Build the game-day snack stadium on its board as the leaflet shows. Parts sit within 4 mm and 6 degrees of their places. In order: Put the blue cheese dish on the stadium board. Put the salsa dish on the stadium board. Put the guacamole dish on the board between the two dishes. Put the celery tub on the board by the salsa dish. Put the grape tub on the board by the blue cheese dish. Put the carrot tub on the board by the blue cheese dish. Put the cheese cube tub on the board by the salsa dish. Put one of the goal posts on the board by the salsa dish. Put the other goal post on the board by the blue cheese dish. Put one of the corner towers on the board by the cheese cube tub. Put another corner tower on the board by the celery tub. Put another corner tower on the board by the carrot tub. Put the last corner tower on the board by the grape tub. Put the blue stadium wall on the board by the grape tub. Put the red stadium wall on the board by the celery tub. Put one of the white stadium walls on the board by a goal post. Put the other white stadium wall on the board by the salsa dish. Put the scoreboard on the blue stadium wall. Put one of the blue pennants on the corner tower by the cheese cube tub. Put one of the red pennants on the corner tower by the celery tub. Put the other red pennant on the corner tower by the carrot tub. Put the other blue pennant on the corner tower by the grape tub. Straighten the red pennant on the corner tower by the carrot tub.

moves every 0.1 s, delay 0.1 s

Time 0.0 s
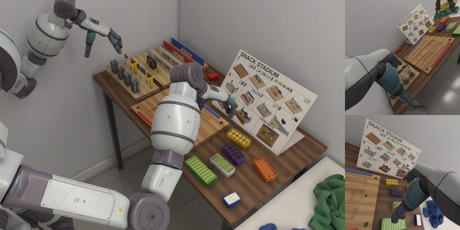C543 R537705468500600500597500526119t521486652i530630654m506630655e480697360 L422690555501600500404501474119t521513652i530370654m506370654e324721537

hold
B505498497
B516492492
B528486486
B533484483
B528487485
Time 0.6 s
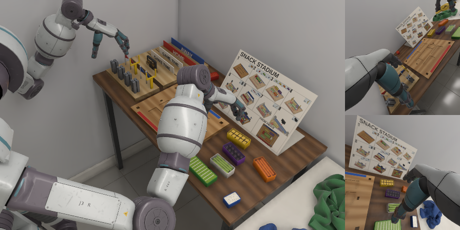C543 R544704463501600500597499524119t521486652i530630654m506630655e485697356 L430689553502600500403502476119t521514652i530370654m506370654e334721536

B514494493
hold
hold
hold
hold
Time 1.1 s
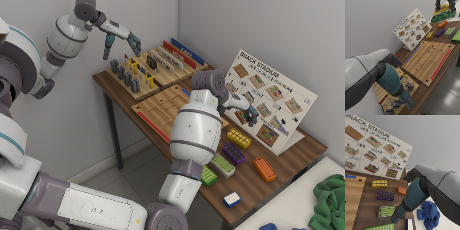C543 R553704457501600500598499521119t521486652i530630654m506630655e492697351 L442689550501600500402501478119t521514652i530370654m506370654e345721536

hold
hold
hold
hold
hold
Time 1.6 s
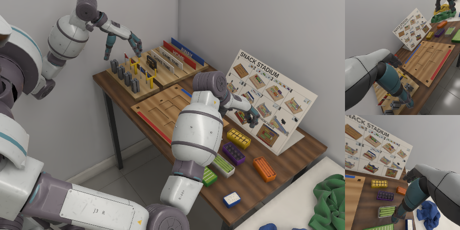C543 R555705456500600500598500521119t521486652i530630654m506630655e492697351 L444690549500600501402501478119t521514652i530370654m506370654e345721536

R501502491500498500500t500501500i500499500m500499500
R502505481500495500500t500504501i500496501m500495500
R502514470500494500500t500508501i500493501m500492500
R500523464501494500500t500510501i500490501m500490500
R499531460501494500500t500511500i500490500m500489500
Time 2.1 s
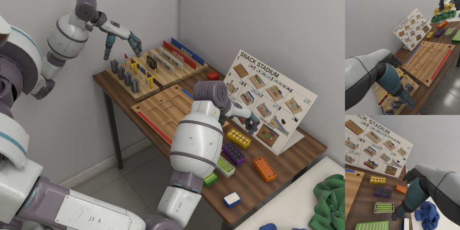C543 R555710447501600500596499528110t522493653i530623655m506624654e490699343 L444690549501600500402501478119t521514652i530370654m506370654e345721536

R499534458500494500500t500510500i500490500m500489500
R500537458500494500500t500506500i500491500m500489500e480510453
R501538459500494501500t500508501i500496500m500497500e479507454
R501539460500494501500t500502500i500501500m500499500e478507458
R500540462501494500500t500503500i500499500m500498500e477507461
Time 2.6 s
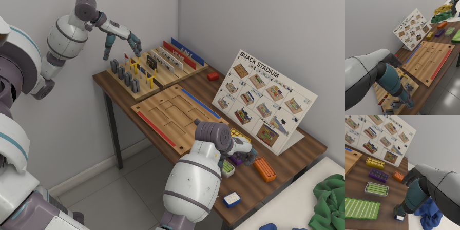C543 R555729424500600500592500539083t522506654i530610655m506611654e479706318 L444689549501600500402501478119t521514652i530370654m506370654e345721536

R499540467500494500500t500504500i500496500
R500535472500495500500t500515500i500489500m500494500
R500528482500496500500t499500500i500500499m500499500
R500522491500497500500t500496500i500502500m500501500
R500512498
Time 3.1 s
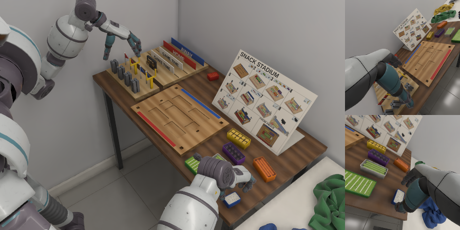C543 R554748410501600500588500548072t521513654i530606655m506607654e469709302 L444689549501600500402501478119t521514652i530370654m506370654e345721536

R500504500i500501500
hold
hold
R500506500t500502500i500497500m500496500
R500512500t500505500i500494500m500493500
R500514500t500509500i500491500m500490500
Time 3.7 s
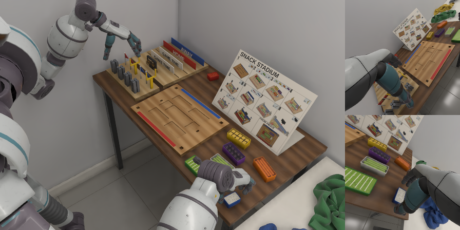C543 R554751410501600500587499549079t522508654i530607655m506608654e468709302 L444689549501600500402501478119t521514652i530370654m506370654e345721536

R500511500t500510500i500490500m500489500
R500508500t500509500i500489500m500490500
R500504500t500509500i500495500m500495500
Rt500498500i500499500m500499500
R500501500t500502499i500498499m500499499
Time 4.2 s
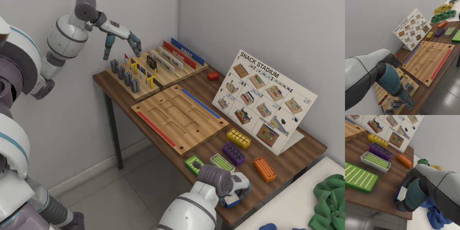C543 R554756410501600500587500549055t522519654i530595655m506594655e466711302 L444689549501600500402501478119t521514652i530370654m506370654e345721536

Rt500507498i500495499m500497499
Rt500511498i500493499
Rm500497500
Rt501512499i500492499m500495499
R500499500t501511499m500494499
R500491501
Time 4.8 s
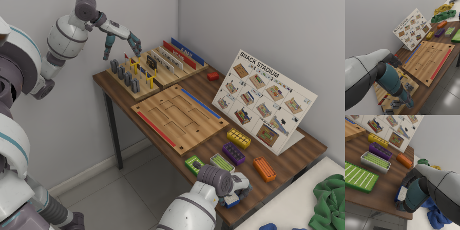C543 R554756410501600500587500549053t521520653i530594654m506594654e466711302 L444690549501600500402501478119t521514652i530370654m506370654e345721536

R499481504
R495473515500499500500
R490473528500497500500e513495515
R486476540500497500500e515498523
R484480546500497500500
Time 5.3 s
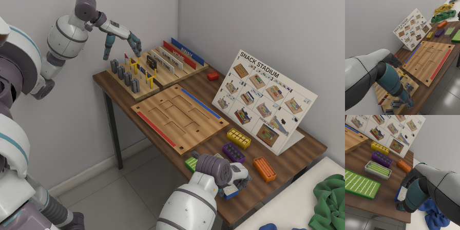C543 R552746416501600500586499550053t522519653i530593654m506593654e470710306 L444689549501600501402501478119t521514652i530370654m506370654e345721536

R482488549500497500500
R483489550500497500500
R483492551500497500500
R483494551e509503540
R482497551501498500500e507503539
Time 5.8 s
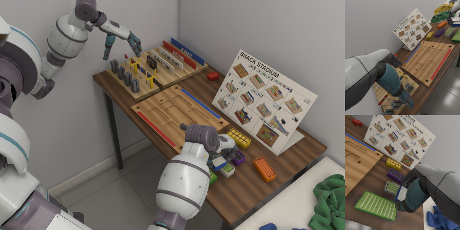C543 R544739440501600500584499555053t522519653i530593654m506593654e477712325 L444690549500600501402501478119t521514652i530370654m506370654e345721536

R482497551501497500500
R481500551500497500500
R482501551500497499500
R482502551501497499500
R482503551501497500500e500500541
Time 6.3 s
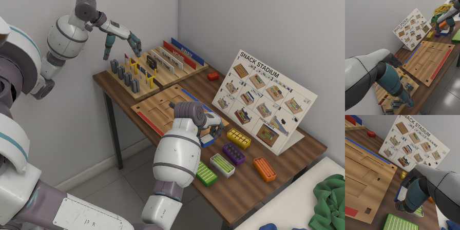C543 R533738471501600500581499559053t522519653i530593654m506593654e479714349 L444690549500600501402501478119t521514652i530370654m506370654e345721536

R482505550501497500500e499498541
R483508549500497499500e496499540
R484512544500497499500e494500536 L500500500
R486514537501497500500e493501529
R492515524
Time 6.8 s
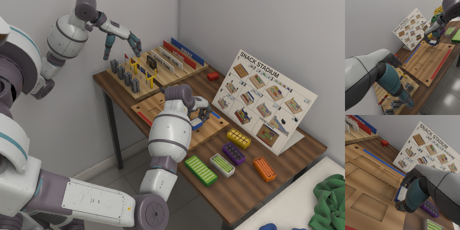C543 R525741496501600501578499563053t522519653i530593654m506593654e478713371 L444690549500600501402500478119t521514652i530370654m506370654e345721536

R496516511501499500500
R499511502
hold
hold
hold
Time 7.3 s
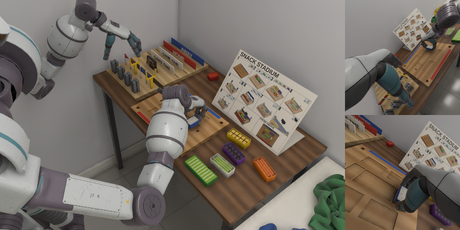C543 R522748505501600502576498565053t522519653i530593654m506593654e475714376 L444689549501600501402501478119t521514652i530370654m506370654e345721536

R500501500
R500502500501499499500
R500504499
R500505499501499499500
R500505499
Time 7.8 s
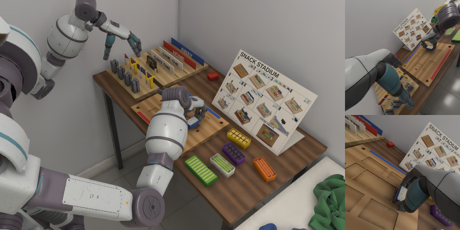C543 R522749505502600503575497566053t522519653i530593654m506593654e475715375 L444690549501600500402501478119t521514652i530370654m506370654e345721536

R500505500
R500505500
R500506500
R500505500
R500502500
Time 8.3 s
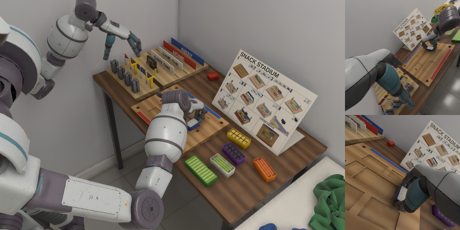C543 R522752505502600503575496566053t522519653i530593654m506593654e474716375 L444690549501600500402501478119t521514652i530370654m506370654e345721536

hold
hold
Rt500507500i500496500m500497500 L508500504500499500500t500498501i500502501m500503500e495490510
R500500500t500501500i500499500m500499500 L517500508t500494501i500506501m500506500e489477520
Rt500499500i500501500m500501500 L527505513500498500500t500491501i500509501m500509500e486468527
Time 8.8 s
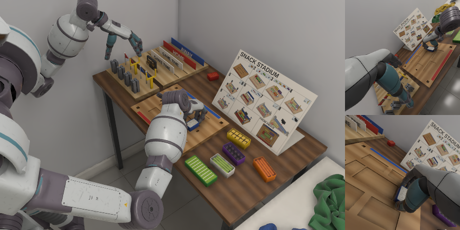C543 R522752504502600503575496566053t522519653i530594654m506593655e474716375 L446690550500600501403500478119t521512652i530372654m506371654e344719537

L535511516t500490501i500510500m500510500e496473523
Rt500499500i500501500m500501500 L540517518500498499500t500490500i500510500m500511500
Ri500501500m500501500 L544517520500498499500t500490500i500510500m500511500
Rt500496500i500504500m500504500 L546520520500498499500t500498500i500501500m500501500
R500498500t500494500i500507500m500508500 L546520520t500489501i500507500m500504500
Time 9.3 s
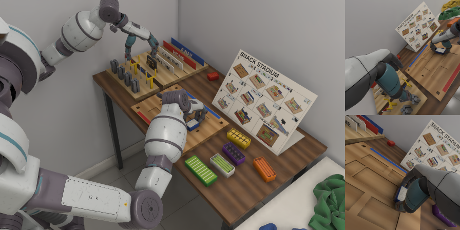C543 R522752504502600503575496566058t522517653i530596654m506595655e474716375 L467697559499600500403499474088t522497653i530388655m506388654e346707549

R500491500t500495500 L545521520501498498500t500498500i500502500
R500482498t500498500i500504500m500505500 L544521521501498498500t500497500i500504500m500505500
R502477489 L544522520500498499500t500499500i500502500m500502500
R505477478499501500500 L545522519500498499500t500488500i500509500m500504500
R507481465e511496471 L545522519501498498500t500500499i500500499m500501500e537506496
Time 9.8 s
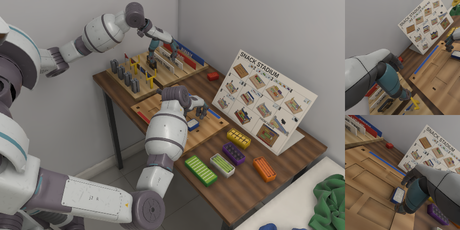C543 R522745501503600503575496566070t521512653i530603654m506603655e475715373 L490708571499600499404499471080t522492654i530393655m506391654e362704553

R508484454 L545523519t500497500i500502500m500503500
R509487448 L545523518501498499500t500506500i500495500m500499500
R509487447500501502500 L545522518
R509489448499501502500 L544523519501498499500
R509490448e502494454 L544525520
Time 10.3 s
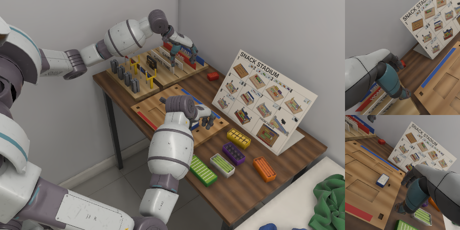C543 R526736476502600503576497565070t521512653i530603654m506603655e478714352 L515720581500600500405500468079t522491654i530392655m506392654e383705551

R509491447e501492453 L544524519501498499500
R510491447499501501500e498493453 L544524518
R510492447e496493454 L544525518501498499500
R510491447e494491454 L543525518
R509491447e493489454 L540524517502498499500
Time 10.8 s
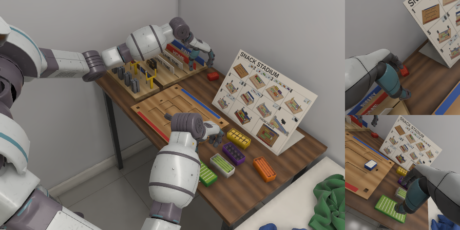C543 R531731447502600502577498564070t521512653i530603654m506603655e478711327 L538734592500600499406499465080t522492654i530392655m506392654e407703545

R509492447499501501500e491488455 L537523515502498499500
R509493447e489487455 L532523513501498499500
R509492447e488485456 L526519510
R509493447e487484456 L516517506502499499500
R509494447500501501500e485483457 L508514502
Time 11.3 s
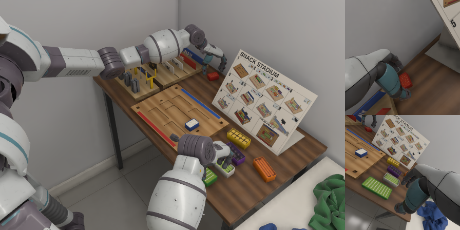C543 R536726417501600501577498563070t521512653i530603654m506603655e472704302 L555746600500600499407500462080t522492654i530392655m506392654e429695538

R509493448 L503508500501499499500
R509493447
R509496447499501501500
R509497448 L500501500
R509498451
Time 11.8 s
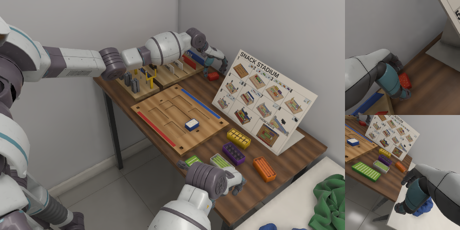C543 R540724391501600501578499562070t521512653i530603654m506603655e462694279 L556748600501600500408501461080t522492654i530392655m506392654e431695537

R508500457499501501500
R506503468
R504505480
R502504491
R501501497
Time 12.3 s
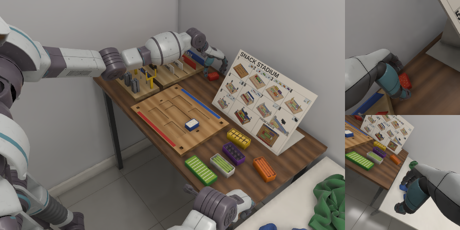C543 R544724370499600500579501562070t521512653i530603654m506603655e454686266 L556748600501600501408501461080t522492654i530392655m506392654e431695537

hold
hold
L499506503i500501500m500502500
L499511506500499500500t500496500i500505500m500505500
L499513505500498500500t500493500i500508500m500508500
L500510503t500490500i500510500m500510500
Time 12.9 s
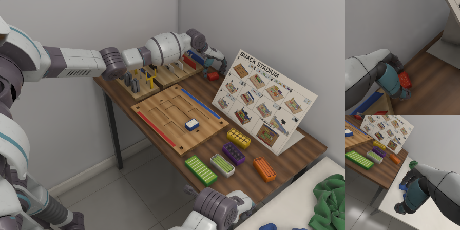C543 R544724370500600499579501562070t521512653i530603654m506603655e453686266 L556751602501600500408501461077t522491654i530393655m506394654e432694536

L500507501t500490500i500511500m500511500
L501503500t500491500i500505500m500505500
Lt500493500i500505500m500505500
Lt500501500i500502500m500501500
Lt500497499i500505499m500503499
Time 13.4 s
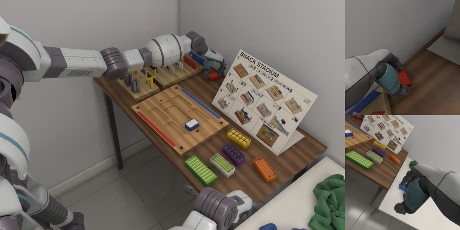C543 R544724370500600499579501562070t521512653i530603654m506603655e454686266 L556754603501600501409501459055t522480654i530405655m506405655e433694536

Lt500492498i500507499m500504499
Lt500490498
Lt500488498i500508499m500505499
L499499500
L498494499500499500500t501488499m500506499
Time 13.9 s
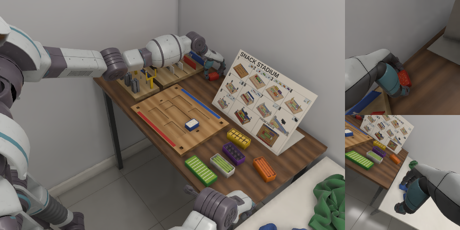C543 R544724370500600499579501562070t521512653i530603654m506603655e454686266 L556754603501600501409501459053t521480653i530407654m506406654e433694536

L496488496
L490485491501498500500
L483488485500497500500
L476490478500497500500
L472490473500497500500
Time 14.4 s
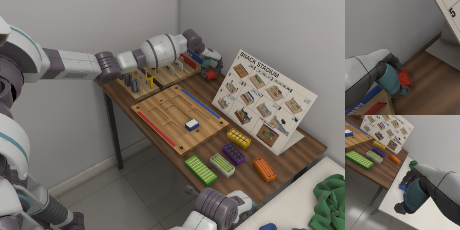C543 R544725370499600500579501562070t521512653i530603654m506603655e453686266 L550748597501600501410502456053t522481653i530407654m506407654e425700538

L467492470499496501500
L465492467499496501500
L462493464499496501500
L460493463499496500500
L460495462499496501500
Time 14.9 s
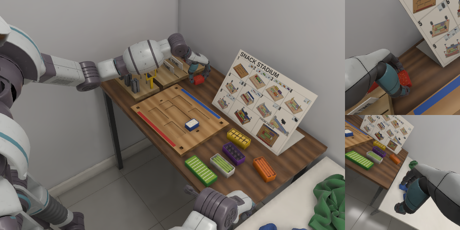C543 R544724370500600500579501562070t521512653i530603654m506603655e453686266 L531744579502600502414502449053t522481653i530407654m506407654e401713539

L460496462499496501500
L460496462499496501500
L459497462499496501500
L459499461500495501500
L460501462500495501500
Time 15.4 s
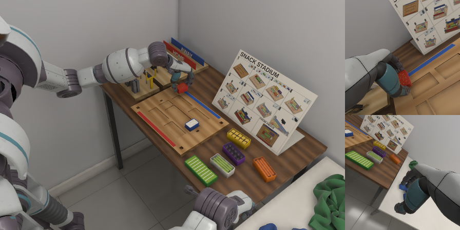C543 R544724370500600500579501562070t521512653i530603654m506603655e453686266 L509742558502600502418503443053t522481653i530407654m506407654e378722537

L463503465499496501500
L468505469499496502500
L478510479499496502500
L488513489
L496510495500499501500
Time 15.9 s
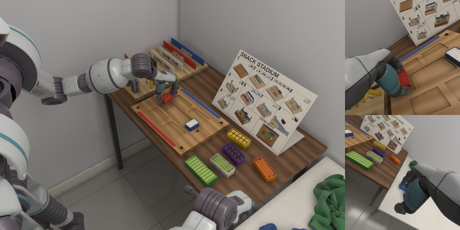C543 R544724370500600500579501562070t521512653i530603654m506603655e453686266 L493745543501600502423502436053t522481653i530407654m506407654e362728531

hold
hold
hold
L500501500499500500500
L500502501499500499500
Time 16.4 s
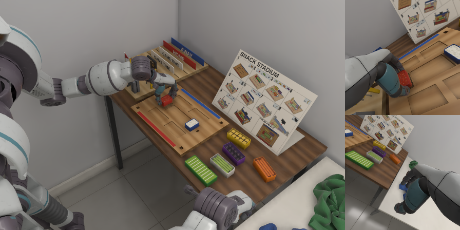C543 R544724370500600499579501562070t521512653i530603654m506603655e454686266 L492746542501600502423502436053t522481653i530407654m506407654e361729529

L500504502500501498500
L499505501
L499506501
L500505500
L501506500
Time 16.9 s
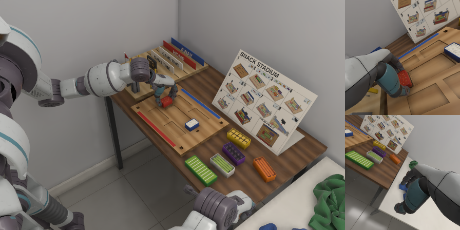C543 R544724370500600499579501562070t521512653i530603654m506603655e453686266 L492749543503600502423503437053t522481653i530407654m506407654e359729529

L500506500
L500505500
hold
hold
hold
L500501500
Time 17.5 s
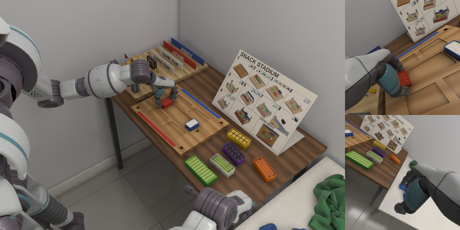C543 R544724370500600499579501562070t521512653i530603654m506603655e453686266 L492751542503600502423503437053t522481653i530407654m506407654e359730528

Lt500489499i500507499m500504499
Lt500495500i500503500m500502500
L500500500t500501500i500499500m500499500
hold
Lt500501500i500499500m500499500
Lt500501500m500499500
Lt500502500i500498500m500498500
Lt500505500i500494500m500494500
L500499500t500508500i500490500m500491500
L500493500t500509500i500489500m500489500
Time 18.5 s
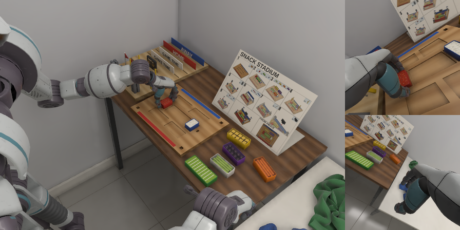C543 R544724370500600499579501562070t521512653i530603654m506603655e454686266 L492751542503600502423503437064t522486653i530402655m506401655e359730528

L500484500t500505500i500492500
L503479492
L507479481
L512484467
L517490454e528508489
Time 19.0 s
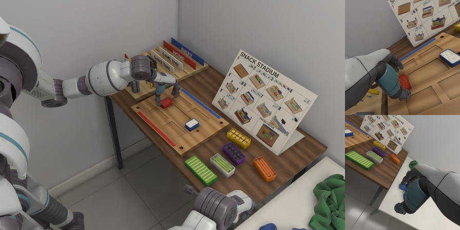C543 R544724370500600499579501562070t521512653i530603654m506603655e454686266 L494742537503600502423503437080t521492653i530392655m506392655e363730528

L519495448500501501500
L519497448
L519498448
L519499448
L519500447499501500500
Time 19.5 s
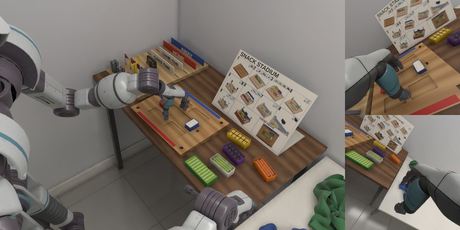C543 R544724370500600499579501561070t521512653i530603654m506603655e454686266 L503740512502600502422503437080t521492653i530392655m506392655e379735519

L519501447
L519502448e531507473
L519502448e530505473
L519503448500501501500e529505470
L519503447e528504468
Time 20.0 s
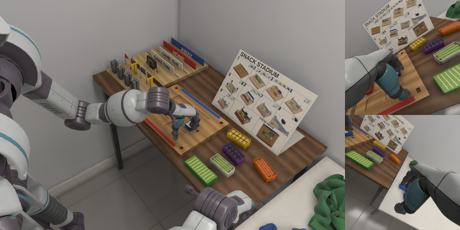C543 R544724370500600499579501561070t521512653i530603654m506603655e454686266 L514741480502600501422502438080t522492653i530392655m506392655e396740503

L518505447e526504467
L519506448e524503467
L518507452499501500500e521501469
L516508457e517500472
L511512468
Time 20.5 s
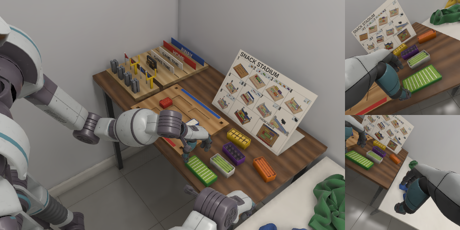C543 R544724370500600499579501561070t521512653i530603654m506603655e454686266 L524744455501600501421502439080t522492653i530392655m506392655e410742485

L506514481
L502510492
hold
hold
hold
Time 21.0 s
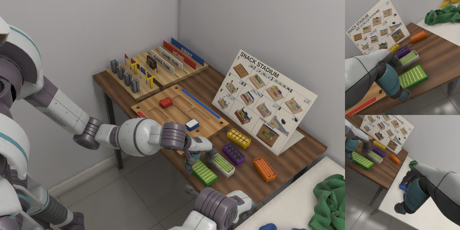C543 R544724370500600499579501562070t521512653i530603654m506603655e453686266 L527749445501600501421501439080t522492653i530392655m506392655e412742478

L500505501t500498500m500501500
L501510501t500494500i500504500m500504500
L500512501t500491500i500507500m500508500
L500509500t500490500i500510500m500510500
L500506500t500489500i500511500m500511500
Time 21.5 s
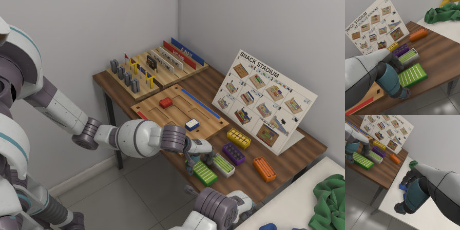C543 R544724370500600499579501562070t521512653i530603654m506603655e453686266 L527753445501600501421501439068t522485653i530397655m506398655e411743479

L500504500t500501500i500501500m500501500
Lt500498500i500502500m500501500
L500501500t500492499i500504499m500502499
Lt501483498i500511499m500507499
Lt501485498i500510499
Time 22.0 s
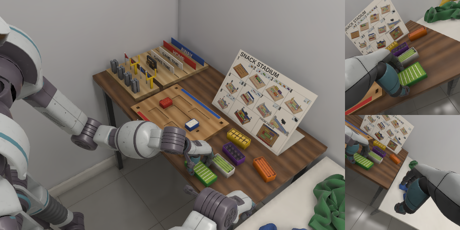C543 R544724370500600499579501562070t521512653i530603654m506603655e453686266 L527754445501600501421501439055t522479653i530404654m506404654e410743479

Lt501484498i500511499m500507499
Li500511499m500507499
L500498500
L500491501i500511498
L499482504
L496475514e506495511
L493472526e502495519
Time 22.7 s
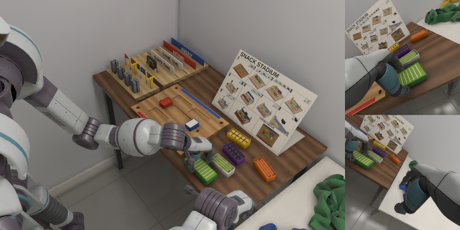C543 R544724370500600499579501562070t521512653i530603654m506603655e453686266 L527749446501600501421501439053t522479653i530406655m506405655e411743479

L490475538e496496524
L488481545e491496528
L486486549500499501500e486496530
L486488549e484496530
L487491549e482495530
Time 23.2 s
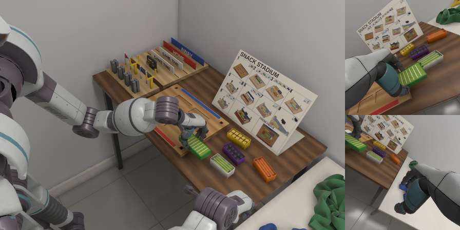C543 R544724370500600500579501562070t521512653i530603654m506603655e453686266 L521738469501600501421501438053t522479653i530406654m506405655e408740492

L487495550e480495530
L487495551e478494529
L486498550e477494528
L486499550500499500500e476493527
L486502550e475493526
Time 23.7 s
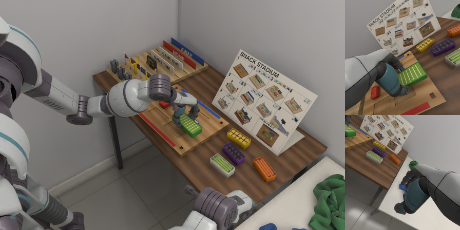C543 R544724370500600500579501562070t521512653i530603654m506603655e453686266 L513736497501600500421501438053t522479653i530406654m506405655e397737508

L487503550
L487508548
L488512543
L490516534
L494518520
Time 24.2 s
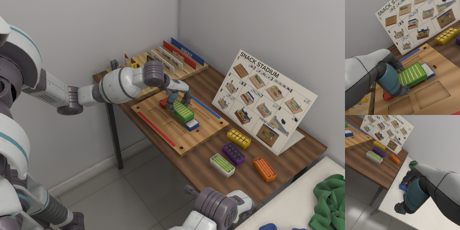C543 R544724370500600500579501562070t521512653i530603654m506603655e453686266 L506740522500600500422500438053t522479653i530406654m506405655e382734520

L499516507
L500510500
L500503499
hold
hold
hold
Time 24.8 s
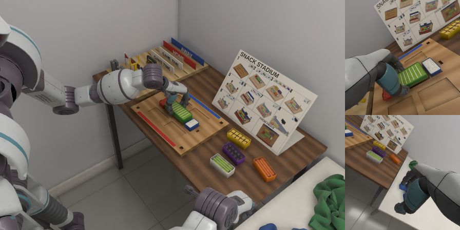C543 R544724370500600499579501561070t521512653i530603654m506603655e453686266 L506746525501600500422501438053t522479653i530406654m506405655e377734521

L501501500
L501503500499500499500
L500504500
L500504500
L500505500
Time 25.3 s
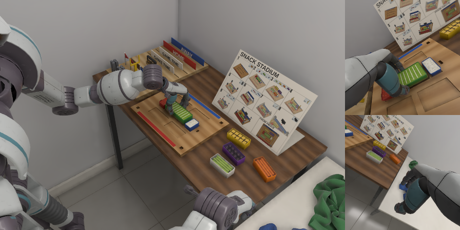C543 R544725370500600499579501562070t521512653i530603654m506603655e454686266 L506747525501600500422501438053t522479653i530406654m506405655e377734521

L500505500
L499505500
L500504500
hold
hold
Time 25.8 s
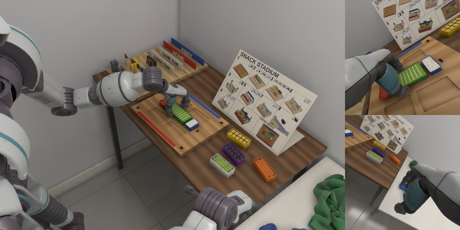C543 R544724370500600499579501562070t521512653i530603654m506603655e454686266 L506750526501600500422501438053t522479653i530406654m506405655e376735520

hold
Lt501490498i500506499m500504499
Lt500498500i500501500m500501500
Lt500501500i500499500m500499500
hold
Lt500501500i500499500m500499500
Li500499500m500499500
Lt500504500i500496500m500495500
L500498500t500508500i500493500m500493500
L500491500t500509500i500490500m500491500
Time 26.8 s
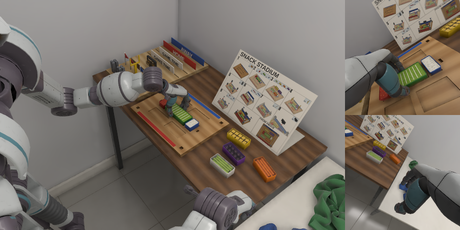C543 R544724370500600499579501562070t521512653i530603654m506603655e453686266 L506750525501600500422501438061t522483653i530402655m506401655e376735520

L500483499500501500500t500510500i500489500m500490500
L502482495500506500500t500510500i500489500m500489500
L506486490500511500500t500511500i500489500m500489500
L511490482500516501500t500511500i500489500m500489500
L515492475500518500500t500511500i500489500m500489500
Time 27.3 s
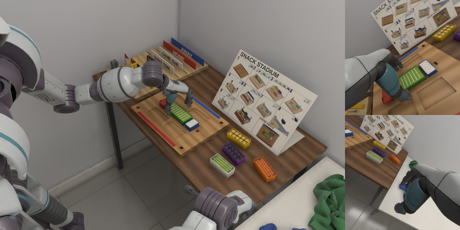C543 R544724370500600499579501562070t521512653i530603654m506603655e454686266 L507743523502600500417501445091t521497654i530386655m505386655e378733523

L518494470500519500500t500510499i500493500m500489499e515493507
L520495466499519500500t500508498i499496500m500491499
L521496465499519500500i500496499
L521497463499519500500
L522498462500519499500t500501500
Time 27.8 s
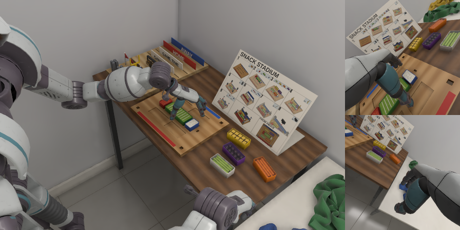C543 R544724370500600499579501561070t521512653i530603654m506603655e454686266 L518740505500600500402500481119t521512652i530373654m505371654e387730525

L523499461499519499500i500499500
L522500461499519500500
L522500461499519500500
L523500461499519499500
L523501461499519499500
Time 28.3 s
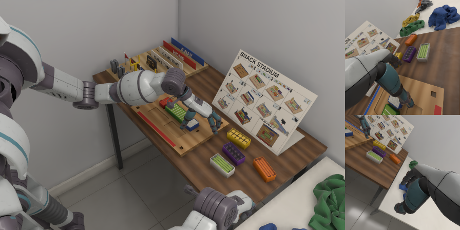C543 R544724370500600499579501561070t521512653i530603654m506603655e454686266 L530740483500600500401500517119t521513652i530371654m505371654e402727522

L522502461499519500500
L522502462500519500500
L522503463500519499500
L521504464499519499500
L520505466499519500500
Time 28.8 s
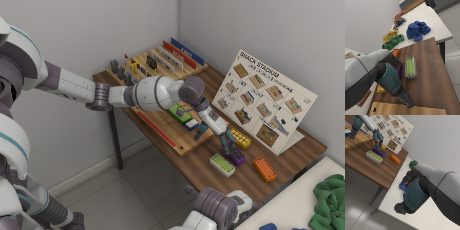C543 R544724370500600499579501561070t521512653i530603654m506603655e454686266 L542741463500600501414500551119t521513652i530371654m505371654e419724516

L518506469499518500500
L514507475499517499500
L510508482499515499500
L506509490500510500500
L503509496500506500500
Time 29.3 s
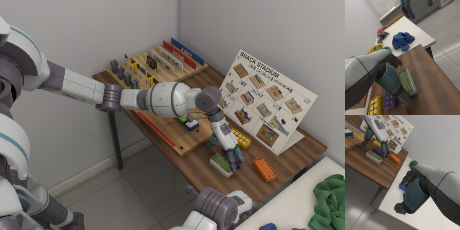C543 R544724370500600499579501561070t521512653i530603654m506603655e454686266 L550745449501600500434500575119t521513652i530371654m505371654e432720509

L501506498
hold
hold
hold
L500505501t500498501i500503501m500505501
L500511502t500494501i500507500m500508500
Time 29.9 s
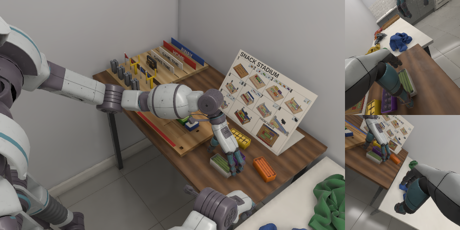C543 R544724370500600499579501562070t521512653i530603654m506603655e454686266 L550747448501600500437501578119t521513652i530371654m505371654e433719507

L500514501t500491501i500510500m500511500
L501512500t500489501i500510500m500511500
L500508500t500490500i500504500m500505500
L500504500i500505500m500505500
Lt500503499i500503500m500501500
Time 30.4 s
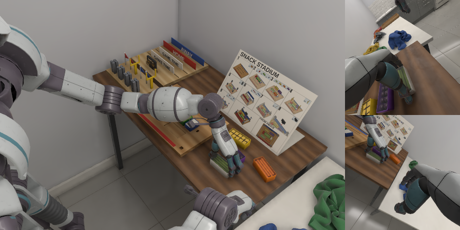C543 R544724370500600499579501562070t521512653i530603654m506603655e454686266 L550752449501600500437501577100t521503654i530383655m505383654e432721507

Lt500500501i500508501m500505500
Lt500490503i500510501m500505500
Lt501486503
Lt501485502i500509501m500505500
hold
L500499500
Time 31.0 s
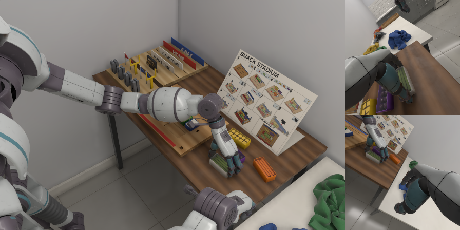C543 R544724370500600499579501562070t521512653i530603654m506603655e454686266 L550753449501600500437500577096t521503655i530386655m505386654e432721507

L498492502i499510500
L496483505
L488477514
L478476523
L470480533
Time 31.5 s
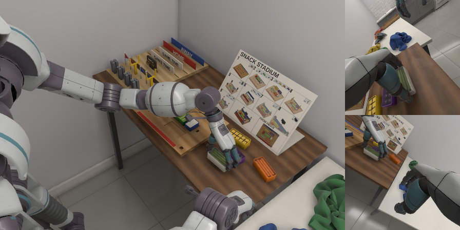C543 R544724370500600500579501561070t521512653i530603654m506603655e454686266 L546746453501600500437500577096t522503655i530387655m505386654e431720510

L467484537
L465487539
L464490539t499487502i500510501e465498528
L464492540
L464493539
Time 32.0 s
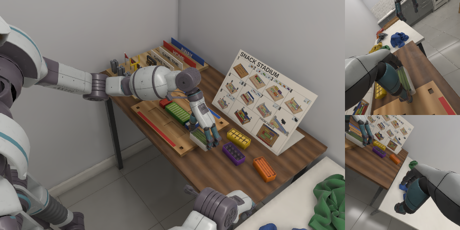C543 R544724370500600500579501562070t521512653i530603654m506603655e453686266 L528738473502600500437501577096t521503654i530387655m505386654e414719526

L464495540
L464496540
L464498540
L464499540
L464501540
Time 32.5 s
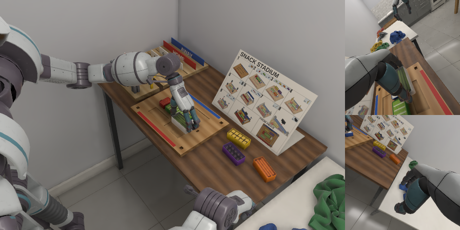C543 R544724370500600500579501562070t521512653i530603654m506603655e453686266 L510736492502600500437501577096t521503654i530387655m505386654e392714542

L464502540e457486519
L464504540e457486516
L465507538
L468511534500500501500
L474515529
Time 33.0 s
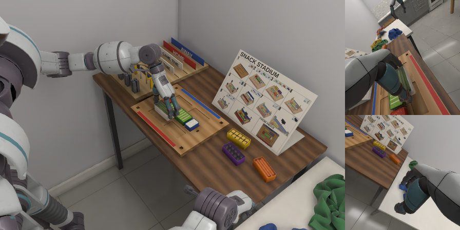C543 R544724370500600500579501562070t521512653i530603654m506603655e453686266 L489738516501600500437501578096t521503654i530387655m505386654e368706552

L484517518
L493516508
L498510502
L500503500
hold
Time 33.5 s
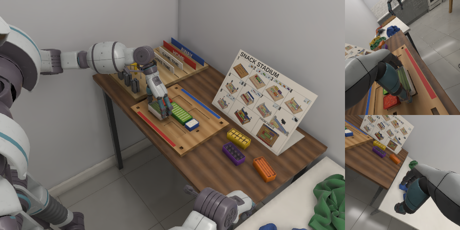C543 R544724370500600499579501561070t521512653i530603654m506603655e453686266 L483745523501600499437501578096t521503654i530387655m505386654e358704553

L500500500
hold
L500502500
L500504500
L500505500500500499500
L500504500
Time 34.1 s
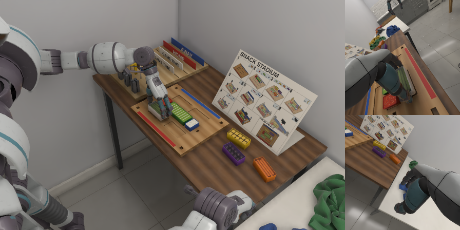C543 R544724370500600499579501562070t521512653i530603654m506603655e453686266 L483746523501600500437501578096t521503654i530387655m505386654e358704553

L500505499
L500505499
L500505500
L500504500
hold
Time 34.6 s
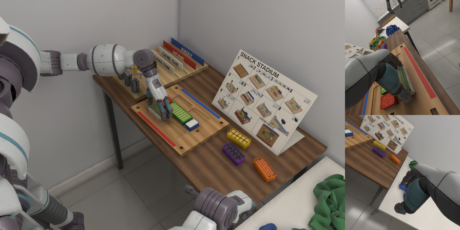C543 R544724370500600499579501562070t521512653i530603654m506603655e453686266 L483749523501600500437501578096t521503654i530387655m505386654e357705552

hold
Lt501492501i500506500m500503500
L500500501t500499500i500501500m500501500
Lt500501500i500499500m500499500
hold
Lt500500501i500499500m500499500
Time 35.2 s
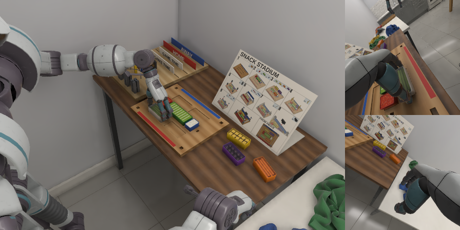C543 R544725370500600499579501562070t521512653i530603654m506603655e453686266 L483749523501600500437501578099t520505654i530386655m505386654e357705552

Lt501500500i500499500m500498500
Lt500503499i500496500m500495500
L500498500t501507499i500488500m500489500
L500491500i500492500m500488500
L502483499t501505499i500495500
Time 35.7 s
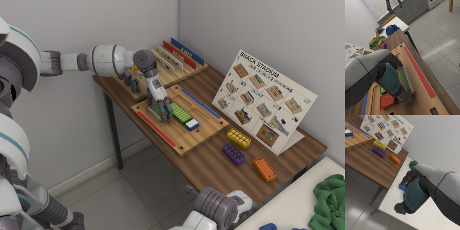C543 R544724370500600499579501562070t521512653i530603654m506603655e453686266 L483749523501600500437501578109t520508653i530379655m505379655e357705552

L509479493500501500500i500497499
L519481486
L532486478500502501500
L541492471
L544495468500502500500
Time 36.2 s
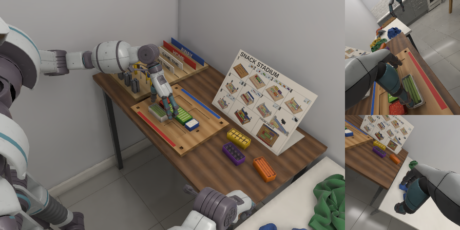C543 R544724370500600499579501562070t521512653i530603654m506603655e453686266 L490740517501600500438501579119t521513652i530371654m505371654e368705552

L544497468500503499500
L544498469e550515478
L543499469500502499500
L543501468
L544500468500501499500
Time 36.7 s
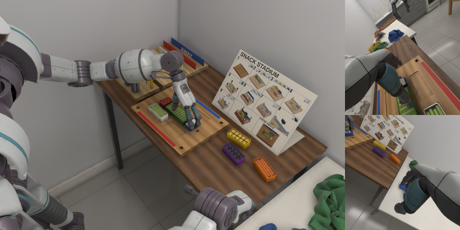C543 R544725370499600499579501562070t521512653i530603654m506603655e454686266 L514739500500600499442501581119t521513652i530371654m505371654e396713542

L544502468500502500500
L544502469
L544503469500502499500
L543504469
L543505469500502499500
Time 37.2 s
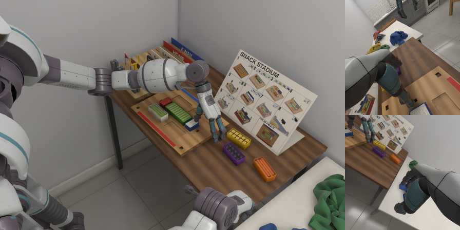C543 R544724370500600499579501561070t521512653i530603654m506603655e454686266 L536739484500600499444500583119t521513652i530371654m505371654e422713527

L543506469
L539509471501502499500
L533511476
L522512485500501499500
L511513492
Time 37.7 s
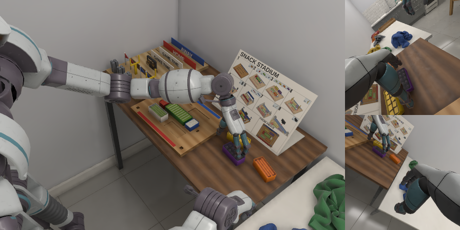C543 R544724370500600499579501561070t521512653i530603654m506603655e454686266 L559743468500600500447500585119t521513652i530371654m505371654e443709511

L504510498
L501504500500500499500
hold
L499501500
hold
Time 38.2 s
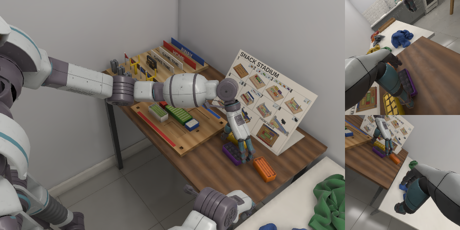C543 R544724370500600499579501562070t521512653i530603654m506603655e454686266 L564747464500600500448500585119t521513652i530371654m505371654e445709508

hold
L500505501t500497501i500505501m501503500
L500512502t500494501i500508501m501507500
L500514501t500491501i500510500m500510500
L501512500t500490500i500510500m500511500
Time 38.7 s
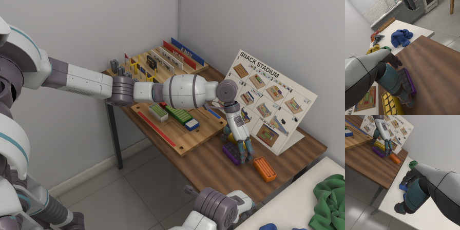C543 R544724370500600499579501561070t521512653i530603654m506603655e454686266 L564748465500600500448500585118t521512652i530375655m506373654e444710508

L501507500t500490500i500504500m500505500
L500504500t500496500i500504500m500505500
Lt500497501i500502500m500501500
L499502500t500491501i500507501m500504500
Lt500483501i500510501m500505500
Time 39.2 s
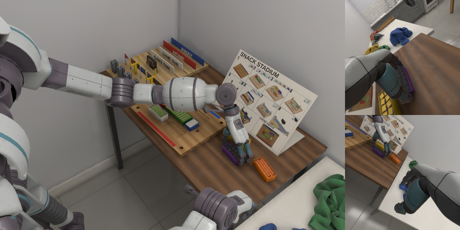C543 R544724370500600499579501561070t521512653i530603654m506603655e454686266 L564753465501600500448500585097t521502653i530384654m506384654e444710507

Lt501482501i500511501m500506500
Lt501482501i500512501m500507500
Lt501483501
L500500500
L500493500
L499484502
L496475509500499499500
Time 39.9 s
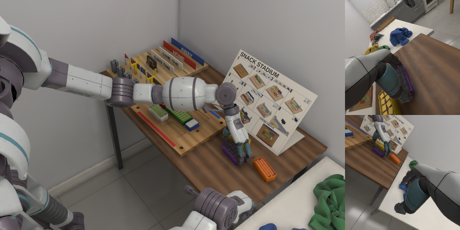C543 R544725370499600499579501562070t521512653i530603654m506603655e454686266 L564751465500600500448500585095t521500653i530385655m506384654e444710507

L490472517500498500500
L483475528500498501500
L479479537500498500500
L476485542499497500500
L475489543499497501500
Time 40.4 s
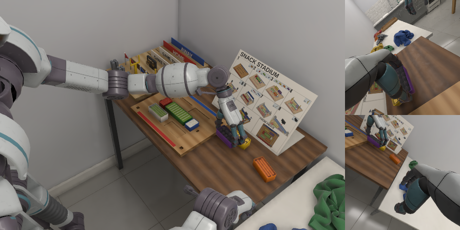C543 R544724370500600500579501562070t521512653i530603654m506603655e454686266 L556738479501600500445501583095t521500653i530385655m506384654e438709517

L475492543500497501500
L475494543
L475498543500498500500
L475500544500497500500
L475504543499497501500
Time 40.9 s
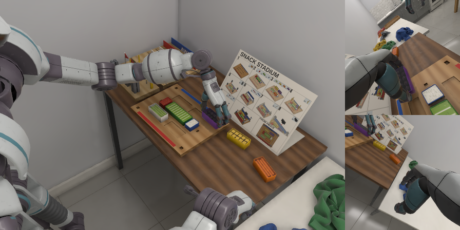C543 R544724370500600500579501562070t521512653i530603654m506603655e453686266 L542735503502600500441501580095t521500653i530385655m506384654e423708532

L476508542500497501500
L479513536500497501500
L483517528
L490518517500499500500
L496517507
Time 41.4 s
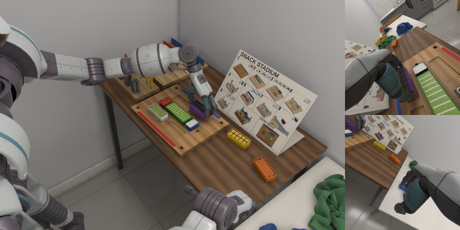C543 R544724370500600500579501562070t521512653i530603654m506603655e453686266 L531741522501600499437501578095t521500653i530385655m506384654e408708541

L499511501
hold
hold
hold
hold
L500502500500500496500
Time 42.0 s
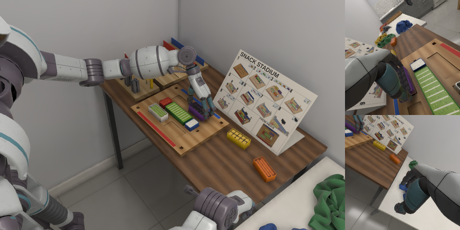C543 R544724370500600499579501562070t521512653i530603654m506603655e454686266 L530745523501600499437501577095t521500653i530385655m506384654e407709541

L500503500500501492500
L499505500500501494500
L500504500
L500505500
L500506500
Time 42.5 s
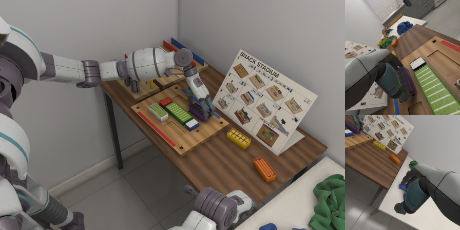C543 R544724370500600499579501562070t521512653i530603654m506603655e454686266 L531746523509600499438506578095t521500653i530385655m506384654e403711540

L500506500
L500506500
hold
L501500500500500500500
hold
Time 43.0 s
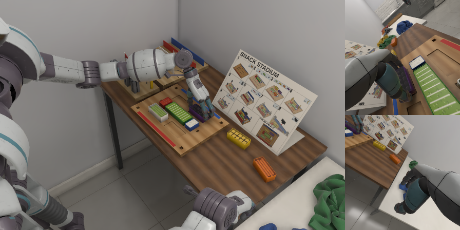C543 R544724370500600499579501561070t521512653i530603654m506603655e453686266 L531748523509600500438505578095t522500653i530385655m506384654e403712540

L500501500
hold
hold
hold
hold
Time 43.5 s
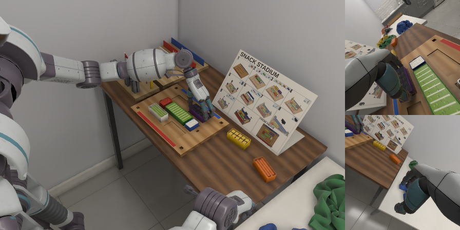C543 R544724370500600499579501562070t521512653i530603654m506603655e454686266 L531748523508600500438505578095t522500653i530385655m506385654e403712540

L500499500
L500497500
L501495500
L501495500
L500497501499501500500
L500500501
L501501501
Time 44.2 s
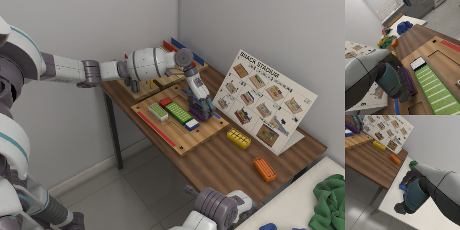C543 R544724370500600499579501561070t521512653i530603654m506603655e454686266 L531746523508600499438506578095t522500653i530385655m506385654e403711540

L501503500
L500504500
L500506500
L500507500
L500506500
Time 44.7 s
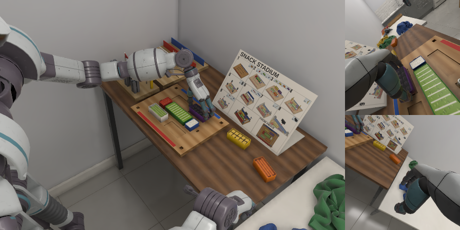C543 R544724370500600499579501562070t521512653i530603654m506603655e454686266 L531748523508600499438506578095t523500653i530385655m506385654e403711540

L500507501
L501500500500500500500
hold
hold
L500500501
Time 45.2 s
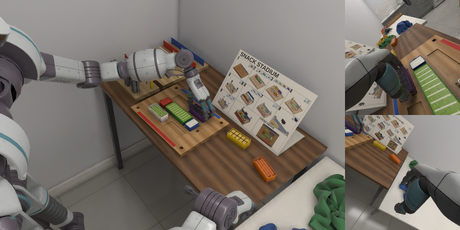C543 R544725370499600499579501562070t521512653i530603654m506603655e454686266 L531748523508600500438505578095t523500653i530385655m506385654e403711540

hold
Lt498482501i499512501
hold
L500498500
L500496500
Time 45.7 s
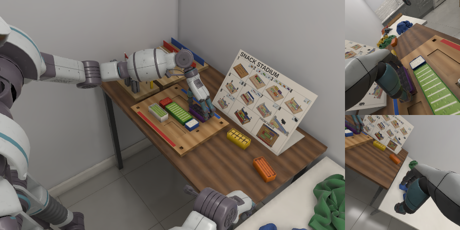C543 R544724370500600499579501561070t521512653i530603654m506603655e454686266 L531748523508600500438505578095t523500653i530385655m506385654e403711540

L500494500
L500494500
L499496499502500500500
L498499497504500501500
R500500500 L498501497
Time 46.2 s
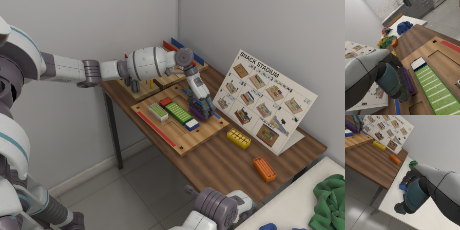C543 R544724370500600499579501561070t521512653i530603654m506603655e454686266 L531746523508600500438505578095t521500653i530385655m506385654e403711541

L499501499501500500500
L500503501
L500505501
L500506500
L500506499
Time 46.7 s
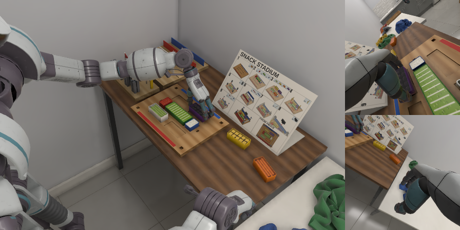C543 R544724370500600499579501562070t521512653i530603654m506603655e454686266 L530747522508600503438502578095t521500653i530385655m506385654e403711541

L500505499
hold
L499502500
hold
hold
Lt501489501i500507500m501504500
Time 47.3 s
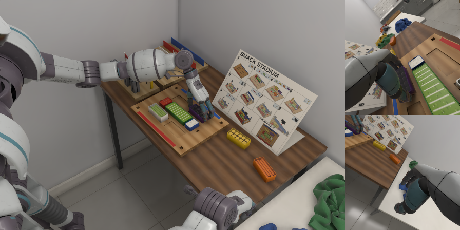C543 R544724370500600499579501561070t521512653i530603654m506603655e454686266 L530748522508600503438502578095t520500653i530385655m505385654e403711540

L500501500t500498500i500501500m500501500
Lt500501500i500499500m500499500
hold
Lt500501500i500499500m500499500
Lm500499500
Lt500504500i500496500m500495500
L500498500t501508500i500495501m500492500
L500491500t501509499i500490499m500489500
L501483499t501506499i500492499
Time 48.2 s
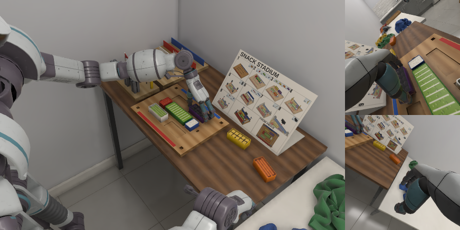C543 R544724370500600499579501562070t521512653i530603654m506603655e454686266 L530749522508600503438502578104t520505653i530381655m505380654e403711541

L507479491501502499500
L514480482502504499500
L523486470502504499500
L530493461501504498500
L534496458501504498500
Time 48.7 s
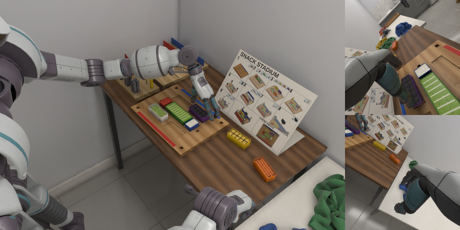C543 R544724370500600499579501562070t521512653i530603654m506603655e454686266 L536739515509599505441501581119t521513652i530371654m505371654e410709539

L534496458502504498500
L533498458502504498500
L532500458501504497500
L533500457501504497500
L533501457502504498500
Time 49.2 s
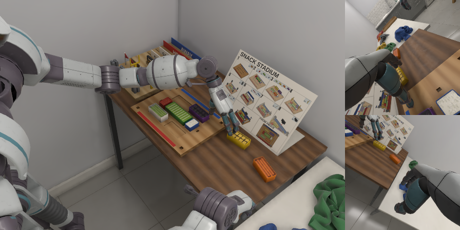C543 R544724370500600499579501561070t521512653i530603654m506603655e454686266 L553738494513599507447501585119t521513652i530371654m505371654e429709526

L533501458501504498500
L533502458501503497500
L532503458501504497500
L532504458501504497500
L533505458501504497500
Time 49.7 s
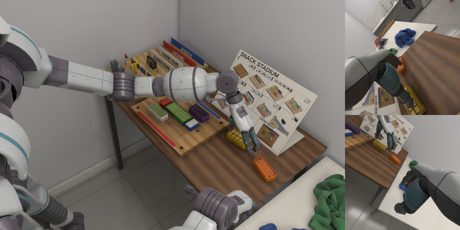C543 R544724370500600499579501561070t521512653i530603654m506603655e454686266 L573739469517598508454501589119t521513652i530371654m505371654e447705509

L532506459502504497500
L529508462502504497500
L525510468501504497500
L517512479500503498500
L509513489500502498500
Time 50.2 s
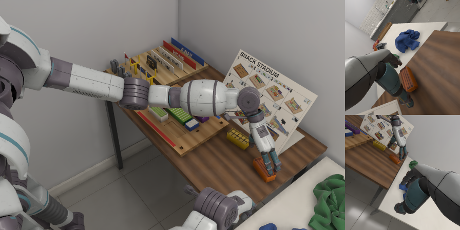C543 R544724370500600499579501561070t521512653i530603654m506603655e454686266 L590743447522597509462500592119t521513652i530371654m505371654e462698489

L502509497
hold
L500500501
hold
L500502500t500499500i500502500m500502500
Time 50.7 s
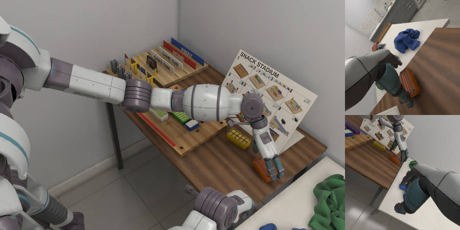C543 R544724370500600499579501562070t521512653i530603654m506603655e454686266 L592746445523597509463501593119t521513652i530371654m505371654e464697486

L500507500t500496501i500505501m500505500
L500512501t500493501i500508500m500508500
L500515501t500491501i500509500m500510500
L500512501t500489500i500510500m500511500
L500509500t500491500i500505500m500505500
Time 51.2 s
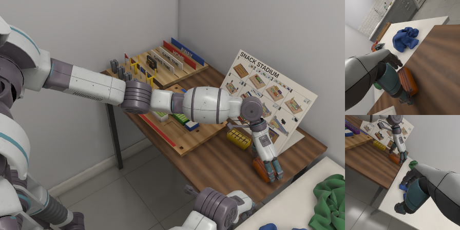C543 R544724370500600499579501562070t521512653i530603654m506603655e454686266 L592751445523597508463501593105t521506653i530381655m505379654e464698485

L500505499t500499500i501500500m500505500
Lt500495501i500504501m500502500
Lt501488502i500508501m500503500
Lt501481502i500512501m500505500
hold
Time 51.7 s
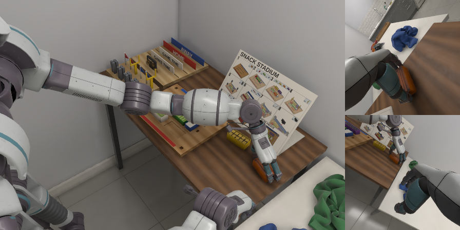C543 R544724370500600499579501562070t521512653i530603654m506603655e454686266 L592753445523597509463501593096t521501653i530385655m505384654e464699484

Lt501482501m500506500
hold
L500500500
L499493501500499500500
L496484502
L488479507500498500500
L478479514500497500500
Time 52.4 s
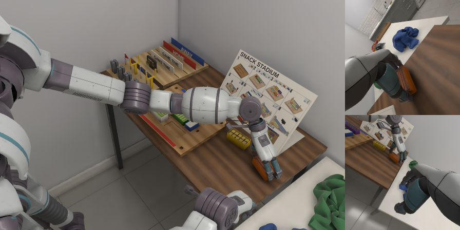C543 R544724370500600500579501561070t521512653i530603654m506603655e454686266 L591748445523597509462501592095t521500654i530385655m505385654e463700486

L468483520499497501500
L463483523499496500500
L459486525500496500500
L457489526500496501500
L457490527499497501500
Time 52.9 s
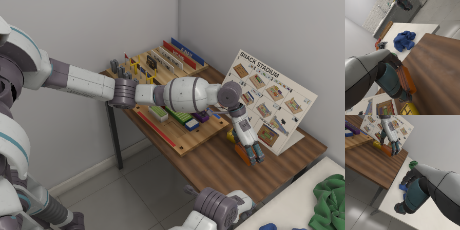C543 R544724370500600500579501562070t521512653i530603654m506603655e454686266 L574740456523597511456501590095t521500654i530385655m505385654e448709503

L456492527499497501500
L456494527499496501500
L456495527499496501500
L455496527500497501500
L455496527500497501500
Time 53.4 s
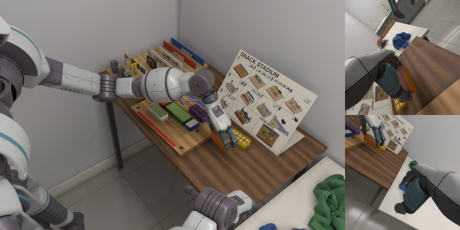C543 R544724370500600500579501562070t521512653i530603654m506603655e454686266 L547736471522597511450502586095t521500654i530385655m505385654e426716521

L456498527499496501500
L456499528499496501500
L456501528500497501500
L456502528500497501500
L456505527500496501500
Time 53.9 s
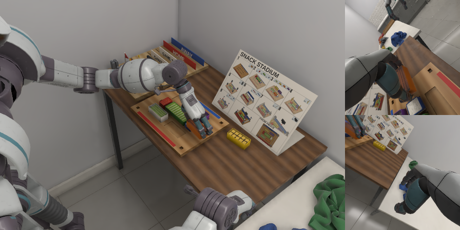C543 R544724370500600500579501562070t521512653i530603654m506603655e454686266 L523735486521597512444502583095t521500654i530385655m505385654e402716536

L457508526500496501500
L462513523499496501500
L469516519499496501500
L481518512500497501500
L493517505
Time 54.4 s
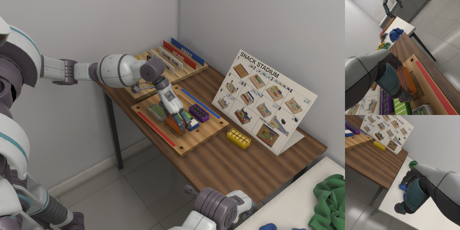C543 R544724370500600500579501562070t521512653i530603654m506603655e454686266 L503741498520597513438502579095t521500654i530385655m505385654e376713546

L499511501
hold
hold
hold
hold
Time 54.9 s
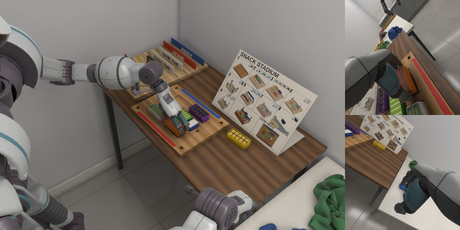C543 R544724370500600499579501562070t521512653i530603654m506603655e454686266 L502745499519597513438502578095t521500654i530385655m505385654e372713546

L500502500
L501504500
L501505500
L500504501501500499500
L499505500
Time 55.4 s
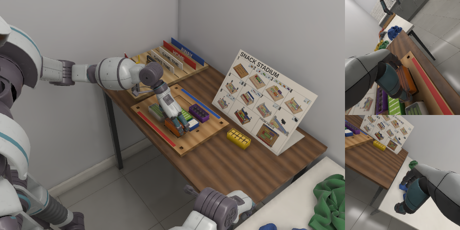C543 R544724370500600499579501561070t521512653i530603654m506603655e454686266 L502747499519597514438501578095t521500654i530385655m505385654e372713546

L499505500
L500505500
L501504500
hold
L500501500
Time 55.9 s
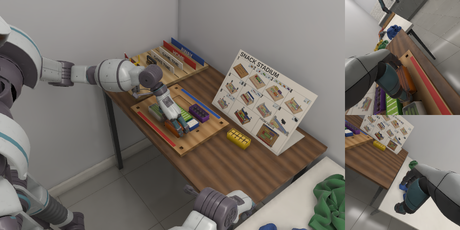C543 R544724370500600499579501562070t521512653i530603654m506603655e454686266 L502749499520597514438501578095t521500654i530385655m505385654e371714545

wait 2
L500500500499500500500t501490501i499507500m500504500
Lt500498500i500501500m500501500
Lt500501500i500499500m500499500
hold
Li500499500m500499500
Lt500501500i500499500m500499500
Lt500502500i500497500m500497500
L500498500
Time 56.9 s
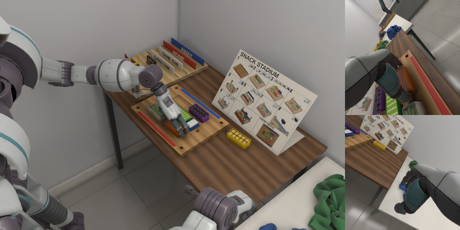C543 R544724370500600499579501562070t521512653i530603654m506603655e454686266 L502749499520597514438502578099t521502653i530383655m505383654e371714545

L500493500m500497500
L500487500i500499500
L500484500
L500484500
L500490500
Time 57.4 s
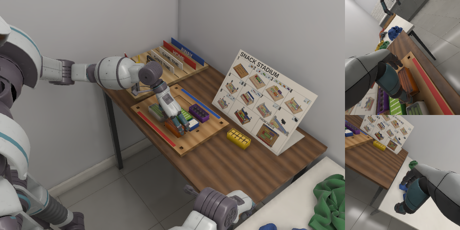C543 R544724370500600499579501562070t521512653i530603654m506603655e454686266 L502745499520597514438502578104t521504653i530380655m505379654e372713547

hold
hold
hold
L502498500500497500500t501498500i500502500m501502500
L505495499499493501500t501495500i500505500m501506500
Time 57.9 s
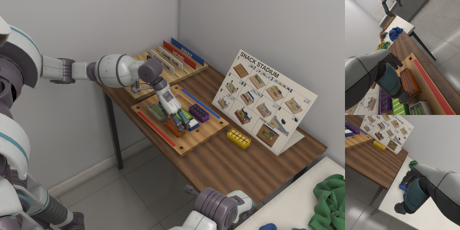C543 R544724370500600499579501562070t521512653i530603654m506603655e454686266 L502742499520597514437502578104t521504653i530380655m505379654e373712547

L511493498499488501500t500492500i500508500m500509500
L517493497499485502500t500490500i500510500m500510500e516514486
L523495495498483502500t500489500i500511500m500510500
L528496494498481501500t500498500i500501500m500501500
L530497494499480501500t500496500i500503500m500502500
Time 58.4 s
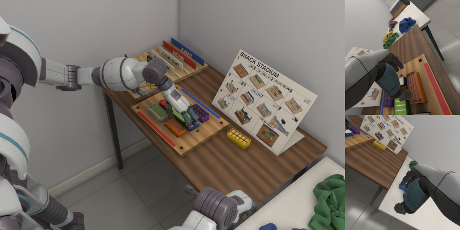C543 R544724370500600499579501561070t521512653i530603654m506603655e454686266 L509739498514598515421502562081t521493653i530392655m506391654e380717541

L532497494499481501500t500501500m500502500
L533498494498481501500t500496500i500505500m500505500
L534499493498481501500t500496500i500504500m500505500
L535499493498481500500
L535500493498481500500t500497500i500503500
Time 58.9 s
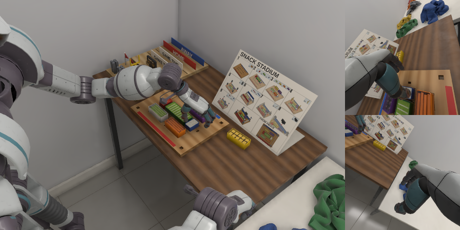C543 R544724370500600499579501561070t521512653i530603654m506603655e454686266 L528738494505599514403501526071t522488653i530397655m506397654e398725528

L535501494498481500500t500491500i500507500m500503500
L535502494498481499500t500501500i500501500m500501500
L535502493499480499500t500501500i500498500
L534503493499480499500m500499500
L534503493498481499500
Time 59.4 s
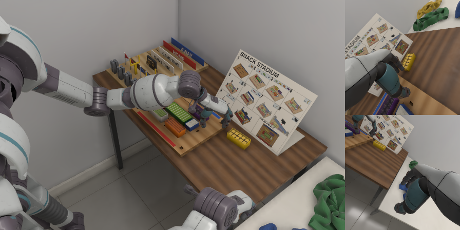C543 R544724370500600499579501561070t521512653i530603654m506603655e454686266 L545738491500600510400501492066t521485653i530400655m506399654e416728512

L534504494498481499500
L533504494499481499500
L531506494499481499500
L529507494499481498500e526488485
L527507495499481498500e524482498
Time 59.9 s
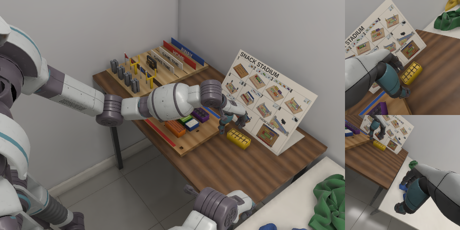C543 R544724370500600499579501561070t521512653i530603654m506603655e454686266 L563740488498600504410500457068t521486653i530398655m506398654e433725495

L522508498499483498500e521482500
L517509498498485498500e515489492
L509510498499489498500e508497490
L503509499500493499500
L500506500
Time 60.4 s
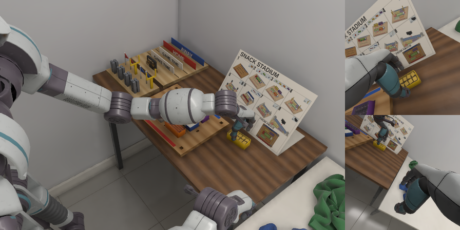C543 R544724370500600499579501562070t521512653i530603654m506603655e454686266 L574746486501600501427501431068t521486653i530398655m506398654e444718492

L500502500
hold
hold
L500505500t500498500i500502500m500502500
L500510500t500494500i500505500m500505500
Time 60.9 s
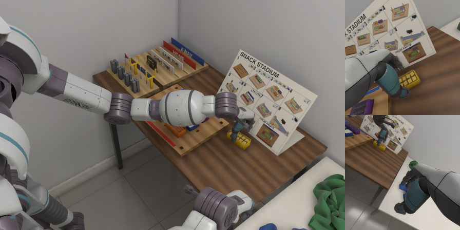C543 R544724370500600499579501562070t521512653i530603654m506603655e454686266 L574747486501600501428501430068t521486653i530398655m506398654e444719491

L500512500t500491500i500509500m500508500
L500510500t500489500i500510500m500510500
L500507501t500490500i500511500m500511500
L500504501t500500499i500501500m500501500
Lt500496499i500503499m500501499
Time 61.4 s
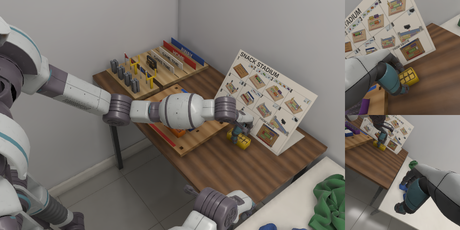C543 R544724370500600499579501562070t521512653i530603654m506603655e454686266 L574752486501600501428501430043t522474654i530411655m506410655e443720490

Lt501489498i500506499m500502499
Lt501484497i500511498m500506499
hold
L500500500t501485497i499511498m500506499
hold
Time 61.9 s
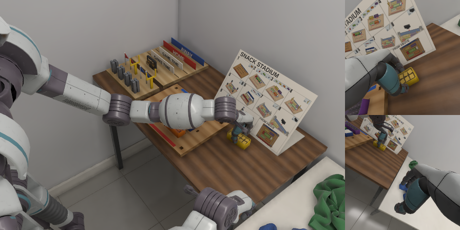C543 R544724370500600499579501562070t521512653i530603654m506603655e454686266 L574752486501600501428502430041t522472653i530411654m506411654e443720490

L500498500
L499490500i500511498
L497480503e501496508
L490472511e497494521
L481469519500501500500e490497527
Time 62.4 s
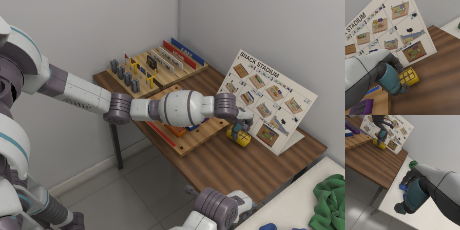C543 R544724370500600500579501562070t521512653i530603654m506603655e454686266 L573746487501600502428502430041t522473653i530412655m506411654e443719492

L472472528500502500500e481502529
L466477533e474504531
L462483537499501501500
L461487538499502501500
L461491538
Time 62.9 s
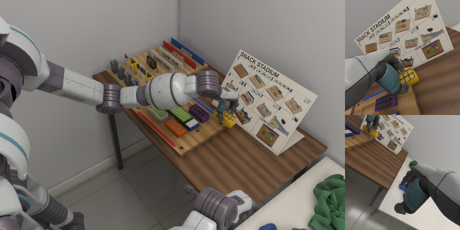C543 R544724370500600500579501562070t521512653i530603654m506603655e453686266 L556733503502600501427502432041t522473653i530412655m506411654e432720508

L461494538500501501500
L461497539e462501531
L460499539500501501500
L460501539500502501500
L461504539
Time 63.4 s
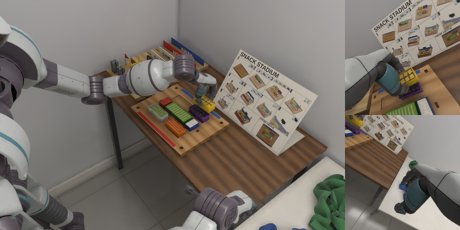C543 R544724370500600500579501562070t521512653i530603654m506603655e454686266 L537731522502600502425502434041t522473653i530412655m506411654e411722525

L462508538500501501500
L463512537
L467517532500501500500
L474521526500502500500e463496513
L484522516500501501500e476498507
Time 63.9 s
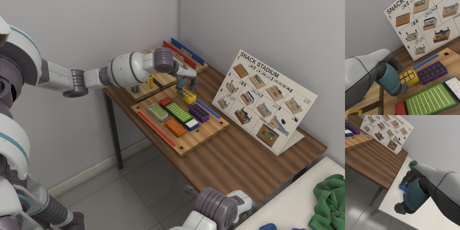C543 R544724370500600500579501562070t521512653i530603654m506603655e454686266 L515738543501600502423502436041t522473653i530412655m506411654e387721536

L493519507e488501501
L499513501
hold
hold
hold
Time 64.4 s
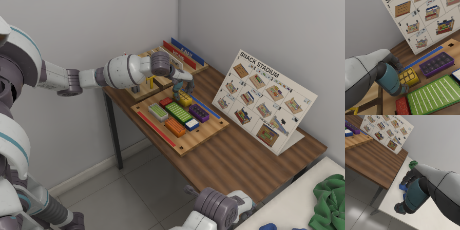C543 R544724370500600499579501561070t521512653i530603654m506603655e454686266 L513744547500600502423502437041t522473653i530412655m506411654e380721537

hold
L500501500500501500500
L500504500
L500505500
L500505500
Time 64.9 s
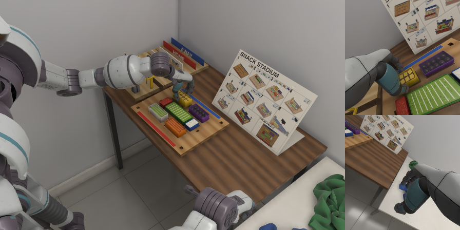C543 R544724370500600499579501562070t521512653i530603654m506603655e454686266 L512745547500600502422501437041t522473653i530412655m506411654e380721537

L500505500
L500505500
L500505500
L500504500
L500503500
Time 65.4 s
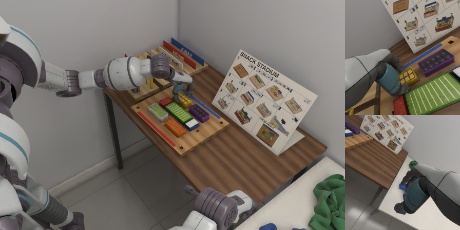C543 R544724370500600499579501562070t521512653i530603654m506603655e454686266 L512748547500600502422501437041t522473653i530412655m506411654e379722537

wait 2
L500501500t500491499i500506499m500503499
L500500500t500498500i500501500m500501500
Lt500501500i500499500m500499500
hold
Lt500501500i500499500m500499500
Li500499500m500499500
Lt500503500i500497500m500497500
L500499500
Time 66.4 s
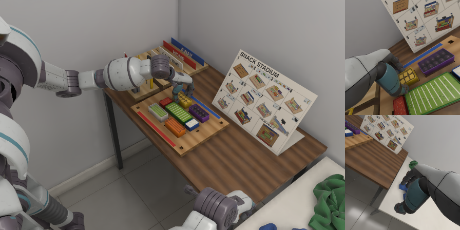C543 R544724370500600499579501562070t521512653i530603654m506603655e454686266 L512748547500600502422502437045t521475653i530410655m506410654e379722537

L500495500
L500490500
L500487500
L500487500i500499500
L500492500
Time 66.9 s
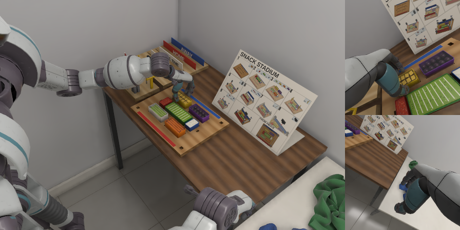C543 R544724370500600499579501562070t521512653i530603654m506603655e454686266 L512745547501600502422502437050t521478653i530407655m506407654e380721537

hold
hold
hold
L496492502t500502500i500499500m500498500
L491485506500499499500t500505500i500495500m500494500
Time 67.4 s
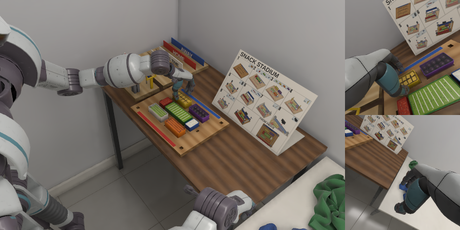C543 R544724370500600499579501561070t521512653i530603654m506603655e454686266 L512743547500600502422501437051t521478653i530406655m506407654e380721538

L484480511t500508500i500492500m500491500
L476479515500499500500t500510500i500490500m500490500
L469476521t500511500i500489500m500490500
L465476524500498500500m500493500
L463477525
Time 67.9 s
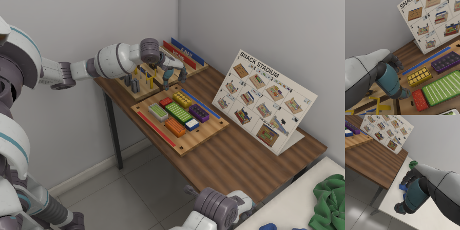C543 R544724370500600500579501562070t521512653i530603654m506603655e454686266 L500731555502600502423503436077t521490653i530393655m506393655e371716544

L463479525499498501500
L462481525
L462483525500499500500
L465488523500498500500
L470494520
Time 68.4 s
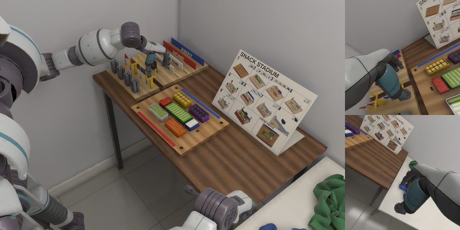C543 R544724370500600500579501562070t521512653i530603654m506603655e453686266 L480720568502600502425503434081t521493653i530391655m506391654e352708549

L481503514
L491509507500499500500
L497508502
hold
hold
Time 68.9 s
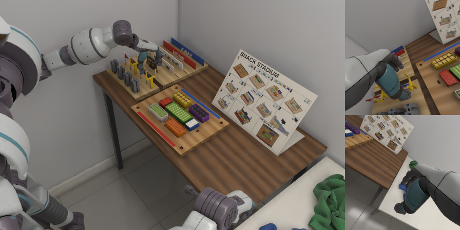C543 R544724370500600499579501561070t521512653i530603654m506603655e454686266 L472722573503600501426503432081t521493653i530391655m506391654e343708547

hold
L500507500t500496500i500501500m500502500
L500514500t500493500i500505500m500505500
L500517500t500490500i500508500m500509500
L500515501t500489500i500510500m500510500
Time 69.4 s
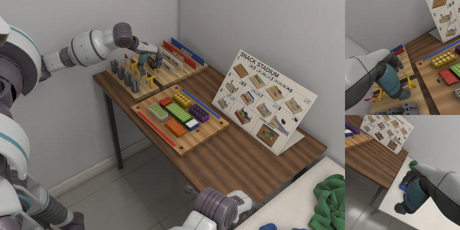C543 R544724370500600499579501562070t521512653i530603654m506603655e454686266 L472725573502600501426502432076t521490653i530392655m506393655e342709546

L500510500t500489500i500511500m500511500
L500505500t500490500i500511500m500511500
L500502500t500503500i500501500m500505500
Lt500502500i500501500m501500500
Lt501495499i500504499m500500499
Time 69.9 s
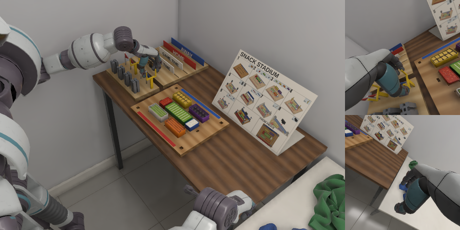C543 R544724370500600499579501561070t521512653i530603654m506603655e454686266 L472729573502600501426503432055t521481653i530403655m506409655e341711545

Lt501487499i500508499m500502499
Lt502484498i500510499m500504499
hold
L500498500t502485498i499513498m500504499
L500491500i499514498e501494505
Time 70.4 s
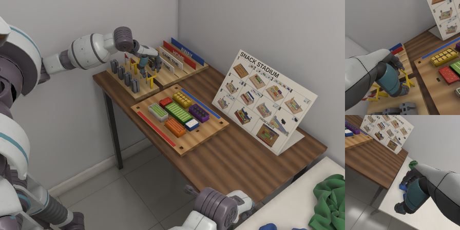C543 R544724370500600499579501562070t521512653i530603654m506603655e454686266 L472729573502600501426502432050t521478653i531403655m506411653e341711545

L501482499500499500500
L505477492m500501500
L510477482500499500500
L517482469500498500500
L522491460500498500500
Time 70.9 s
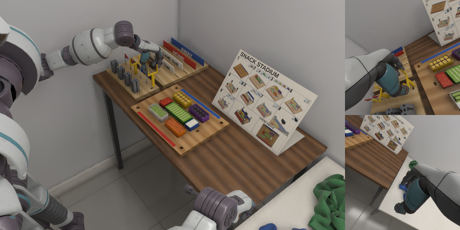C543 R544724370500600499579501561070t521512653i530603654m506603655e454686266 L474720570503600501427503431049t521478653i530403655m506414653e345708548

L523501459500498500500
L521508464500498500500
L513514477
L505516490499499500500
L501511497
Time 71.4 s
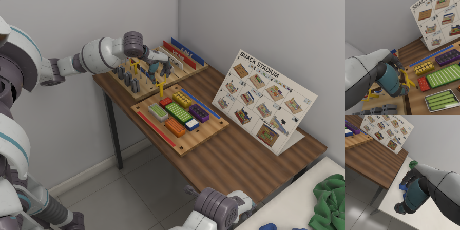C543 R544725370499600499579501562070t521512653i530603654m506603655e454686266 L485722550502600502430503429049t521478653i530403655m506414653e359713546

hold
L500500500
hold
hold
L499502500
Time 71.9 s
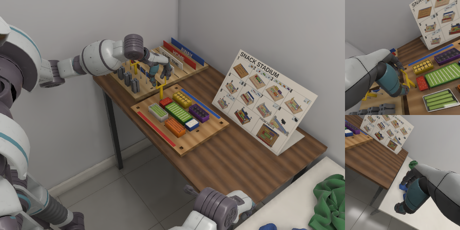C543 R544724370500600499579501561070t521512653i530603654m506603655e454686266 L485724550503600501430503428049t521478653i530403655m506414653e358714545

L499504500
L500505500
L500505500
L500505499
L500505500
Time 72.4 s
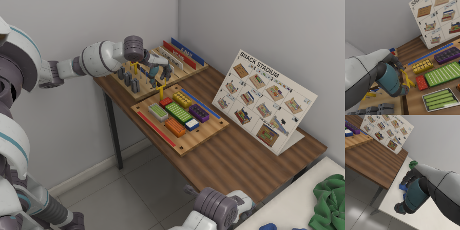C543 R544724370500600499579501562070t521512653i530603654m506603655e454686266 L485726550503600501430503428049t521478653i530403655m506414653e358715544

L500506500
L499506500
L500506500
L500506500
L500506500e497499500
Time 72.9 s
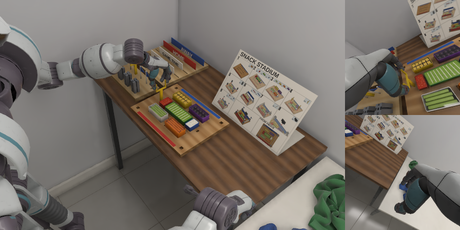C543 R544724370500600499579501562070t521512653i530603654m506603655e454686266 L485730550503600501430503428049t521478653i530403655m506414653e357716543

Le497499501
L500501500
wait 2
L500500500t502487498i499513498
Lt501494499i500506499
Lt500501500i501500500
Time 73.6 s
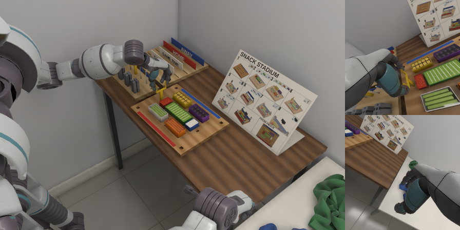C543 R544724370500600499579501562070t521512653i530603654m506603655e454686266 L485731550503600501430503428049t521478653i530403655m506414653e356716543

Li500499500m500499500
hold
Lt500501500i500499500m500498500
Lt500502500i500498500m500497500
L500498500t500506500i500494500m500493500
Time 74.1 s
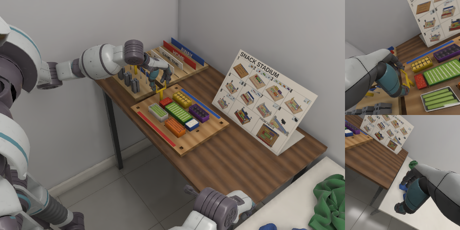C543 R544724370500600499579501562070t521512653i530603654m506603655e454686266 L485731550503600501430503428052t521480653i530401655m506413653e356716543

L500490500t501508500i500492500m500486501
L500481500t501510500i500491500m500484501
L500472500t501509500i500492500m500486501
L500465500i499496500
L501456500m500496501
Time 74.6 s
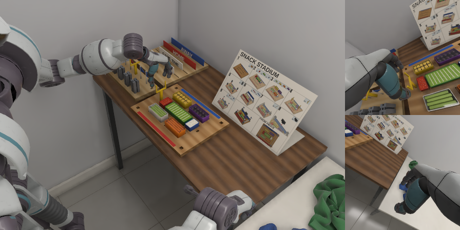C543 R544724370500600499579501562070t521512653i530603654m506603655e454686266 L485721550503600501430503428080t521492653i530389655m506394654e358714545

L500450500500500500500i500501500m500498500e520482516
L500450500i500502500m500499500e520481516
L500456501e520483513
L500466500e516485511
L500476500e508482513
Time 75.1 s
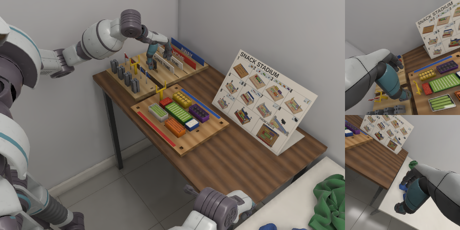C543 R544724370500600499579501561070t521512653i530603654m506603655e454686266 L485696550503600501431503428082t522494653i530391655m506391654e369705553

L500488500e502486510
hold
L500500500
hold
hold
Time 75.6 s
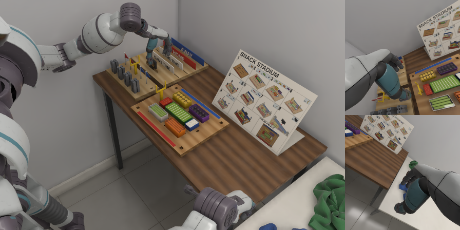C543 R544724370500600499579501562070t521512653i530603654m506603655e454686266 L484691550503600501430503428082t522494653i530391655m506391654e371700556

hold
Le503507495
Le510518487
Le515526481
Le517527478
Le518525478
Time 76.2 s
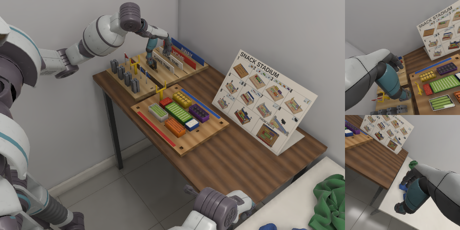C543 R544724370500600499579501562070t521512653i530603654m506603655e454686266 L484691550503600501430503428082t522494653i530391655m506391654e374707551

Le518523477
Le518522477
Le519520477
Le520519476
Le520518476
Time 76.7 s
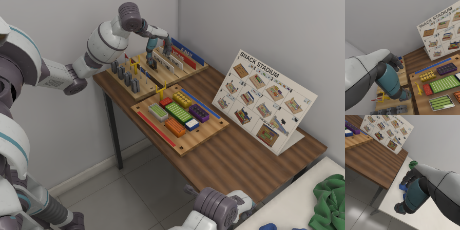C543 R544724370500600499579501561070t521512653i530603654m506603655e454686266 L484691550503600501430503428082t522494653i530391655m506391654e384719538

Le514512482
hold
hold
hold
hold
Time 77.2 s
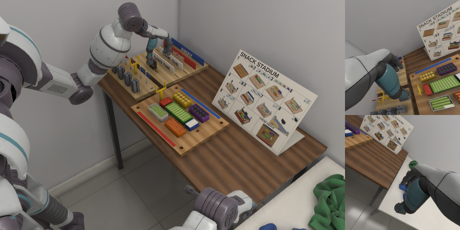C543 R544724370500600499579501561070t521512653i530603654m506603655e454686266 L485691550503600501430503428082t522494653i530391655m506391654e390724531

hold
L496498507
L490497515
L483502525500501500500
L478509533
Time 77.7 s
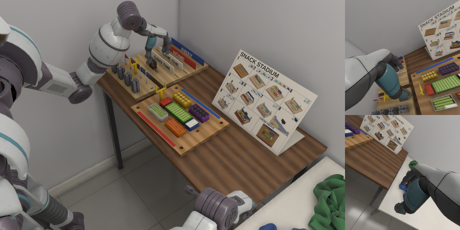C543 R544724370500600500579501562070t521512653i530603654m506603655e454686266 L483691553503600501430503428082t522494653i530391655m506391654e388724532

L474515538500501500500
L472518541
L472520541501501500500
L473521541
L473522541500501501500
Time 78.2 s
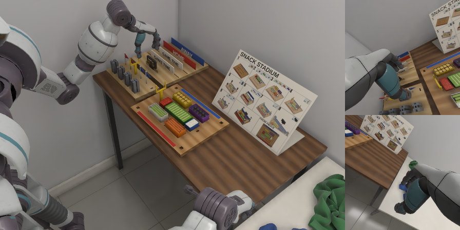C543 R544724370500600500579501562070t521512653i530603654m506603655e453686266 L469698574503600501429503430082t522494653i530391655m506391654e371726533

L473523540500501501500
L474524539501501500500
L475526538
L477526534
L481525528501501500500
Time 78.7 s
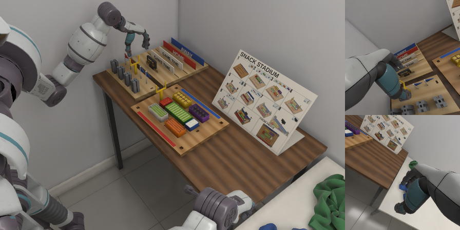C543 R544724370500600500579501562070t521512653i530603654m506603655e453686266 L455711596502600501427502431082t522494653i530391655m506391654e358728530

L488522518
L494517509
L498510503
hold
hold
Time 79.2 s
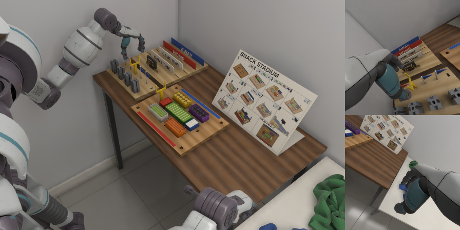C543 R544724370500600499579501561070t521512653i530603654m506603655e454686266 L449722605503600502427503432082t522494653i530391655m506391654e352729528

L500500499500500501500
hold
hold
L501507500t500497500m500502500
L501513500t500494500i500504500m500505500
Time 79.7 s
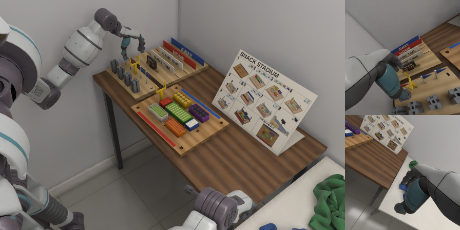C543 R544724370500600499579501562070t521512653i530603654m506603655e454686266 L449722604502600502427502432082t522494653i530391655m506391654e352729528

L500516500t500491500i500508500m500509500
L500514501t500489500i500510500m500510500e500507491
L500510501t500489500i500511500m500511500
L500505500t500490500i500511500m500511500
Lt500492500i500505500m500505500
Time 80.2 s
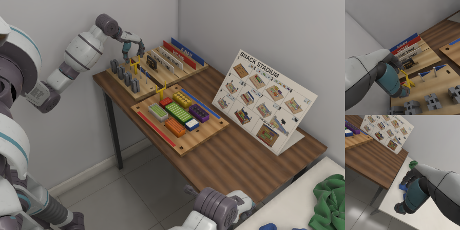C543 R544724370500600499579501562070t521512653i530603654m506603655e454686266 L449729605502600502427502432059t522481653i530402655m506403654e352732524

Lt500504500i500499500m500504500
Lt500497499i500505499m500500499
Lt501491498i500509498m500502499
Lt501484498i500511498m500503499
hold
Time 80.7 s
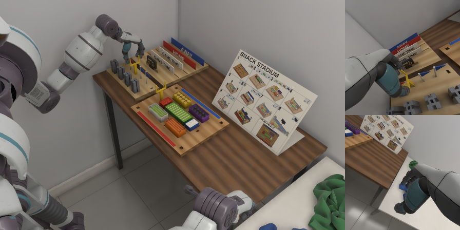C543 R544724370500600499579501561070t521512653i530603654m506603655e454686266 L449729604502600502427502432053t521480653i530405655m506409654e352732524

L500498500t502485499i500512499m500503500
L500491500i499513499m500502500
L500482500t502486498i499514498
L500475500
L500472500
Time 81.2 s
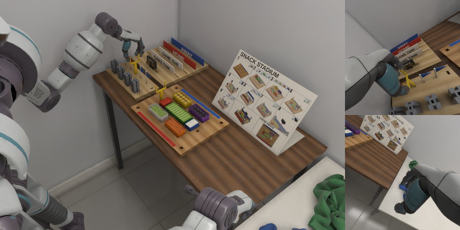C543 R544724370500600499579501562070t521512653i530603654m506603655e454686266 L449727604502600502427502432049t521478653i530403655m506413653e352731526

L502468497
L506464493
L513461484500499500500
L519462474
L525467466
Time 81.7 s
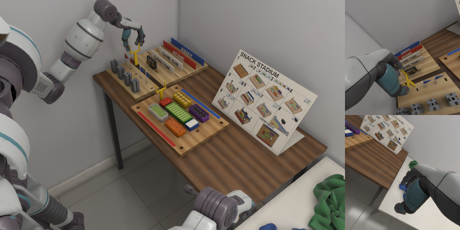C543 R544724370500600499579501562070t521512653i530603654m506603655e454686266 L452707601502600502427503432049t521478653i530404655m506414653e357725534

L529474462
L531481459
L532486457499499500500
L533491456
L533494457
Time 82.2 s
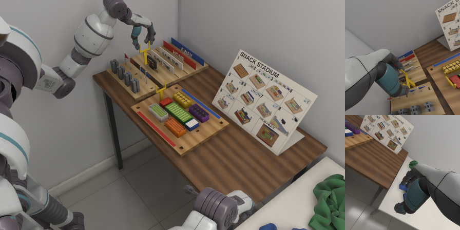C543 R544724370500600499579501561070t521512653i530603654m506603655e454686266 L467694580502600502428503431049t521478653i530404655m506414653e370721538

L533497456
L533499456499499500500
L533502456
L533504456
L533505456t503486498
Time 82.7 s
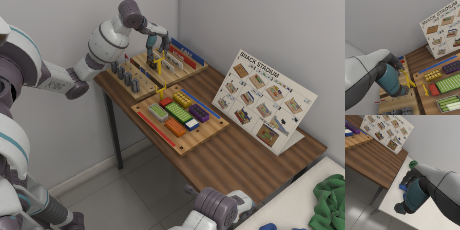C543 R544724370500600499579501561070t521512653i530603654m506603655e454686266 L485693555501600502429502430049t521478653i530404655m506414653e387721536

L533507456
L533509456
L532511457500499500500
L532513457
L532515457
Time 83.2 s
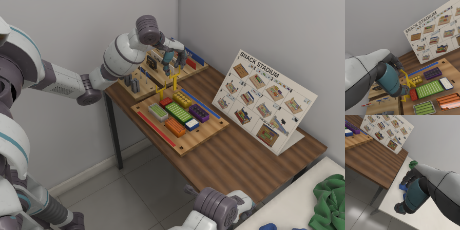C543 R544724370500600499579501561070t521512653i530603654m506603655e454686266 L503697531501600502430502429049t522478653i530404655m506414653e404724527

L531517458499500499500
L530520459
L529524461500499499500
L527529464
L523532470
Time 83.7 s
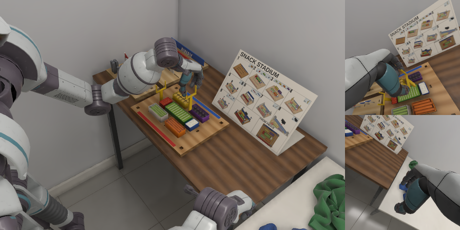C543 R544724370500600499579501561070t521512653i530603654m506603655e454686266 L520707509501600501431502428049t522478653i530404655m506414653e416728512

L517533477499500500500
L509529487
L503523496
L500512500
hold
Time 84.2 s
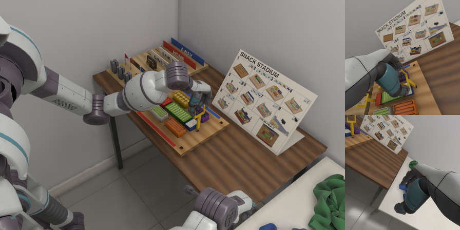C543 R544724370500600499579501562070t521512653i530603654m506603655e454686266 L528722498500600501431501428049t522478653i530404655m506414653e416732504

hold
hold
L500501500
L499502500
L499504500501501500500
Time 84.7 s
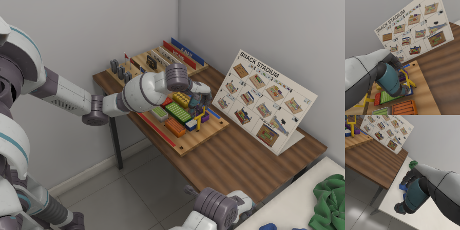C543 R544724370500600499579501561070t521512653i530603654m506603655e454686266 L528724498501600501431501428049t522478653i530404655m506414653e415733503

L499505500
L500505500
L500505500
L500505500
L500505500
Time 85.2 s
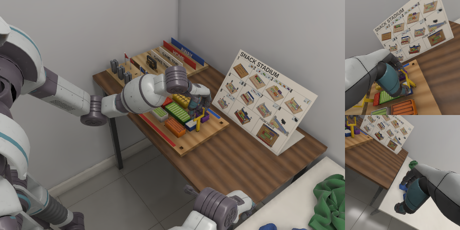C543 R544724370500600499579501562070t521512653i530603654m506603655e454686266 L527727498501600501430502429049t522478653i530404655m506414653e413734504

L500505500e497500503
L500506500
L500506501
L500506500
L500504500
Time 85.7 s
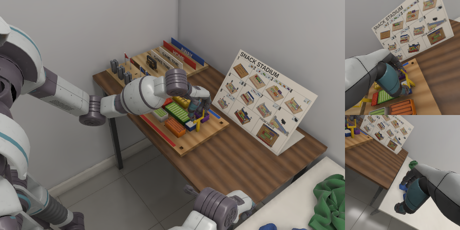C543 R544724370500600499579501562070t521512653i530603654m506603655e454686266 L528730498501600501430502429049t522478653i530404655m506414653e412734504

hold
hold
hold
hold
hold
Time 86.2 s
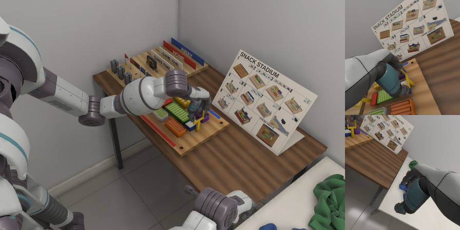C543 R544724370500600499579501562070t521512653i530603654m506603655e454686266 L528731498501600501430502429049t522478653i530404655m506414653e411734504

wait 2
L500501500t501492499i500507499
L500500500t500499500i500501500
Lt500501500i500499500m500499500
hold
Lt500501500m500498500
Lt500501500i500499500m500498500
Lt500505500i500496500m500495500
L500499500t500508500i500491500m500488501
L500491500t500508500m500486501
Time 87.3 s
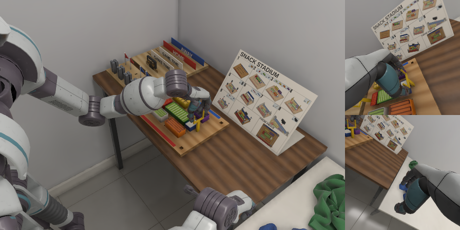C543 R544724370500600499579501562070t521512653i530603654m506603655e454686266 L527731498501600501430502429058t521483653i530400655m506409653e411734504

L499482501t500504500i500496500
L495476505i500501500m500495500
L488476512500501500500i500502500m500498500
L477482523500502500500
L467490533500502500500
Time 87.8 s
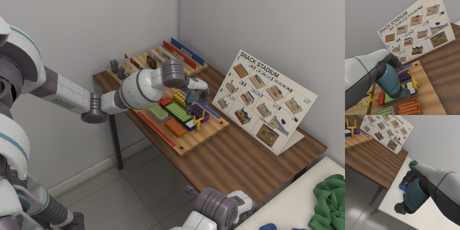C543 R544724370500600500579501562070t521512653i530603654m506603655e454686266 L524720502502600502429502429072t521489653i530395655m506396654e413732506

L462495539500502500500e462500528
L461497540e459499527
L461499539500501500500e457499524
L461500538500502500500
L461501538
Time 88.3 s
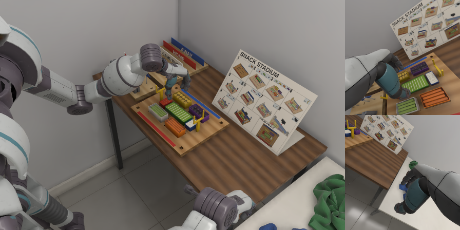C543 R544724370500600500579501562070t521512653i530603654m506603655e454686266 L503718523502600502427503432072t521489653i530395655m506396654e393732520

L461501539500501501500
L461503539500501501500
L461503539501502500500
L461503539
L461503539500501500500
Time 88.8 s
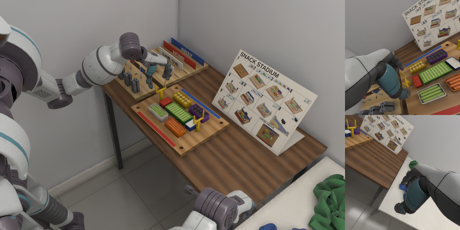C543 R544724370500600500579501562070t521512653i530603654m506603655e454686266 L482719544502600502425503434072t521488653i530395655m506396654e367730528

L462504539500501500500
L462505539500501501500
L461506539501501501500
L461506539501502500500
L461506538
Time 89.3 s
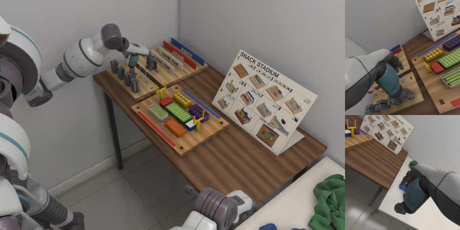C543 R544724370500600500579501562070t521512653i530603654m506603655e454686266 L463721563502600502423503436072t521488653i530395655m506396654e344727529

L462507538500501500500
L462509539500501500500
L462510538501502500500
L465511534
L470513530500501500500
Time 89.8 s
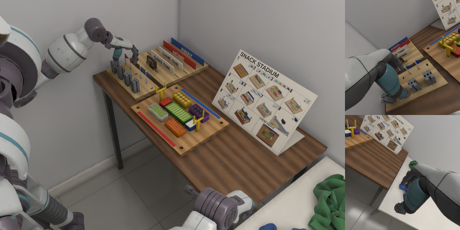C543 R544724370500600500579501562070t521512653i530603654m506603655e454686266 L440726586503600502421504439072t521488653i530395655m506396654e327724525

L480515520500501500500
L490515510501501501500
L497509503
hold
L500500500500500500500
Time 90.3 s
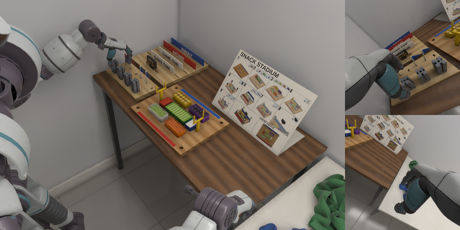C543 R544724370500600499579501561070t521512653i530603654m506603655e454686266 L432732594503600502420504441072t521488653i530395655m506396654e321724522

hold
hold
L500501500t500498500i500501500m500502500
L500502500t500494500i500505500m500505500
L500502500t500491500i500508500m500508500
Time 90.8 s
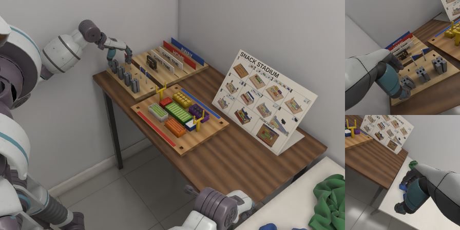C543 R544724370500600499579501562070t521512653i530603654m506603655e454686266 L432732594503600502420504441072t521488653i530395655m506396654e321724521

L500503500t500489500i500510500m500510500
L500507500t500489500i500511500m500511500
L500511500t500490500i500511500m500511500
L500513500t500491500i500511500m500511500
L500513500t500491500i500511500m500511500
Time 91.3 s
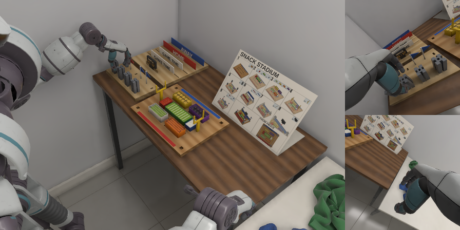C543 R544724370500600499579501562070t521512653i530603654m506603655e454686266 L432735594503600502420504441042t521474653i530410655m506411654e321724520

L500510500t500491500i500506500m500505500
L500506500t500501500i500505500m500501500
Lt500495498i500505498m500502499
Lt501488496i500509497m500505498
Lt502481495i500511497m500506498
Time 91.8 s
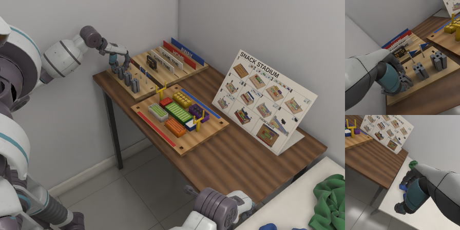C543 R544724370500600499579501561070t521512653i530603654m506603655e454686266 L432739594503600502420504441028t521468653i530420655m506419654e320725518

Li500511497
Lt502482496i499512497m500507498
hold
L500499500
L500491500
L500482500
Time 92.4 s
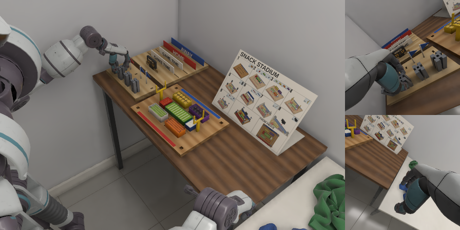C543 R544724370500600499579501562070t521512653i530603654m506603655e454686266 L432739594503600502420504441027t521467653i529420655m505420654e320725518

L501474499
L502470499t502481495i500513496m501507498
L508464498
L517459496
L529461492
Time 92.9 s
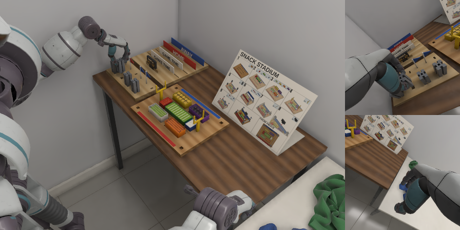C543 R544724370500600499579501562070t521512653i530603654m506603655e454686266 L434725594503600502420504441026t522467653i529420655m506420655e322722525

L539468490
L547476488500499500500t501482495
L551483486
L553490486
L553496486
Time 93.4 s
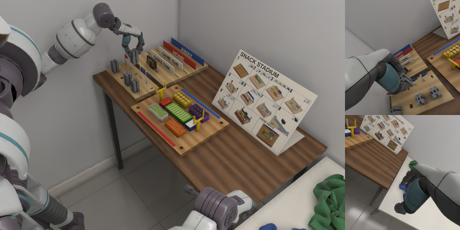C543 R544724370500600499579501561070t521512653i530603654m506603655e454686266 L455709588502600502420503440026t521467653i529420655m506420655e338714541

L553502486
L553507485500500499500i500512497e541499507
L553512485
L552518486
L548526487500500499500
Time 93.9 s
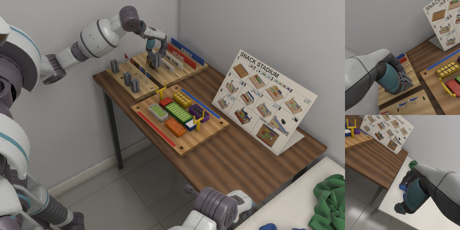C543 R544724370500600499579501561070t521512653i530603654m506603655e454686266 L484711580502600502421503439026t521467653i530420655m506420655e361710548

L543531488
L534536490t501483496i500511497
L524538493
L512533496
L504524498
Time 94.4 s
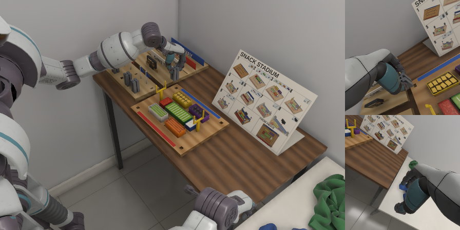C543 R544724370499600499579501561070t521512653i530603654m506603655e454686266 L504728575502600502421503439027t521467653i530420655m506420655e376716543

L500513499
L499505499
hold
L500501500500499500500
hold
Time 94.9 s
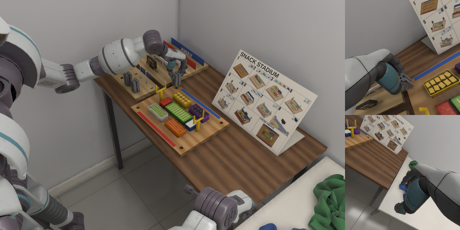C543 R544724370500600499579501561070t521512653i530603654m506603655e454686266 L506734574503600502421504439027t521467653i530420655m506420655e375718541

hold
hold
L500502500
L501504500
L501505500
L500505500
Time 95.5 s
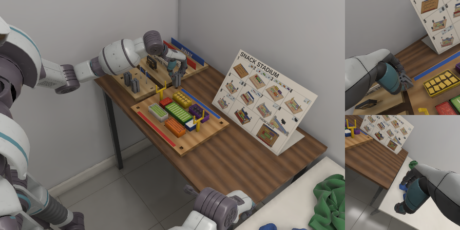C543 R544724370500600499579501562070t521512653i530603654m506603655e454686266 L506735574503600502421504439027t521467653i530420655m506420655e375719541

L500505500
L500505500
L500505500
L500506500
L500506500t502484496
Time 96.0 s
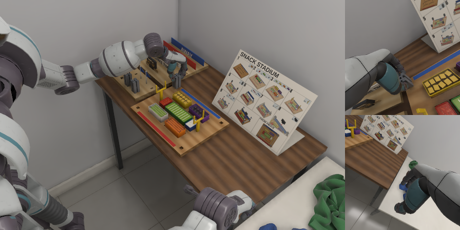C543 R544724370500600499579501562070t521512653i530603654m506603655e454686266 L506738574503600502421504439027t521467653i530420655m506420655e375719540

L500505500
L500504500
hold
hold
hold
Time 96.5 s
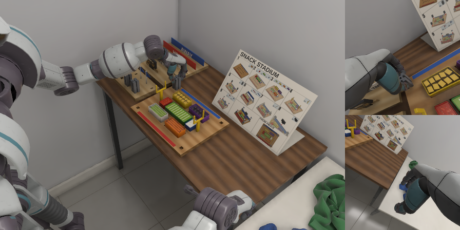C543 R544724370500600499579501562070t521512653i530603654m506603655e454686266 L506740574503600502421504439027t522467653i530420655m506421655e374720539

Lt501489498i500507498m500504498
Lt500498500i500502500m500501500
Lt500501500i500499500m500499500
L500500500
Lt500500499i500499500m500499500
Lt500501500i500499500m500499500
Lt500504500i500496500m500496500
L500498500t500507500i500492499m500491499
L500490500t500509500i500490500m500489500
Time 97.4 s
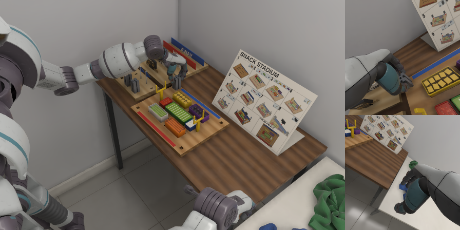C543 R544724370500600499579501562070t521512653i530603654m506603655e454686266 L506740574503600502421504439035t522472653i530416655m506416655e374720539

L499481500t500508500i500490500m500490500
L493475501t500504500
L482474501t500501500
L466479503
L452485505
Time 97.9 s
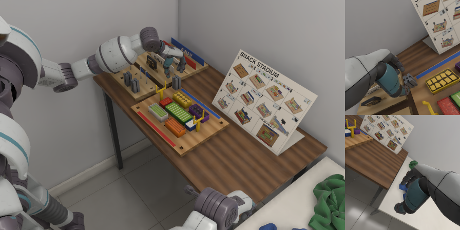C543 R544724370499600500579501562070t521512653i530603654m506603655e454686266 L500729575503600503421504439054t521480653i530405655m506405655e372717542

L445491505499501500500
L444493505
L444496505
L444498505500500501500
L444500505500501501500
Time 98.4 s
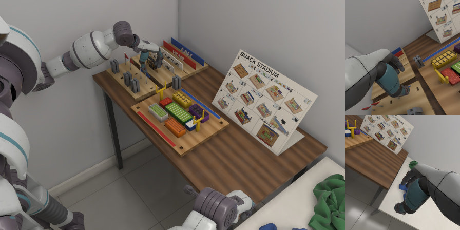C543 R544724370500600500579501562070t521512653i530603654m506603655e453686266 L471725577504600502421505439054t521480653i530405655m506405655e346716541

L444503505
L448507505
L455512505
L472516503
L488517502500500501500
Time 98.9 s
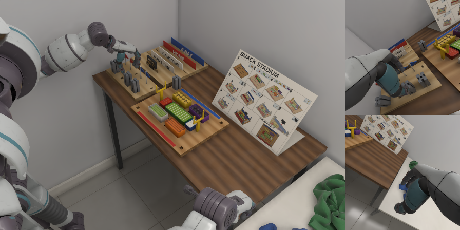C543 R544724370500600500579500562070t521512653i530603654m506603655e453686266 L446727579504600502420505440054t521480653i530405655m506405655e321717530

L498512501
hold
hold
hold
L499507500t500497500i499502500m500502500
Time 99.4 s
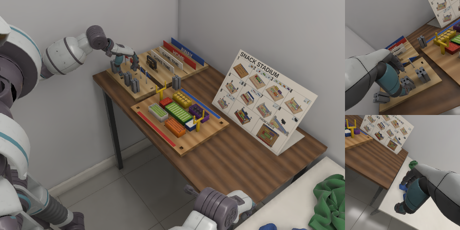C543 R544724370500600499579501562070t521512653i530603654m506603655e454686266 L443732580503600502420504440054t521480653i530405655m506405655e318718526

L499514500t500494500i499506500m500506500
L500516500t500491500i500509500m500509500
L500514500t500489500i500511500m500510500
L500510500t500489500i500511500m500511500
L500505500t500492500i500506500m500506500
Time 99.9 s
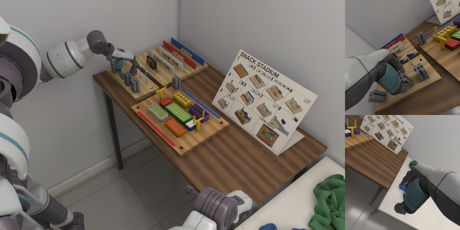C543 R544724370500600499579501562070t521512653i530603654m506603655e454686266 L443739580503600502420504440033t522469653i530415655m506415655e318720524

Lt500502500i500502500m500501500
L500502500t500495498i500505498m500502498
Lt501487496i500510497m500504498
Lt502481495i500512496m500506498
hold
Li500512497
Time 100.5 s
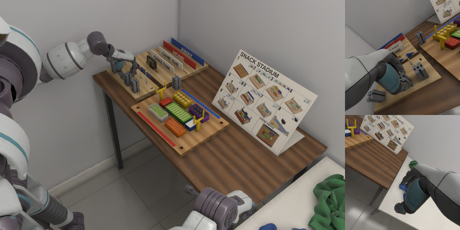C543 R544724370500600499579501562070t521512653i530603654m506603655e454686266 L443740580503600502420504440027t521466653i530420654m506419654e318720523

L500499500m500506498
L500491500
L500482500
L500475500
L500472500
L500470499
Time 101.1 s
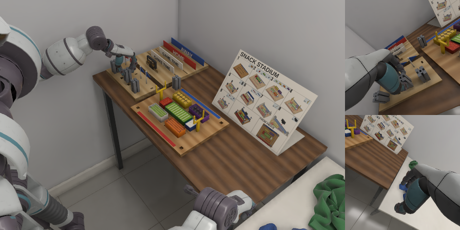C543 R544724370500600499579501562070t521512653i530603654m506603655e454686266 L443731580503600502420504440027t521467653i530420655m506419654e318719526

L501468497
L505466487
L509466476500499501500
L514476463
L518490453500499500500
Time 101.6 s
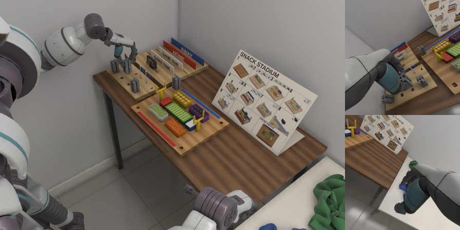C543 R544724370500600499579501561070t521512653i530603654m506603655e454686266 L445714572503600503420504440027t521467653i530420655m506419654e322714533

L518504450500498500500
L518513451
L517522453499499500500
L516527456
L513531463499499500500
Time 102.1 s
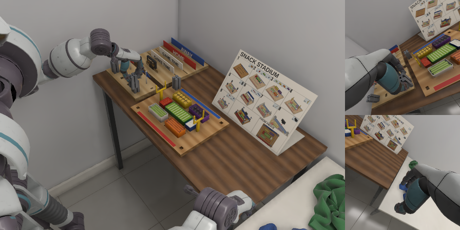C543 R544724370500600499579501561070t521512653i530603654m506603655e454686266 L455720546503600503422504437027t521467653i530420655m506419654e329718533

L510531472
L505527484
L502522493
L500512498
hold
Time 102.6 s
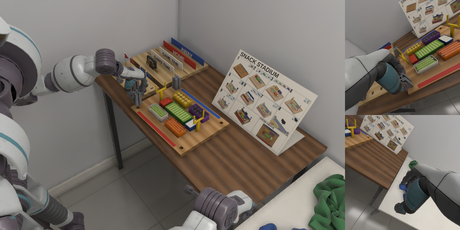C543 R544724370500600499579501562070t521512653i530603654m506603655e454686266 L458734535502600502423503437027t521467653i530420655m506419654e330725525

hold
hold
hold
L500502501
L500504501500499499500
L500505501
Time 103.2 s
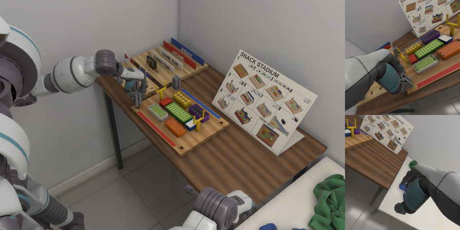C543 R544724370500600499579501561070t521512653i530603654m506603655e454686266 L458735535503600502423504437027t521467653i530420655m506419654e329725525

L500505500500500500500
L500505500
L500506500
L500506500
L500505500
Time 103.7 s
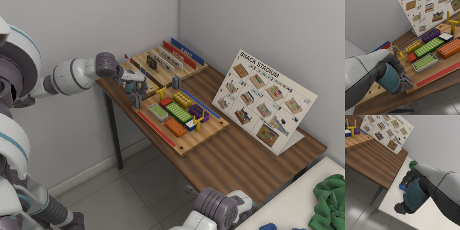C543 R544724370500600499579501562070t521512653i530603654m506603655e454686266 L458738536503600502423504436027t521467653i530420655m506419654e328726523

L500505500
L500505500
L500505500
hold
hold
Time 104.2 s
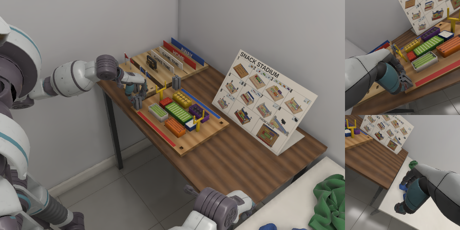C543 R544724370500600499579501562070t521512653i530603654m506603655e454686266 L458741536503600502423504436027t521467653i530420655m506419654e327726522

Lt503483496i499511497m500505499
Lt501492498i499505498m500502499
L500500500t499500500i501500500m500500499
Lt500501500i501500500m500499500
Li500499500m500499500
Lt500501500m500499500
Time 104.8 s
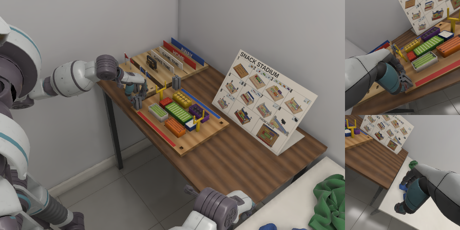C543 R544724370500600499579501562070t521512653i530603654m506603655e454686266 L458741535503600502423504436030t521468653i531419655m506418654e327726522

Lt500501500i500498500m500498500
Lt500505500i500494500m500495500
L500498500t500509500i500490500m500491500
L500492500t500510500i500489500m500490500
L501484501t500506500
L500477503m500496500e507493514
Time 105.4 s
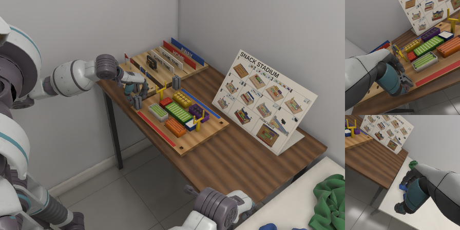C543 R544724370500600499579501562070t521512653i530603654m506603655e454686266 L458739536503600502423504436048t521477653i530408655m506409654e327726522

L499473508
L496477522500501501500
L493482536500502500500
L491490545500502500500
L491497548500502500500
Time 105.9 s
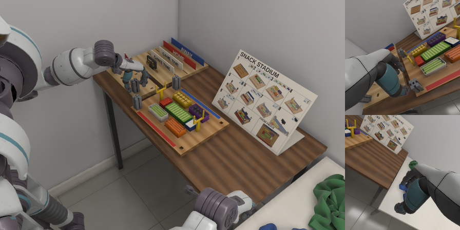C543 R544724370500600500579501562070t521512653i530603654m506603655e454686266 L457727545503600502422504438054t521479653i530405655m506405654e328721530

L492504544500502500500
L493509535
L496514521501501500500
L499515509
L499510503
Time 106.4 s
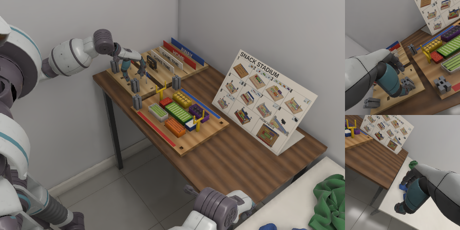C543 R544724370500600499579501562070t521512653i530603654m506603655e454686266 L453730565503600502420504440054t521479653i530405655m506405654e324717532

hold
hold
hold
L500507500t500497500i499502500m500501500
L500514500t500494500i499505500m500505500
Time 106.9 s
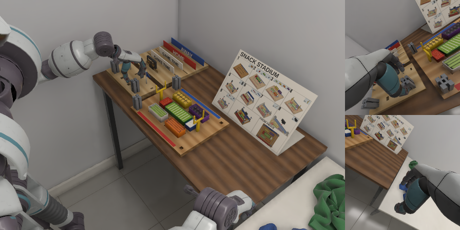C543 R544724370500600499579501562070t521512653i530603654m506603655e454686266 L453732566503600503420504440054t521479653i530405655m506405654e323717530

L500516499t500491500i500509500m500508500
L500514500t500489500i500510500m500510500
L500510500t500490500i500511500m500511500
L500506500t500492500i500506500m500506500
Lt500503500i500501500m500505500
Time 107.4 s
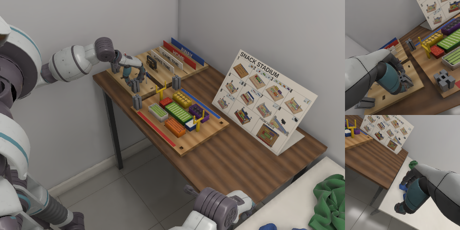C543 R544724370500600499579501562070t521512653i530603654m506603655e454686266 L453739566503600502420504440031t521467653i530416655m506416654e322719528

Lt500496499i500504499m500501500
Lt501488497i500509498m500503499
Lt502481495i500512497m500504498
hold
Lt502481495i500513496m501506498
L500499500
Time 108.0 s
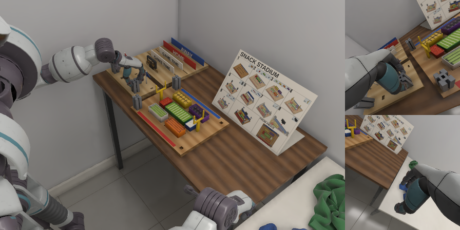C543 R544724370500600499579501562070t521512653i530603654m506603655e454686266 L453740566503600503420504440027t521466653i530419655m505418654e322719527

L500491500
L501482499m500506498
L503474496
L506470491
L513470479
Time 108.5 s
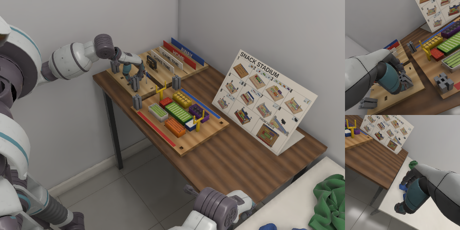C543 R544724370500600499579501562070t521512653i530603654m506603655e454686266 L454733565503600503420504440027t521466653i530419655m506418654e323718530

L519473468
L524478462500499501500
L526483458e534498516
L527489456
L527492456
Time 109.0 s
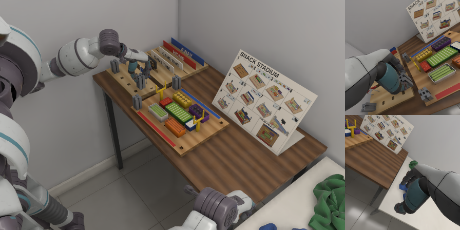C543 R544724370500600499579501561070t521512653i530603654m506603655e454686266 L464720548503600503420504439027t521466653i530419655m506418654e337717538

L527495456
L528497456
L528499455499500500500
L527500455499499500500
L527502455
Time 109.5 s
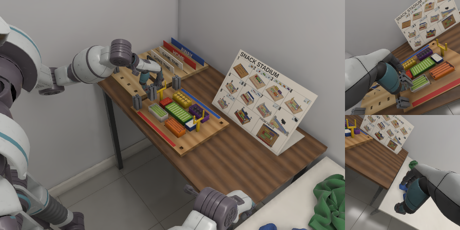C543 R544724370500600499579501561070t521512653i530603654m506603655e454686266 L478717524502600503421504439027t521466653i530419655m506418654e361721538

L527503455
L527505456
L527506456
L527508456
L527510456500500499500
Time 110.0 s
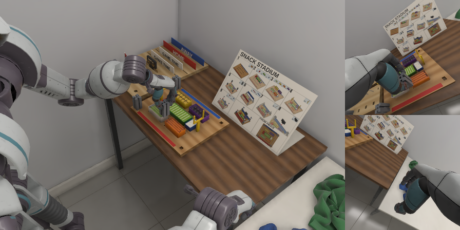C543 R544724370500600499579501561070t521512653i530603654m506603655e454686266 L493720499502600503421503438027t521466653i530419655m506418654e386729527

L526513457
L525516458e528508473
L522519463499499500500e521507476
L518521471
L510520483
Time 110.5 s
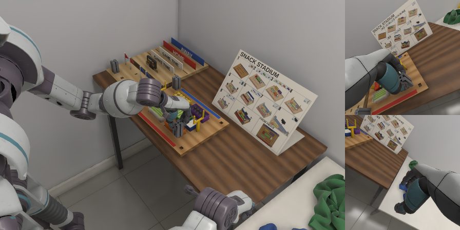C543 R544724370499600499579501561070t521512653i530603654m506603655e454686266 L507728476502600503422503438027t521466653i530419655m506418654e402734511

L503518493
L500511499
L500503500500500499500
hold
L500500500
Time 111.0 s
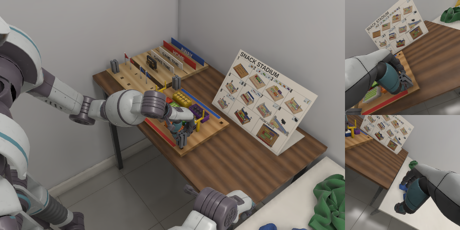C543 R544724370500600499579501562070t521512653i530603654m506603655e454686266 L510735472502600502422503437027t521466653i530419655m506418654e402736507

Lt503481495i499512497
L500502501500499500500
L500504501
L500505500500499501500
L500504500
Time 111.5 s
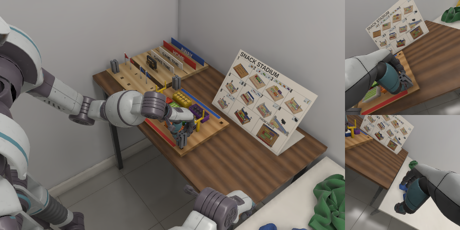C543 R544724370500600499579501562070t521512653i530603654m506603655e454686266 L510736472503600503423504437027t522466653i530419655m506419654e401737507

L500505500
L500506500
L500506500
L500505500
L499506500
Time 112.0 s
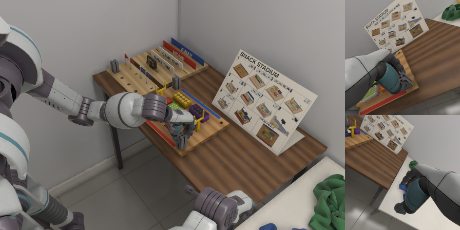C543 R544724370500600499579501562070t521512653i530603654m506603655e454686266 L510739472502600503423503436027t522466653i530419655m506419654e400737507

L499506500
L500505500
hold
L500501500
hold
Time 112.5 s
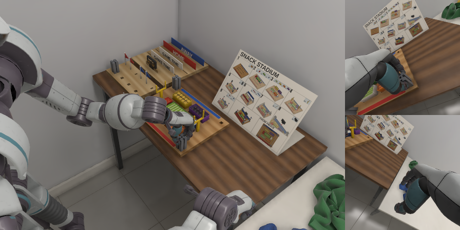C543 R544724370500600499579501562070t521512653i530603654m506603655e454686266 L510741472502600503423503436027t522466653i530419655m506419654e399738507

hold
Lt502487497i500509498m500504499
L500500500t500496499i500503499m500501499
Lt500501500i500499500m500499500
hold
Lt500501500i500499500m500499500
Li500499500m500499500
Lt500503500i500497500m500496500
L500499500t500507500i500492500m500493500
L500491500t500511500i500490500m500491500
L501482500i500491499m500492500e510496503
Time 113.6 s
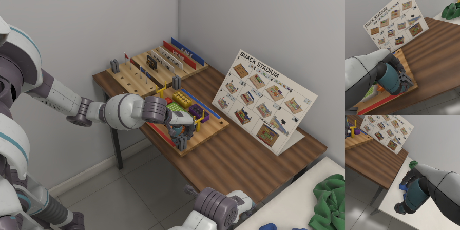C543 R544724370500600499579501562070t521512653i530603654m506603655e454686266 L510741472502600503423503436037t522471653i530414655m506413654e399738507

L501474502500499500500e515494503
L501470505500498500500i500498500e519493501
L505468515500495500500m500499500e521491503
L509471526500492501500e520489506
L512476536499491501500e517487509
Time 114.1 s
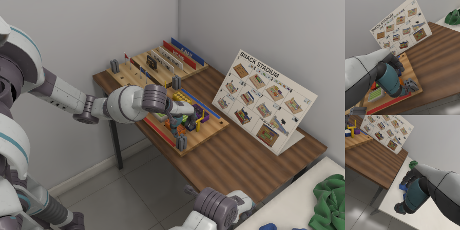C543 R544724370500600499579501562070t521512653i530603654m506603655e454686266 L511727475502600503426504433054t522479653i530405655m506405654e407735508

L514481542499491501500e513488510
L514487546500491500500
L515489548501490500500
L515494549500490500500
L516497549500490500500
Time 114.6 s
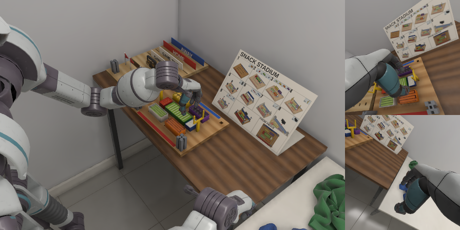C543 R544724370500600499579501562070t521512653i530603654m506603655e454686266 L518717498501600502439502421054t522480653i530405655m506405654e414728513

L516502550500490500500
L516504549500490500500e504490513
L514508544501491500500
L511512537501491499500
L507514525501493499500
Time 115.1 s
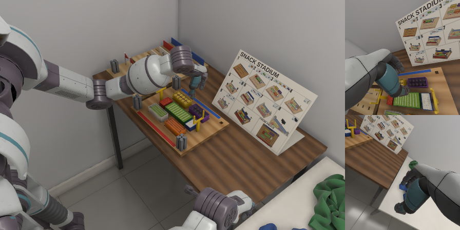C543 R544724370500600499579501562070t521512653i530603654m506603655e454686266 L527718524499600500454500411054t522480653i530405655m506405654e417723519

L504514513501495500500
L502509505
L501503500500499499500
hold
hold
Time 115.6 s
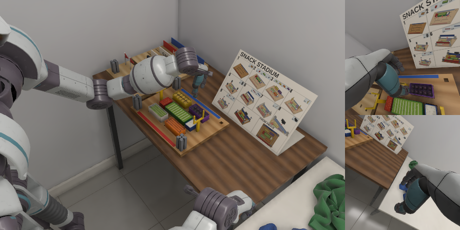C543 R544724370500600499579501562070t521512653i530603654m506603655e454686266 L529723532500600500462500408054t522480653i530405655m506405654e417723519

hold
Le502506489
Le505513476
Le507515469
Le507514468
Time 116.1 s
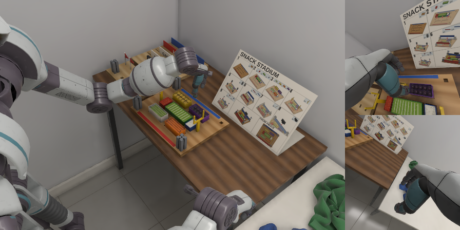C543 R544724370500600499579501561070t521512653i530603654m506603655e454686266 L529723532501600500462500408054t522480653i530405655m506405654e418726514

Le508512468
Le509511467
Le509510467
Le510508466
Le510507466
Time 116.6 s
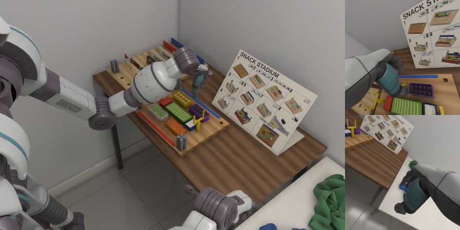C543 R544724370500600499579501562070t521512653i530603654m506603655e454686266 L529723532501600500462500408054t522480653i530405655m506405654e423732496

L500501500e509505470
Le505502483
hold
hold
hold
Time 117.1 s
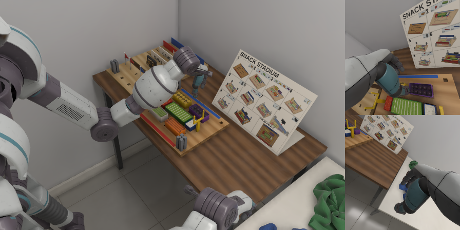C543 R544724370500600499579501561070t521512653i530603654m506603655e454686266 L529723531501600500462500408054t522480653i530405655m506405654e426734484

hold
L495495503501497500500
L488491508501493500500
L477490517500490500500
L466493524500489500500
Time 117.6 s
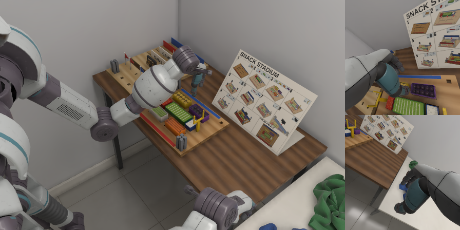C543 R544724370500600499579501562070t521512653i530603654m506603655e454686266 L527722533501600501467501406054t522480653i530405655m506405654e426734484

L459496529500488500500
L456497531500488500500
L455498532500488501500
L456500532500489501500e479505515
L456500532501489501500
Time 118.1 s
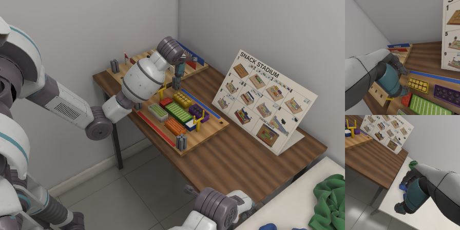C543 R544724370500600500579501562070t521512653i530603654m506603655e454686266 L505719549501600501488501401054t522480653i530405655m506405654e417737489

L455501533501489501500
L455502532500490501500
L456502533500490501500e485505503
L456502532501490501500e491505496
L456503531501489501500
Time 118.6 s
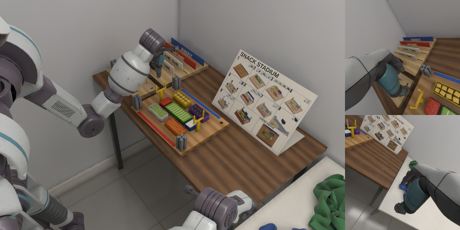C543 R544724370500600500579501562070t521512653i530603654m506603655e453686266 L483720565501600501506501400054t522480653i530405655m506405654e407740494

L456504532501489501500
L456504533501490500500e489503502
L456505532501490500500e497503496
L456506531501489501500e494502501
L456506531501489501500e487500509
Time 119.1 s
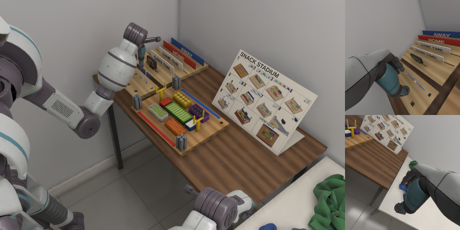C543 R544724370500600500579501562070t521512653i530603654m506603655e454686266 L456722585501600502527502404054t522480653i530405655m506405654e402742494

L456506532501489501500e495499505
L456509532501489501500e503499499
L457511531501488501500e499499503
L461511528501488501500e496498507
L467512524501488501500e509497500
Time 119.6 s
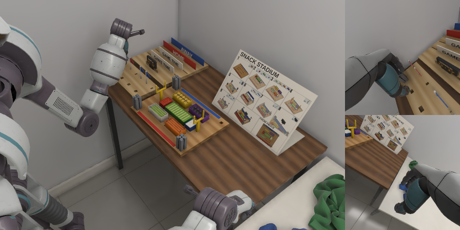C543 R544724370500600500579501562070t521512653i530603654m506603655e453686266 L432726602500600503547502412054t522480653i530405655m506405654e399742497

L479514516501491501500e514498494
L492514506501494501500
L498509501
L500502500
hold
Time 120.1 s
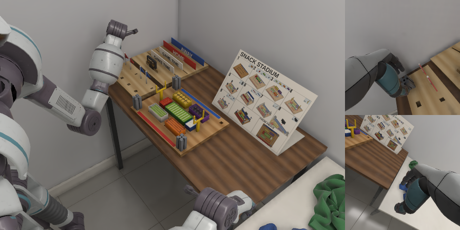C543 R544725370500600499579501561070t521512653i530603654m506603655e454686266 L422732610499600503560503420054t522480653i530405655m506405654e402741496

hold
L500508500t500498500i500502500m500501500
L501514500t500495500i500506500m500505500
L500516500t500491500i500509500m500508500
L500514500t500489500i500510500m500510500
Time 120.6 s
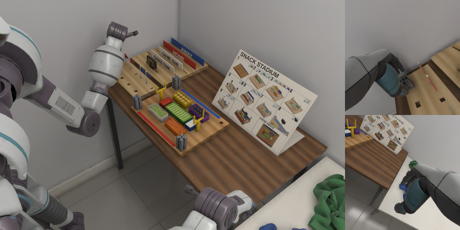C543 R544724370500600499579501562070t521512653i530603654m506603655e454686266 L422735610499600503560503420051t522478653i530407655m506406654e402742494

L500511500t500490500i500511500m500511500
L500505500t500491500i500506500m500505500
L500502500t499498500i500502500m500505500
Lt500498499i500503499m500501499
Lt501491498i499508498m500503499
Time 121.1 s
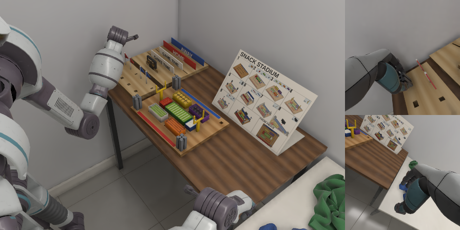C543 R544724370500600499579501562070t521512653i530603654m506603655e454686266 L422740610499600504560503420029t522467654i530418655m506418655e401743492

Lt501484495i499512496m500505498
Lt502483495i500512496
Lt502482495i500513496m500506498
L500498500i500513497
L500490500
L501481500
L504472498499503500500
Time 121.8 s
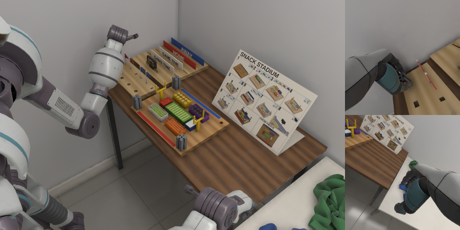C543 R544724370500600499579501562070t521512653i530603654m506603655e454686266 L422737610499600504560503420027t522467653i530420655m506419654e401743493

L508466494499507500500e503494513
L518463486500511500500
L528463479500513500500
L536468474500513500500
L540473472500513500500
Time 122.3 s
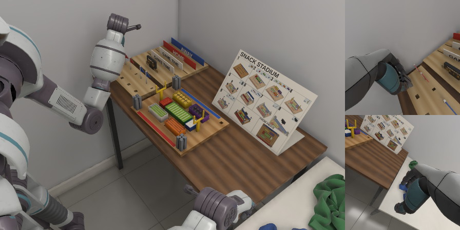C543 R544724370500600499579501561070t521512653i530603654m506603655e454686266 L431718603499600504545504411027t522467653i530420655m506419654e405740497

L542479470499513500500
L542482469499513500500e514497494
L543486469499513500500
L544488469499513499500
L545489468499513499500
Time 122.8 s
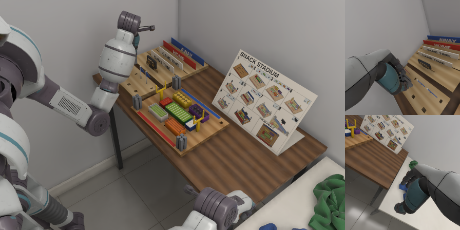C543 R544724370500600499579501562070t521512653i530603654m506603655e454686266 L454708586499600504522504402027t522467653i530420655m506419654e413738494

L544491467500512499500
L544493468500512499500
L545494468499512500500e515496488
L545496468499512500500
L544497468500512499500
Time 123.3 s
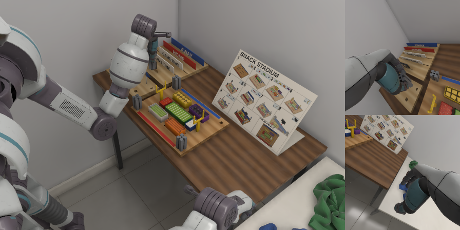C543 R544724370500600499579501561070t521512653i530603654m506603655e454686266 L479704568500600504498504400027t522467653i530420655m506419654e422736487

L545498468500512499500
L545499467499512500500
L545501467499512500500
L544502468500513499500
L544504468500513499500e510497487
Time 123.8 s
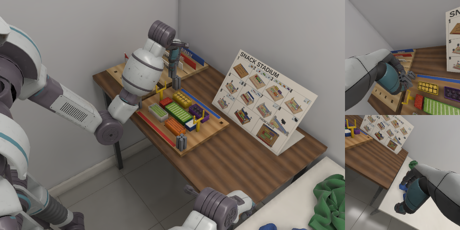C543 R544724370500600499579501561070t521512653i530603654m506603655e454686266 L503703550500600504476504403027t522467653i530420655m506419654e431733478

L544505468500512499500
L544507469500512499500
L544508468499512499500e506496497
L544511468499513499500e501497506
L543514470500513499500e503497501
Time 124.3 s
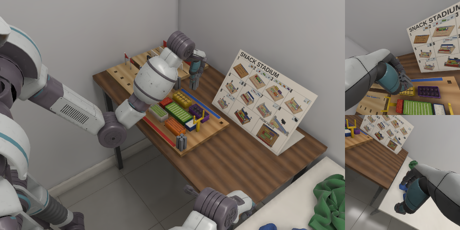C543 R544724370500600499579501561070t521512653i530603654m506603655e454686266 L528707532501600504454504411027t522467653i530420655m506419654e436730472

L542517470499513499500e505498495
L542520470499513499500e500499510
L540525471500514498500e493499529
L535530476500514498500e489498538
L527537482499512499500e485499542
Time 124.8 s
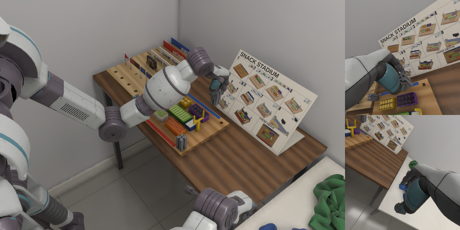C543 R544724370500600499579501561070t521512653i530603654m506603655e454686266 L551718515502600504433504426027t522467653i530420655m506419654e437728478

L518538488498511499500e484498541
L509533494498508499500e484502526
L503523498e488504509
L500513500499501499500
hold
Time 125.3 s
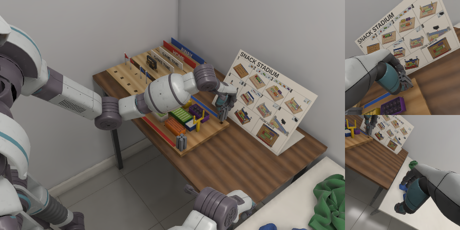C543 R544724370500600499579501562070t521512653i530603654m506603655e454686266 L558734510502600503423504436027t522467653i530420655m506419654e431728494

hold
hold
hold
hold
L500501500500500499500
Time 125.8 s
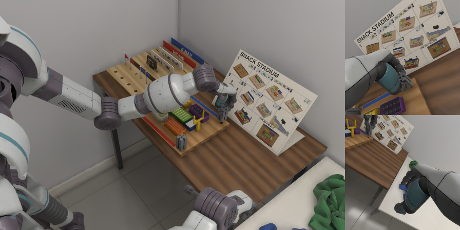C543 R544724370500600499579501562070t521512653i530603654m506603655e454686266 L558734511503600502423504436027t522467653i530420655m506419654e430728494

L499503500499500498500
L499505500
L499505500
L500505500
L500506500
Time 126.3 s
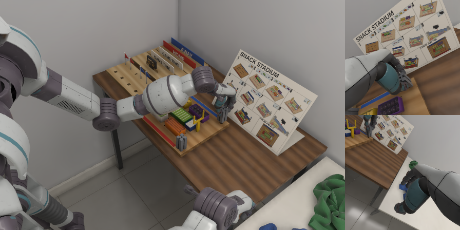C543 R544724370500600499579501562070t521512653i530603654m506603655e454686266 L558736511505600501423505436027t522467653i530420655m506419654e428730493

L500506500
L500505500
L500504500
L500505500
L500506500
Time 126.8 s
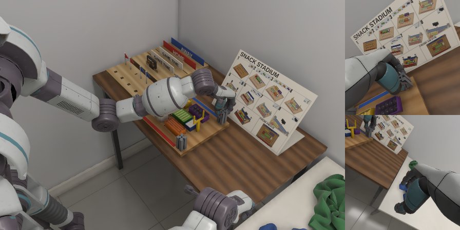C543 R544724370500600499579501562070t521512653i530603654m506603655e454686266 L558739511505600501423505436027t522467653i530420655m506419654e428730493

L500504500
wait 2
Lt501487497i500509497m500504499
L500500500t500496500i500503500m500501500
Lt500501500i500499500m500499500
hold
L500500500i500499500m500499500
Lt500501500i500499500m500499500
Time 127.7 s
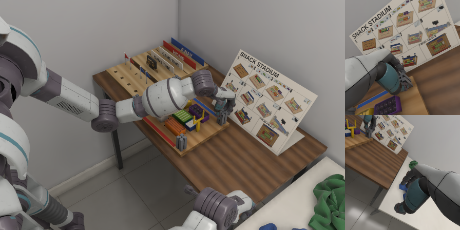C543 R544724370500600499579501562070t521512653i530603654m506603655e454686266 L558741511505600501423505436031t521469653i530418655m505417654e427731493

Lt500503500i500497500m500496500
L500498500t500507500i500491499m500493500
L500491500
L500483500t500503500i500495500
L500475500
L500471500
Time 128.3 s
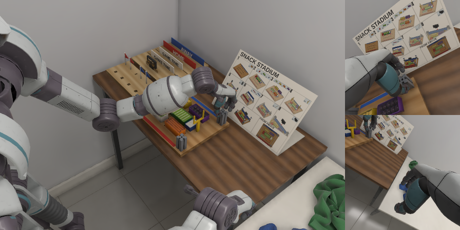C543 R544724370500600499579501562070t521512653i530603654m506603655e454686266 L558735510505600501423505436045t521475653i530409655m505410654e428730493

L500475500
L500481500
L500490500
hold
hold
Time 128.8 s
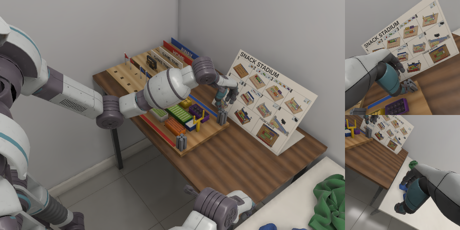C543 R544724370500600499579501562070t521512653i530603654m506603655e454686266 L557725510505600501423505436044t521475653i530410655m505410654e432727494

hold
hold
Lm500499500 B498504500
L500500500 B496510500
B493517500
B490523500
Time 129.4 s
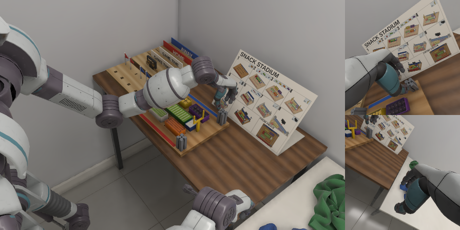C543 R543725372499600500579501561070t521512653i530603654m506603655e452686267 L556725512505600502423505436045t521475653i530410655m505410654e431727496

B488528500
B487532500
B486533499
B486533499
B487531500
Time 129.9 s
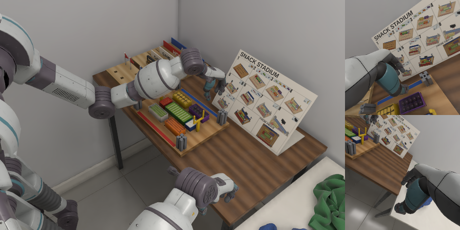C543 R532724387500600499579501561070t521512653i530603654m506603655e443686281 L546725527505600501423505436045t521475653i530410655m505409654e422727509

B488528500
B490524500
B492518500
B495511500
hold
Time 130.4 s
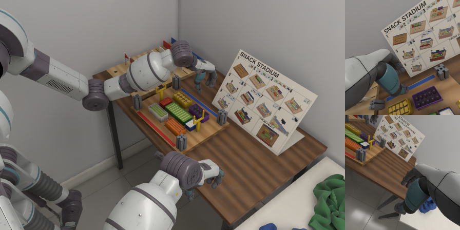C543 R523724399500600499579501561070t521512653i530603654m506603655e433686294 L537725539505600501423505436045t521475653i530410655m505409654e413727522

hold
hold
hold
hold
hold
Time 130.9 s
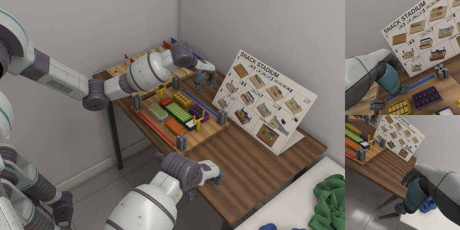C543 R524725398499600500579501561070t521512653i530603654m506603655e433686294 L537725539505600502423505436045t521475653i530410655m505409654e412727523

L498497508t500497500i500504500m500503500
L498494517t500494500i500506500m500505500
L497494530500501500500t500496500i500506500
L495497541t500497500i500506500m500505500
L493500549t500497500m500505500
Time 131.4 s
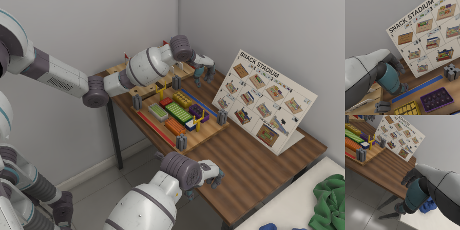C543 R524724398500600500579501561070t521512653i530603654m506603655e433686294 L536723549505600502422505437035t521470653i530416655m505414654e411725527

L492501552501501499500
L492502553t500497500
L493503552t500499500i500501500
L493504552t500495499i500504499m500502500
L492505552501501500500t500499500i500499500m501500500
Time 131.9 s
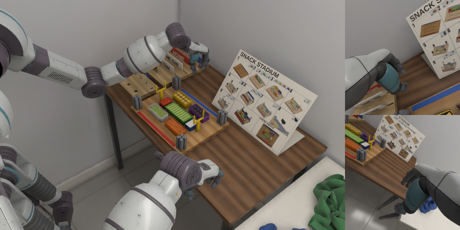C543 R523724399500600500579501561070t521512653i530603654m506603655e433686294 L532724577505600502422505438028t522467653i530419655m505419654e407722539

L492505553t500498500i500501500m500501500
L493505553t500500501i500498500m500499500
L493506553
L492507552
L492507552501501499500
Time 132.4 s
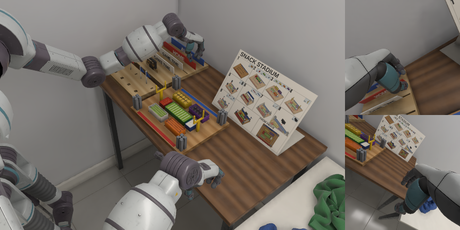C543 R523724399500600499579501561070t521512653i530603654m506603655e433686294 L528727606505600503421505439026t522465653i530419654m506419654e404716551

L493507552
L493508551
L493509552501500499500
L492510552
L493511550
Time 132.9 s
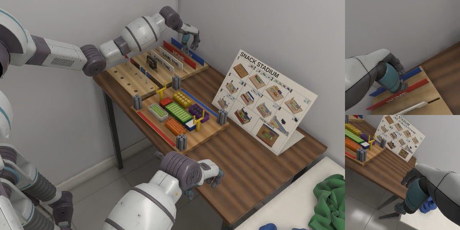C543 R523724399500600499579501561070t521512653i530603654m506603655e433686294 L524732635505600503421506440026t522465653i530419654m506419654e403707561

L493512546501501500500
L495513538
L497513525502500499500
L499513512
L500509504
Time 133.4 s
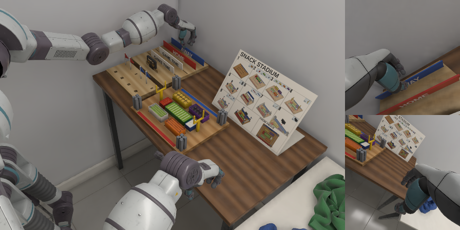C543 R523724399500600499579501561070t521512653i530603654m506603655e433686294 L521739655506600504420507440026t522465653i530419654m506419654e407695568

hold
hold
hold
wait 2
L500500499
L501500499
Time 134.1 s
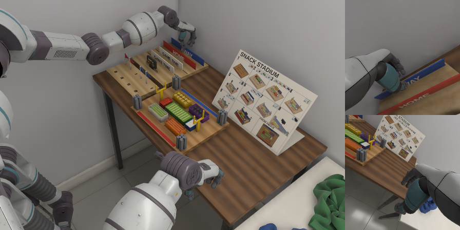C543 R523724399500600499579501561070t521512653i530603654m506603655e433686294 L521740656506600505420508440026t522465653i530419654m506419654e407695568

hold
hold
hold
L499507500t500496500i500502500m500503500
L499514500t500494500i500504500m500505500
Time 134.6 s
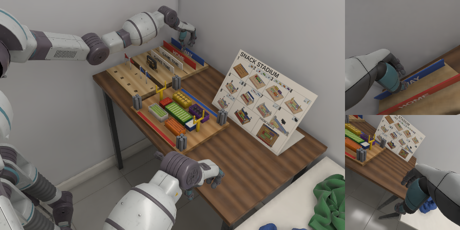C543 R523724399500600499579501561070t521512653i530603654m506603655e433686294 L521740656506600505420508440026t522465653i530419654m506419654e407695568

L500517500
L500514501t500495500i500504500m500505500
L500510500t500495500i500504500m500505500
L500506500t500495500i500504500m500505500
Lt500495500i500504500m500505500
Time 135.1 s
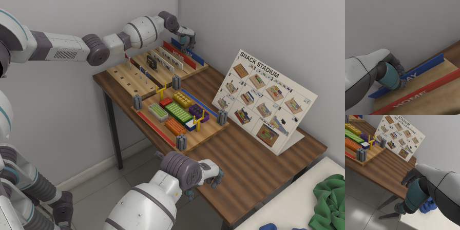C543 R523724399500600499579501561070t521512653i530603654m506603655e433686294 L521747656506600505420508440010t522457654i530425654m506426654e408696567

Lt499495500i500504500m500505500
Lt499495500i500504500m500505500
Lt500499500i500505500m500502500
Li500505500m500500499
Lt500497499i500501500m500502499
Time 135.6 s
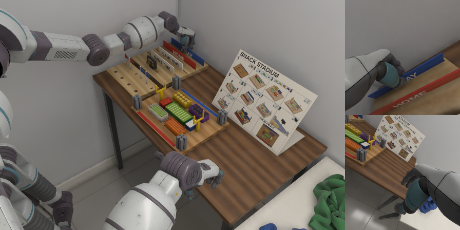C543 R523724399500600499579501561070t521512653i530603654m506603655e433686294 L521747656506600505420508440002t521453654i530431655m506431655e408696567

Lt500490497i500502499m500503499
Lt501485495i499505497m500505498
Lt502482494i499508496m501506497
Li499509497
L500498500t502484495
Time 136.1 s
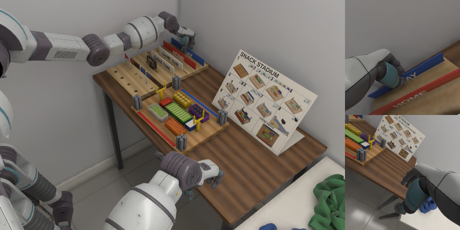C543 R523724399500600499579501561070t521512653i530603654m506603655e433686294 L521748656506600505420508440000t521451653i529431654m506431655e408696567

L500491500
L500483499
L500476495
L500473488
L502473475
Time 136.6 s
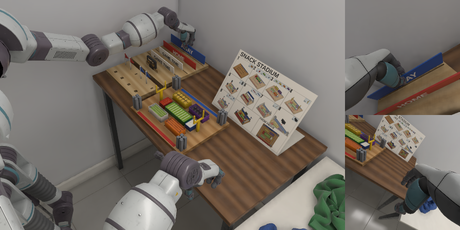C543 R523724399500600499579501561070t521512653i530603654m506603655e433686294 L521740654506600505420508440000t521451654i529431655m506431655e407696567

L504474462
L505478454500499500500
L505482451
L505485449
L505487448499500500500
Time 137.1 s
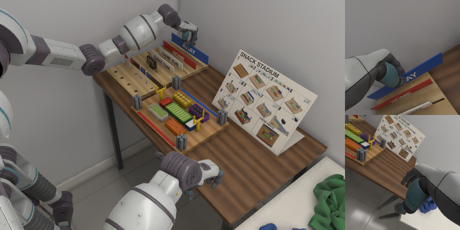C543 R523724399499600499579501561070t521512653i530603654m506603655e433686294 L523727632507600506421509440000t521451654i529431655m506431654e402707563

L505489448
L505490447499500500500
L505491447500499500500e500513485
L506492447
L506493448
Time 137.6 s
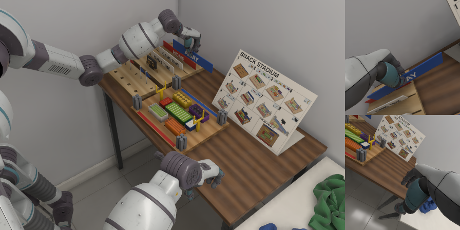C543 R523724399500600499579501561070t521512653i530603654m506603655e433686294 L525721604508599506422510439000t521451654i529431655m506431654e400716554

L506494447
L505495447
L505496447
L505496447500499500500
L505497448t501485495i500509496
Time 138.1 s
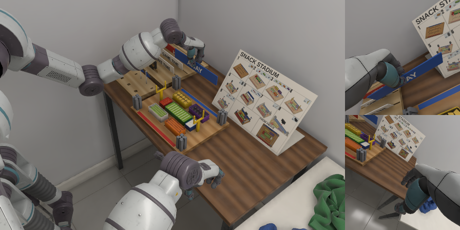C543 R523724399500600499579501561070t521512653i530603654m506603655e433686294 L528719575508600506422510438000t521451654i529431655m506431654e403722543

L505499447
L505501448
L504504453500499500500
L504508460
L503512474
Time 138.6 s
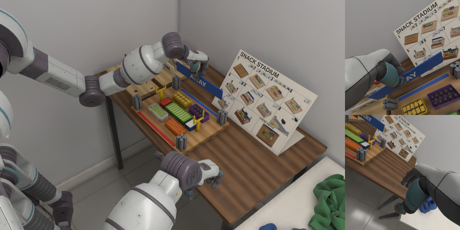C543 R523724399500600499579501561070t521512653i530603654m506603655e433686294 L530719547508599507423511437000t521450653i530431654m506431654e406727530

L501513488
L500509496
hold
hold
hold
hold
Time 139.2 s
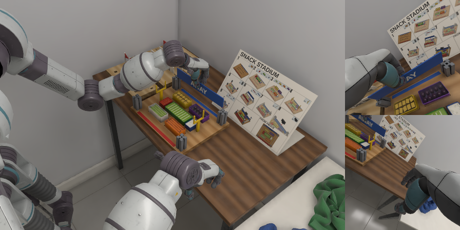C543 R523724399500600499579501561070t521512653i530603654m506603655e433686294 L531724542508599507423510437000t521450653i530431654m506431654e406730525

L500500500501501503500
L500501501502503505500
L501503500
L500505500500501501500
L500506500
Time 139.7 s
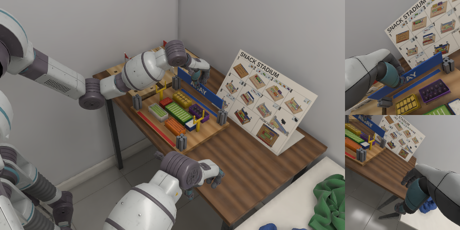C543 R523724399500600499579501561070t521512653i530603654m506603655e433686294 L531725542504600508421508439000t521450653i530431654m506431654e407728526

L500504499
L501504498
L501504499
L501505500499500500500
L500506501498500499500e496502503
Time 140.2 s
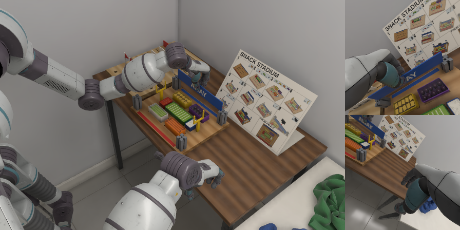C543 R523724399500600499579501561070t521512653i530603654m506603655e433686294 L531727542504600508421508440000t521450653i530431654m506431654e406729526

L498505501498500498500
L498504502
L499501501499500499500
L500500500
hold
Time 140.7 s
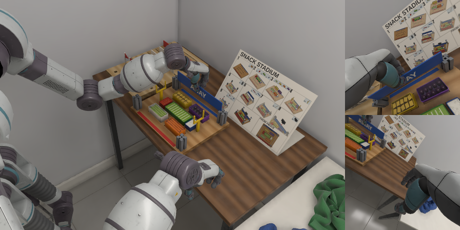C543 R523724399500600499579501561070t521512653i530603654m506603655e433686294 L531729542506600505421508439000t521450653i530431654m506431654e404730526

hold
L500507500
L500514500
L499519500
L500520500
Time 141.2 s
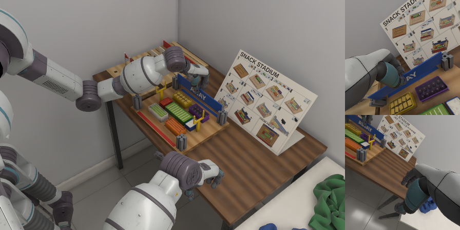C543 R523724399500600499579501561070t521512653i530603654m506603655e433686294 L531734542505600505421507439000t521450653i530431654m506431654e403731526

L500520500
L500520500
L500516500
L500511500
L500504500
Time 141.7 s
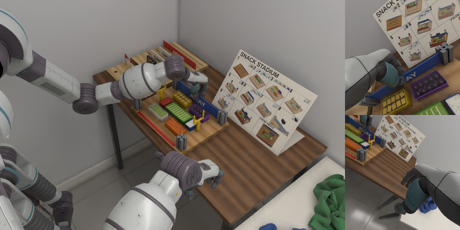C543 R523724399500600499579501561070t521512653i530603654m506603655e433686294 L531744542505600505421507440000t521450653i530431654m506431654e400734524

hold
L500500500t500486495m500507497
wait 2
L500500500500499501500
L501501500500499502500
L501501499500499502500
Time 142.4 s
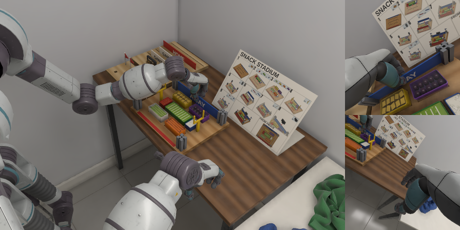C543 R523724399500600499579501561070t521512653i530603654m506603655e433686294 L531744542505600505421507439000t521451653i530431654m506432654e399734524

hold
hold
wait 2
L500501501499501500500
L500501501498501500500
L500501501498501500500
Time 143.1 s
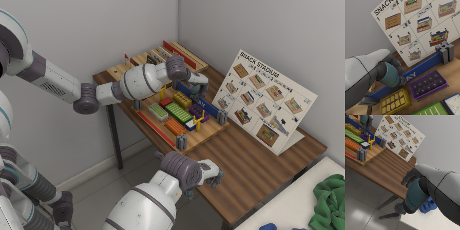C543 R523724399500600499579501561070t521512653i530603654m506603655e433686294 L531744542503600505421506439000t521451653i530431654m506432654e401733524

hold
hold
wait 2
L500501500499501500500
hold
L500501501499501500500
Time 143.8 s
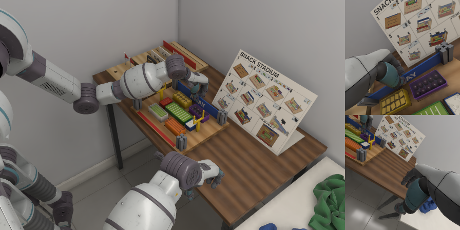C543 R523724399500600499579501561070t521512653i530603654m506603655e433686294 L531744542503600502420504440000t521451653i530431654m506432654e400733524

hold
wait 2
L500500500t500493498i500504499m500503499
Lt501500500i500501500m500501500
Lt500501500i500499500m500499500
hold
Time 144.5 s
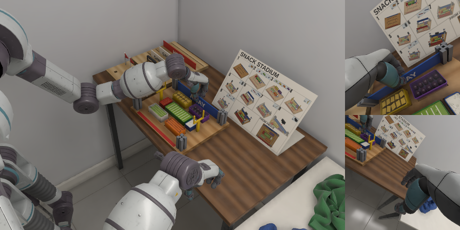C543 R523724399500600499579501561070t521512653i530603654m506603655e433686294 L531744542503600502420504440000t521452654i530431655m505432655e400733524

Lt500500499i500499500m500499500
Lt500501500i500499500m500498500
Lt500505500i500495500m500494500
L500498500t500510500i500491500m500491500
L500491500t500511500i500489500m500490500
L500483501
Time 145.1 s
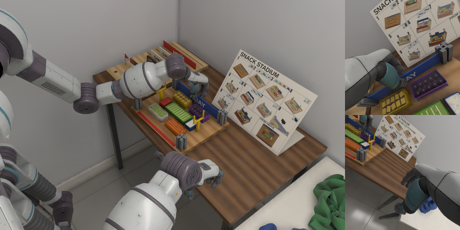C543 R523724399500600499579501561070t521512653i530603654m506603655e433686294 L531744542503600502420504440008t521456654i530427654m506427654e400733524

L499478506i500497500
L497478514500500500500
L494482529i500501500
L490489543
L489495551500500500500e488493527
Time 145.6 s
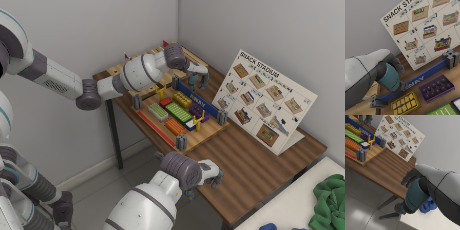C543 R523724398500600500579501561070t521512653i530603654m506603655e433686294 L530734549504600502420504441026t521465654i530418654m505419655e402730529

L489497552e487492528
L489498552501500499500
L488500551
L488500551
L489499551
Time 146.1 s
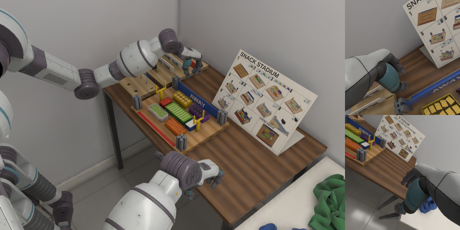C543 R523724399500600499579501561070t521512653i530603654m506603655e433686294 L524732577504600503420505441026t521465654i530419654m505419655e396726543

L489501552
L489502552
L489502551501500499500
L489502551
L488504552
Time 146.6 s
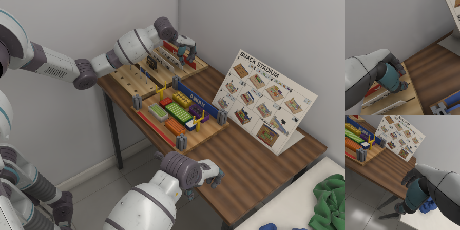C543 R523724399500600500579501561070t521512653i530603654m506603655e433686294 L518732605505600503420505441026t521465654i530419654m505419655e392720554

L489504552
L489505551501499499500
L489506550
L490508545501500499500
L491508539
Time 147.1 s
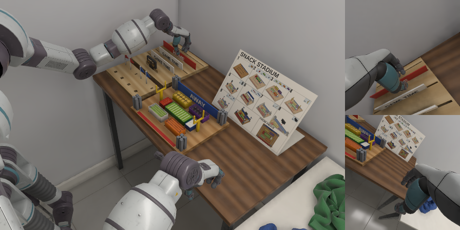C543 R523724399500600499579501561070t521512653i530603654m506603655e433686294 L512735634505600503420506440026t521465654i530419654m505419655e390712564

L494512526
L497513514
L500508504
hold
L500500499501500500500
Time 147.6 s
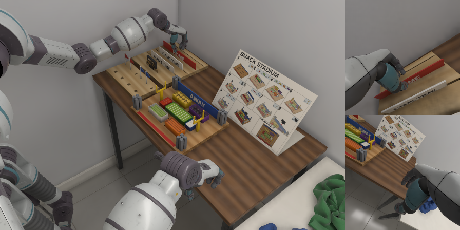C543 R523724399500600499579501561070t521512653i530603654m506603655e433686294 L509740647506600504420507440026t521465654i530419654m505419655e391709568

hold
hold
hold
L500508500t500495500i500503500m500504500
L500515500t500494500i500504500m500505500
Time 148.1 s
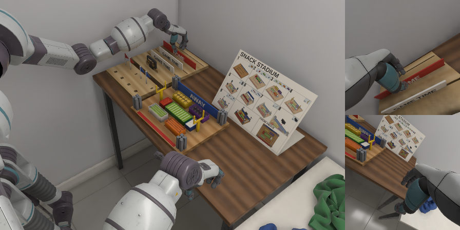C543 R523724399500600499579501561070t521512653i530603654m506603655e433686294 L509740647506600504420508441026t521465654i530419654m505419655e390709567

L500517499t500494500i500505500m500505500
L501514500t500494500i500505500m500505500
L500510500t500494500i500505500m500505500
L500505500t500494500i500505500m500505500
L500502500t500494500i500505500m500505500
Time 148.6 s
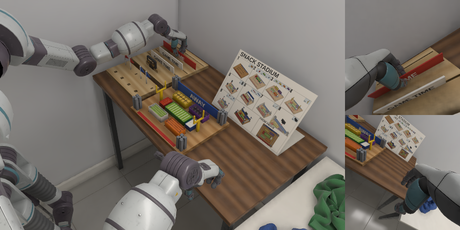C543 R523724399500600499579501561070t521512653i530603654m506603655e433686294 L509748646506600504420507441008t522456654i530426655m506427655e390710566

L500501500t500494500i500505500m500505500
Li500505500m500506500
Lt500497499i500501500m500501500
Lt500491497i500503498m501502498
Lt501485495i500506497m501503497
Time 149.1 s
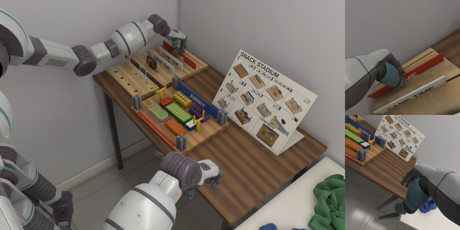C543 R523724399500600499579501561070t521512653i530603654m506603655e433686294 L509748646506600505420508441001t521452654i530431655m505431656e390710566

Lt501483494i500509496m501505497
hold
Lt501485495m500506498
hold
L500498500
L500491500
L500482500
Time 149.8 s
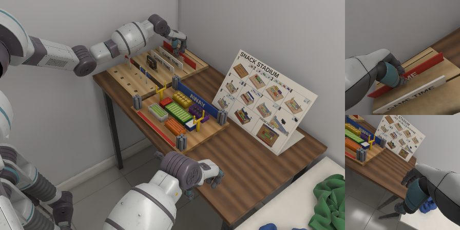C543 R523724399500600499579501561070t521512653i530603654m506603655e433686294 L509748646506600504420507441000t522450654i530431654m506431655e390710566

L499474496
L498470489
L496468477
L494469465500499500500
L492473456
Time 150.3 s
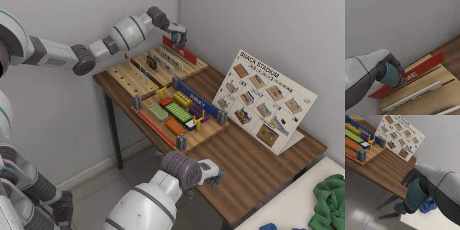C543 R523724399500600499579501561070t521512653i530603654m506603655e433686294 L508734641506600505420508440000t522450654i530431654m506431655e388711567

L492476452
L492480451
L492483450
L491485449
L491486449499499501500
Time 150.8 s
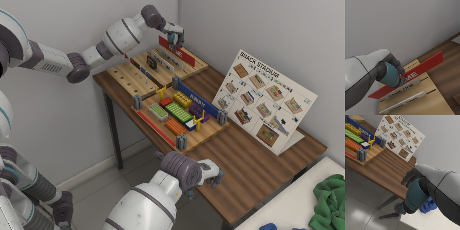C543 R523724399500600499579501561070t521512653i530603654m506603655e433686294 L504722616507600506421509440000t522450654i530431654m506431655e381719562

L492488448
L492490447
L491490448
L491491448
L492492447
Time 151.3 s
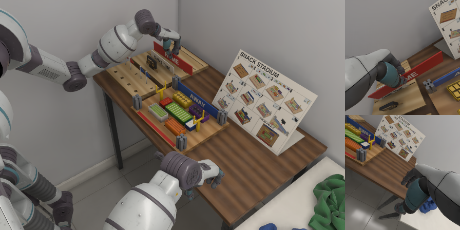C543 R523724399499600499579501561070t521512653i530603654m506603655e433686294 L499715590507600506421509439000t522450654i530431654m506431655e379726554

L492492447499500500500
L491494447
L491496447500499501500
L491497446
L492497446
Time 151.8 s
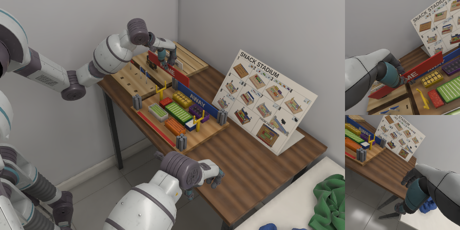C543 R523724399500600499579501561070t521512653i530603654m506603655e433686294 L493711559507600506422509438000t522450654i530431654m506431655e380732545

L492499446
L492500446
L491502447e506508479
L491504447t502485495m500506497e505508479
L491508448499499500500e503509476
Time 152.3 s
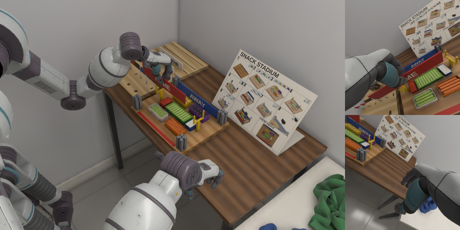C543 R523724399500600499579501561070t521512653i530603654m506603655e433686294 L488711530507600506422509438000t522450654i530431654m506431655e382737533

L492513450
L493518457
L494522466
L497522480
L499519493
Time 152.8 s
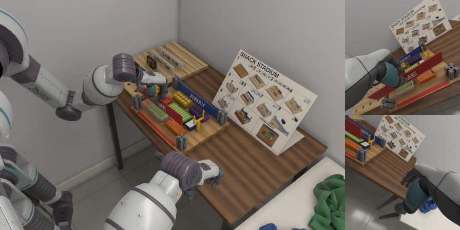C543 R523724399500600499579501561070t521512653i530603654m506603655e433686294 L484719505507600506423509437000t522450654i530431654m505431655e380743521

L500511499
hold
L500500500
hold
L500500500500500501500
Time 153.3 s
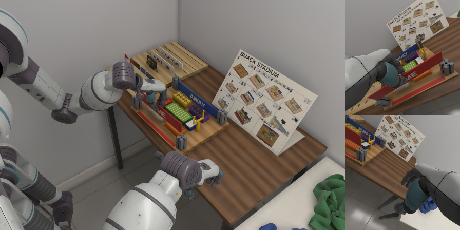C543 R523724399500600499579501561070t521512653i530603654m506603655e433686294 L484725503507600505422509437000t522450654i530431654m505431655e377745519

L500500501501501503500
L501501501502503505500
L501503501
L500505500500501501500
L500505500
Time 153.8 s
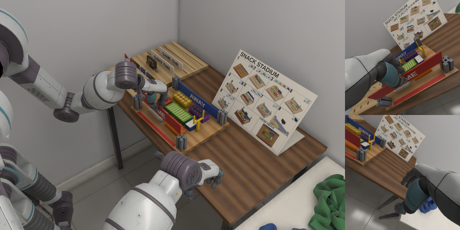C543 R524724399500600499579501561070t521512653i530603654m506603655e433686294 L484726504502600507420506440000t522450654i530431654m505431655e379744520

L500504499
L501504498
L501505499
L501505500499500499500e496500503
L500505501
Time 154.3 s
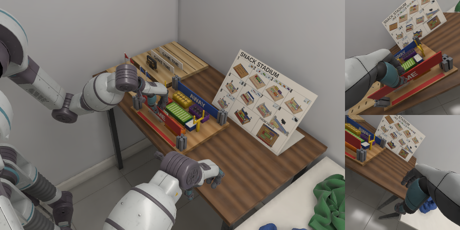C543 R523724399500600499579501561070t521512653i530603654m506603655e433686294 L484728503502600507420506440000t522450654i530431654m505431655e377744520

L498505502498500499500
L498504502498500498500
hold
hold
hold
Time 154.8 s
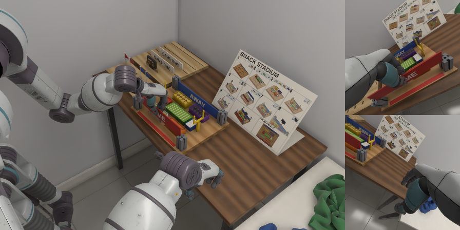C543 R523724399500600499579501561070t521512653i530603654m506603655e433686294 L484731504504600504420506440000t522450654i530431654m505431655e373745521

L500507500
L500514500
L500519500
L500520500
L500521500
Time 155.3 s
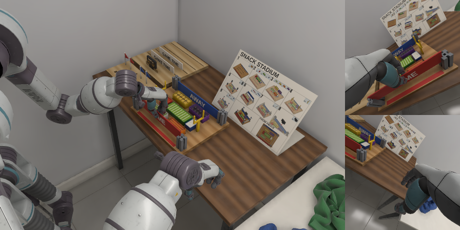C543 R523724399500600499579501561070t521512653i530603654m506603655e433686294 L484737504504600504420506440000t522450654i530431654m505431655e370746520

L501519500500500500500
L500516500
L500511500
L500505500
hold
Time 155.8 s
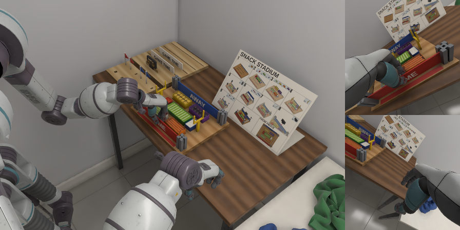C543 R523724399500600499579501561070t521512653i530603654m506603655e433686294 L484745504504600504420506440000t522450654i530431654m505431654e365747519

hold
Lt501489496i499506498m501505498
L500500500t500496499i500502499m500502499
Lt500501500i500499500m500499500
hold
Lt500501500i500499500m500499500
Li500499500m500499500
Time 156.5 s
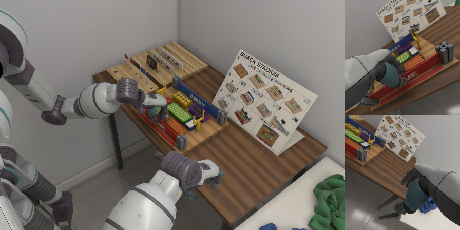C543 R523724399500600499579501561070t521512653i530603654m506603655e433686294 L484745504504600504420506440002t522452654i530429654m506430655e364747519

Lt500503500i500497500m500497500
L500498500t500509499i500493500m500494500
L500491500t500511499i500490500m500491500
L500481500t500510500i500490501m500491500e512497504
L500472502t500506500i500494500m500495500
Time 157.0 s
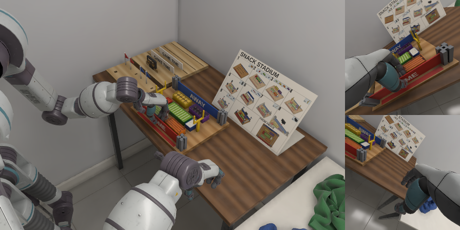C543 R523724399500600499579501561070t521512653i530603654m506603655e433686294 L484743503504600504420506440019t522461653i530421654m505422655e365747519

L501467507i500499500
L503465519
L503468533i500502500
L504474545
L505481551e503487529
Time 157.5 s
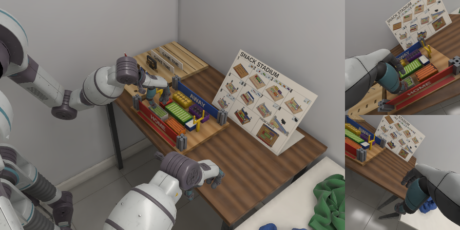C543 R523724398500600500579501561070t521512653i530603654m506603655e433686294 L485727512504600504420506440026t522465653i530418655m505419655e375744524

L505488554
L505492555
L504496554501500499500
L505497554
L505499554
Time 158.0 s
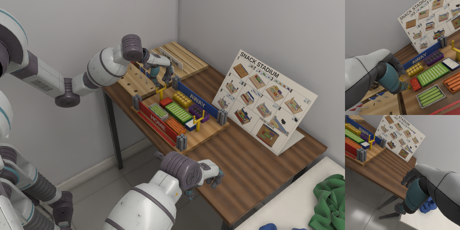C543 R523724399500600499579501561070t521512653i530603654m506603655e433686294 L487720541504600504420506440026t522465653i530419655m505419655e374737539

L505501555
L505503555500500499500
L505505555
L505507554
L505508553
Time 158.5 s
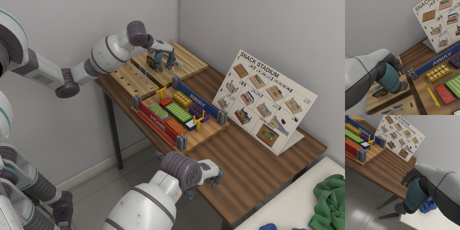C543 R523724399500600500579501561070t521512653i530603654m506603655e433686294 L490721571505600504420506440026t522465653i530419655m505419655e371732550

L505511553
L505513553501501499500
L504517552
L504520550
L504525543
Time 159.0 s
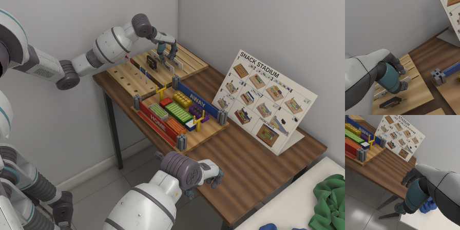C543 R523724399500600499579501561070t521512653i530603654m506603655e433686294 L493728603505600504420506441026t522465653i530419655m505419655e369726558

L504527534
L502526519
L501521507
L501513501
hold
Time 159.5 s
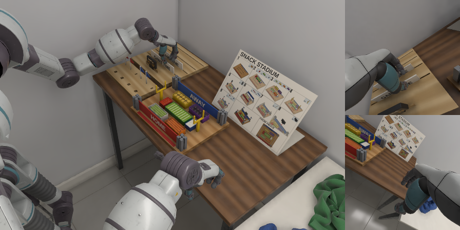C543 R523724399500600499579501561070t521512653i530603654m506603655e433686294 L495740616505600504420507441026t522465653i530419655m505419655e369724560

hold
hold
L500507499t500499500i500501500m500502500
L500514499t500495500i500505500m500505500
L500517499m500505500
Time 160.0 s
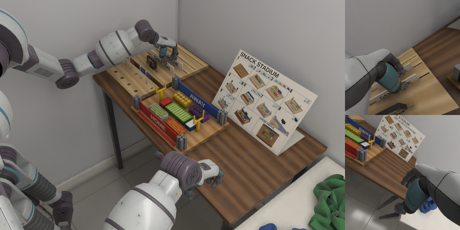C543 R523724399500600499579501561070t521512653i530603654m506603655e433686294 L495741616506600505420507441026t522465653i530419655m505419655e368725560

L500514500t500496500i500505500m500506500
L500509500t500496500i500505500m500506500
L500505500t500496500i500505500m500506500
L500502500t500496500i500505500m500506500
Lt500496500i500505500m500506500
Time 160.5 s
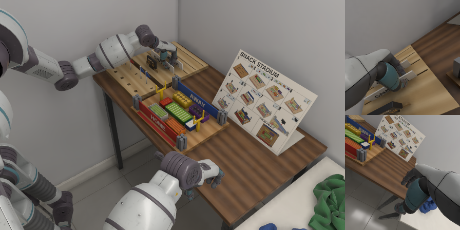C543 R523724399500600499579501561070t521512653i530603654m506603655e433686294 L495748616506600504420507441009t522458653i530428655m505429655e368727558

Lt499496500i500505500m500506500
Lt499496500i500506500m500501500
Lt500499500i500501500m500502499
Lt501494498i500503498m501503498
Lt501489496i499506497m501506497
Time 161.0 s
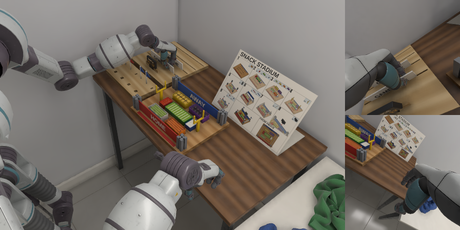C543 R523724399500600499579501561070t521512653i530603654m506603655e433686294 L495748616506600505420507441002t522455654i530433655m505433655e367727558

Lt501487495i499508496m501506497
Lm500506497
Lt501487496i500508497m500507497
L500498500
L500491500
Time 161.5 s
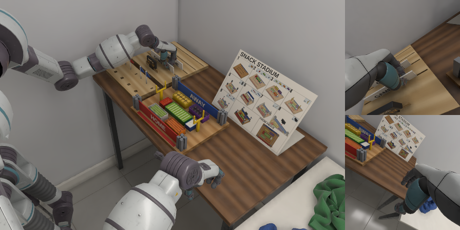C543 R523724399500600499579501561070t521512653i530603654m506603655e433686294 L495748616506600505420507441000t522453653i530434654m505434655e367727558

L500482499
L500474496500503500500
L502470491500507500500
L504467479500512500500
L506467467499515501500
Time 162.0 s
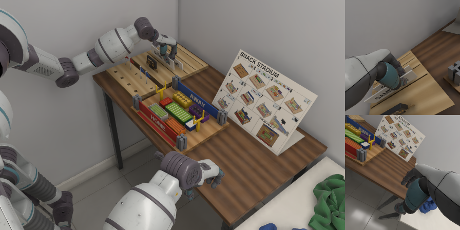C543 R523724399500600499579501561070t521512653i530603654m506603655e433686294 L496736613506600504416508447000t522453653i530434654m505434655e368724561

L508470459499516501500
L509474455499515500500
L510479452499515500500
L510481451499515501500
L510483450499515501500
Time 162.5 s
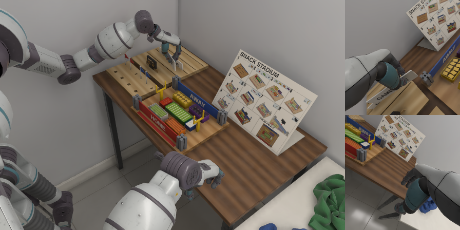C543 R523724399500600499579501561070t521512653i530603654m506603655e433686295 L500721589507600503404507473000t522453653i530434654m505434655e371721563

L510484449499515500500
L510486449499515500500
L510487449499514501500
L511489449499514501500
L511490448499514500500
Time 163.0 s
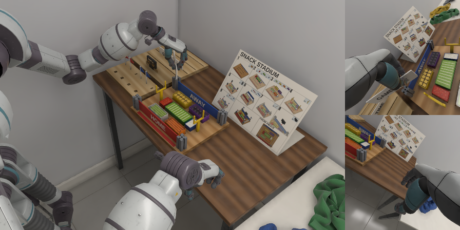C543 R523724399500600499579501561070t521512653i530603654m506603655e433686295 L505714561506600501400506500000t522453653i530434654m505434655e378720562

L511491448499514500500
L510492448500514500500
L510493448500515501500
L510494448499515501500e525501484
L511495448499514500500
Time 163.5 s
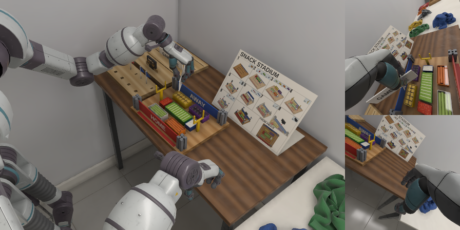C543 R523724399500600499579501561070t521512653i530603654m506603655e433686295 L510709533505600500404505527000t522453653i530434654m505434655e390720557

L511497447499515500500
L511497448500515500500
L510499449500515500500
L510502449500516500500
L511504449499516500500e524500477
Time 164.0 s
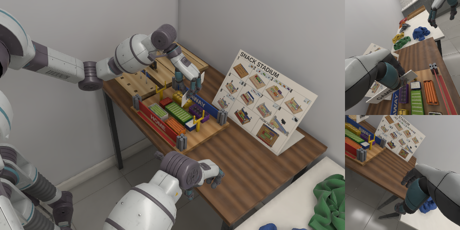C543 R523724399500600499579501561070t521512653i530603654m506603655e433686294 L515708507504600499414504551000t522453653i530434654m505434655e403719547

L510510451499517501500e521501476
L508515455500517500500e517501479
L506522469500514500500
L503529484499511500500
L501527495499506500500
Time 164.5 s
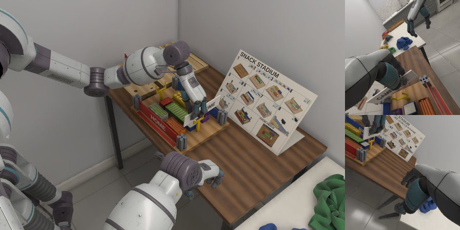C543 R523724398499600499579501561070t521512653i530603654m506603655e433686294 L520717481502600498435503576000t522453653i530434654m505434655e413719536

L500520500
L500511501
hold
hold
hold
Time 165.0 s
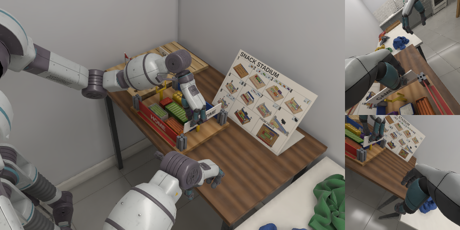C543 R523724399500600499579501561070t521512653i530603654m506603655e433686294 L521724481502600498437503578000t522453653i530434654m505434655e411722535

L500500500500500499500
L500499500500502498500
L500499500500504497500
L500501500500503498500
L500504500500502499500
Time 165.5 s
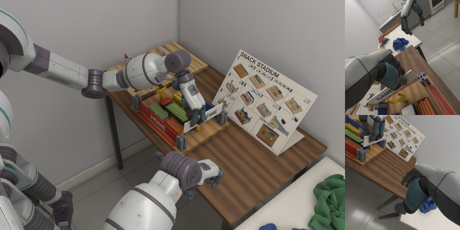C543 R523724399500600499579501561070t521512653i530603654m506603655e433686294 L521724481505600497440505580000t522453653i530434654m505434655e410722536

L500505500
L501505501
L502505502
L501505501
L500505500501500499500
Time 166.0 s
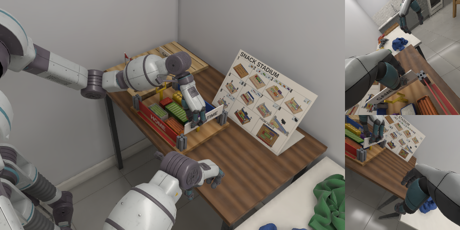C543 R523724399500600499579501561070t521512653i530603654m506603655e433686294 L521727481506600497441506581000t522453653i530434654m505434655e409722536

L499505499502500498500
L499505499502499498500
L498505499502500498500
L498504498501500498500
L499502499
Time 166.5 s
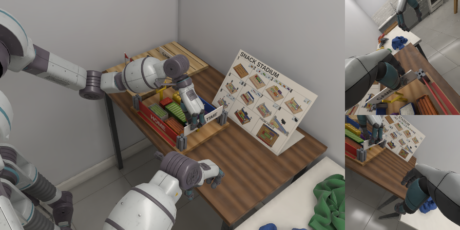C543 R523724399500600499579501561070t521512653i530603654m506603655e433686294 L521730481509600500441505581000t522453653i530434654m505434655e407724536

hold
L500500500
hold
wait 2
L500507500
L500514500501500499500
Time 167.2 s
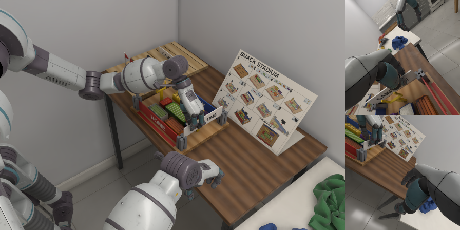C543 R523724399500600499579501561070t521512653i530603654m506603655e433686294 L521730481509600500441506580000t522453653i530434654m505434655e407724536

L500520500
L500520500
L500520499
L499519499
L499516500
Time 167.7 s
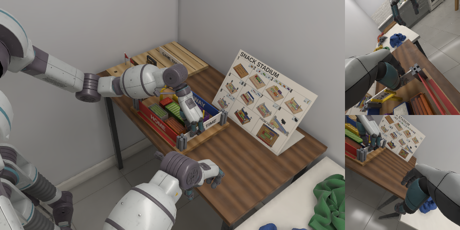C543 R523724399500600499579501561070t521512653i530603654m506603655e433686294 L521741481510599501441505581000t522453653i530434654m505434655e403727535

L500511501
L501505500
Lt502486496i500507498
L500501500
hold
Lt501490497i499505498m500504498
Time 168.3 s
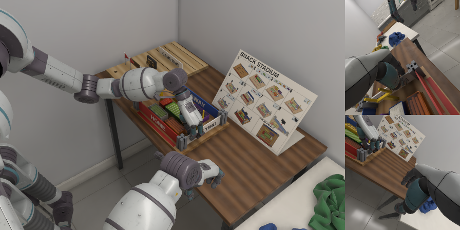C543 R523724399500600499579501561070t521512653i530603654m506603655e433686294 L521745481510599501441505581000t522453653i530434654m505434655e401728535

L500500500t500497499i500502499m500501499
Lt500501500i500499500m500499500e500502497
hold
Lt500501500i500499500m500499500
Li500499500
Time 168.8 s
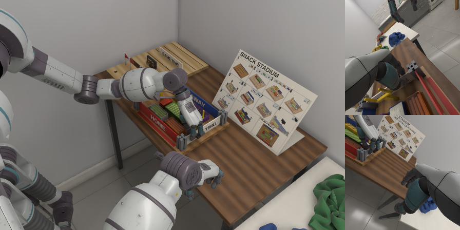C543 R523724399500600499579501561070t521512653i530603654m506603655e433686294 L521745481510599501441505580002t522455653i530432655m505433655e401729534

Lt500503500i500497500m500497500
Lt500507500i500493500m500492500
L500498500t500510500i500490500m500488500
L500491500t500509500i500490500m500489500
L500482500t500504500
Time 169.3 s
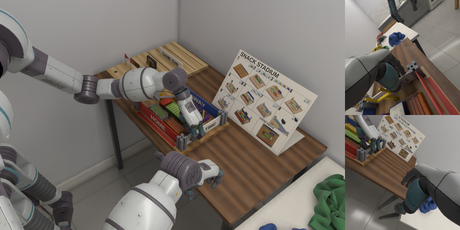C543 R523724399500600499579501561070t521512653i530603654m506603655e433686294 L521744481510599501441505581019t522463653i530424654m505423655e401728534

L500474501500499500500
L500468504500497501500
L499463513500494501500
L498460523500490501500
L496465534500487502500
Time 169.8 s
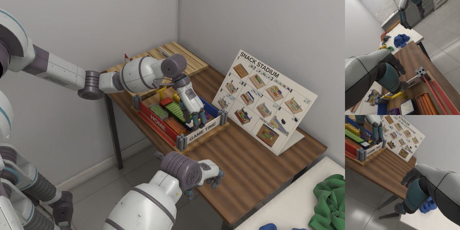C543 R523724399500600499579501561070t521512653i530603654m506603655e433686294 L521730483510600502437505578026t522466653i530419655m505419655e405724537

L496472543499486503500e497492516
L496479548499486502500e493494516
L496485550500485502500
L495491552500485502500
L495496553499485502500
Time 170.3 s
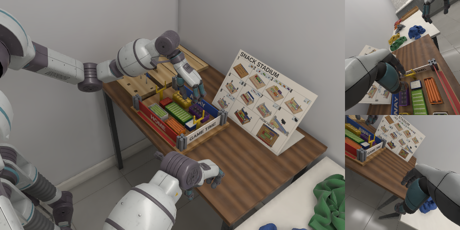C543 R523724399500600500579501561070t521512653i530603654m506603655e433686294 L518715509505600502417503556026t522466653i530419655m505419655e403720546

L495501552499484502500
L496506551499484502500
L496512545500485502500
L497517537500487501500
L498519524500490501500e487507499
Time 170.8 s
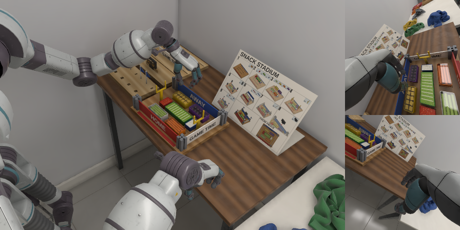C543 R523724399500600500579501561070t521512653i530603654m506603655e433686294 L515716534502600501405501532026t522466653i530419655m505419655e394719555

L499517512500493501500
L500510503
hold
hold
hold
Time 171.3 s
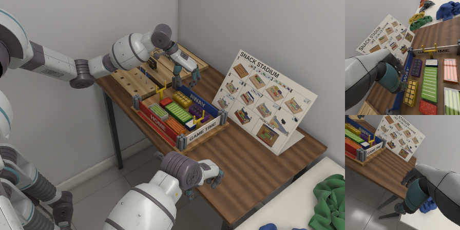C543 R523724399500600499579501561070t521512653i530603654m506603655e433686294 L515723541500600500402500522026t522466653i530419655m505419655e390721554

hold
Le503509487
Le508516475
Le510517469
Le511515469
Le511513468
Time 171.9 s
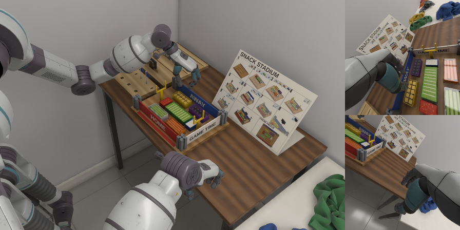C543 R523725399499600499579501561070t521512653i530603654m506603655e433686294 L515723541500600500402500522026t522466653i530419655m505419655e393726546

Le512512468
Le514511463
Le514509465
L500500499e513507468
Le510505477
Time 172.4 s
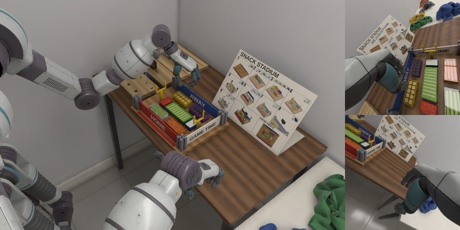C543 R523724399500600499579501561070t521512653i530603654m506603655e433686294 L515723541501600500402501522026t522466653i530419655m505419655e400732528

hold
hold
hold
hold
hold
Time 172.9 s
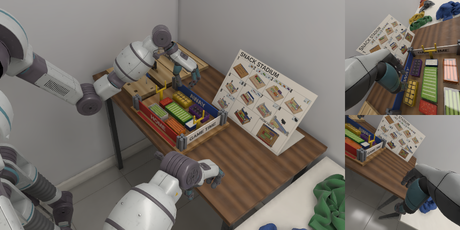C543 R523724399500600499579501561070t521512653i530603654m506603655e433686294 L515723541500600501402500522026t522466653i530419655m505419655e402733523

L500497505500496500500e495498510
L498494514500492499500e491497519
L496495529500489499500e491497519
L495501541499487499500
L495502551499485498500
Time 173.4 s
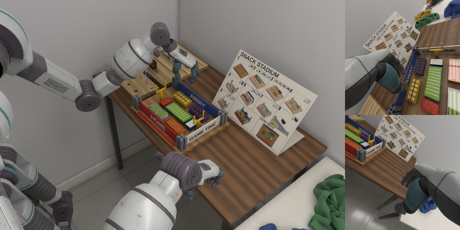C543 R523724399500600500579501561070t521512653i530603654m506603655e433686294 L514721547501600501401501511026t522466653i530419655m505419655e400732529

L494505554500485498500
L494507555501486499500
L494508555501486499500
L495509555501486499500e496496510
L495511555501487499500e497496509
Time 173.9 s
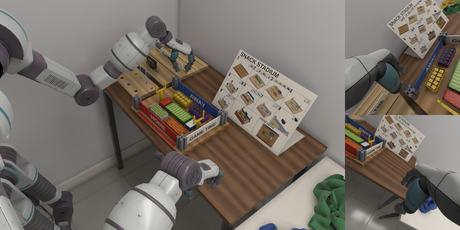C543 R523724399500600500579501561070t521512653i530603654m506603655e433686294 L511724576503600500401503484026t522466653i530419655m505419655e396730536

L495511554501487498500
L494513554502486498500
L494514554502486499500
L494515553501485499500
L495517548502485499500
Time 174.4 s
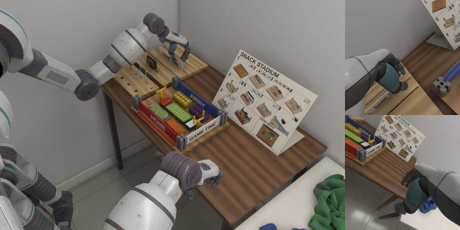C543 R523724399500600499579501561070t521512653i530603654m506603655e433686294 L508731606505600502409505460026t522466653i530419655m505419655e395727543

L496518540502486499500
L498517525502490499500
L499514512502494499500
L500509503501497500500
L500503500501499500500
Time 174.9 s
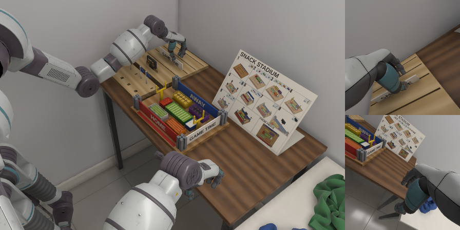C543 R523724399500600499579501561070t521512653i530603654m506603655e433686294 L506739625506600504419507441026t522466653i530419655m505419655e395726545

hold
hold
L501507500t500497500i500502500m501503500
L501514500t500494500i500505500m501506500
L500516499t500494500
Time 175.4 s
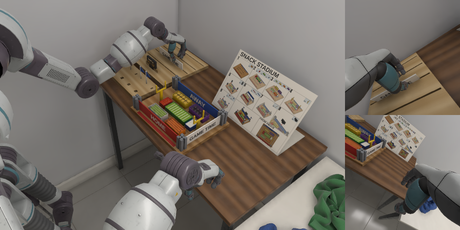C543 R523724399500600499579501561070t521512653i530603654m506603655e433686294 L507741625506600505420508441025t522465653i530419655m505419655e395726544

L500514500t500495500i500505500m500506500
L500510500t500495500i500505500m500506500
L499506500t500495500i500505500m500506500
Lt500495500i500505500m500506500
L500500500t500495500i500505500m500506500
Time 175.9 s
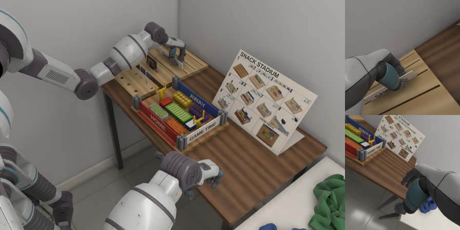C543 R523724399500600499579501561070t521512653i530603654m506603655e433686294 L507747625506600505420508441008t522456653i530427655m506429655e393728543

Lt499495500i500505500m500505500
Lt499500500i500506500m500501499
Lt500494498i500503499m500503498
Lt501489496i499505497m500505497
Lt502484494i499507496m500506497
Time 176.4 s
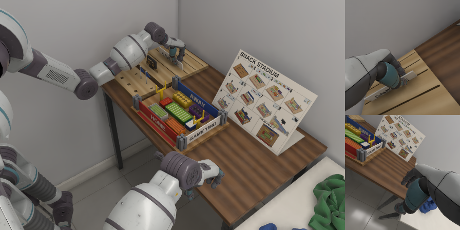C543 R523724399500600499579501561070t521512653i530603654m506603655e433686294 L507747625506600505420508441001t521454654i530433656m506432656e393728543

Lt502486495
Lt502486495i500508497m500507497
hold
L500499500
L500491500
L500482500500499500500e506497500
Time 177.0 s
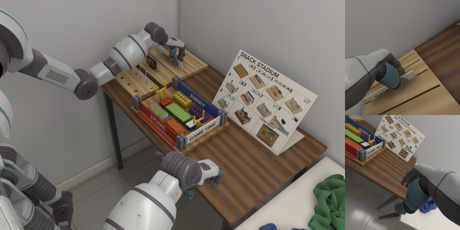C543 R523724399500600499579501561070t521512653i530603654m506603655e433686294 L507747625506600505420508441000t522452653i530433654m505433655e393728543

L499475498500496500500
L499472494500491500500
L498469489500487501500
L497470484500484501500
L497474480500482501500
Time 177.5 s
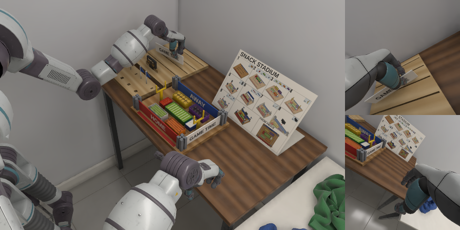C543 R523724399500600499579501561070t521512653i530603654m506603655e433686294 L506734622506600505428508432000t522452653i530432654m505433655e397727541

L496478477500481501500
L496480474500481501500
L495483473500482501500
L495485473499482501500
L495487473499481501500e510499488
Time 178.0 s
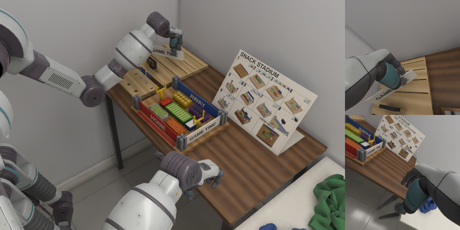C543 R523724399500600499579501561070t521512653i530603654m506603655e433686294 L504723611505600506452508413000t522452653i530432654m505433655e405728530

L495488472500481501500e505498496
L495490472500481502500e508499492
L495492472499482502500
L495493471499482501500
L495494471500481501500
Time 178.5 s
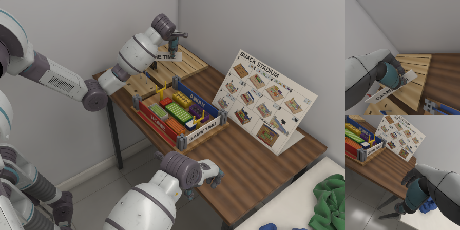C543 R523725399499600499579501561070t521512653i530603654m506603655e433686294 L500716595502600506488506401000t522452653i530432654m505433655e409729523

L495496472500481501500
L495497472499482501500
L495499473499482501500
L495501474499481502500e519494463
L496503475499481502500e524491449
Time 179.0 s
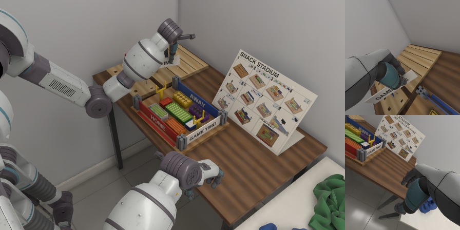C543 R523724399500600499579501561070t521512653i530603654m506603655e433686294 L497714580501600506523505403000t522452653i530432654m505433655e416728511

L497505475500482501500e523489447
L497509477500482501500t500486496i499509497m501506497e519490453
L497512481500483501500e515490463
L498515487500485502500e510491472
L499516493500490501500e505494484
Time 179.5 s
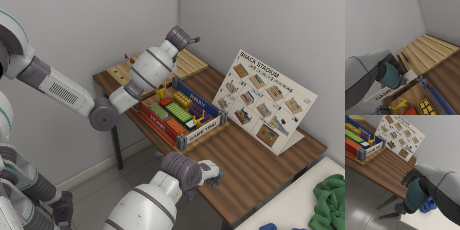C543 R523725398499600499579501561070t521512653i530603654m506603655e433686294 L494718568500600504554503416000t521452653i530432655m505433655e427723486

L500514497500494501500e501499493
L500509499
L500503500
hold
hold
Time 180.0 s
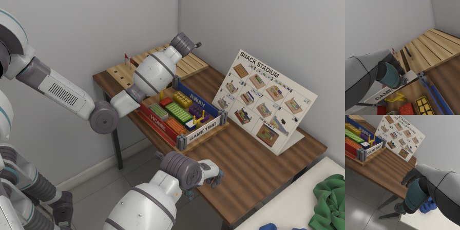C543 R523725399499600499579501561070t521512653i530603654m506603655e433686294 L494724566498600504563504422000t521452653i529432655m506433655e428722482

hold
hold
L500499500501501500500
L499497499503504499500e491508502
L499499499503505499500
L499503499e492507505
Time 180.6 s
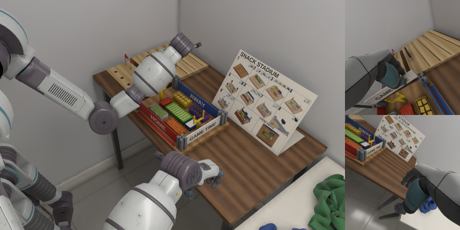C543 R524724399500600499579501561070t521512653i530603654m506603655e433686294 L494723566499600506561506421000t521452653i529432655m506433655e426723482

L500505499e494505506
L500506500e495504505
L499505500e495504503
L498504499e496504502
L499504499499500500500e498502501
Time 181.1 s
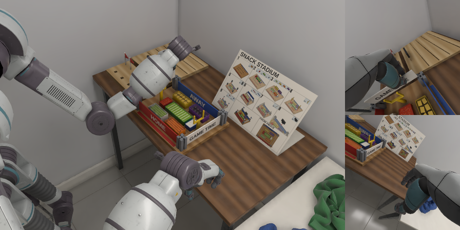C543 R523724399500600499579501561070t521512653i530603654m506603655e433686294 L494726566499600507559507419000t521452653i529432655m506433655e423726485

L500505500499500501500
L501505501499500502500
L502506501498500502500
L503505502498500502500
L502503501
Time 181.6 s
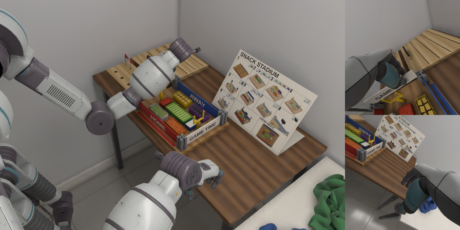C543 R523724399500600499579501561070t521512653i530603654m506603655e433686294 L494728566497600505559506419000t521452653i529432655m506433655e423726485

L500502500
hold
hold
L500501500
L500507500
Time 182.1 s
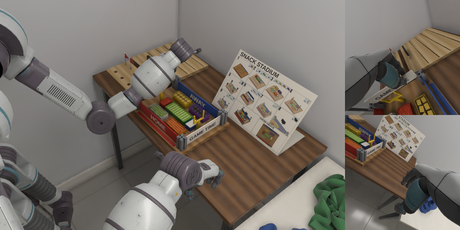C543 R523724399500600499579501561070t521512653i530603654m506603655e433686294 L494729566496600505559506419000t521452653i529432655m506433655e423726486

L500513500e495504502
L500518500e492506506
L500520501499500500500e490507508
L500521501e490508509
L500520500e490508509
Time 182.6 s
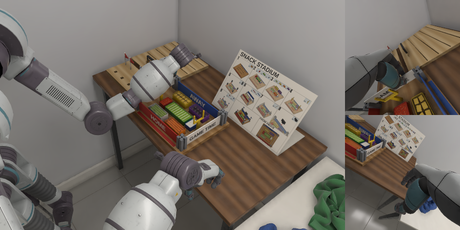C543 R523724399500600499579501561070t521512653i530603654m506603655e433686294 L494737566496600504559506419000t521452653i529432655m506433655e420728488

L500516499e492506506
L501509500e495503505
L500505500
hold
hold
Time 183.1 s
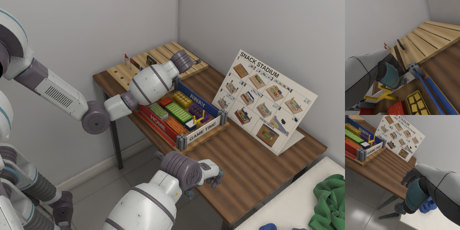C543 R523724399500600499579501561070t521512653i530603654m506603655e433686294 L494744566496600504559506419000t521452653i529432655m506433655e416731491

hold
Lt500493498i500505499m500503499
L500499500t500501500i500501500m500501500
Li500499500m500499500
hold
Lt500500499i500499500m500499500
Lt500501500i500499500m500499500
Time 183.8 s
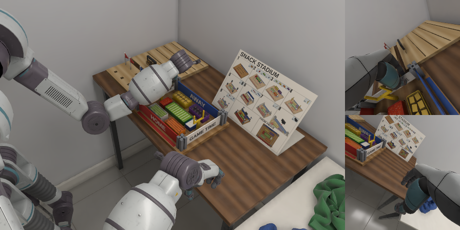C543 R523724399500600499579501561070t521512653i530603654m506603655e433686294 L494744566496600504559505419002t521454654i529431655m505432655e416731491

Lt500505500i500495500m500495500
L500498500t500508500i500492499m500491499
L500490500t500510499i500490499m500489499e505496495
L500482501t500510500i500489500m500489500e509494492
L500479502500504500500t500508500i500491500m500491500
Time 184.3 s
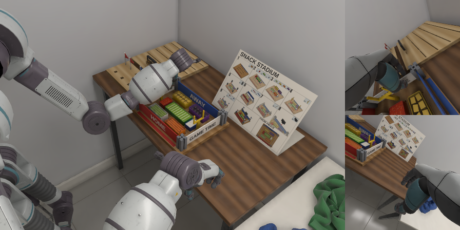C543 R523724399500600499579501561070t521512653i530603654m506603655e433686294 L494741566496600504558505419021t521463653i530422654m505422654e417730490

L498481504500508500500
L495484510500513500500i500498500e485509522
L492488516501517500500e475513536
L490493521500519500500e473514533
L490493523499520499500e476511525
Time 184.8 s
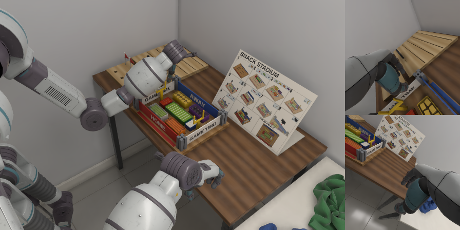C543 R523724399500600500579501561070t521512653i530603654m506603655e433686294 L492732571496600506539507408034t521469653i530415654m505415655e413733498

L489494523499520499500
L488494524500519499500e473509528
L487497526500519500500e471509531
L487497528500519499500e473507527
L488497527500519499500
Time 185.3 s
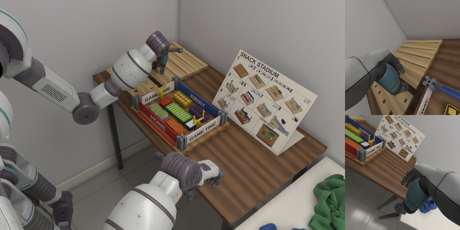C543 R523725399499600500579501561070t521512653i530603654m506603655e433686294 L486729585498600506503506400034t521469653i530415654m505414655e399738513

L488497527500519499500
L488498527500519499500
L487499527500519499500
L487500527499519499500
L487500527499520499500
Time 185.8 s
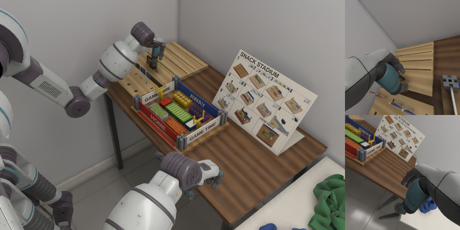C543 R523724399500600500579501561070t521512653i530603654m506603655e433686294 L479728599501600506467506406034t521469653i530415654m505414655e386740525

L488501527500520499500
L488503526500519499500
L489504524499519499500
L490504522499519499500
L492506519499517499500
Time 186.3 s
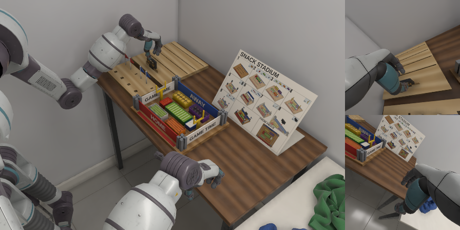C543 R523724399500600500579501561070t521512653i530603654m506603655e433686294 L473729613503600505434506425034t521469653i530415654m505414655e373738538

L493508514499515499500
L496510508500511500500
L498510504500507500500
L499507501
hold
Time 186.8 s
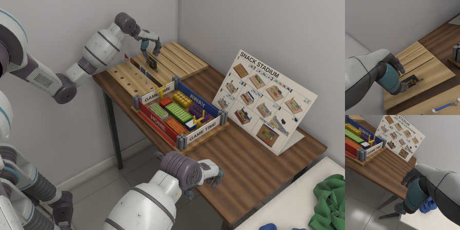C543 R523724399500600499579501561070t521512653i530603654m506603655e433686294 L471733618504600504420506441034t521469653i530415654m505414655e366736545

hold
hold
L501508500t500496500i500503500m500504500
L501515500t500494500i500504500m500505500
L500518500i500504500m500505500
L500514500t500496500i500504500m500505500
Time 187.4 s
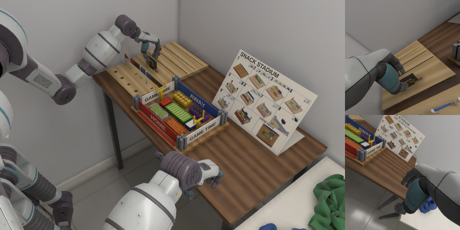C543 R523724399500600499579501561070t521512653i530603654m506603655e433686294 L471737618504600503420505441028t521466653i530417654m505418655e365737544

L500510500t500496500i500504500m500505500
L500506500t500496500i500504500m500505500
Lt500496500i500504500m500505500
Lt500496500i500504500m500505500
Lt500496500i500505500m500505500
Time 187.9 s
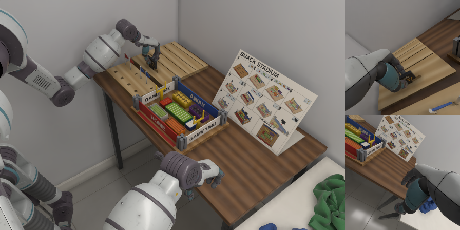C543 R523724399500600499579501561070t521512653i530603654m506603655e433686294 L471742618504600504420506441015t521460653i529423654m505425655e363738542

Lt500496500i500505500m500506500
Lt500501500i500505500m501500500
Li500505500
L500501500t501492498i500503499m501504498
Lt501483495i500506497m500507497
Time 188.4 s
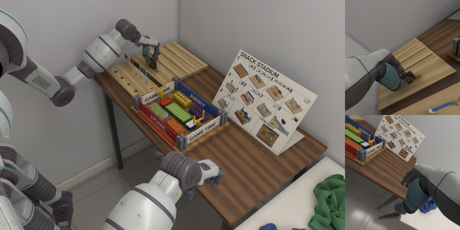C543 R523724399500600499579501561070t521512653i530603654m506603655e433686294 L471741618504600504420506441010t521459654i529429655m506428655e363738542

Lt502478493i500509496m500508497
Li500510496
L500495500i500511496
L500486500m500508497
L502476497
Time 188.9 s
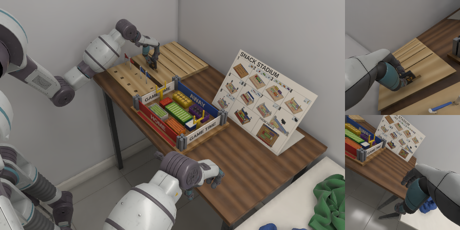C543 R523724399500600499579501561070t521512653i530603654m506603655e433686294 L471742618504600504420506441007t522456653i530429654m506429655e363738543

L505471493
L513470484
L523472473
L530476464499499501500
L533480460
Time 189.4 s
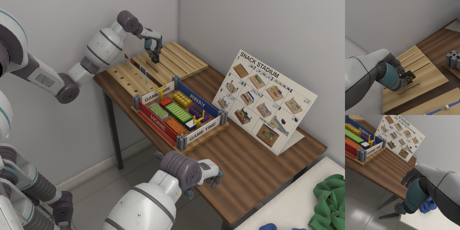C543 R523724399500600499579501561070t521512653i530603654m506603655e433686294 L477727611505600504420506441006t522456653i530429654m505429655e371735545

L534484458
L534487457
L534488457499499500500
L535490457
L535493457
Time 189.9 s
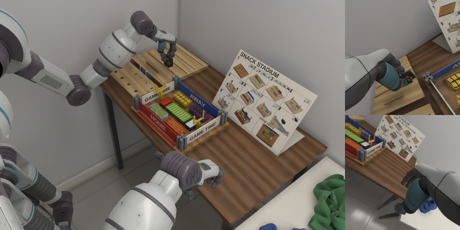C543 R523724399500600499579501561070t521512653i530603654m506603655e433686295 L495718588504600503421504439006t522456653i530429654m505429655e387733538

L535495456500500501500
L536496456
L535497456
L535501456499499500500
L535504457e520492491
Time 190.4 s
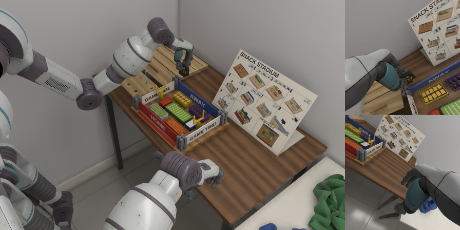C543 R523724399500600499579501561070t521512653i530603654m506603655e433686295 L514715564502600503421503439006t522456653i530429654m505429655e403731527

L533508460e514492499
L528514466500500500500e509492505
L521519474e504496502
L511520487e498502498
L503517495
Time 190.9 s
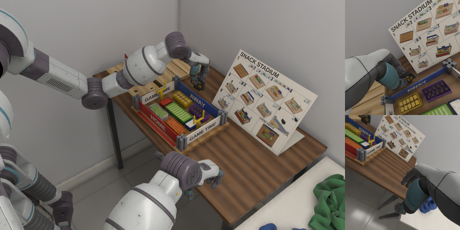C543 R523724399500600499579501561070t521512653i530603654m506603655e433686294 L531721544501600502422502437006t522456653i530429654m505430655e411727525

hold
hold
hold
L500501500
L500501500500499500500
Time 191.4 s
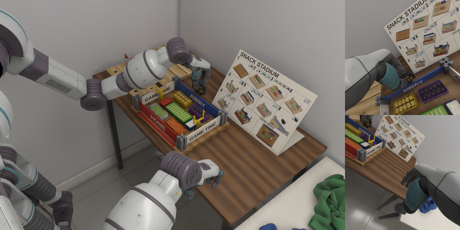C543 R523724399500600499579501561070t521512653i530603654m506603655e433686294 L531725543502600502422503438006t522456653i530429654m505430655e409728524

hold
L499502499501502500500t501482494i499511496m501508496
L499504499502503499500
L499505499
L499505500
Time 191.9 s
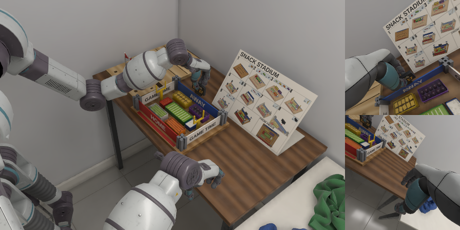C543 R523724399500600499579501561070t521512653i530603654m506603655e433686294 L531726543502600503421504439006t522456653i530429654m506430655e408729524

L500505500
L500506500
L500505500
L500505500
L500505500
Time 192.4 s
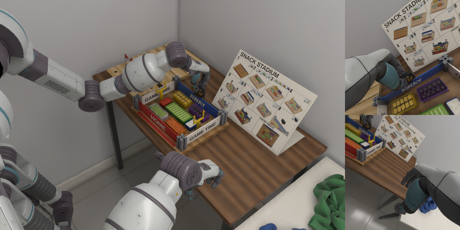C543 R523724399500600499579501561070t521512653i530603654m506603655e433686294 L531729543503600503421504439006t522456653i529429654m506430655e407730524

L500506500
L500506500
L500506500
L500505500
L500503500
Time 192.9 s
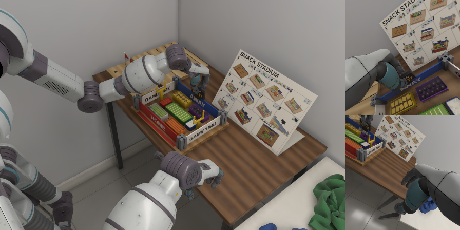C543 R523724399500600499579501561070t521512653i530603654m506603655e433686294 L531732543503600503421504439006t522456653i529429654m506430655e405731524

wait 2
Lt500487496i500508497m500506497
L500499500t500496499i500502499m500502499
Lt500501500i500499500m500499500
hold
Lt500501500i500499500m500499500
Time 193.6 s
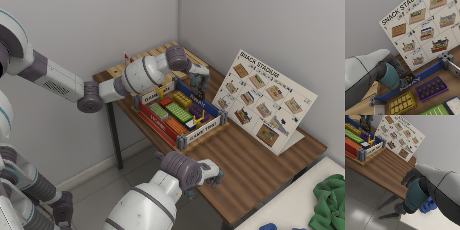C543 R523724399500600499579501561070t521512653i530603654m506603655e433686294 L531733543503600503421504439009t522457653i529428654m506429655e405731523

Li500499500m500499500
Lt500503500i500497500m500497500
L500498500t500507500i500493500m500492500
L500491500
L499483501t500504500
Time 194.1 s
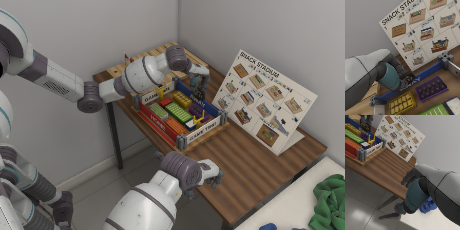C543 R523724399500600499579501561070t521512653i530603654m506603655e433686294 L531733542503600503421504439017t521461653i529424654m506425655e405731523

L495477503t500501500
L488475508501501500500
L475481516
L462490524
L456495529
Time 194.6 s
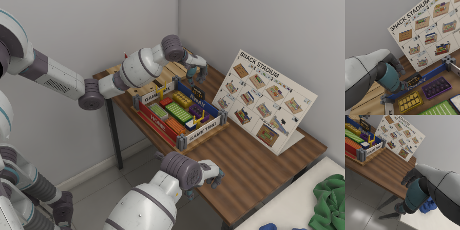C543 R524724398500600500579501561070t521512653i530603654m506603655e433686294 L525722546503600505420505440025t521465653i529420655m506420655e405730527

L455497530501500500500e464508522
L455499530
L455501530
L455501529500500501500
L455502529
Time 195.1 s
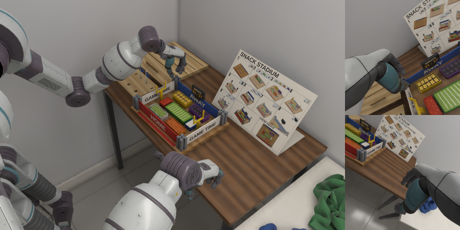C543 R523724399500600500579501561070t521512653i530603654m506603655e433686294 L501720562504600506420507440025t521465653i529420655m506420655e384735538

L455503530501500501500
L455504530
L455506529501500500500
L457507528
L460509526
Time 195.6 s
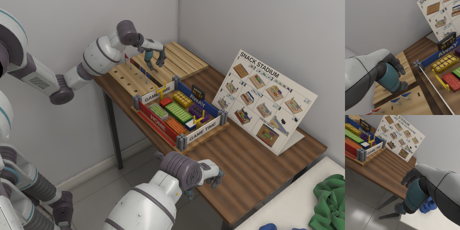C543 R523724399500600500579501561070t521512653i530603654m506603655e433686294 L476722578504600507420508440025t521465653i529420655m506420655e361737544

L466511523
L477514515
L489513508501500500500
L496509502
hold
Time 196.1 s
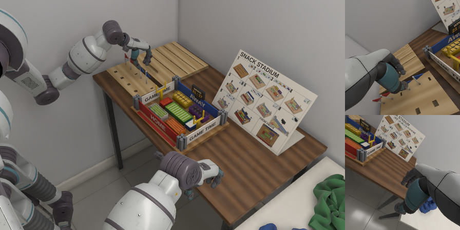C543 R523724399500600500579501561070t521512653i530603654m506603655e433686294 L461728588504600507420508441025t521465653i529420655m506420655e344738544

hold
hold
L500508500t500497500i500502500m500503500
L501516501t500494500i500505500m500506500
L501519500t500494500
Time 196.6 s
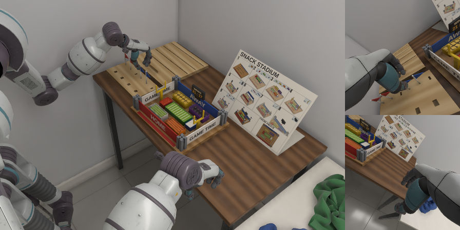C543 R523724399500600499579501561070t521512653i530603654m506603655e433686294 L461729588504600508420508441025t521465653i529420655m506420655e343738544

L500516500t500494500i500505500m500506499
L500511500500500500500t500495500i500505500m500506500
L500506500t500495500i500505500m500506500
Lt500495500i500505500m500505500
Lt500495500i500505500m500506500
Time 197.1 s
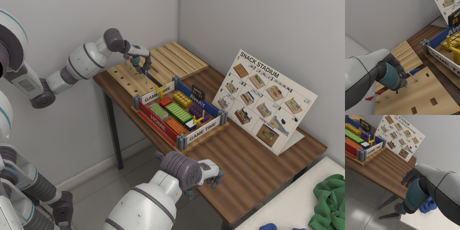C543 R523724399500600499579501561070t521512653i530603654m506603655e433686294 L461738589504600508420508441006t522456654i529428655m506430655e341740541

Lt500495500i500506500
Lt500496499i500502499m500501499
Lt501489496i500506497m500502498
Lt502482493i500510495m501505496
Lt502482493i500512496
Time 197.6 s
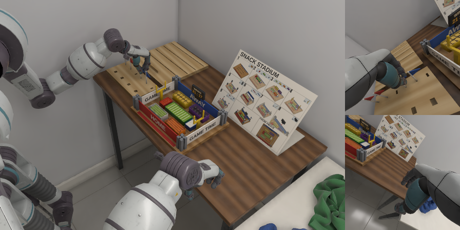C543 R523724399500600499579501561070t521512653i530603654m506603655e433686294 L461738589504600508420508441000t522453654i530432655m506433655e341740541

Li500512496m501507497
L500500500t501483493
hold
L500499500
L500492500
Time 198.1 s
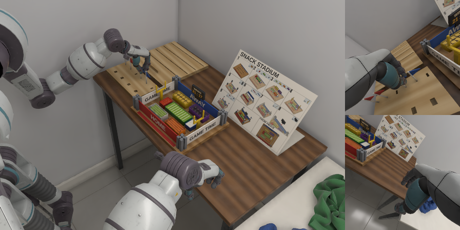C543 R523724399500600499579501561070t521512653i530603654m506603655e433686294 L461738589504600508420508441000t522451653i531433654m506434654e341740541

L501484500
L504478499
L509476496
L520475492499499500500
L531475488
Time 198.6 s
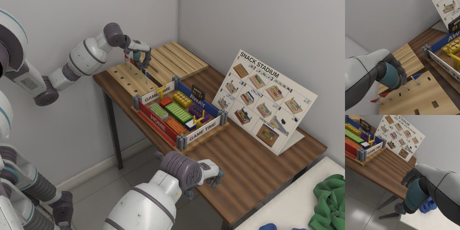C543 R523724399500600499579501561070t521512653i530603654m506603655e433686294 L462730588504600508420508441000t522452653i531433654m506434654e345738544

L539477485499499499500
L542479484
L543480483
L543482483499500499500
L543484483t502482494
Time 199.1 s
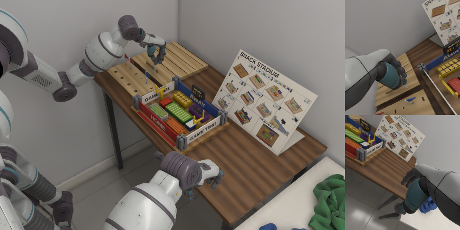C543 R523724399500600499579501561070t521512653i530603654m506603655e433686294 L483717580505600507421508439000t522452653i531433654m506434654e369734547

L542486483499499498500
L540490484
L534496486
L522504491500500499500
L511510496
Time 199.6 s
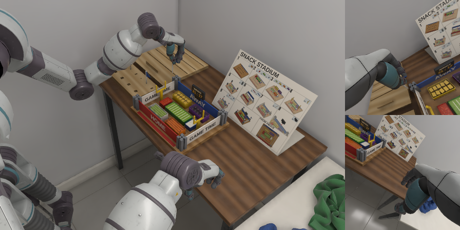C543 R523724399500600499579501561070t521512653i530603654m506603655e433686294 L505711571506600505422508438000t522452653i531433654m506434655e391729543

L503508499
hold
L499500500500500499500
hold
L500501500
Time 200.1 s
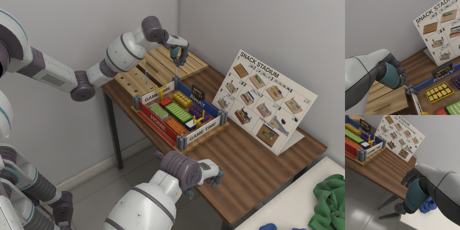C543 R523724399500600499579501561070t521512653i530603654m506603655e433686294 L508713570507600505422509438000t522452653i531433654m506434655e391729542

L502502501499499501500
L503504502498499502500
L502504502
L501504501
L500505500
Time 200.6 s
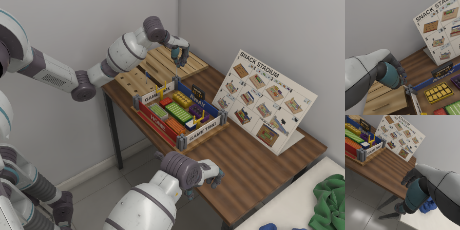C543 R523724399500600499579501561070t521512653i530603654m506603655e433686294 L509715571506600503422506437000t522452653i531433654m506434655e392729542

L499506500
L499506500
L500506500
L501506500
L500506500
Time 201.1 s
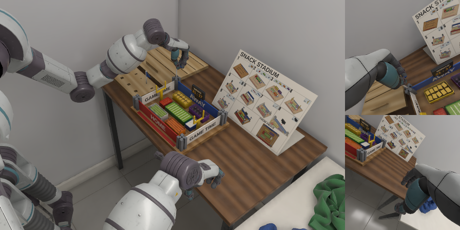C543 R523724399500600499579501561070t521512653i530603654m506603655e433686294 L509718571506600503422506437000t522452653i531433654m506434655e391730541

L500505500
L500505500
L500505500
L500506500
L500506500
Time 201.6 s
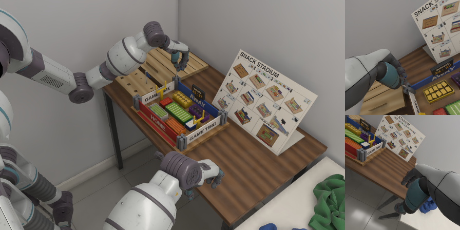C543 R523724399500600499579501561070t521512653i530603654m506603655e433686294 L509721571506600503422506437000t522452653i531433654m506434655e390731540

L500505500t503482493
hold
hold
Lt502484495i499510496m500506497
L500499500t501493498i499504498m500502499
Lt500501500i500499500m500499500
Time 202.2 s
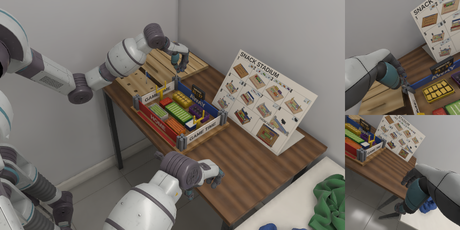C543 R523724399500600499579501561070t521512653i530603654m506603655e433686294 L509723571506600503422506437000t522452653i531433655m506434654e389732540

hold
Lm500499500
Lt500500499i500499500m500499500
Lt500502500i500498500m500498500
L500498500t500506500i500493500m500493500
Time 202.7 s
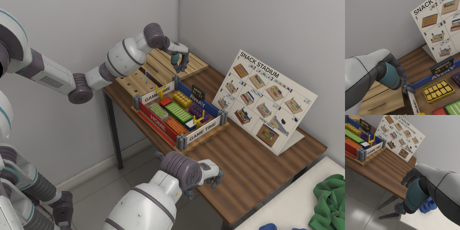C543 R523724399500600499579501561070t521512653i530603654m506603655e433686294 L509722571506600503422506437002t522454653i531431655m506432655e389732540

L500491500t500510500i500491500m500490500
L500484500500499500500t499510500i500490500m500489500
L498477500500498501500t499506500i499494500
L493473499500496501500
L479474500499492501500
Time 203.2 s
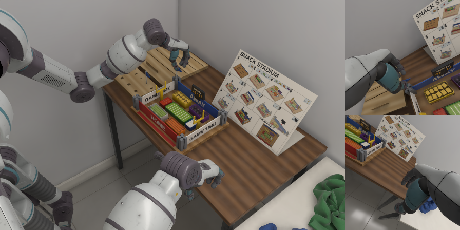C543 R523724399500600499579501561070t521512653i530603654m506603655e433686294 L508716571505600503423506436024t522464653i530420655m506420655e392730541

L465479501499488501500
L455485501499485502500
L451489500499485502500
L456493500499487502500
L464497501499489502500e485504503
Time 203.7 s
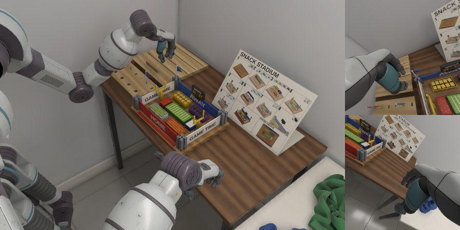C543 R523724399500600500579501561070t521512653i530603654m506603655e433686294 L489706571504600503439504421025t521465653i530420655m506419655e388731541

L473499501499492502500e490504498
L478501501499494502500e506513471
L477502500499493502500e520520442
L475506499500491502500e520518438
L480508499500491502500e508511460
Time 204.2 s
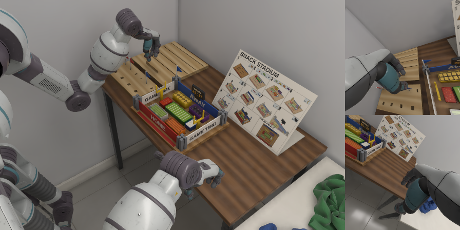C543 R523724399500600499579501561070t521512653i530603654m506603655e433686294 L475705572503600501451502413025t521465653i530420655m506419655e387738528

L486511500500493502500e497507483
L493507501
hold
hold
hold
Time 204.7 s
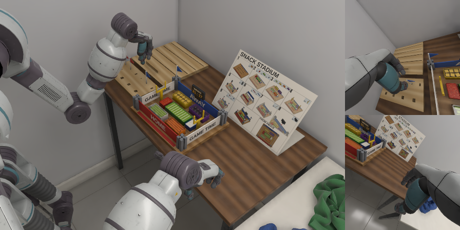C543 R523724399500600499579501561070t521512653i530603654m506603655e433686294 L467708571501600500461501408025t521465653i530420655m506419655e388741517

L500500500500499500500
hold
hold
hold
hold
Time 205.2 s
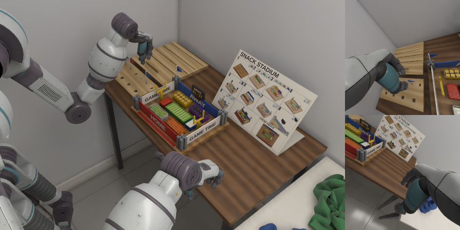C543 R523724399500600499579501561070t521512653i530603654m506603655e433686294 L467708571501600500462501407025t521465653i530420655m506419655e389741517

hold
hold
L496497506501503500500
L491495514501507500500
L484498525501510500500
L478505535502511500500
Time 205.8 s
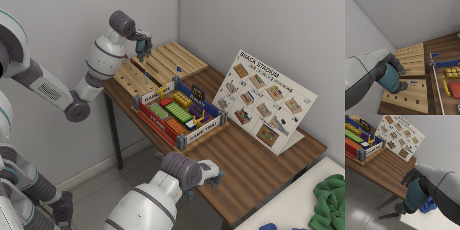C543 R523724399500600500579501561070t521512653i530603654m506603655e433686294 L464707575501600502456502410025t521465653i530420655m506419655e387741520

L474511542502512500500
L472513544502512500500
L472515545502512499500
L473518544502512499500
L473520543502511499500
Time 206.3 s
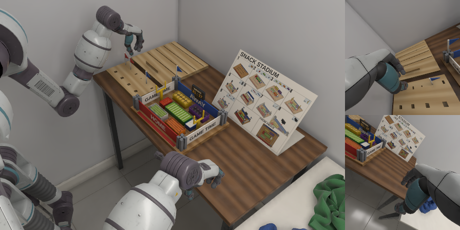C543 R523724399500600500579501561070t521512653i530603654m506603655e433686294 L450713599502600505436505423025t521465653i530420655m506419655e371742529

L473522542502511499500
L476523538502511499500
L480523532502510499500
L487521521501508499500
L493518510501505500500
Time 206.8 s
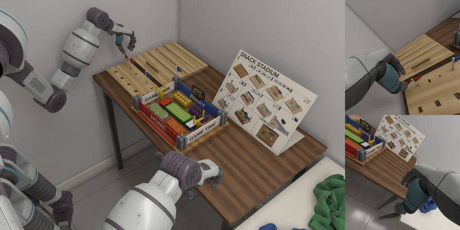C543 R523724399500600500579501561070t521512653i530603654m506603655e433686294 L438725619504600507422508438025t521465653i530420655m506419655e354742536

L498510503
hold
hold
hold
L500508500500501500500t500498500i500502500m500502500
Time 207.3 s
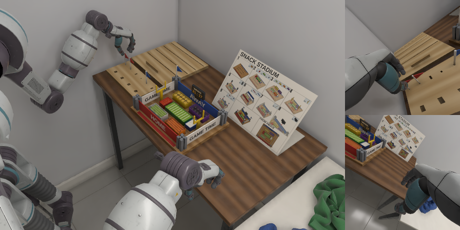C543 R523724399500600499579501561070t521512653i530603654m506603655e433686294 L437729621504600508420508440025t521465653i530420655m506419655e350743535

L500516500t500495500i500505500m500505500
L500519500500500500500t500495500m500505500
L501516500t500495500i500505500m500506500
L500511500t500496500i500505500m500506500
L500506500t500496500i500505500m500506500
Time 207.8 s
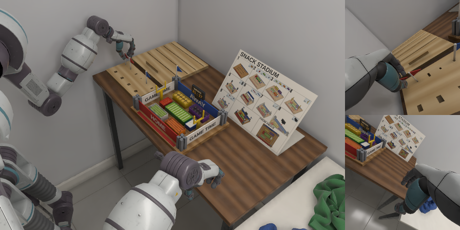C543 R523724399500600499579501561070t521512653i530603654m506603655e433686294 L437736621504600508420508441015t521460653i530425655m506424655e348744532

Lt500496500i500506500m500506500
Lt500496500i500506500m500506500
Lt500496500i500506500m500506500
Lt500496500
Lt500497499i500503499m500501499
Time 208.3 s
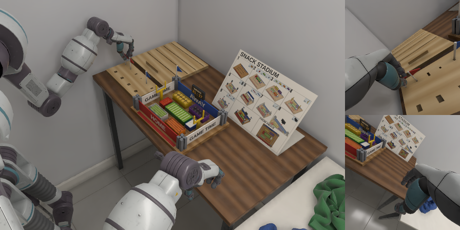C543 R523724399500600499579501561070t521512653i530603654m506603655e433686294 L437738621504600508420508441001t522455653i530433655m506433655e348744531

Lt501490497i500507497m500503498
Lt502483493i500511495m500505496
Lt502482493i499511495m500506496
Lt502481493i499512495m500507496
Lt502482494m500507497
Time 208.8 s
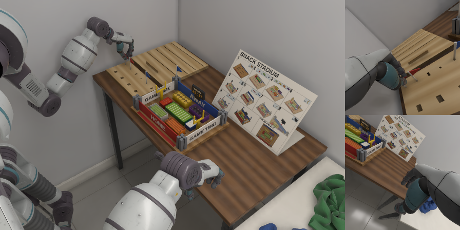C543 R523724399500600499579501561070t521512653i530603654m506603655e433686294 L437738621504600508420508441000t522453653i530435654m506434654e348744531

L500499500
L500491500
L500482500e507497507
L500475500
L501471499
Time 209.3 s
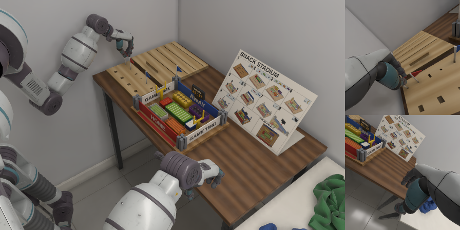C543 R523724399500600499579501561070t521512653i530603654m506603655e433686294 L437732621504600508420508441000t521453653i530435654m505435654e349744533

L505464496499501500500
L509459492499502500500
L517457485499503501500
L524460479499504501500
L531466473498505501500e531488513
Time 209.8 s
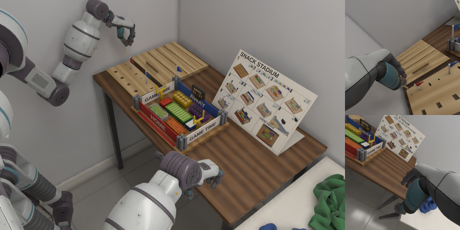C543 R523724399500600499579501561070t521512653i530603654m506603655e433686294 L442712615504600507418507443000t521453653i530435654m505435654e356738543

L534472469498505501500e534489508
L537479467498504501500
L539486465498505501500
L540491465498505500500
L540495465498505500500
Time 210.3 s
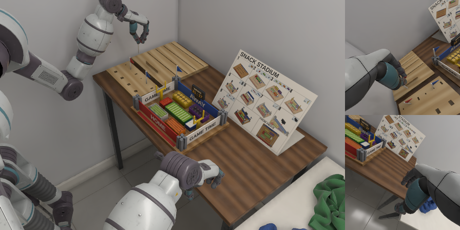C543 R523724399500600499579501561070t521512653i530603654m506603655e433686295 L462699598502600504413504451000t521453653i530435654m505435654e373733547

L540501464498505500500
L539506465499505500500
L535512468499505501500
L529516474499505501500
L519518483499503500500
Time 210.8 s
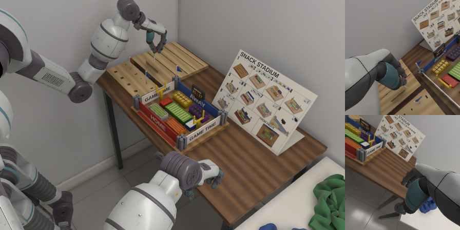C543 R523724399500600499579501561070t521512653i530603654m506603655e433686295 L481702581501600502409501458000t521453653i530435654m505435654e386731542

L509517492499502499500
L503511497
hold
hold
hold
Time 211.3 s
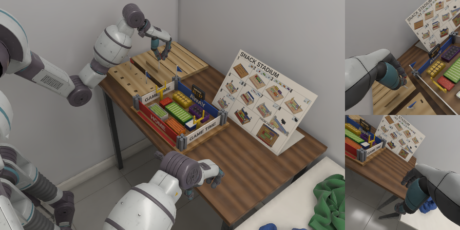C543 R523724399500600499579501561070t521512653i530603654m506603655e433686294 L486708576501600501408501461000t521453653i530435654m505435654e386734538

B500499500
B499495500
B497488500
B494480500
B492473501
B492470501
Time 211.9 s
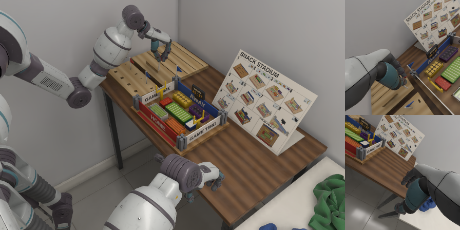C543 R523724395500600499579501561070t521512653i530603654m506603655e433686290 L486709572501600500408501461000t521453653i530435654m505435654e386734533

B492470501
B492473500
Lt501482493 B494478500
B496486500
B498494501
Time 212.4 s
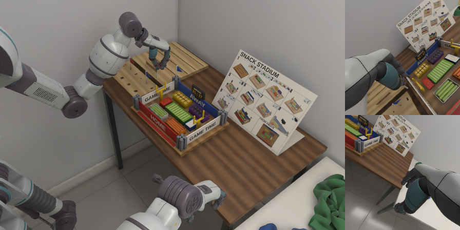C543 R522724378500600500579501562070t521512653i530603654m506603655e432686274 L485708555501600501408501461000t521453653i530435654m505435654e385734517

hold
hold
hold
hold
hold
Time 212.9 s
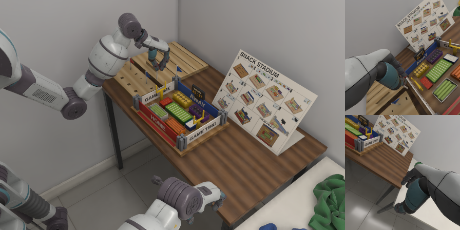C543 R522724378500600499579501562070t521512653i530603654m506603655e432686273 L485709554501600501408501461000t521453653i530435654m505435654e384734516

hold
hold
hold
L496494496500498500500
L490489490501496499500
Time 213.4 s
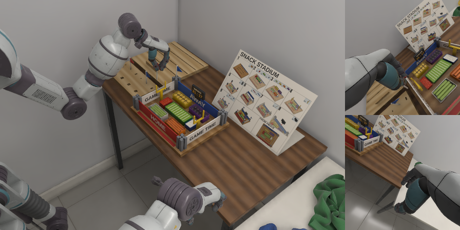C543 R522724377500600499579501562070t521512653i530603654m506603655e432686273 L485708554501600501408501461000t521453653i530435654m505435654e385734516

L481489481501494499500
L473495474501492499500
L467500469501491499500
L465506467501491499500
L468512470501491500500
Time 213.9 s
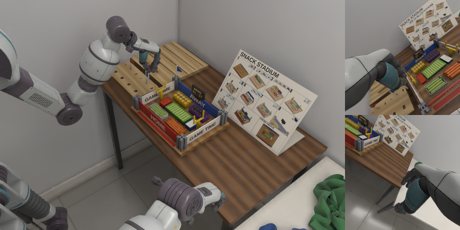C543 R522724377499600499579501562070t521512653i530603654m506603655e432686272 L473705543503600503414504450000t521453653i530435654m505435654e379739510

L474516475501492500500
L484518484500494500500
L493517493500497501500
L498510498500499501500
L500504500
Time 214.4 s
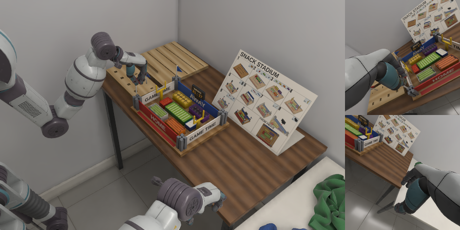C543 R522724377500600500579501562070t521512653i530603654m506603655e432686272 L462713532504600505420506440000t521453653i530435654m505435654e365746499

hold
hold
hold
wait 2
L499500501
hold
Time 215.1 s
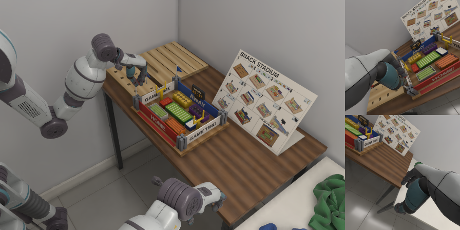C543 R522724377500600499579501562070t521512653i530603654m506603655e432686272 L462714532504600505420506440000t521453653i530435654m505435654e365746499

hold
hold
L500501500499500499500
L500503500499500498500
L500505500499500498500
L500505500
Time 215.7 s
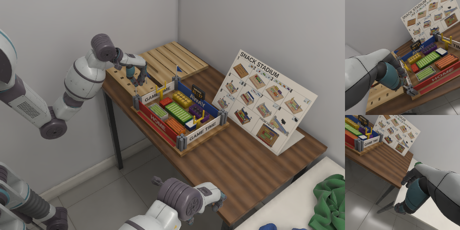C543 R522724377500600499579501562070t521512653i530603654m506603655e432686273 L461714532505600504420506440000t521453653i530435654m505435654e364747498

L500505500
L500506500
L500506500
L500505500
L500505500
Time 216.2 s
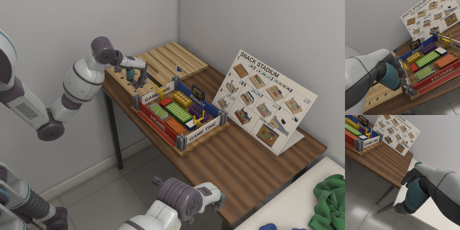C543 R522724377500600499579501562070t521512653i530603654m506603655e432686273 L461717532506600503421507440000t521453653i530435654m505435654e361748496

L500506500
L500506500
L500505500
L500505500
L500506500
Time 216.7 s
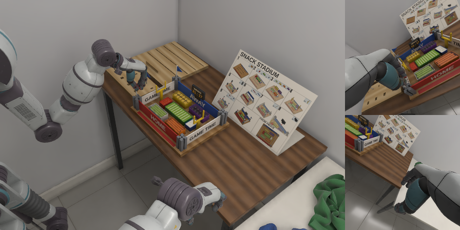C543 R522724377500600499579501562070t521512653i530603654m506603655e432686273 L462720532506600503421507440000t521453653i530435654m505435654e359748495

L500506500
L500506500
hold
hold
L500500500
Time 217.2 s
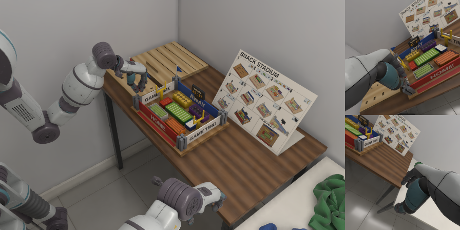C543 R522724377500600499579501562070t521512653i530603654m506603655e432686273 L462723532506600503421507440000t521453653i530435654m505435654e357749494

hold
Lt500485495i499511496m501505498
Lt500494498i500505498m500502499
L500499500t500501500i501500500m499500500
Li500499500m500499500
Li500499500
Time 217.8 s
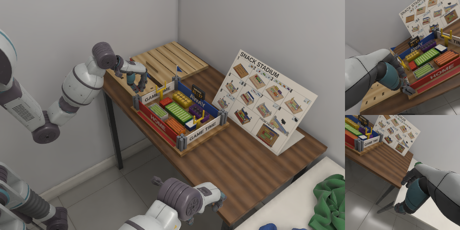C543 R522724377500600499579501562070t521512653i530603654m506603655e432686273 L462723532506600503421507440000t521455653i530434655m505434655e357749494

Lt500500499i500499500m500499500
Lt500502500i500498500m500498500
Lt500506500i500491500m500492499
L500499500t500510501i500489500m500489500
L500493500t500510500i500489500m500489500
L500484500t500505500
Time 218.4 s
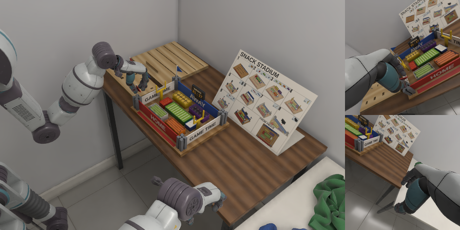C543 R522724377500600499579501562070t521512653i530603654m506603655e432686273 L462723532506600503421507440014t521460653i530426655m505426654e357749494

L500476502m501497500
L499473505
L496479519
L493490536500501501500
L490499548501500501500
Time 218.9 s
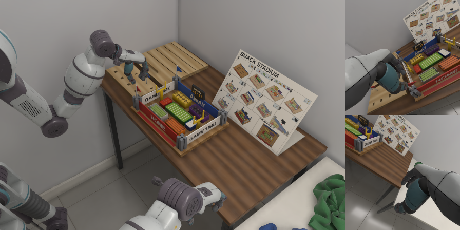C543 R522724377500600500579501562070t521512653i530603654m506603655e432686273 L460711538506600504420507440025t521465653i530419655m506420654e365746500

L488503552
L488506552501500500500
L489507551
L489509551501500500500
L489510551502500500500
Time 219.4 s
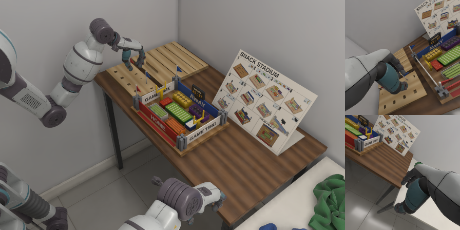C543 R522724377500600500579501562070t521512653i530603654m506603655e432686272 L454713566505600504420507440025t521465653i530419655m506420654e360742512

L489511551e491494515
L489512551e493494514
L489513551502500500500e492493515
L489514550e491492515
L490516545e492493512
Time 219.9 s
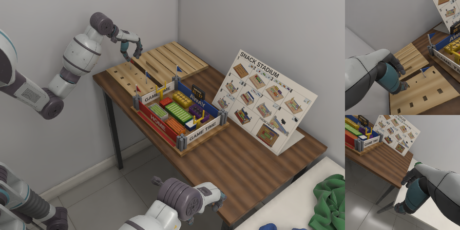C543 R522724377500600500579501562070t521512653i530603654m506603655e432686272 L449720594504600506420507441025t521465653i530419655m506420654e355738521

L492518539502500500500
L494518527
L497517514
L499511504
L500504500
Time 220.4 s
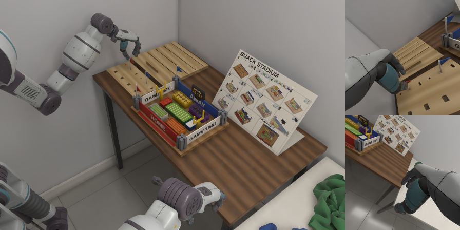C543 R522724377500600499579501562070t521512653i530603654m506603655e432686273 L445729610504600507420508441025t521465653i530419655m506419654e351736525

hold
hold
L500508500500500501500t500499500i500501500m500501500
L500516500t500496500i500505500m500504500
L500519500t500495500m500505500
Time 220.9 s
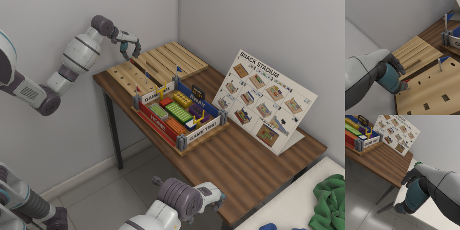C543 R522724377500600499579501562070t521512653i530603654m506603655e432686273 L445731610504600508420507441024t521465653i530420655m506420654e351736525

L500516500i500506500m500505500
L500511500t500496500i500506500m500505500
L500506500t500497500i500506500m500505500
Lt500497500i500506500m500505500
Lt500496500i500506500m500505500
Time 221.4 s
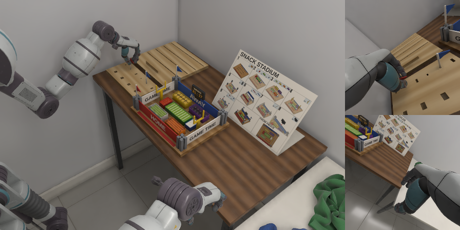C543 R522724377500600499579501562070t521512653i530603654m506603655e432686273 L445738610504600508420508441009t521458653i530429655m506428655e349738522

L500500500t500496500i500506500m500505500
Lt500496501m500505500
Lt500496500
Lt500496498i500504498m500501499
Lt501489496i500509497m500502498
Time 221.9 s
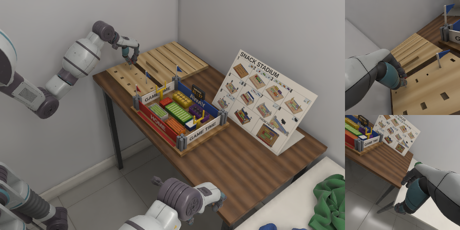C543 R522724377500600499579501562070t521512653i530603654m506603655e432686273 L445737610504600508420508441001t521455654i530435655m506434655e349738522

Lt502483494i499513495m500505497
Lt502482494i499512495
Lt502482494i499513495m500507497
L500498500
L500491500
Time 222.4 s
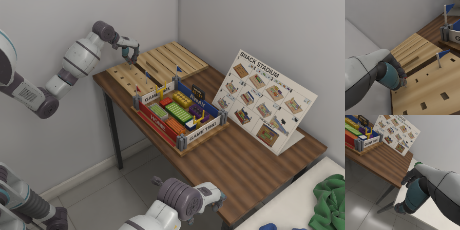C543 R522724377500600499579501562070t521512653i530603654m506603655e432686273 L445738610504600508420508441000t521454653i530437655m505434654e349738522

L500482500t503481494
L501475497
L504471492500499500500
L510468481e515497503
L515468469499499500500
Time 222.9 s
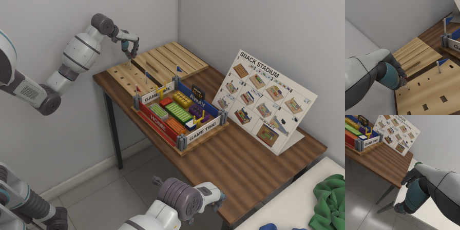C543 R522724377500600499579501562070t521512653i530603654m506603655e432686273 L446726607504600508420508440000t521454653i530437655m505435654e351736525

L520472461
L521476458
L522480456499499500500
L522483455
L523485454499499500500
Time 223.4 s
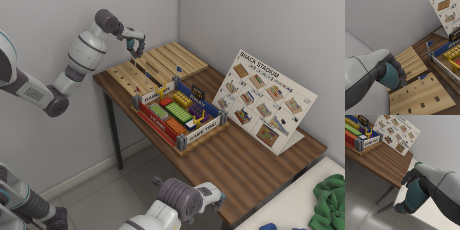C543 R522724377500600499579501562070t521512653i530603654m506603655e432686273 L457712585504600507421508439000t521454653i530437655m505435654e361736523

L523486454
L523488453499499500500
L523489453
L524489453
L524491453499499500500
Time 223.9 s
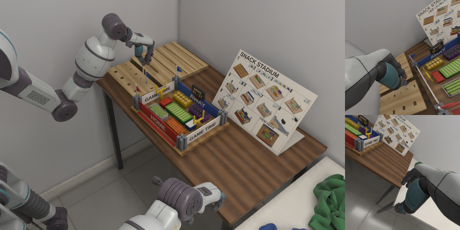C543 R522724377500600499579501562070t521512653i530603654m506603655e432686273 L470705559504600507422508437000t521454653i530437655m505435654e373737516

L523492452
L524493452
L524493452500499500500
L523494452
L523496452499500500500
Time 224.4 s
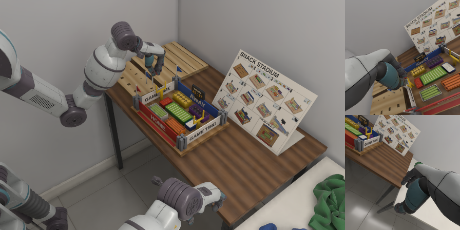C543 R522724377500600499579501562070t521512653i530603654m506603655e432686273 L482701533504600507424508436000t521454653i530437655m505435654e387737507

L524497453499500500500
L524497452e520493492
L524498452499499500500e519492494
L523500454e521495483
L523502452e521497474
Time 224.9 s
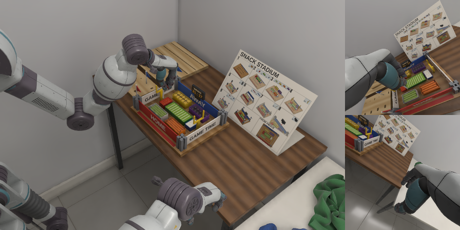C543 R522724377500600499579501562070t521512653i530603654m506603655e432686273 L495700506504600506425507435000t521454653i530437655m505435654e399734499

L524503451499499499500e519497472
L524504452
L523509453t502481493m501505498
L522514455499499500500
L519518461
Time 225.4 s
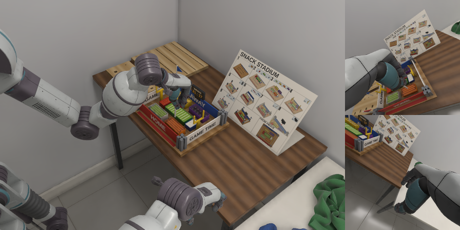C543 R522724377500600499579501562070t521512653i530603654m506603655e432686273 L507702482504600505425507434000t521454653i530437655m505434654e409733484

L515522469500499499500
L508523482
L503519493e491506498
L500511499e494504502
hold
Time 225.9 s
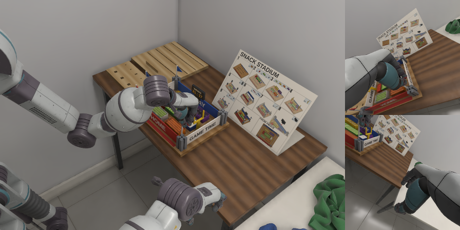C543 R522724377500600499579501562070t521512653i530603654m506603655e432686273 L514714468504600505427507432000t521454653i530437655m506434655e408735475

hold
hold
hold
L500502500500499499500
L500504500
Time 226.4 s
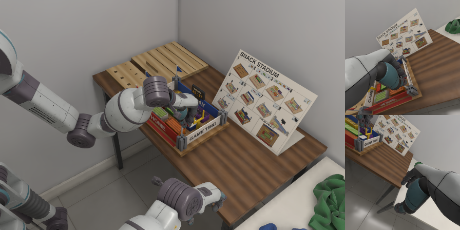C543 R522724377500600499579501562070t521512653i530603654m506603655e432686273 L514714468505600505427507433000t521454653i530437655m506434655e407735475

L500505499500499499500
L500505499
L500505500
L500505500
L500506500
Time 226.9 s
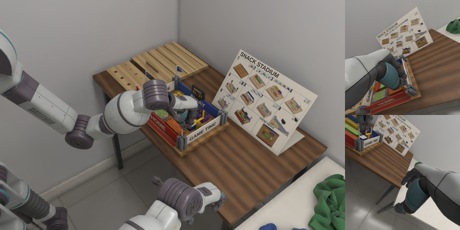C543 R522724377500600499579501562070t521512653i530603654m506603655e432686273 L514717468506600505428508431000t521454653i530437655m506434655e406736475

L500506500
L500505500
L500505500
L500506500
L500506500
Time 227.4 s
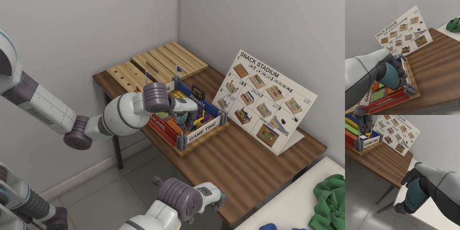C543 R522724377500600499579501562070t521512653i530603654m506603655e432686273 L514720468506600505428508431000t521454653i530437655m506434655e404737474

L500506500
L500506500
L500506500
L500504500
L500502500
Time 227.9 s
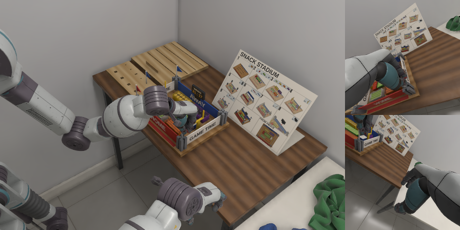C543 R522724377500600499579501562070t521512653i530603654m506603655e432686273 L514723468506600505428508431000t521454653i530437655m506434655e402738474

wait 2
L500500500t501489496i500508497m500504498
L500499500t500498500i500501500m500501500
Lt500501500i500499500m500499500
hold
Li500499500m500499500
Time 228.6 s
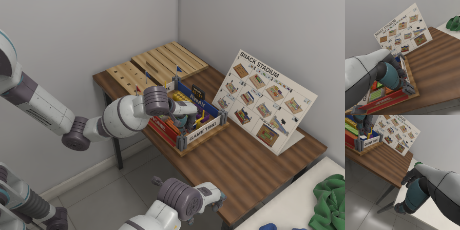C543 R522724377500600499579501562070t521512653i530603654m506603655e432686273 L514723468506600505428508431001t521456654i530437655m506433655e402739474

Lt500499499i500493501m500499499
Lt501502499i500491501m500495499
L500498500t501506499i500490498m500490500
L500491500t501511500i500484497m500489501
L500482501t500508500i500484499m500491500
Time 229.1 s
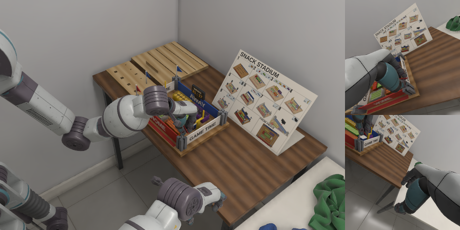C543 R522724377500600499579501562070t521512653i530603654m506603655e432686273 L514722468506600505428508431011t521461653i529432655m506426654e402739474

L499475503500501500500t500504501i500489501
L497474508t500499501m500498500e513491508
L491481523t500498500e503495518
L484491539500501501500i500501500
L480499548500502501500
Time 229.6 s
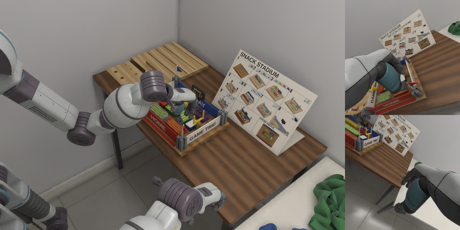C543 R523724377500600500579501562070t521512653i530603654m506603655e432686272 L511711475506600505427508432026t521465653i529419655m506419655e407735478

L479501550
L479502550501501500500e477504535
L480504550501502501500e475501542
L480505550e474501538
L479505550500501500500
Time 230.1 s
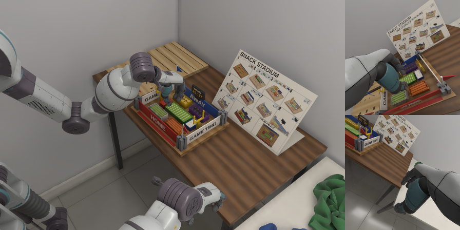C543 R522724377500600500579501562070t521512653i530603654m506603655e432686272 L500712503505600506424508435025t521465653i529420655m506419655e395737496

L479506550
L479506550501501501500
L480507550e469496533
L480508550501501500500e467494535
L479508550500501500500e468496527
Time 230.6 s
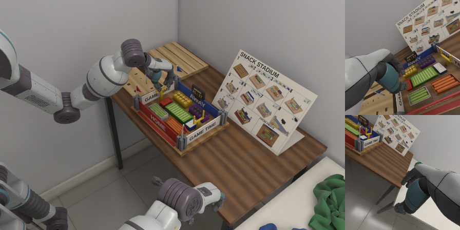C543 R522724377500600500579501562070t521512653i530603654m506603655e432686272 L489715530505600507423508436025t521465653i529420655m506419655e379737512

L479509549500501500500
L480508549501501500500
L480510549501501500500
L480511549501501500500
L480512549501501501500
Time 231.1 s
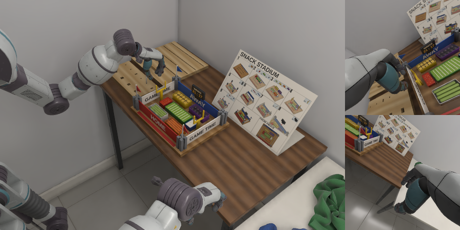C543 R522724377500600500579501562070t521512653i530603654m506603655e432686272 L477720557505600507422508439025t521465653i529420655m506419655e363735524

L481513545501501501500
L484514538500501500500
L490515525500501500500
L495514513501501500500
L498509504
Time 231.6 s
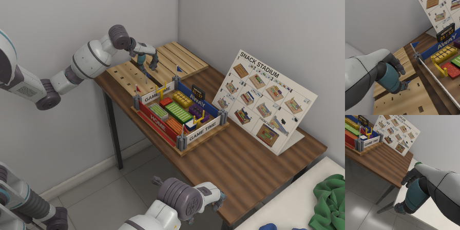C543 R522724377500600499579501562070t521512653i530603654m506603655e432686272 L469728577504600507420507440025t521465653i529420655m506419655e351733530

hold
hold
L500500500
L500501500t500499500i500502500m500502500
L500508500t500496500i500505500m500505500
L500516500m500505500
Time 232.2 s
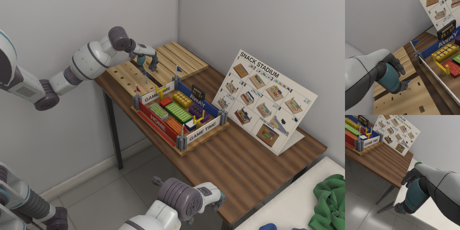C543 R522724377500600499579501562070t521512653i530603654m506603655e432686273 L469729578504600508420508441025t521465653i529420655m506419655e350733530

L500518500t500496500i500505500m500506500
L500516500t500496500i500505500m500506500
L500511500t500496500i500505500m500506500
L500506500t500496500i500505500m500506500
L500502500t500496500i500505500m500506500
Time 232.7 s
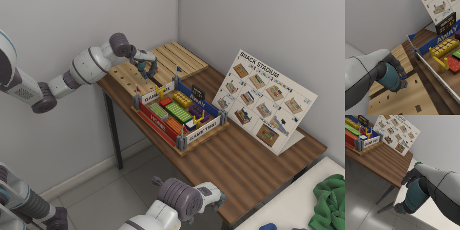C543 R522724377500600499579501562070t521512653i530603654m506603655e432686273 L469737578504600508420508441010t522458653i529428655m506428655e347735527

Lt500496500i500506500m500506500
Lt500496500
Lt499500500i500502499m500501499
Lt500493498i500504498m500503498
Lt501486495i500508496m500505497
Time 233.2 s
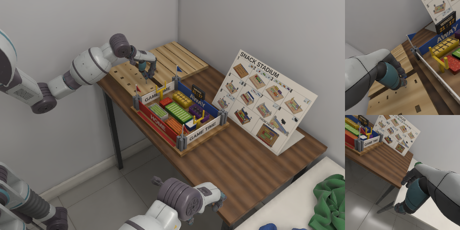C543 R522724377500600499579501562070t521512653i530603654m506603655e432686273 L469738578504600508420508441000t521455654i529434655m506435655e347735527

Lt502481493i500511495m501507496
Lm501506497
Li499511496m501507497
hold
L500499500
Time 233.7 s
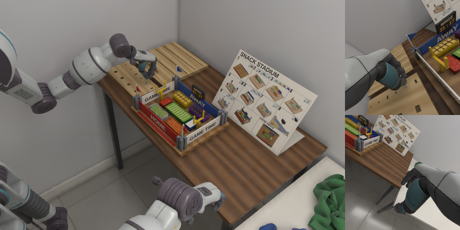C543 R522724377500600499579501562070t521512653i530603654m506603655e432686273 L469738578504600508420508441000t522453653i530434654m506435654e347735527

L500491500
L500482500
L501474499
L504470497
L512465491
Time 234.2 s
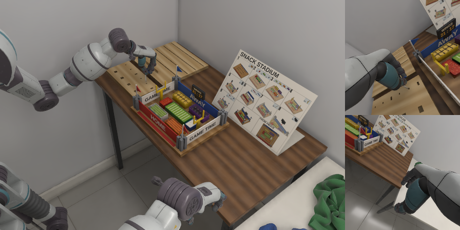C543 R522724377500600499579501562070t521512653i530603654m506603655e432686273 L469729577504600508420508441000t522453653i529435654m506435654e349734529

L521463484
L529466478
L534471474499500500500
L537476472
L539479471
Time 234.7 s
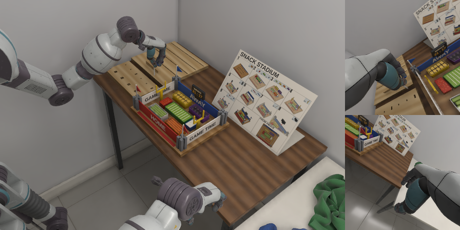C543 R522724377500600499579501562070t521512653i530603654m506603655e432686273 L483711566504600507420508441000t522453653i529435654m506435654e367729533

L540483470
L540485469
L540488468499500499500
L541490468
L541492468
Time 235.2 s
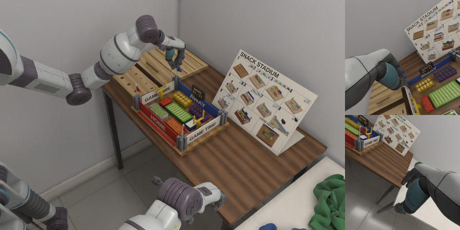C543 R522724377500600499579501562070t521512653i530603654m506603655e432686273 L505703550504600506420507440000t522453653i529435654m506435654e390723528

L541493468
L541495468
L541497468500500499500
L542499468
L542500468
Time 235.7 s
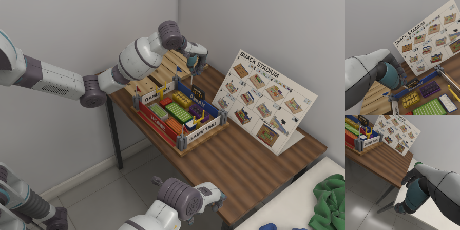C543 R522724377500600499579501562070t521512653i530603654m506603655e432686273 L528700532504600506420507440000t522453653i529435654m506435654e411718518

L541502468
L541505468500499499500
L541509468e524487480
L539512469e520483492
L534518474e513485499
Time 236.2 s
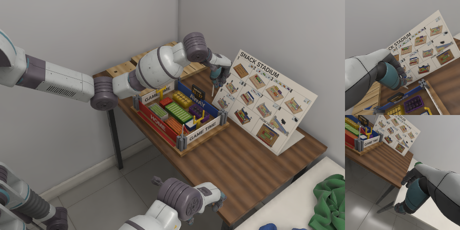C543 R522724377500600499579501562070t521512653i530603654m506603655e432686273 L551703514504600506421507439000t522453653i529435654m506435654e427710505

L526522481499500498500e508489503
L515523490e501497503
L506519497
L501512500
L499505500
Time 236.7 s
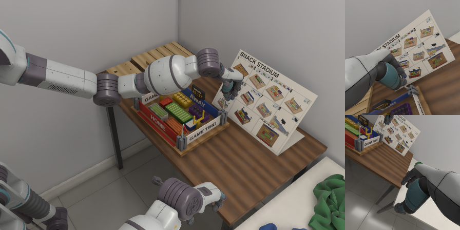C543 R522724377500600499579501562070t521512653i530603654m506603655e432686273 L561713507505600506421507439000t522453653i529435654m506435654e431705505

hold
hold
hold
L501502500499501500500
L501504499499502500500
L500505499
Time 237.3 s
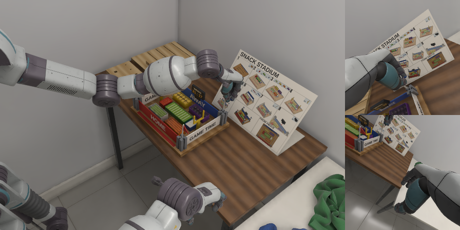C543 R522724377500600499579501562070t521512653i530603654m506603655e432686273 L561714507506600504420507440000t522453653i529435654m506435654e431706505

L500505500
L500505500
L500506500
L500506500
L500506500
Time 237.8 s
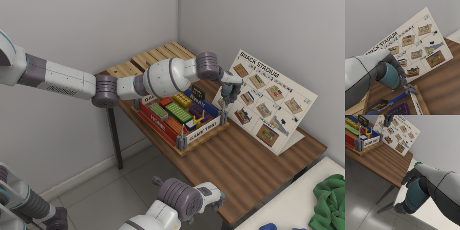C543 R522724377500600499579501562070t521512653i530603654m506603655e432686273 L561717507506600504420507440000t522453653i529435654m506435654e430707504

L500506500
L500505500
L500505500
L500505500
L500506500
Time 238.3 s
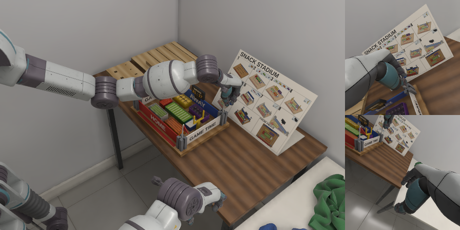C543 R522724377500600499579501562070t521512653i530603654m506603655e432686273 L561720507506600504420507440000t522453653i529435654m506435654e429708504

L500505500
L500506500
L500505500
hold
hold
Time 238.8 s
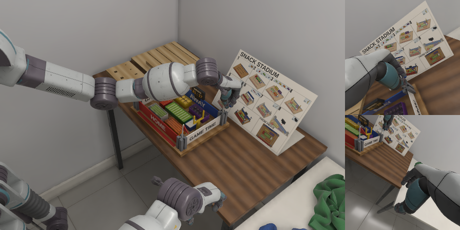C543 R522724377500600499579501562070t521512653i530603654m506603655e432686273 L561723507506600504420507440000t522453653i529435654m506435654e428709504

Lt502485495i500510496m500505497
L500499500t501494498i500504499m500502499
Lt500501500i500499500m500499500
hold
Li500499500m500499500
Lt500501500i500499500m500499500
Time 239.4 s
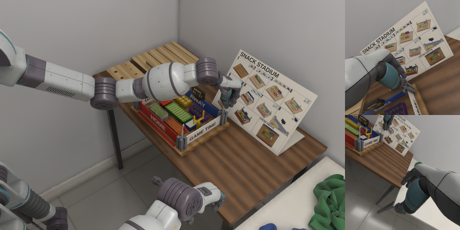C543 R522724377500600499579501562070t521512653i530603654m506603655e432686273 L561723507506600504420507440001t522455653i529433655m506434655e428709504

Lt500502500i500498500m500498500
L500498500t500506500i500491500m500493500
L500491500t500509500i500489500m500488500
L499482500t500509500i500490500m500488500
L496475497
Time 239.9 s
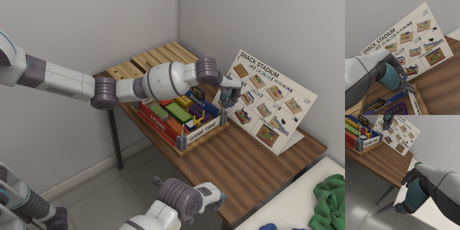C543 R522724377500600499579501562070t521512653i530603654m506603655e432686273 L561721507506600504420507440014t521460653i529425655m506427655e429709504

L491473493500501501500t500502500
L479478482i501499500e497502503
L467485472500502502500
L460492466
L458495465500502502500
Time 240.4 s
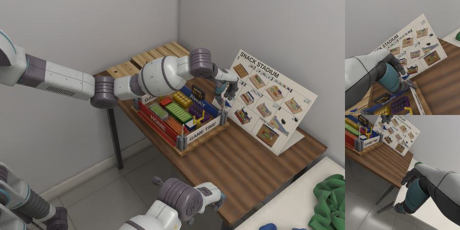C543 R522724377499600499579501562070t521512653i530603654m506603655e432686273 L552709499505600504419507442025t521465653i530420655m506419655e427710505

L458498464500502503500
L458500464
L458502464500502503500e486516493
L459504464500502503500e486515494
L462507467500502503500
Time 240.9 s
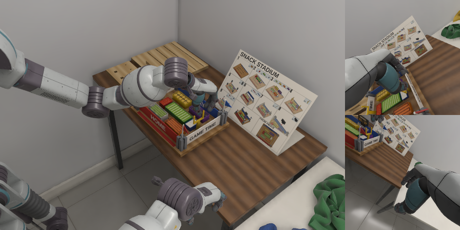C543 R522724377499600500579501562070t521512653i530603654m506603655e432686273 L529708480503600505417505445026t521465653i530420655m506419655e418720502

L467510472
L478514481500501502500
L489515490500501502500
L496511496
hold
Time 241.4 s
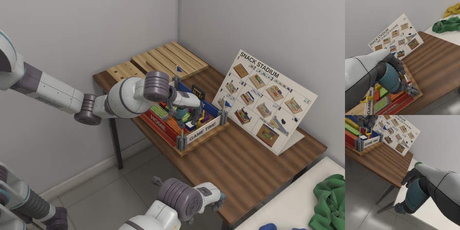C543 R522724377500600499579501562070t521512653i530603654m506603655e432686273 L514714468501600505415503447026t521465653i530420655m506419655e411727498

hold
hold
L500508500t500499500i500501500m500502500
L500516500t500496500i500505500m500505500
L500520500t500496500m500505500
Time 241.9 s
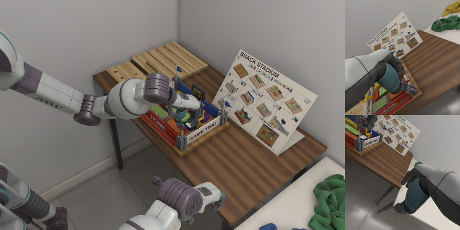C543 R522724377500600499579501562070t521512653i530603654m506603655e432686273 L514716467500600505415503447025t521465653i530420655m506420655e410728498

L500516500t500496500i500505500m500505500
L500511500t500496500i500505500m500505500
L499506500i500505500m500505500
Lt500497500i500505500m500505500
L500500500t500496500i500505500m500506500
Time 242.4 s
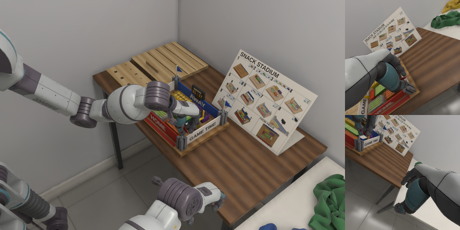C543 R522724377500600499579501562070t521512653i530603654m506603655e432686273 L514723467500600505415503447011t522459653i530428655m506428655e406731498

Li500505500m500506500
Lt500496501i500505500
Lt500496501
Lt500498499i500503499m500502499
Lt501491496i499506497m500504498
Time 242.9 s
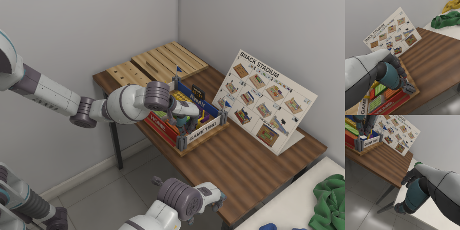C543 R522724377500600499579501562070t521512653i530603654m506603655e432686273 L514723467500600505415503447001t522456654i530434655m506435655e406731498

Lt501484494i499511496m500506497
Lt502482493i499511495m501506497
Lt502482494i499512495m501506497
L500499500m501507497
L500493500
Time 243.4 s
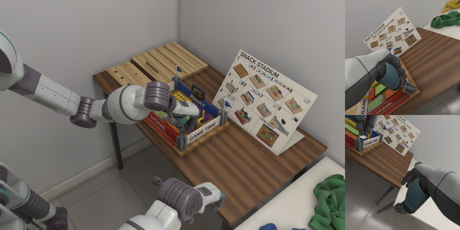C543 R522724377500600499579501562070t521512653i530603654m506603655e432686273 L514724467500600505415503447000t522454653i530436654m506436654e406731498

L500486500
L500481500
L500480500500499500500e511492502
L500482502500496499500
L499486503500494498500
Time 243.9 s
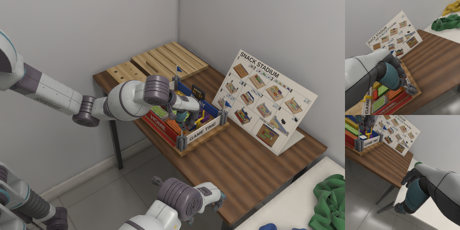C543 R522724377500600499579501562070t521512653i530603654m506603655e432686273 L514717467500600505415503447000t522454653i529436654m506436654e410728498

L499496502500494498500
L500503501500496498500
L500505500
hold
hold
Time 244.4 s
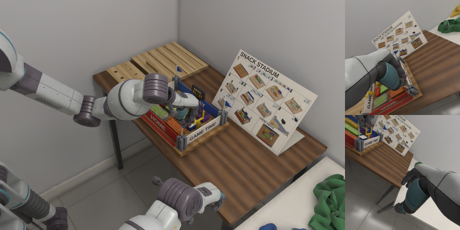C543 R522724377500600499579501562070t521512653i530603654m506603655e432686273 L514714468503600505420505440000t522454653i529436654m506436654e410728497

hold
L500501500
L500502500
L500504500499501500500
L500505500
L500505500499501500500
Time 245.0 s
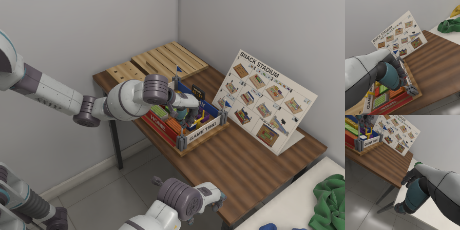C543 R522724377500600499579501562070t521512653i530603654m506603655e432686273 L514714468503600505420505440000t522454653i529436654m506436654e409729497

L500505500
L500505500
L500506500
L500506500
L500506500
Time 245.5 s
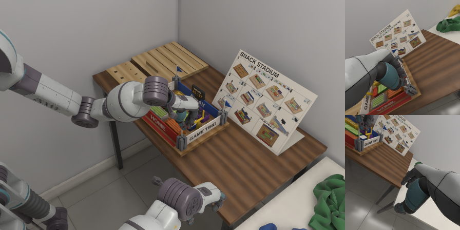C543 R522724377500600499579501562070t521512653i530603654m506603655e432686273 L514718468503600503419505441000t522454653i529436654m506436654e408730497

L500506500
L500506500
L500506500
L500505500
L500505500
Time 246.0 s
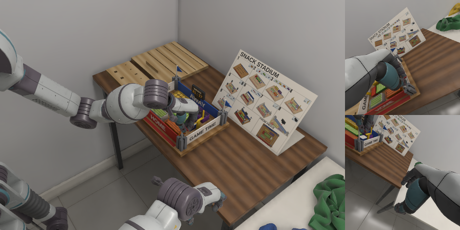C543 R522724377500600499579501562070t521512653i530603654m506603655e432686273 L514721468503600503419505441000t522454653i529436654m506436654e406731497

L500505500
L500505500
hold
hold
hold
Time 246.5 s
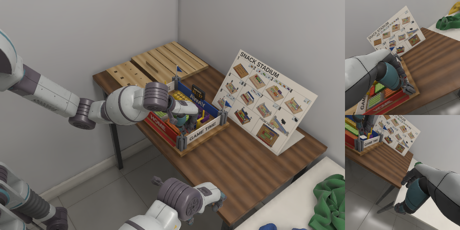C543 R522724377500600499579501562070t521512653i530603654m506603655e432686273 L514723468503600503419505441000t522454653i529436654m506436654e405732497

Lt501489497i500507498m500504499
L500499500t500498500i500501500m500501500
Lt500501500i500499500m500499500
hold
Lt500500499i500499499m500499499
Lt500501499m500499499
Lt500504500i500496500m500495500
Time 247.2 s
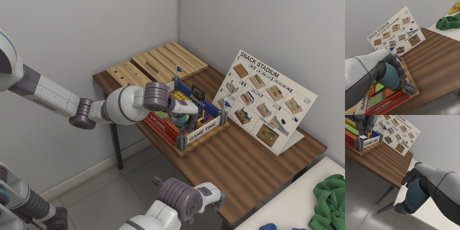C543 R522724377500600499579501562070t521512653i530603654m506603655e432686273 L514723468503600503419505441001t521456653i529434654m506435654e405732497

L500499500t500509500i500489500m500489500
L500491500t500511500i500487500m500486500
L499481500t500511500i501487500m500486500
L496473499t500510501i501488501m500488501e513491502
L492471497t500511501i501489501m500489501e513491502
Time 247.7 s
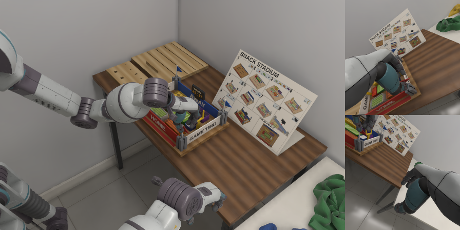C543 R522724377500600499579501562070t521512653i530603654m506603655e432686273 L513717468503600503419505441030t521469653i529419654m506418654e407731497

L488478495t500511500i500489500m500489500e508495500
L486487494t500511500i500489500m500489500e502501495
L486493494i500492500e495513471
L485493494t500503500e490521445
L478492491m500498500e485524425
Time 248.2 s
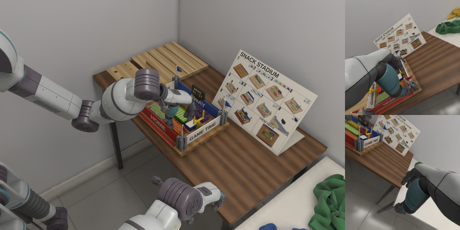C543 R522724377500600499579501562070t521512653i530603654m506603655e432686272 L506708466504600503419505441060t521483653i530403655m506403655e409731492

L470491488t500499500e481521420
L463492486e477516422
L455491484e473511426
L450494483e469508435
L452498483e467507450
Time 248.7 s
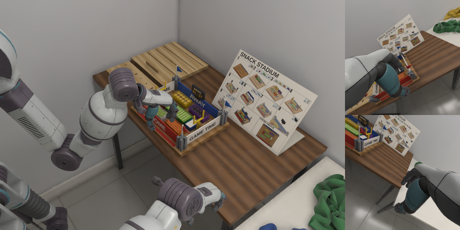C543 R522724377499600499579501562070t521512653i530603654m506603655e432686272 L487704458504600502419505441060t521483653i530402655m506401655e397741451

L461502486e470506469
L474507491e476506489
L486509495e485506501
L494506499e494503503
L499502500
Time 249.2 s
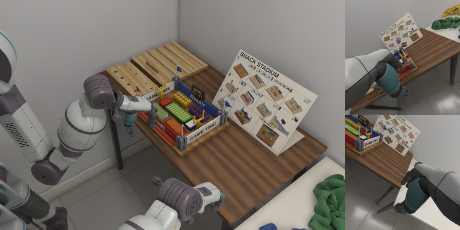C543 R522724377499600499579501562070t521512653i530603654m506603655e432686273 L471706453504600504419505441060t521483653i530402655m506402655e382745438

hold
hold
hold
hold
hold
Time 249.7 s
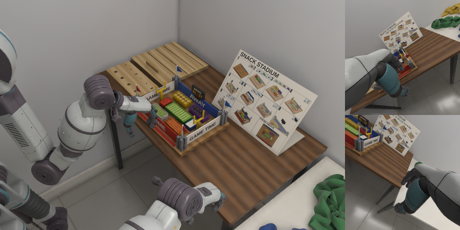C543 R522724377500600499579501562070t521512653i530603654m506603655e432686272 L471706453503600504419505441060t521483653i530402655m506401655e382745438

hold
hold
hold
hold
hold
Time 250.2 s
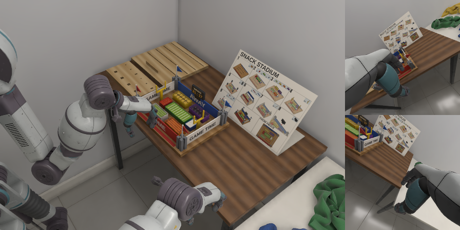C543 R522724377500600499579501562070t521512653i530603654m506603655e432686272 L471706453503600504419505441060t521483653i530402655m506401655e382745438

done
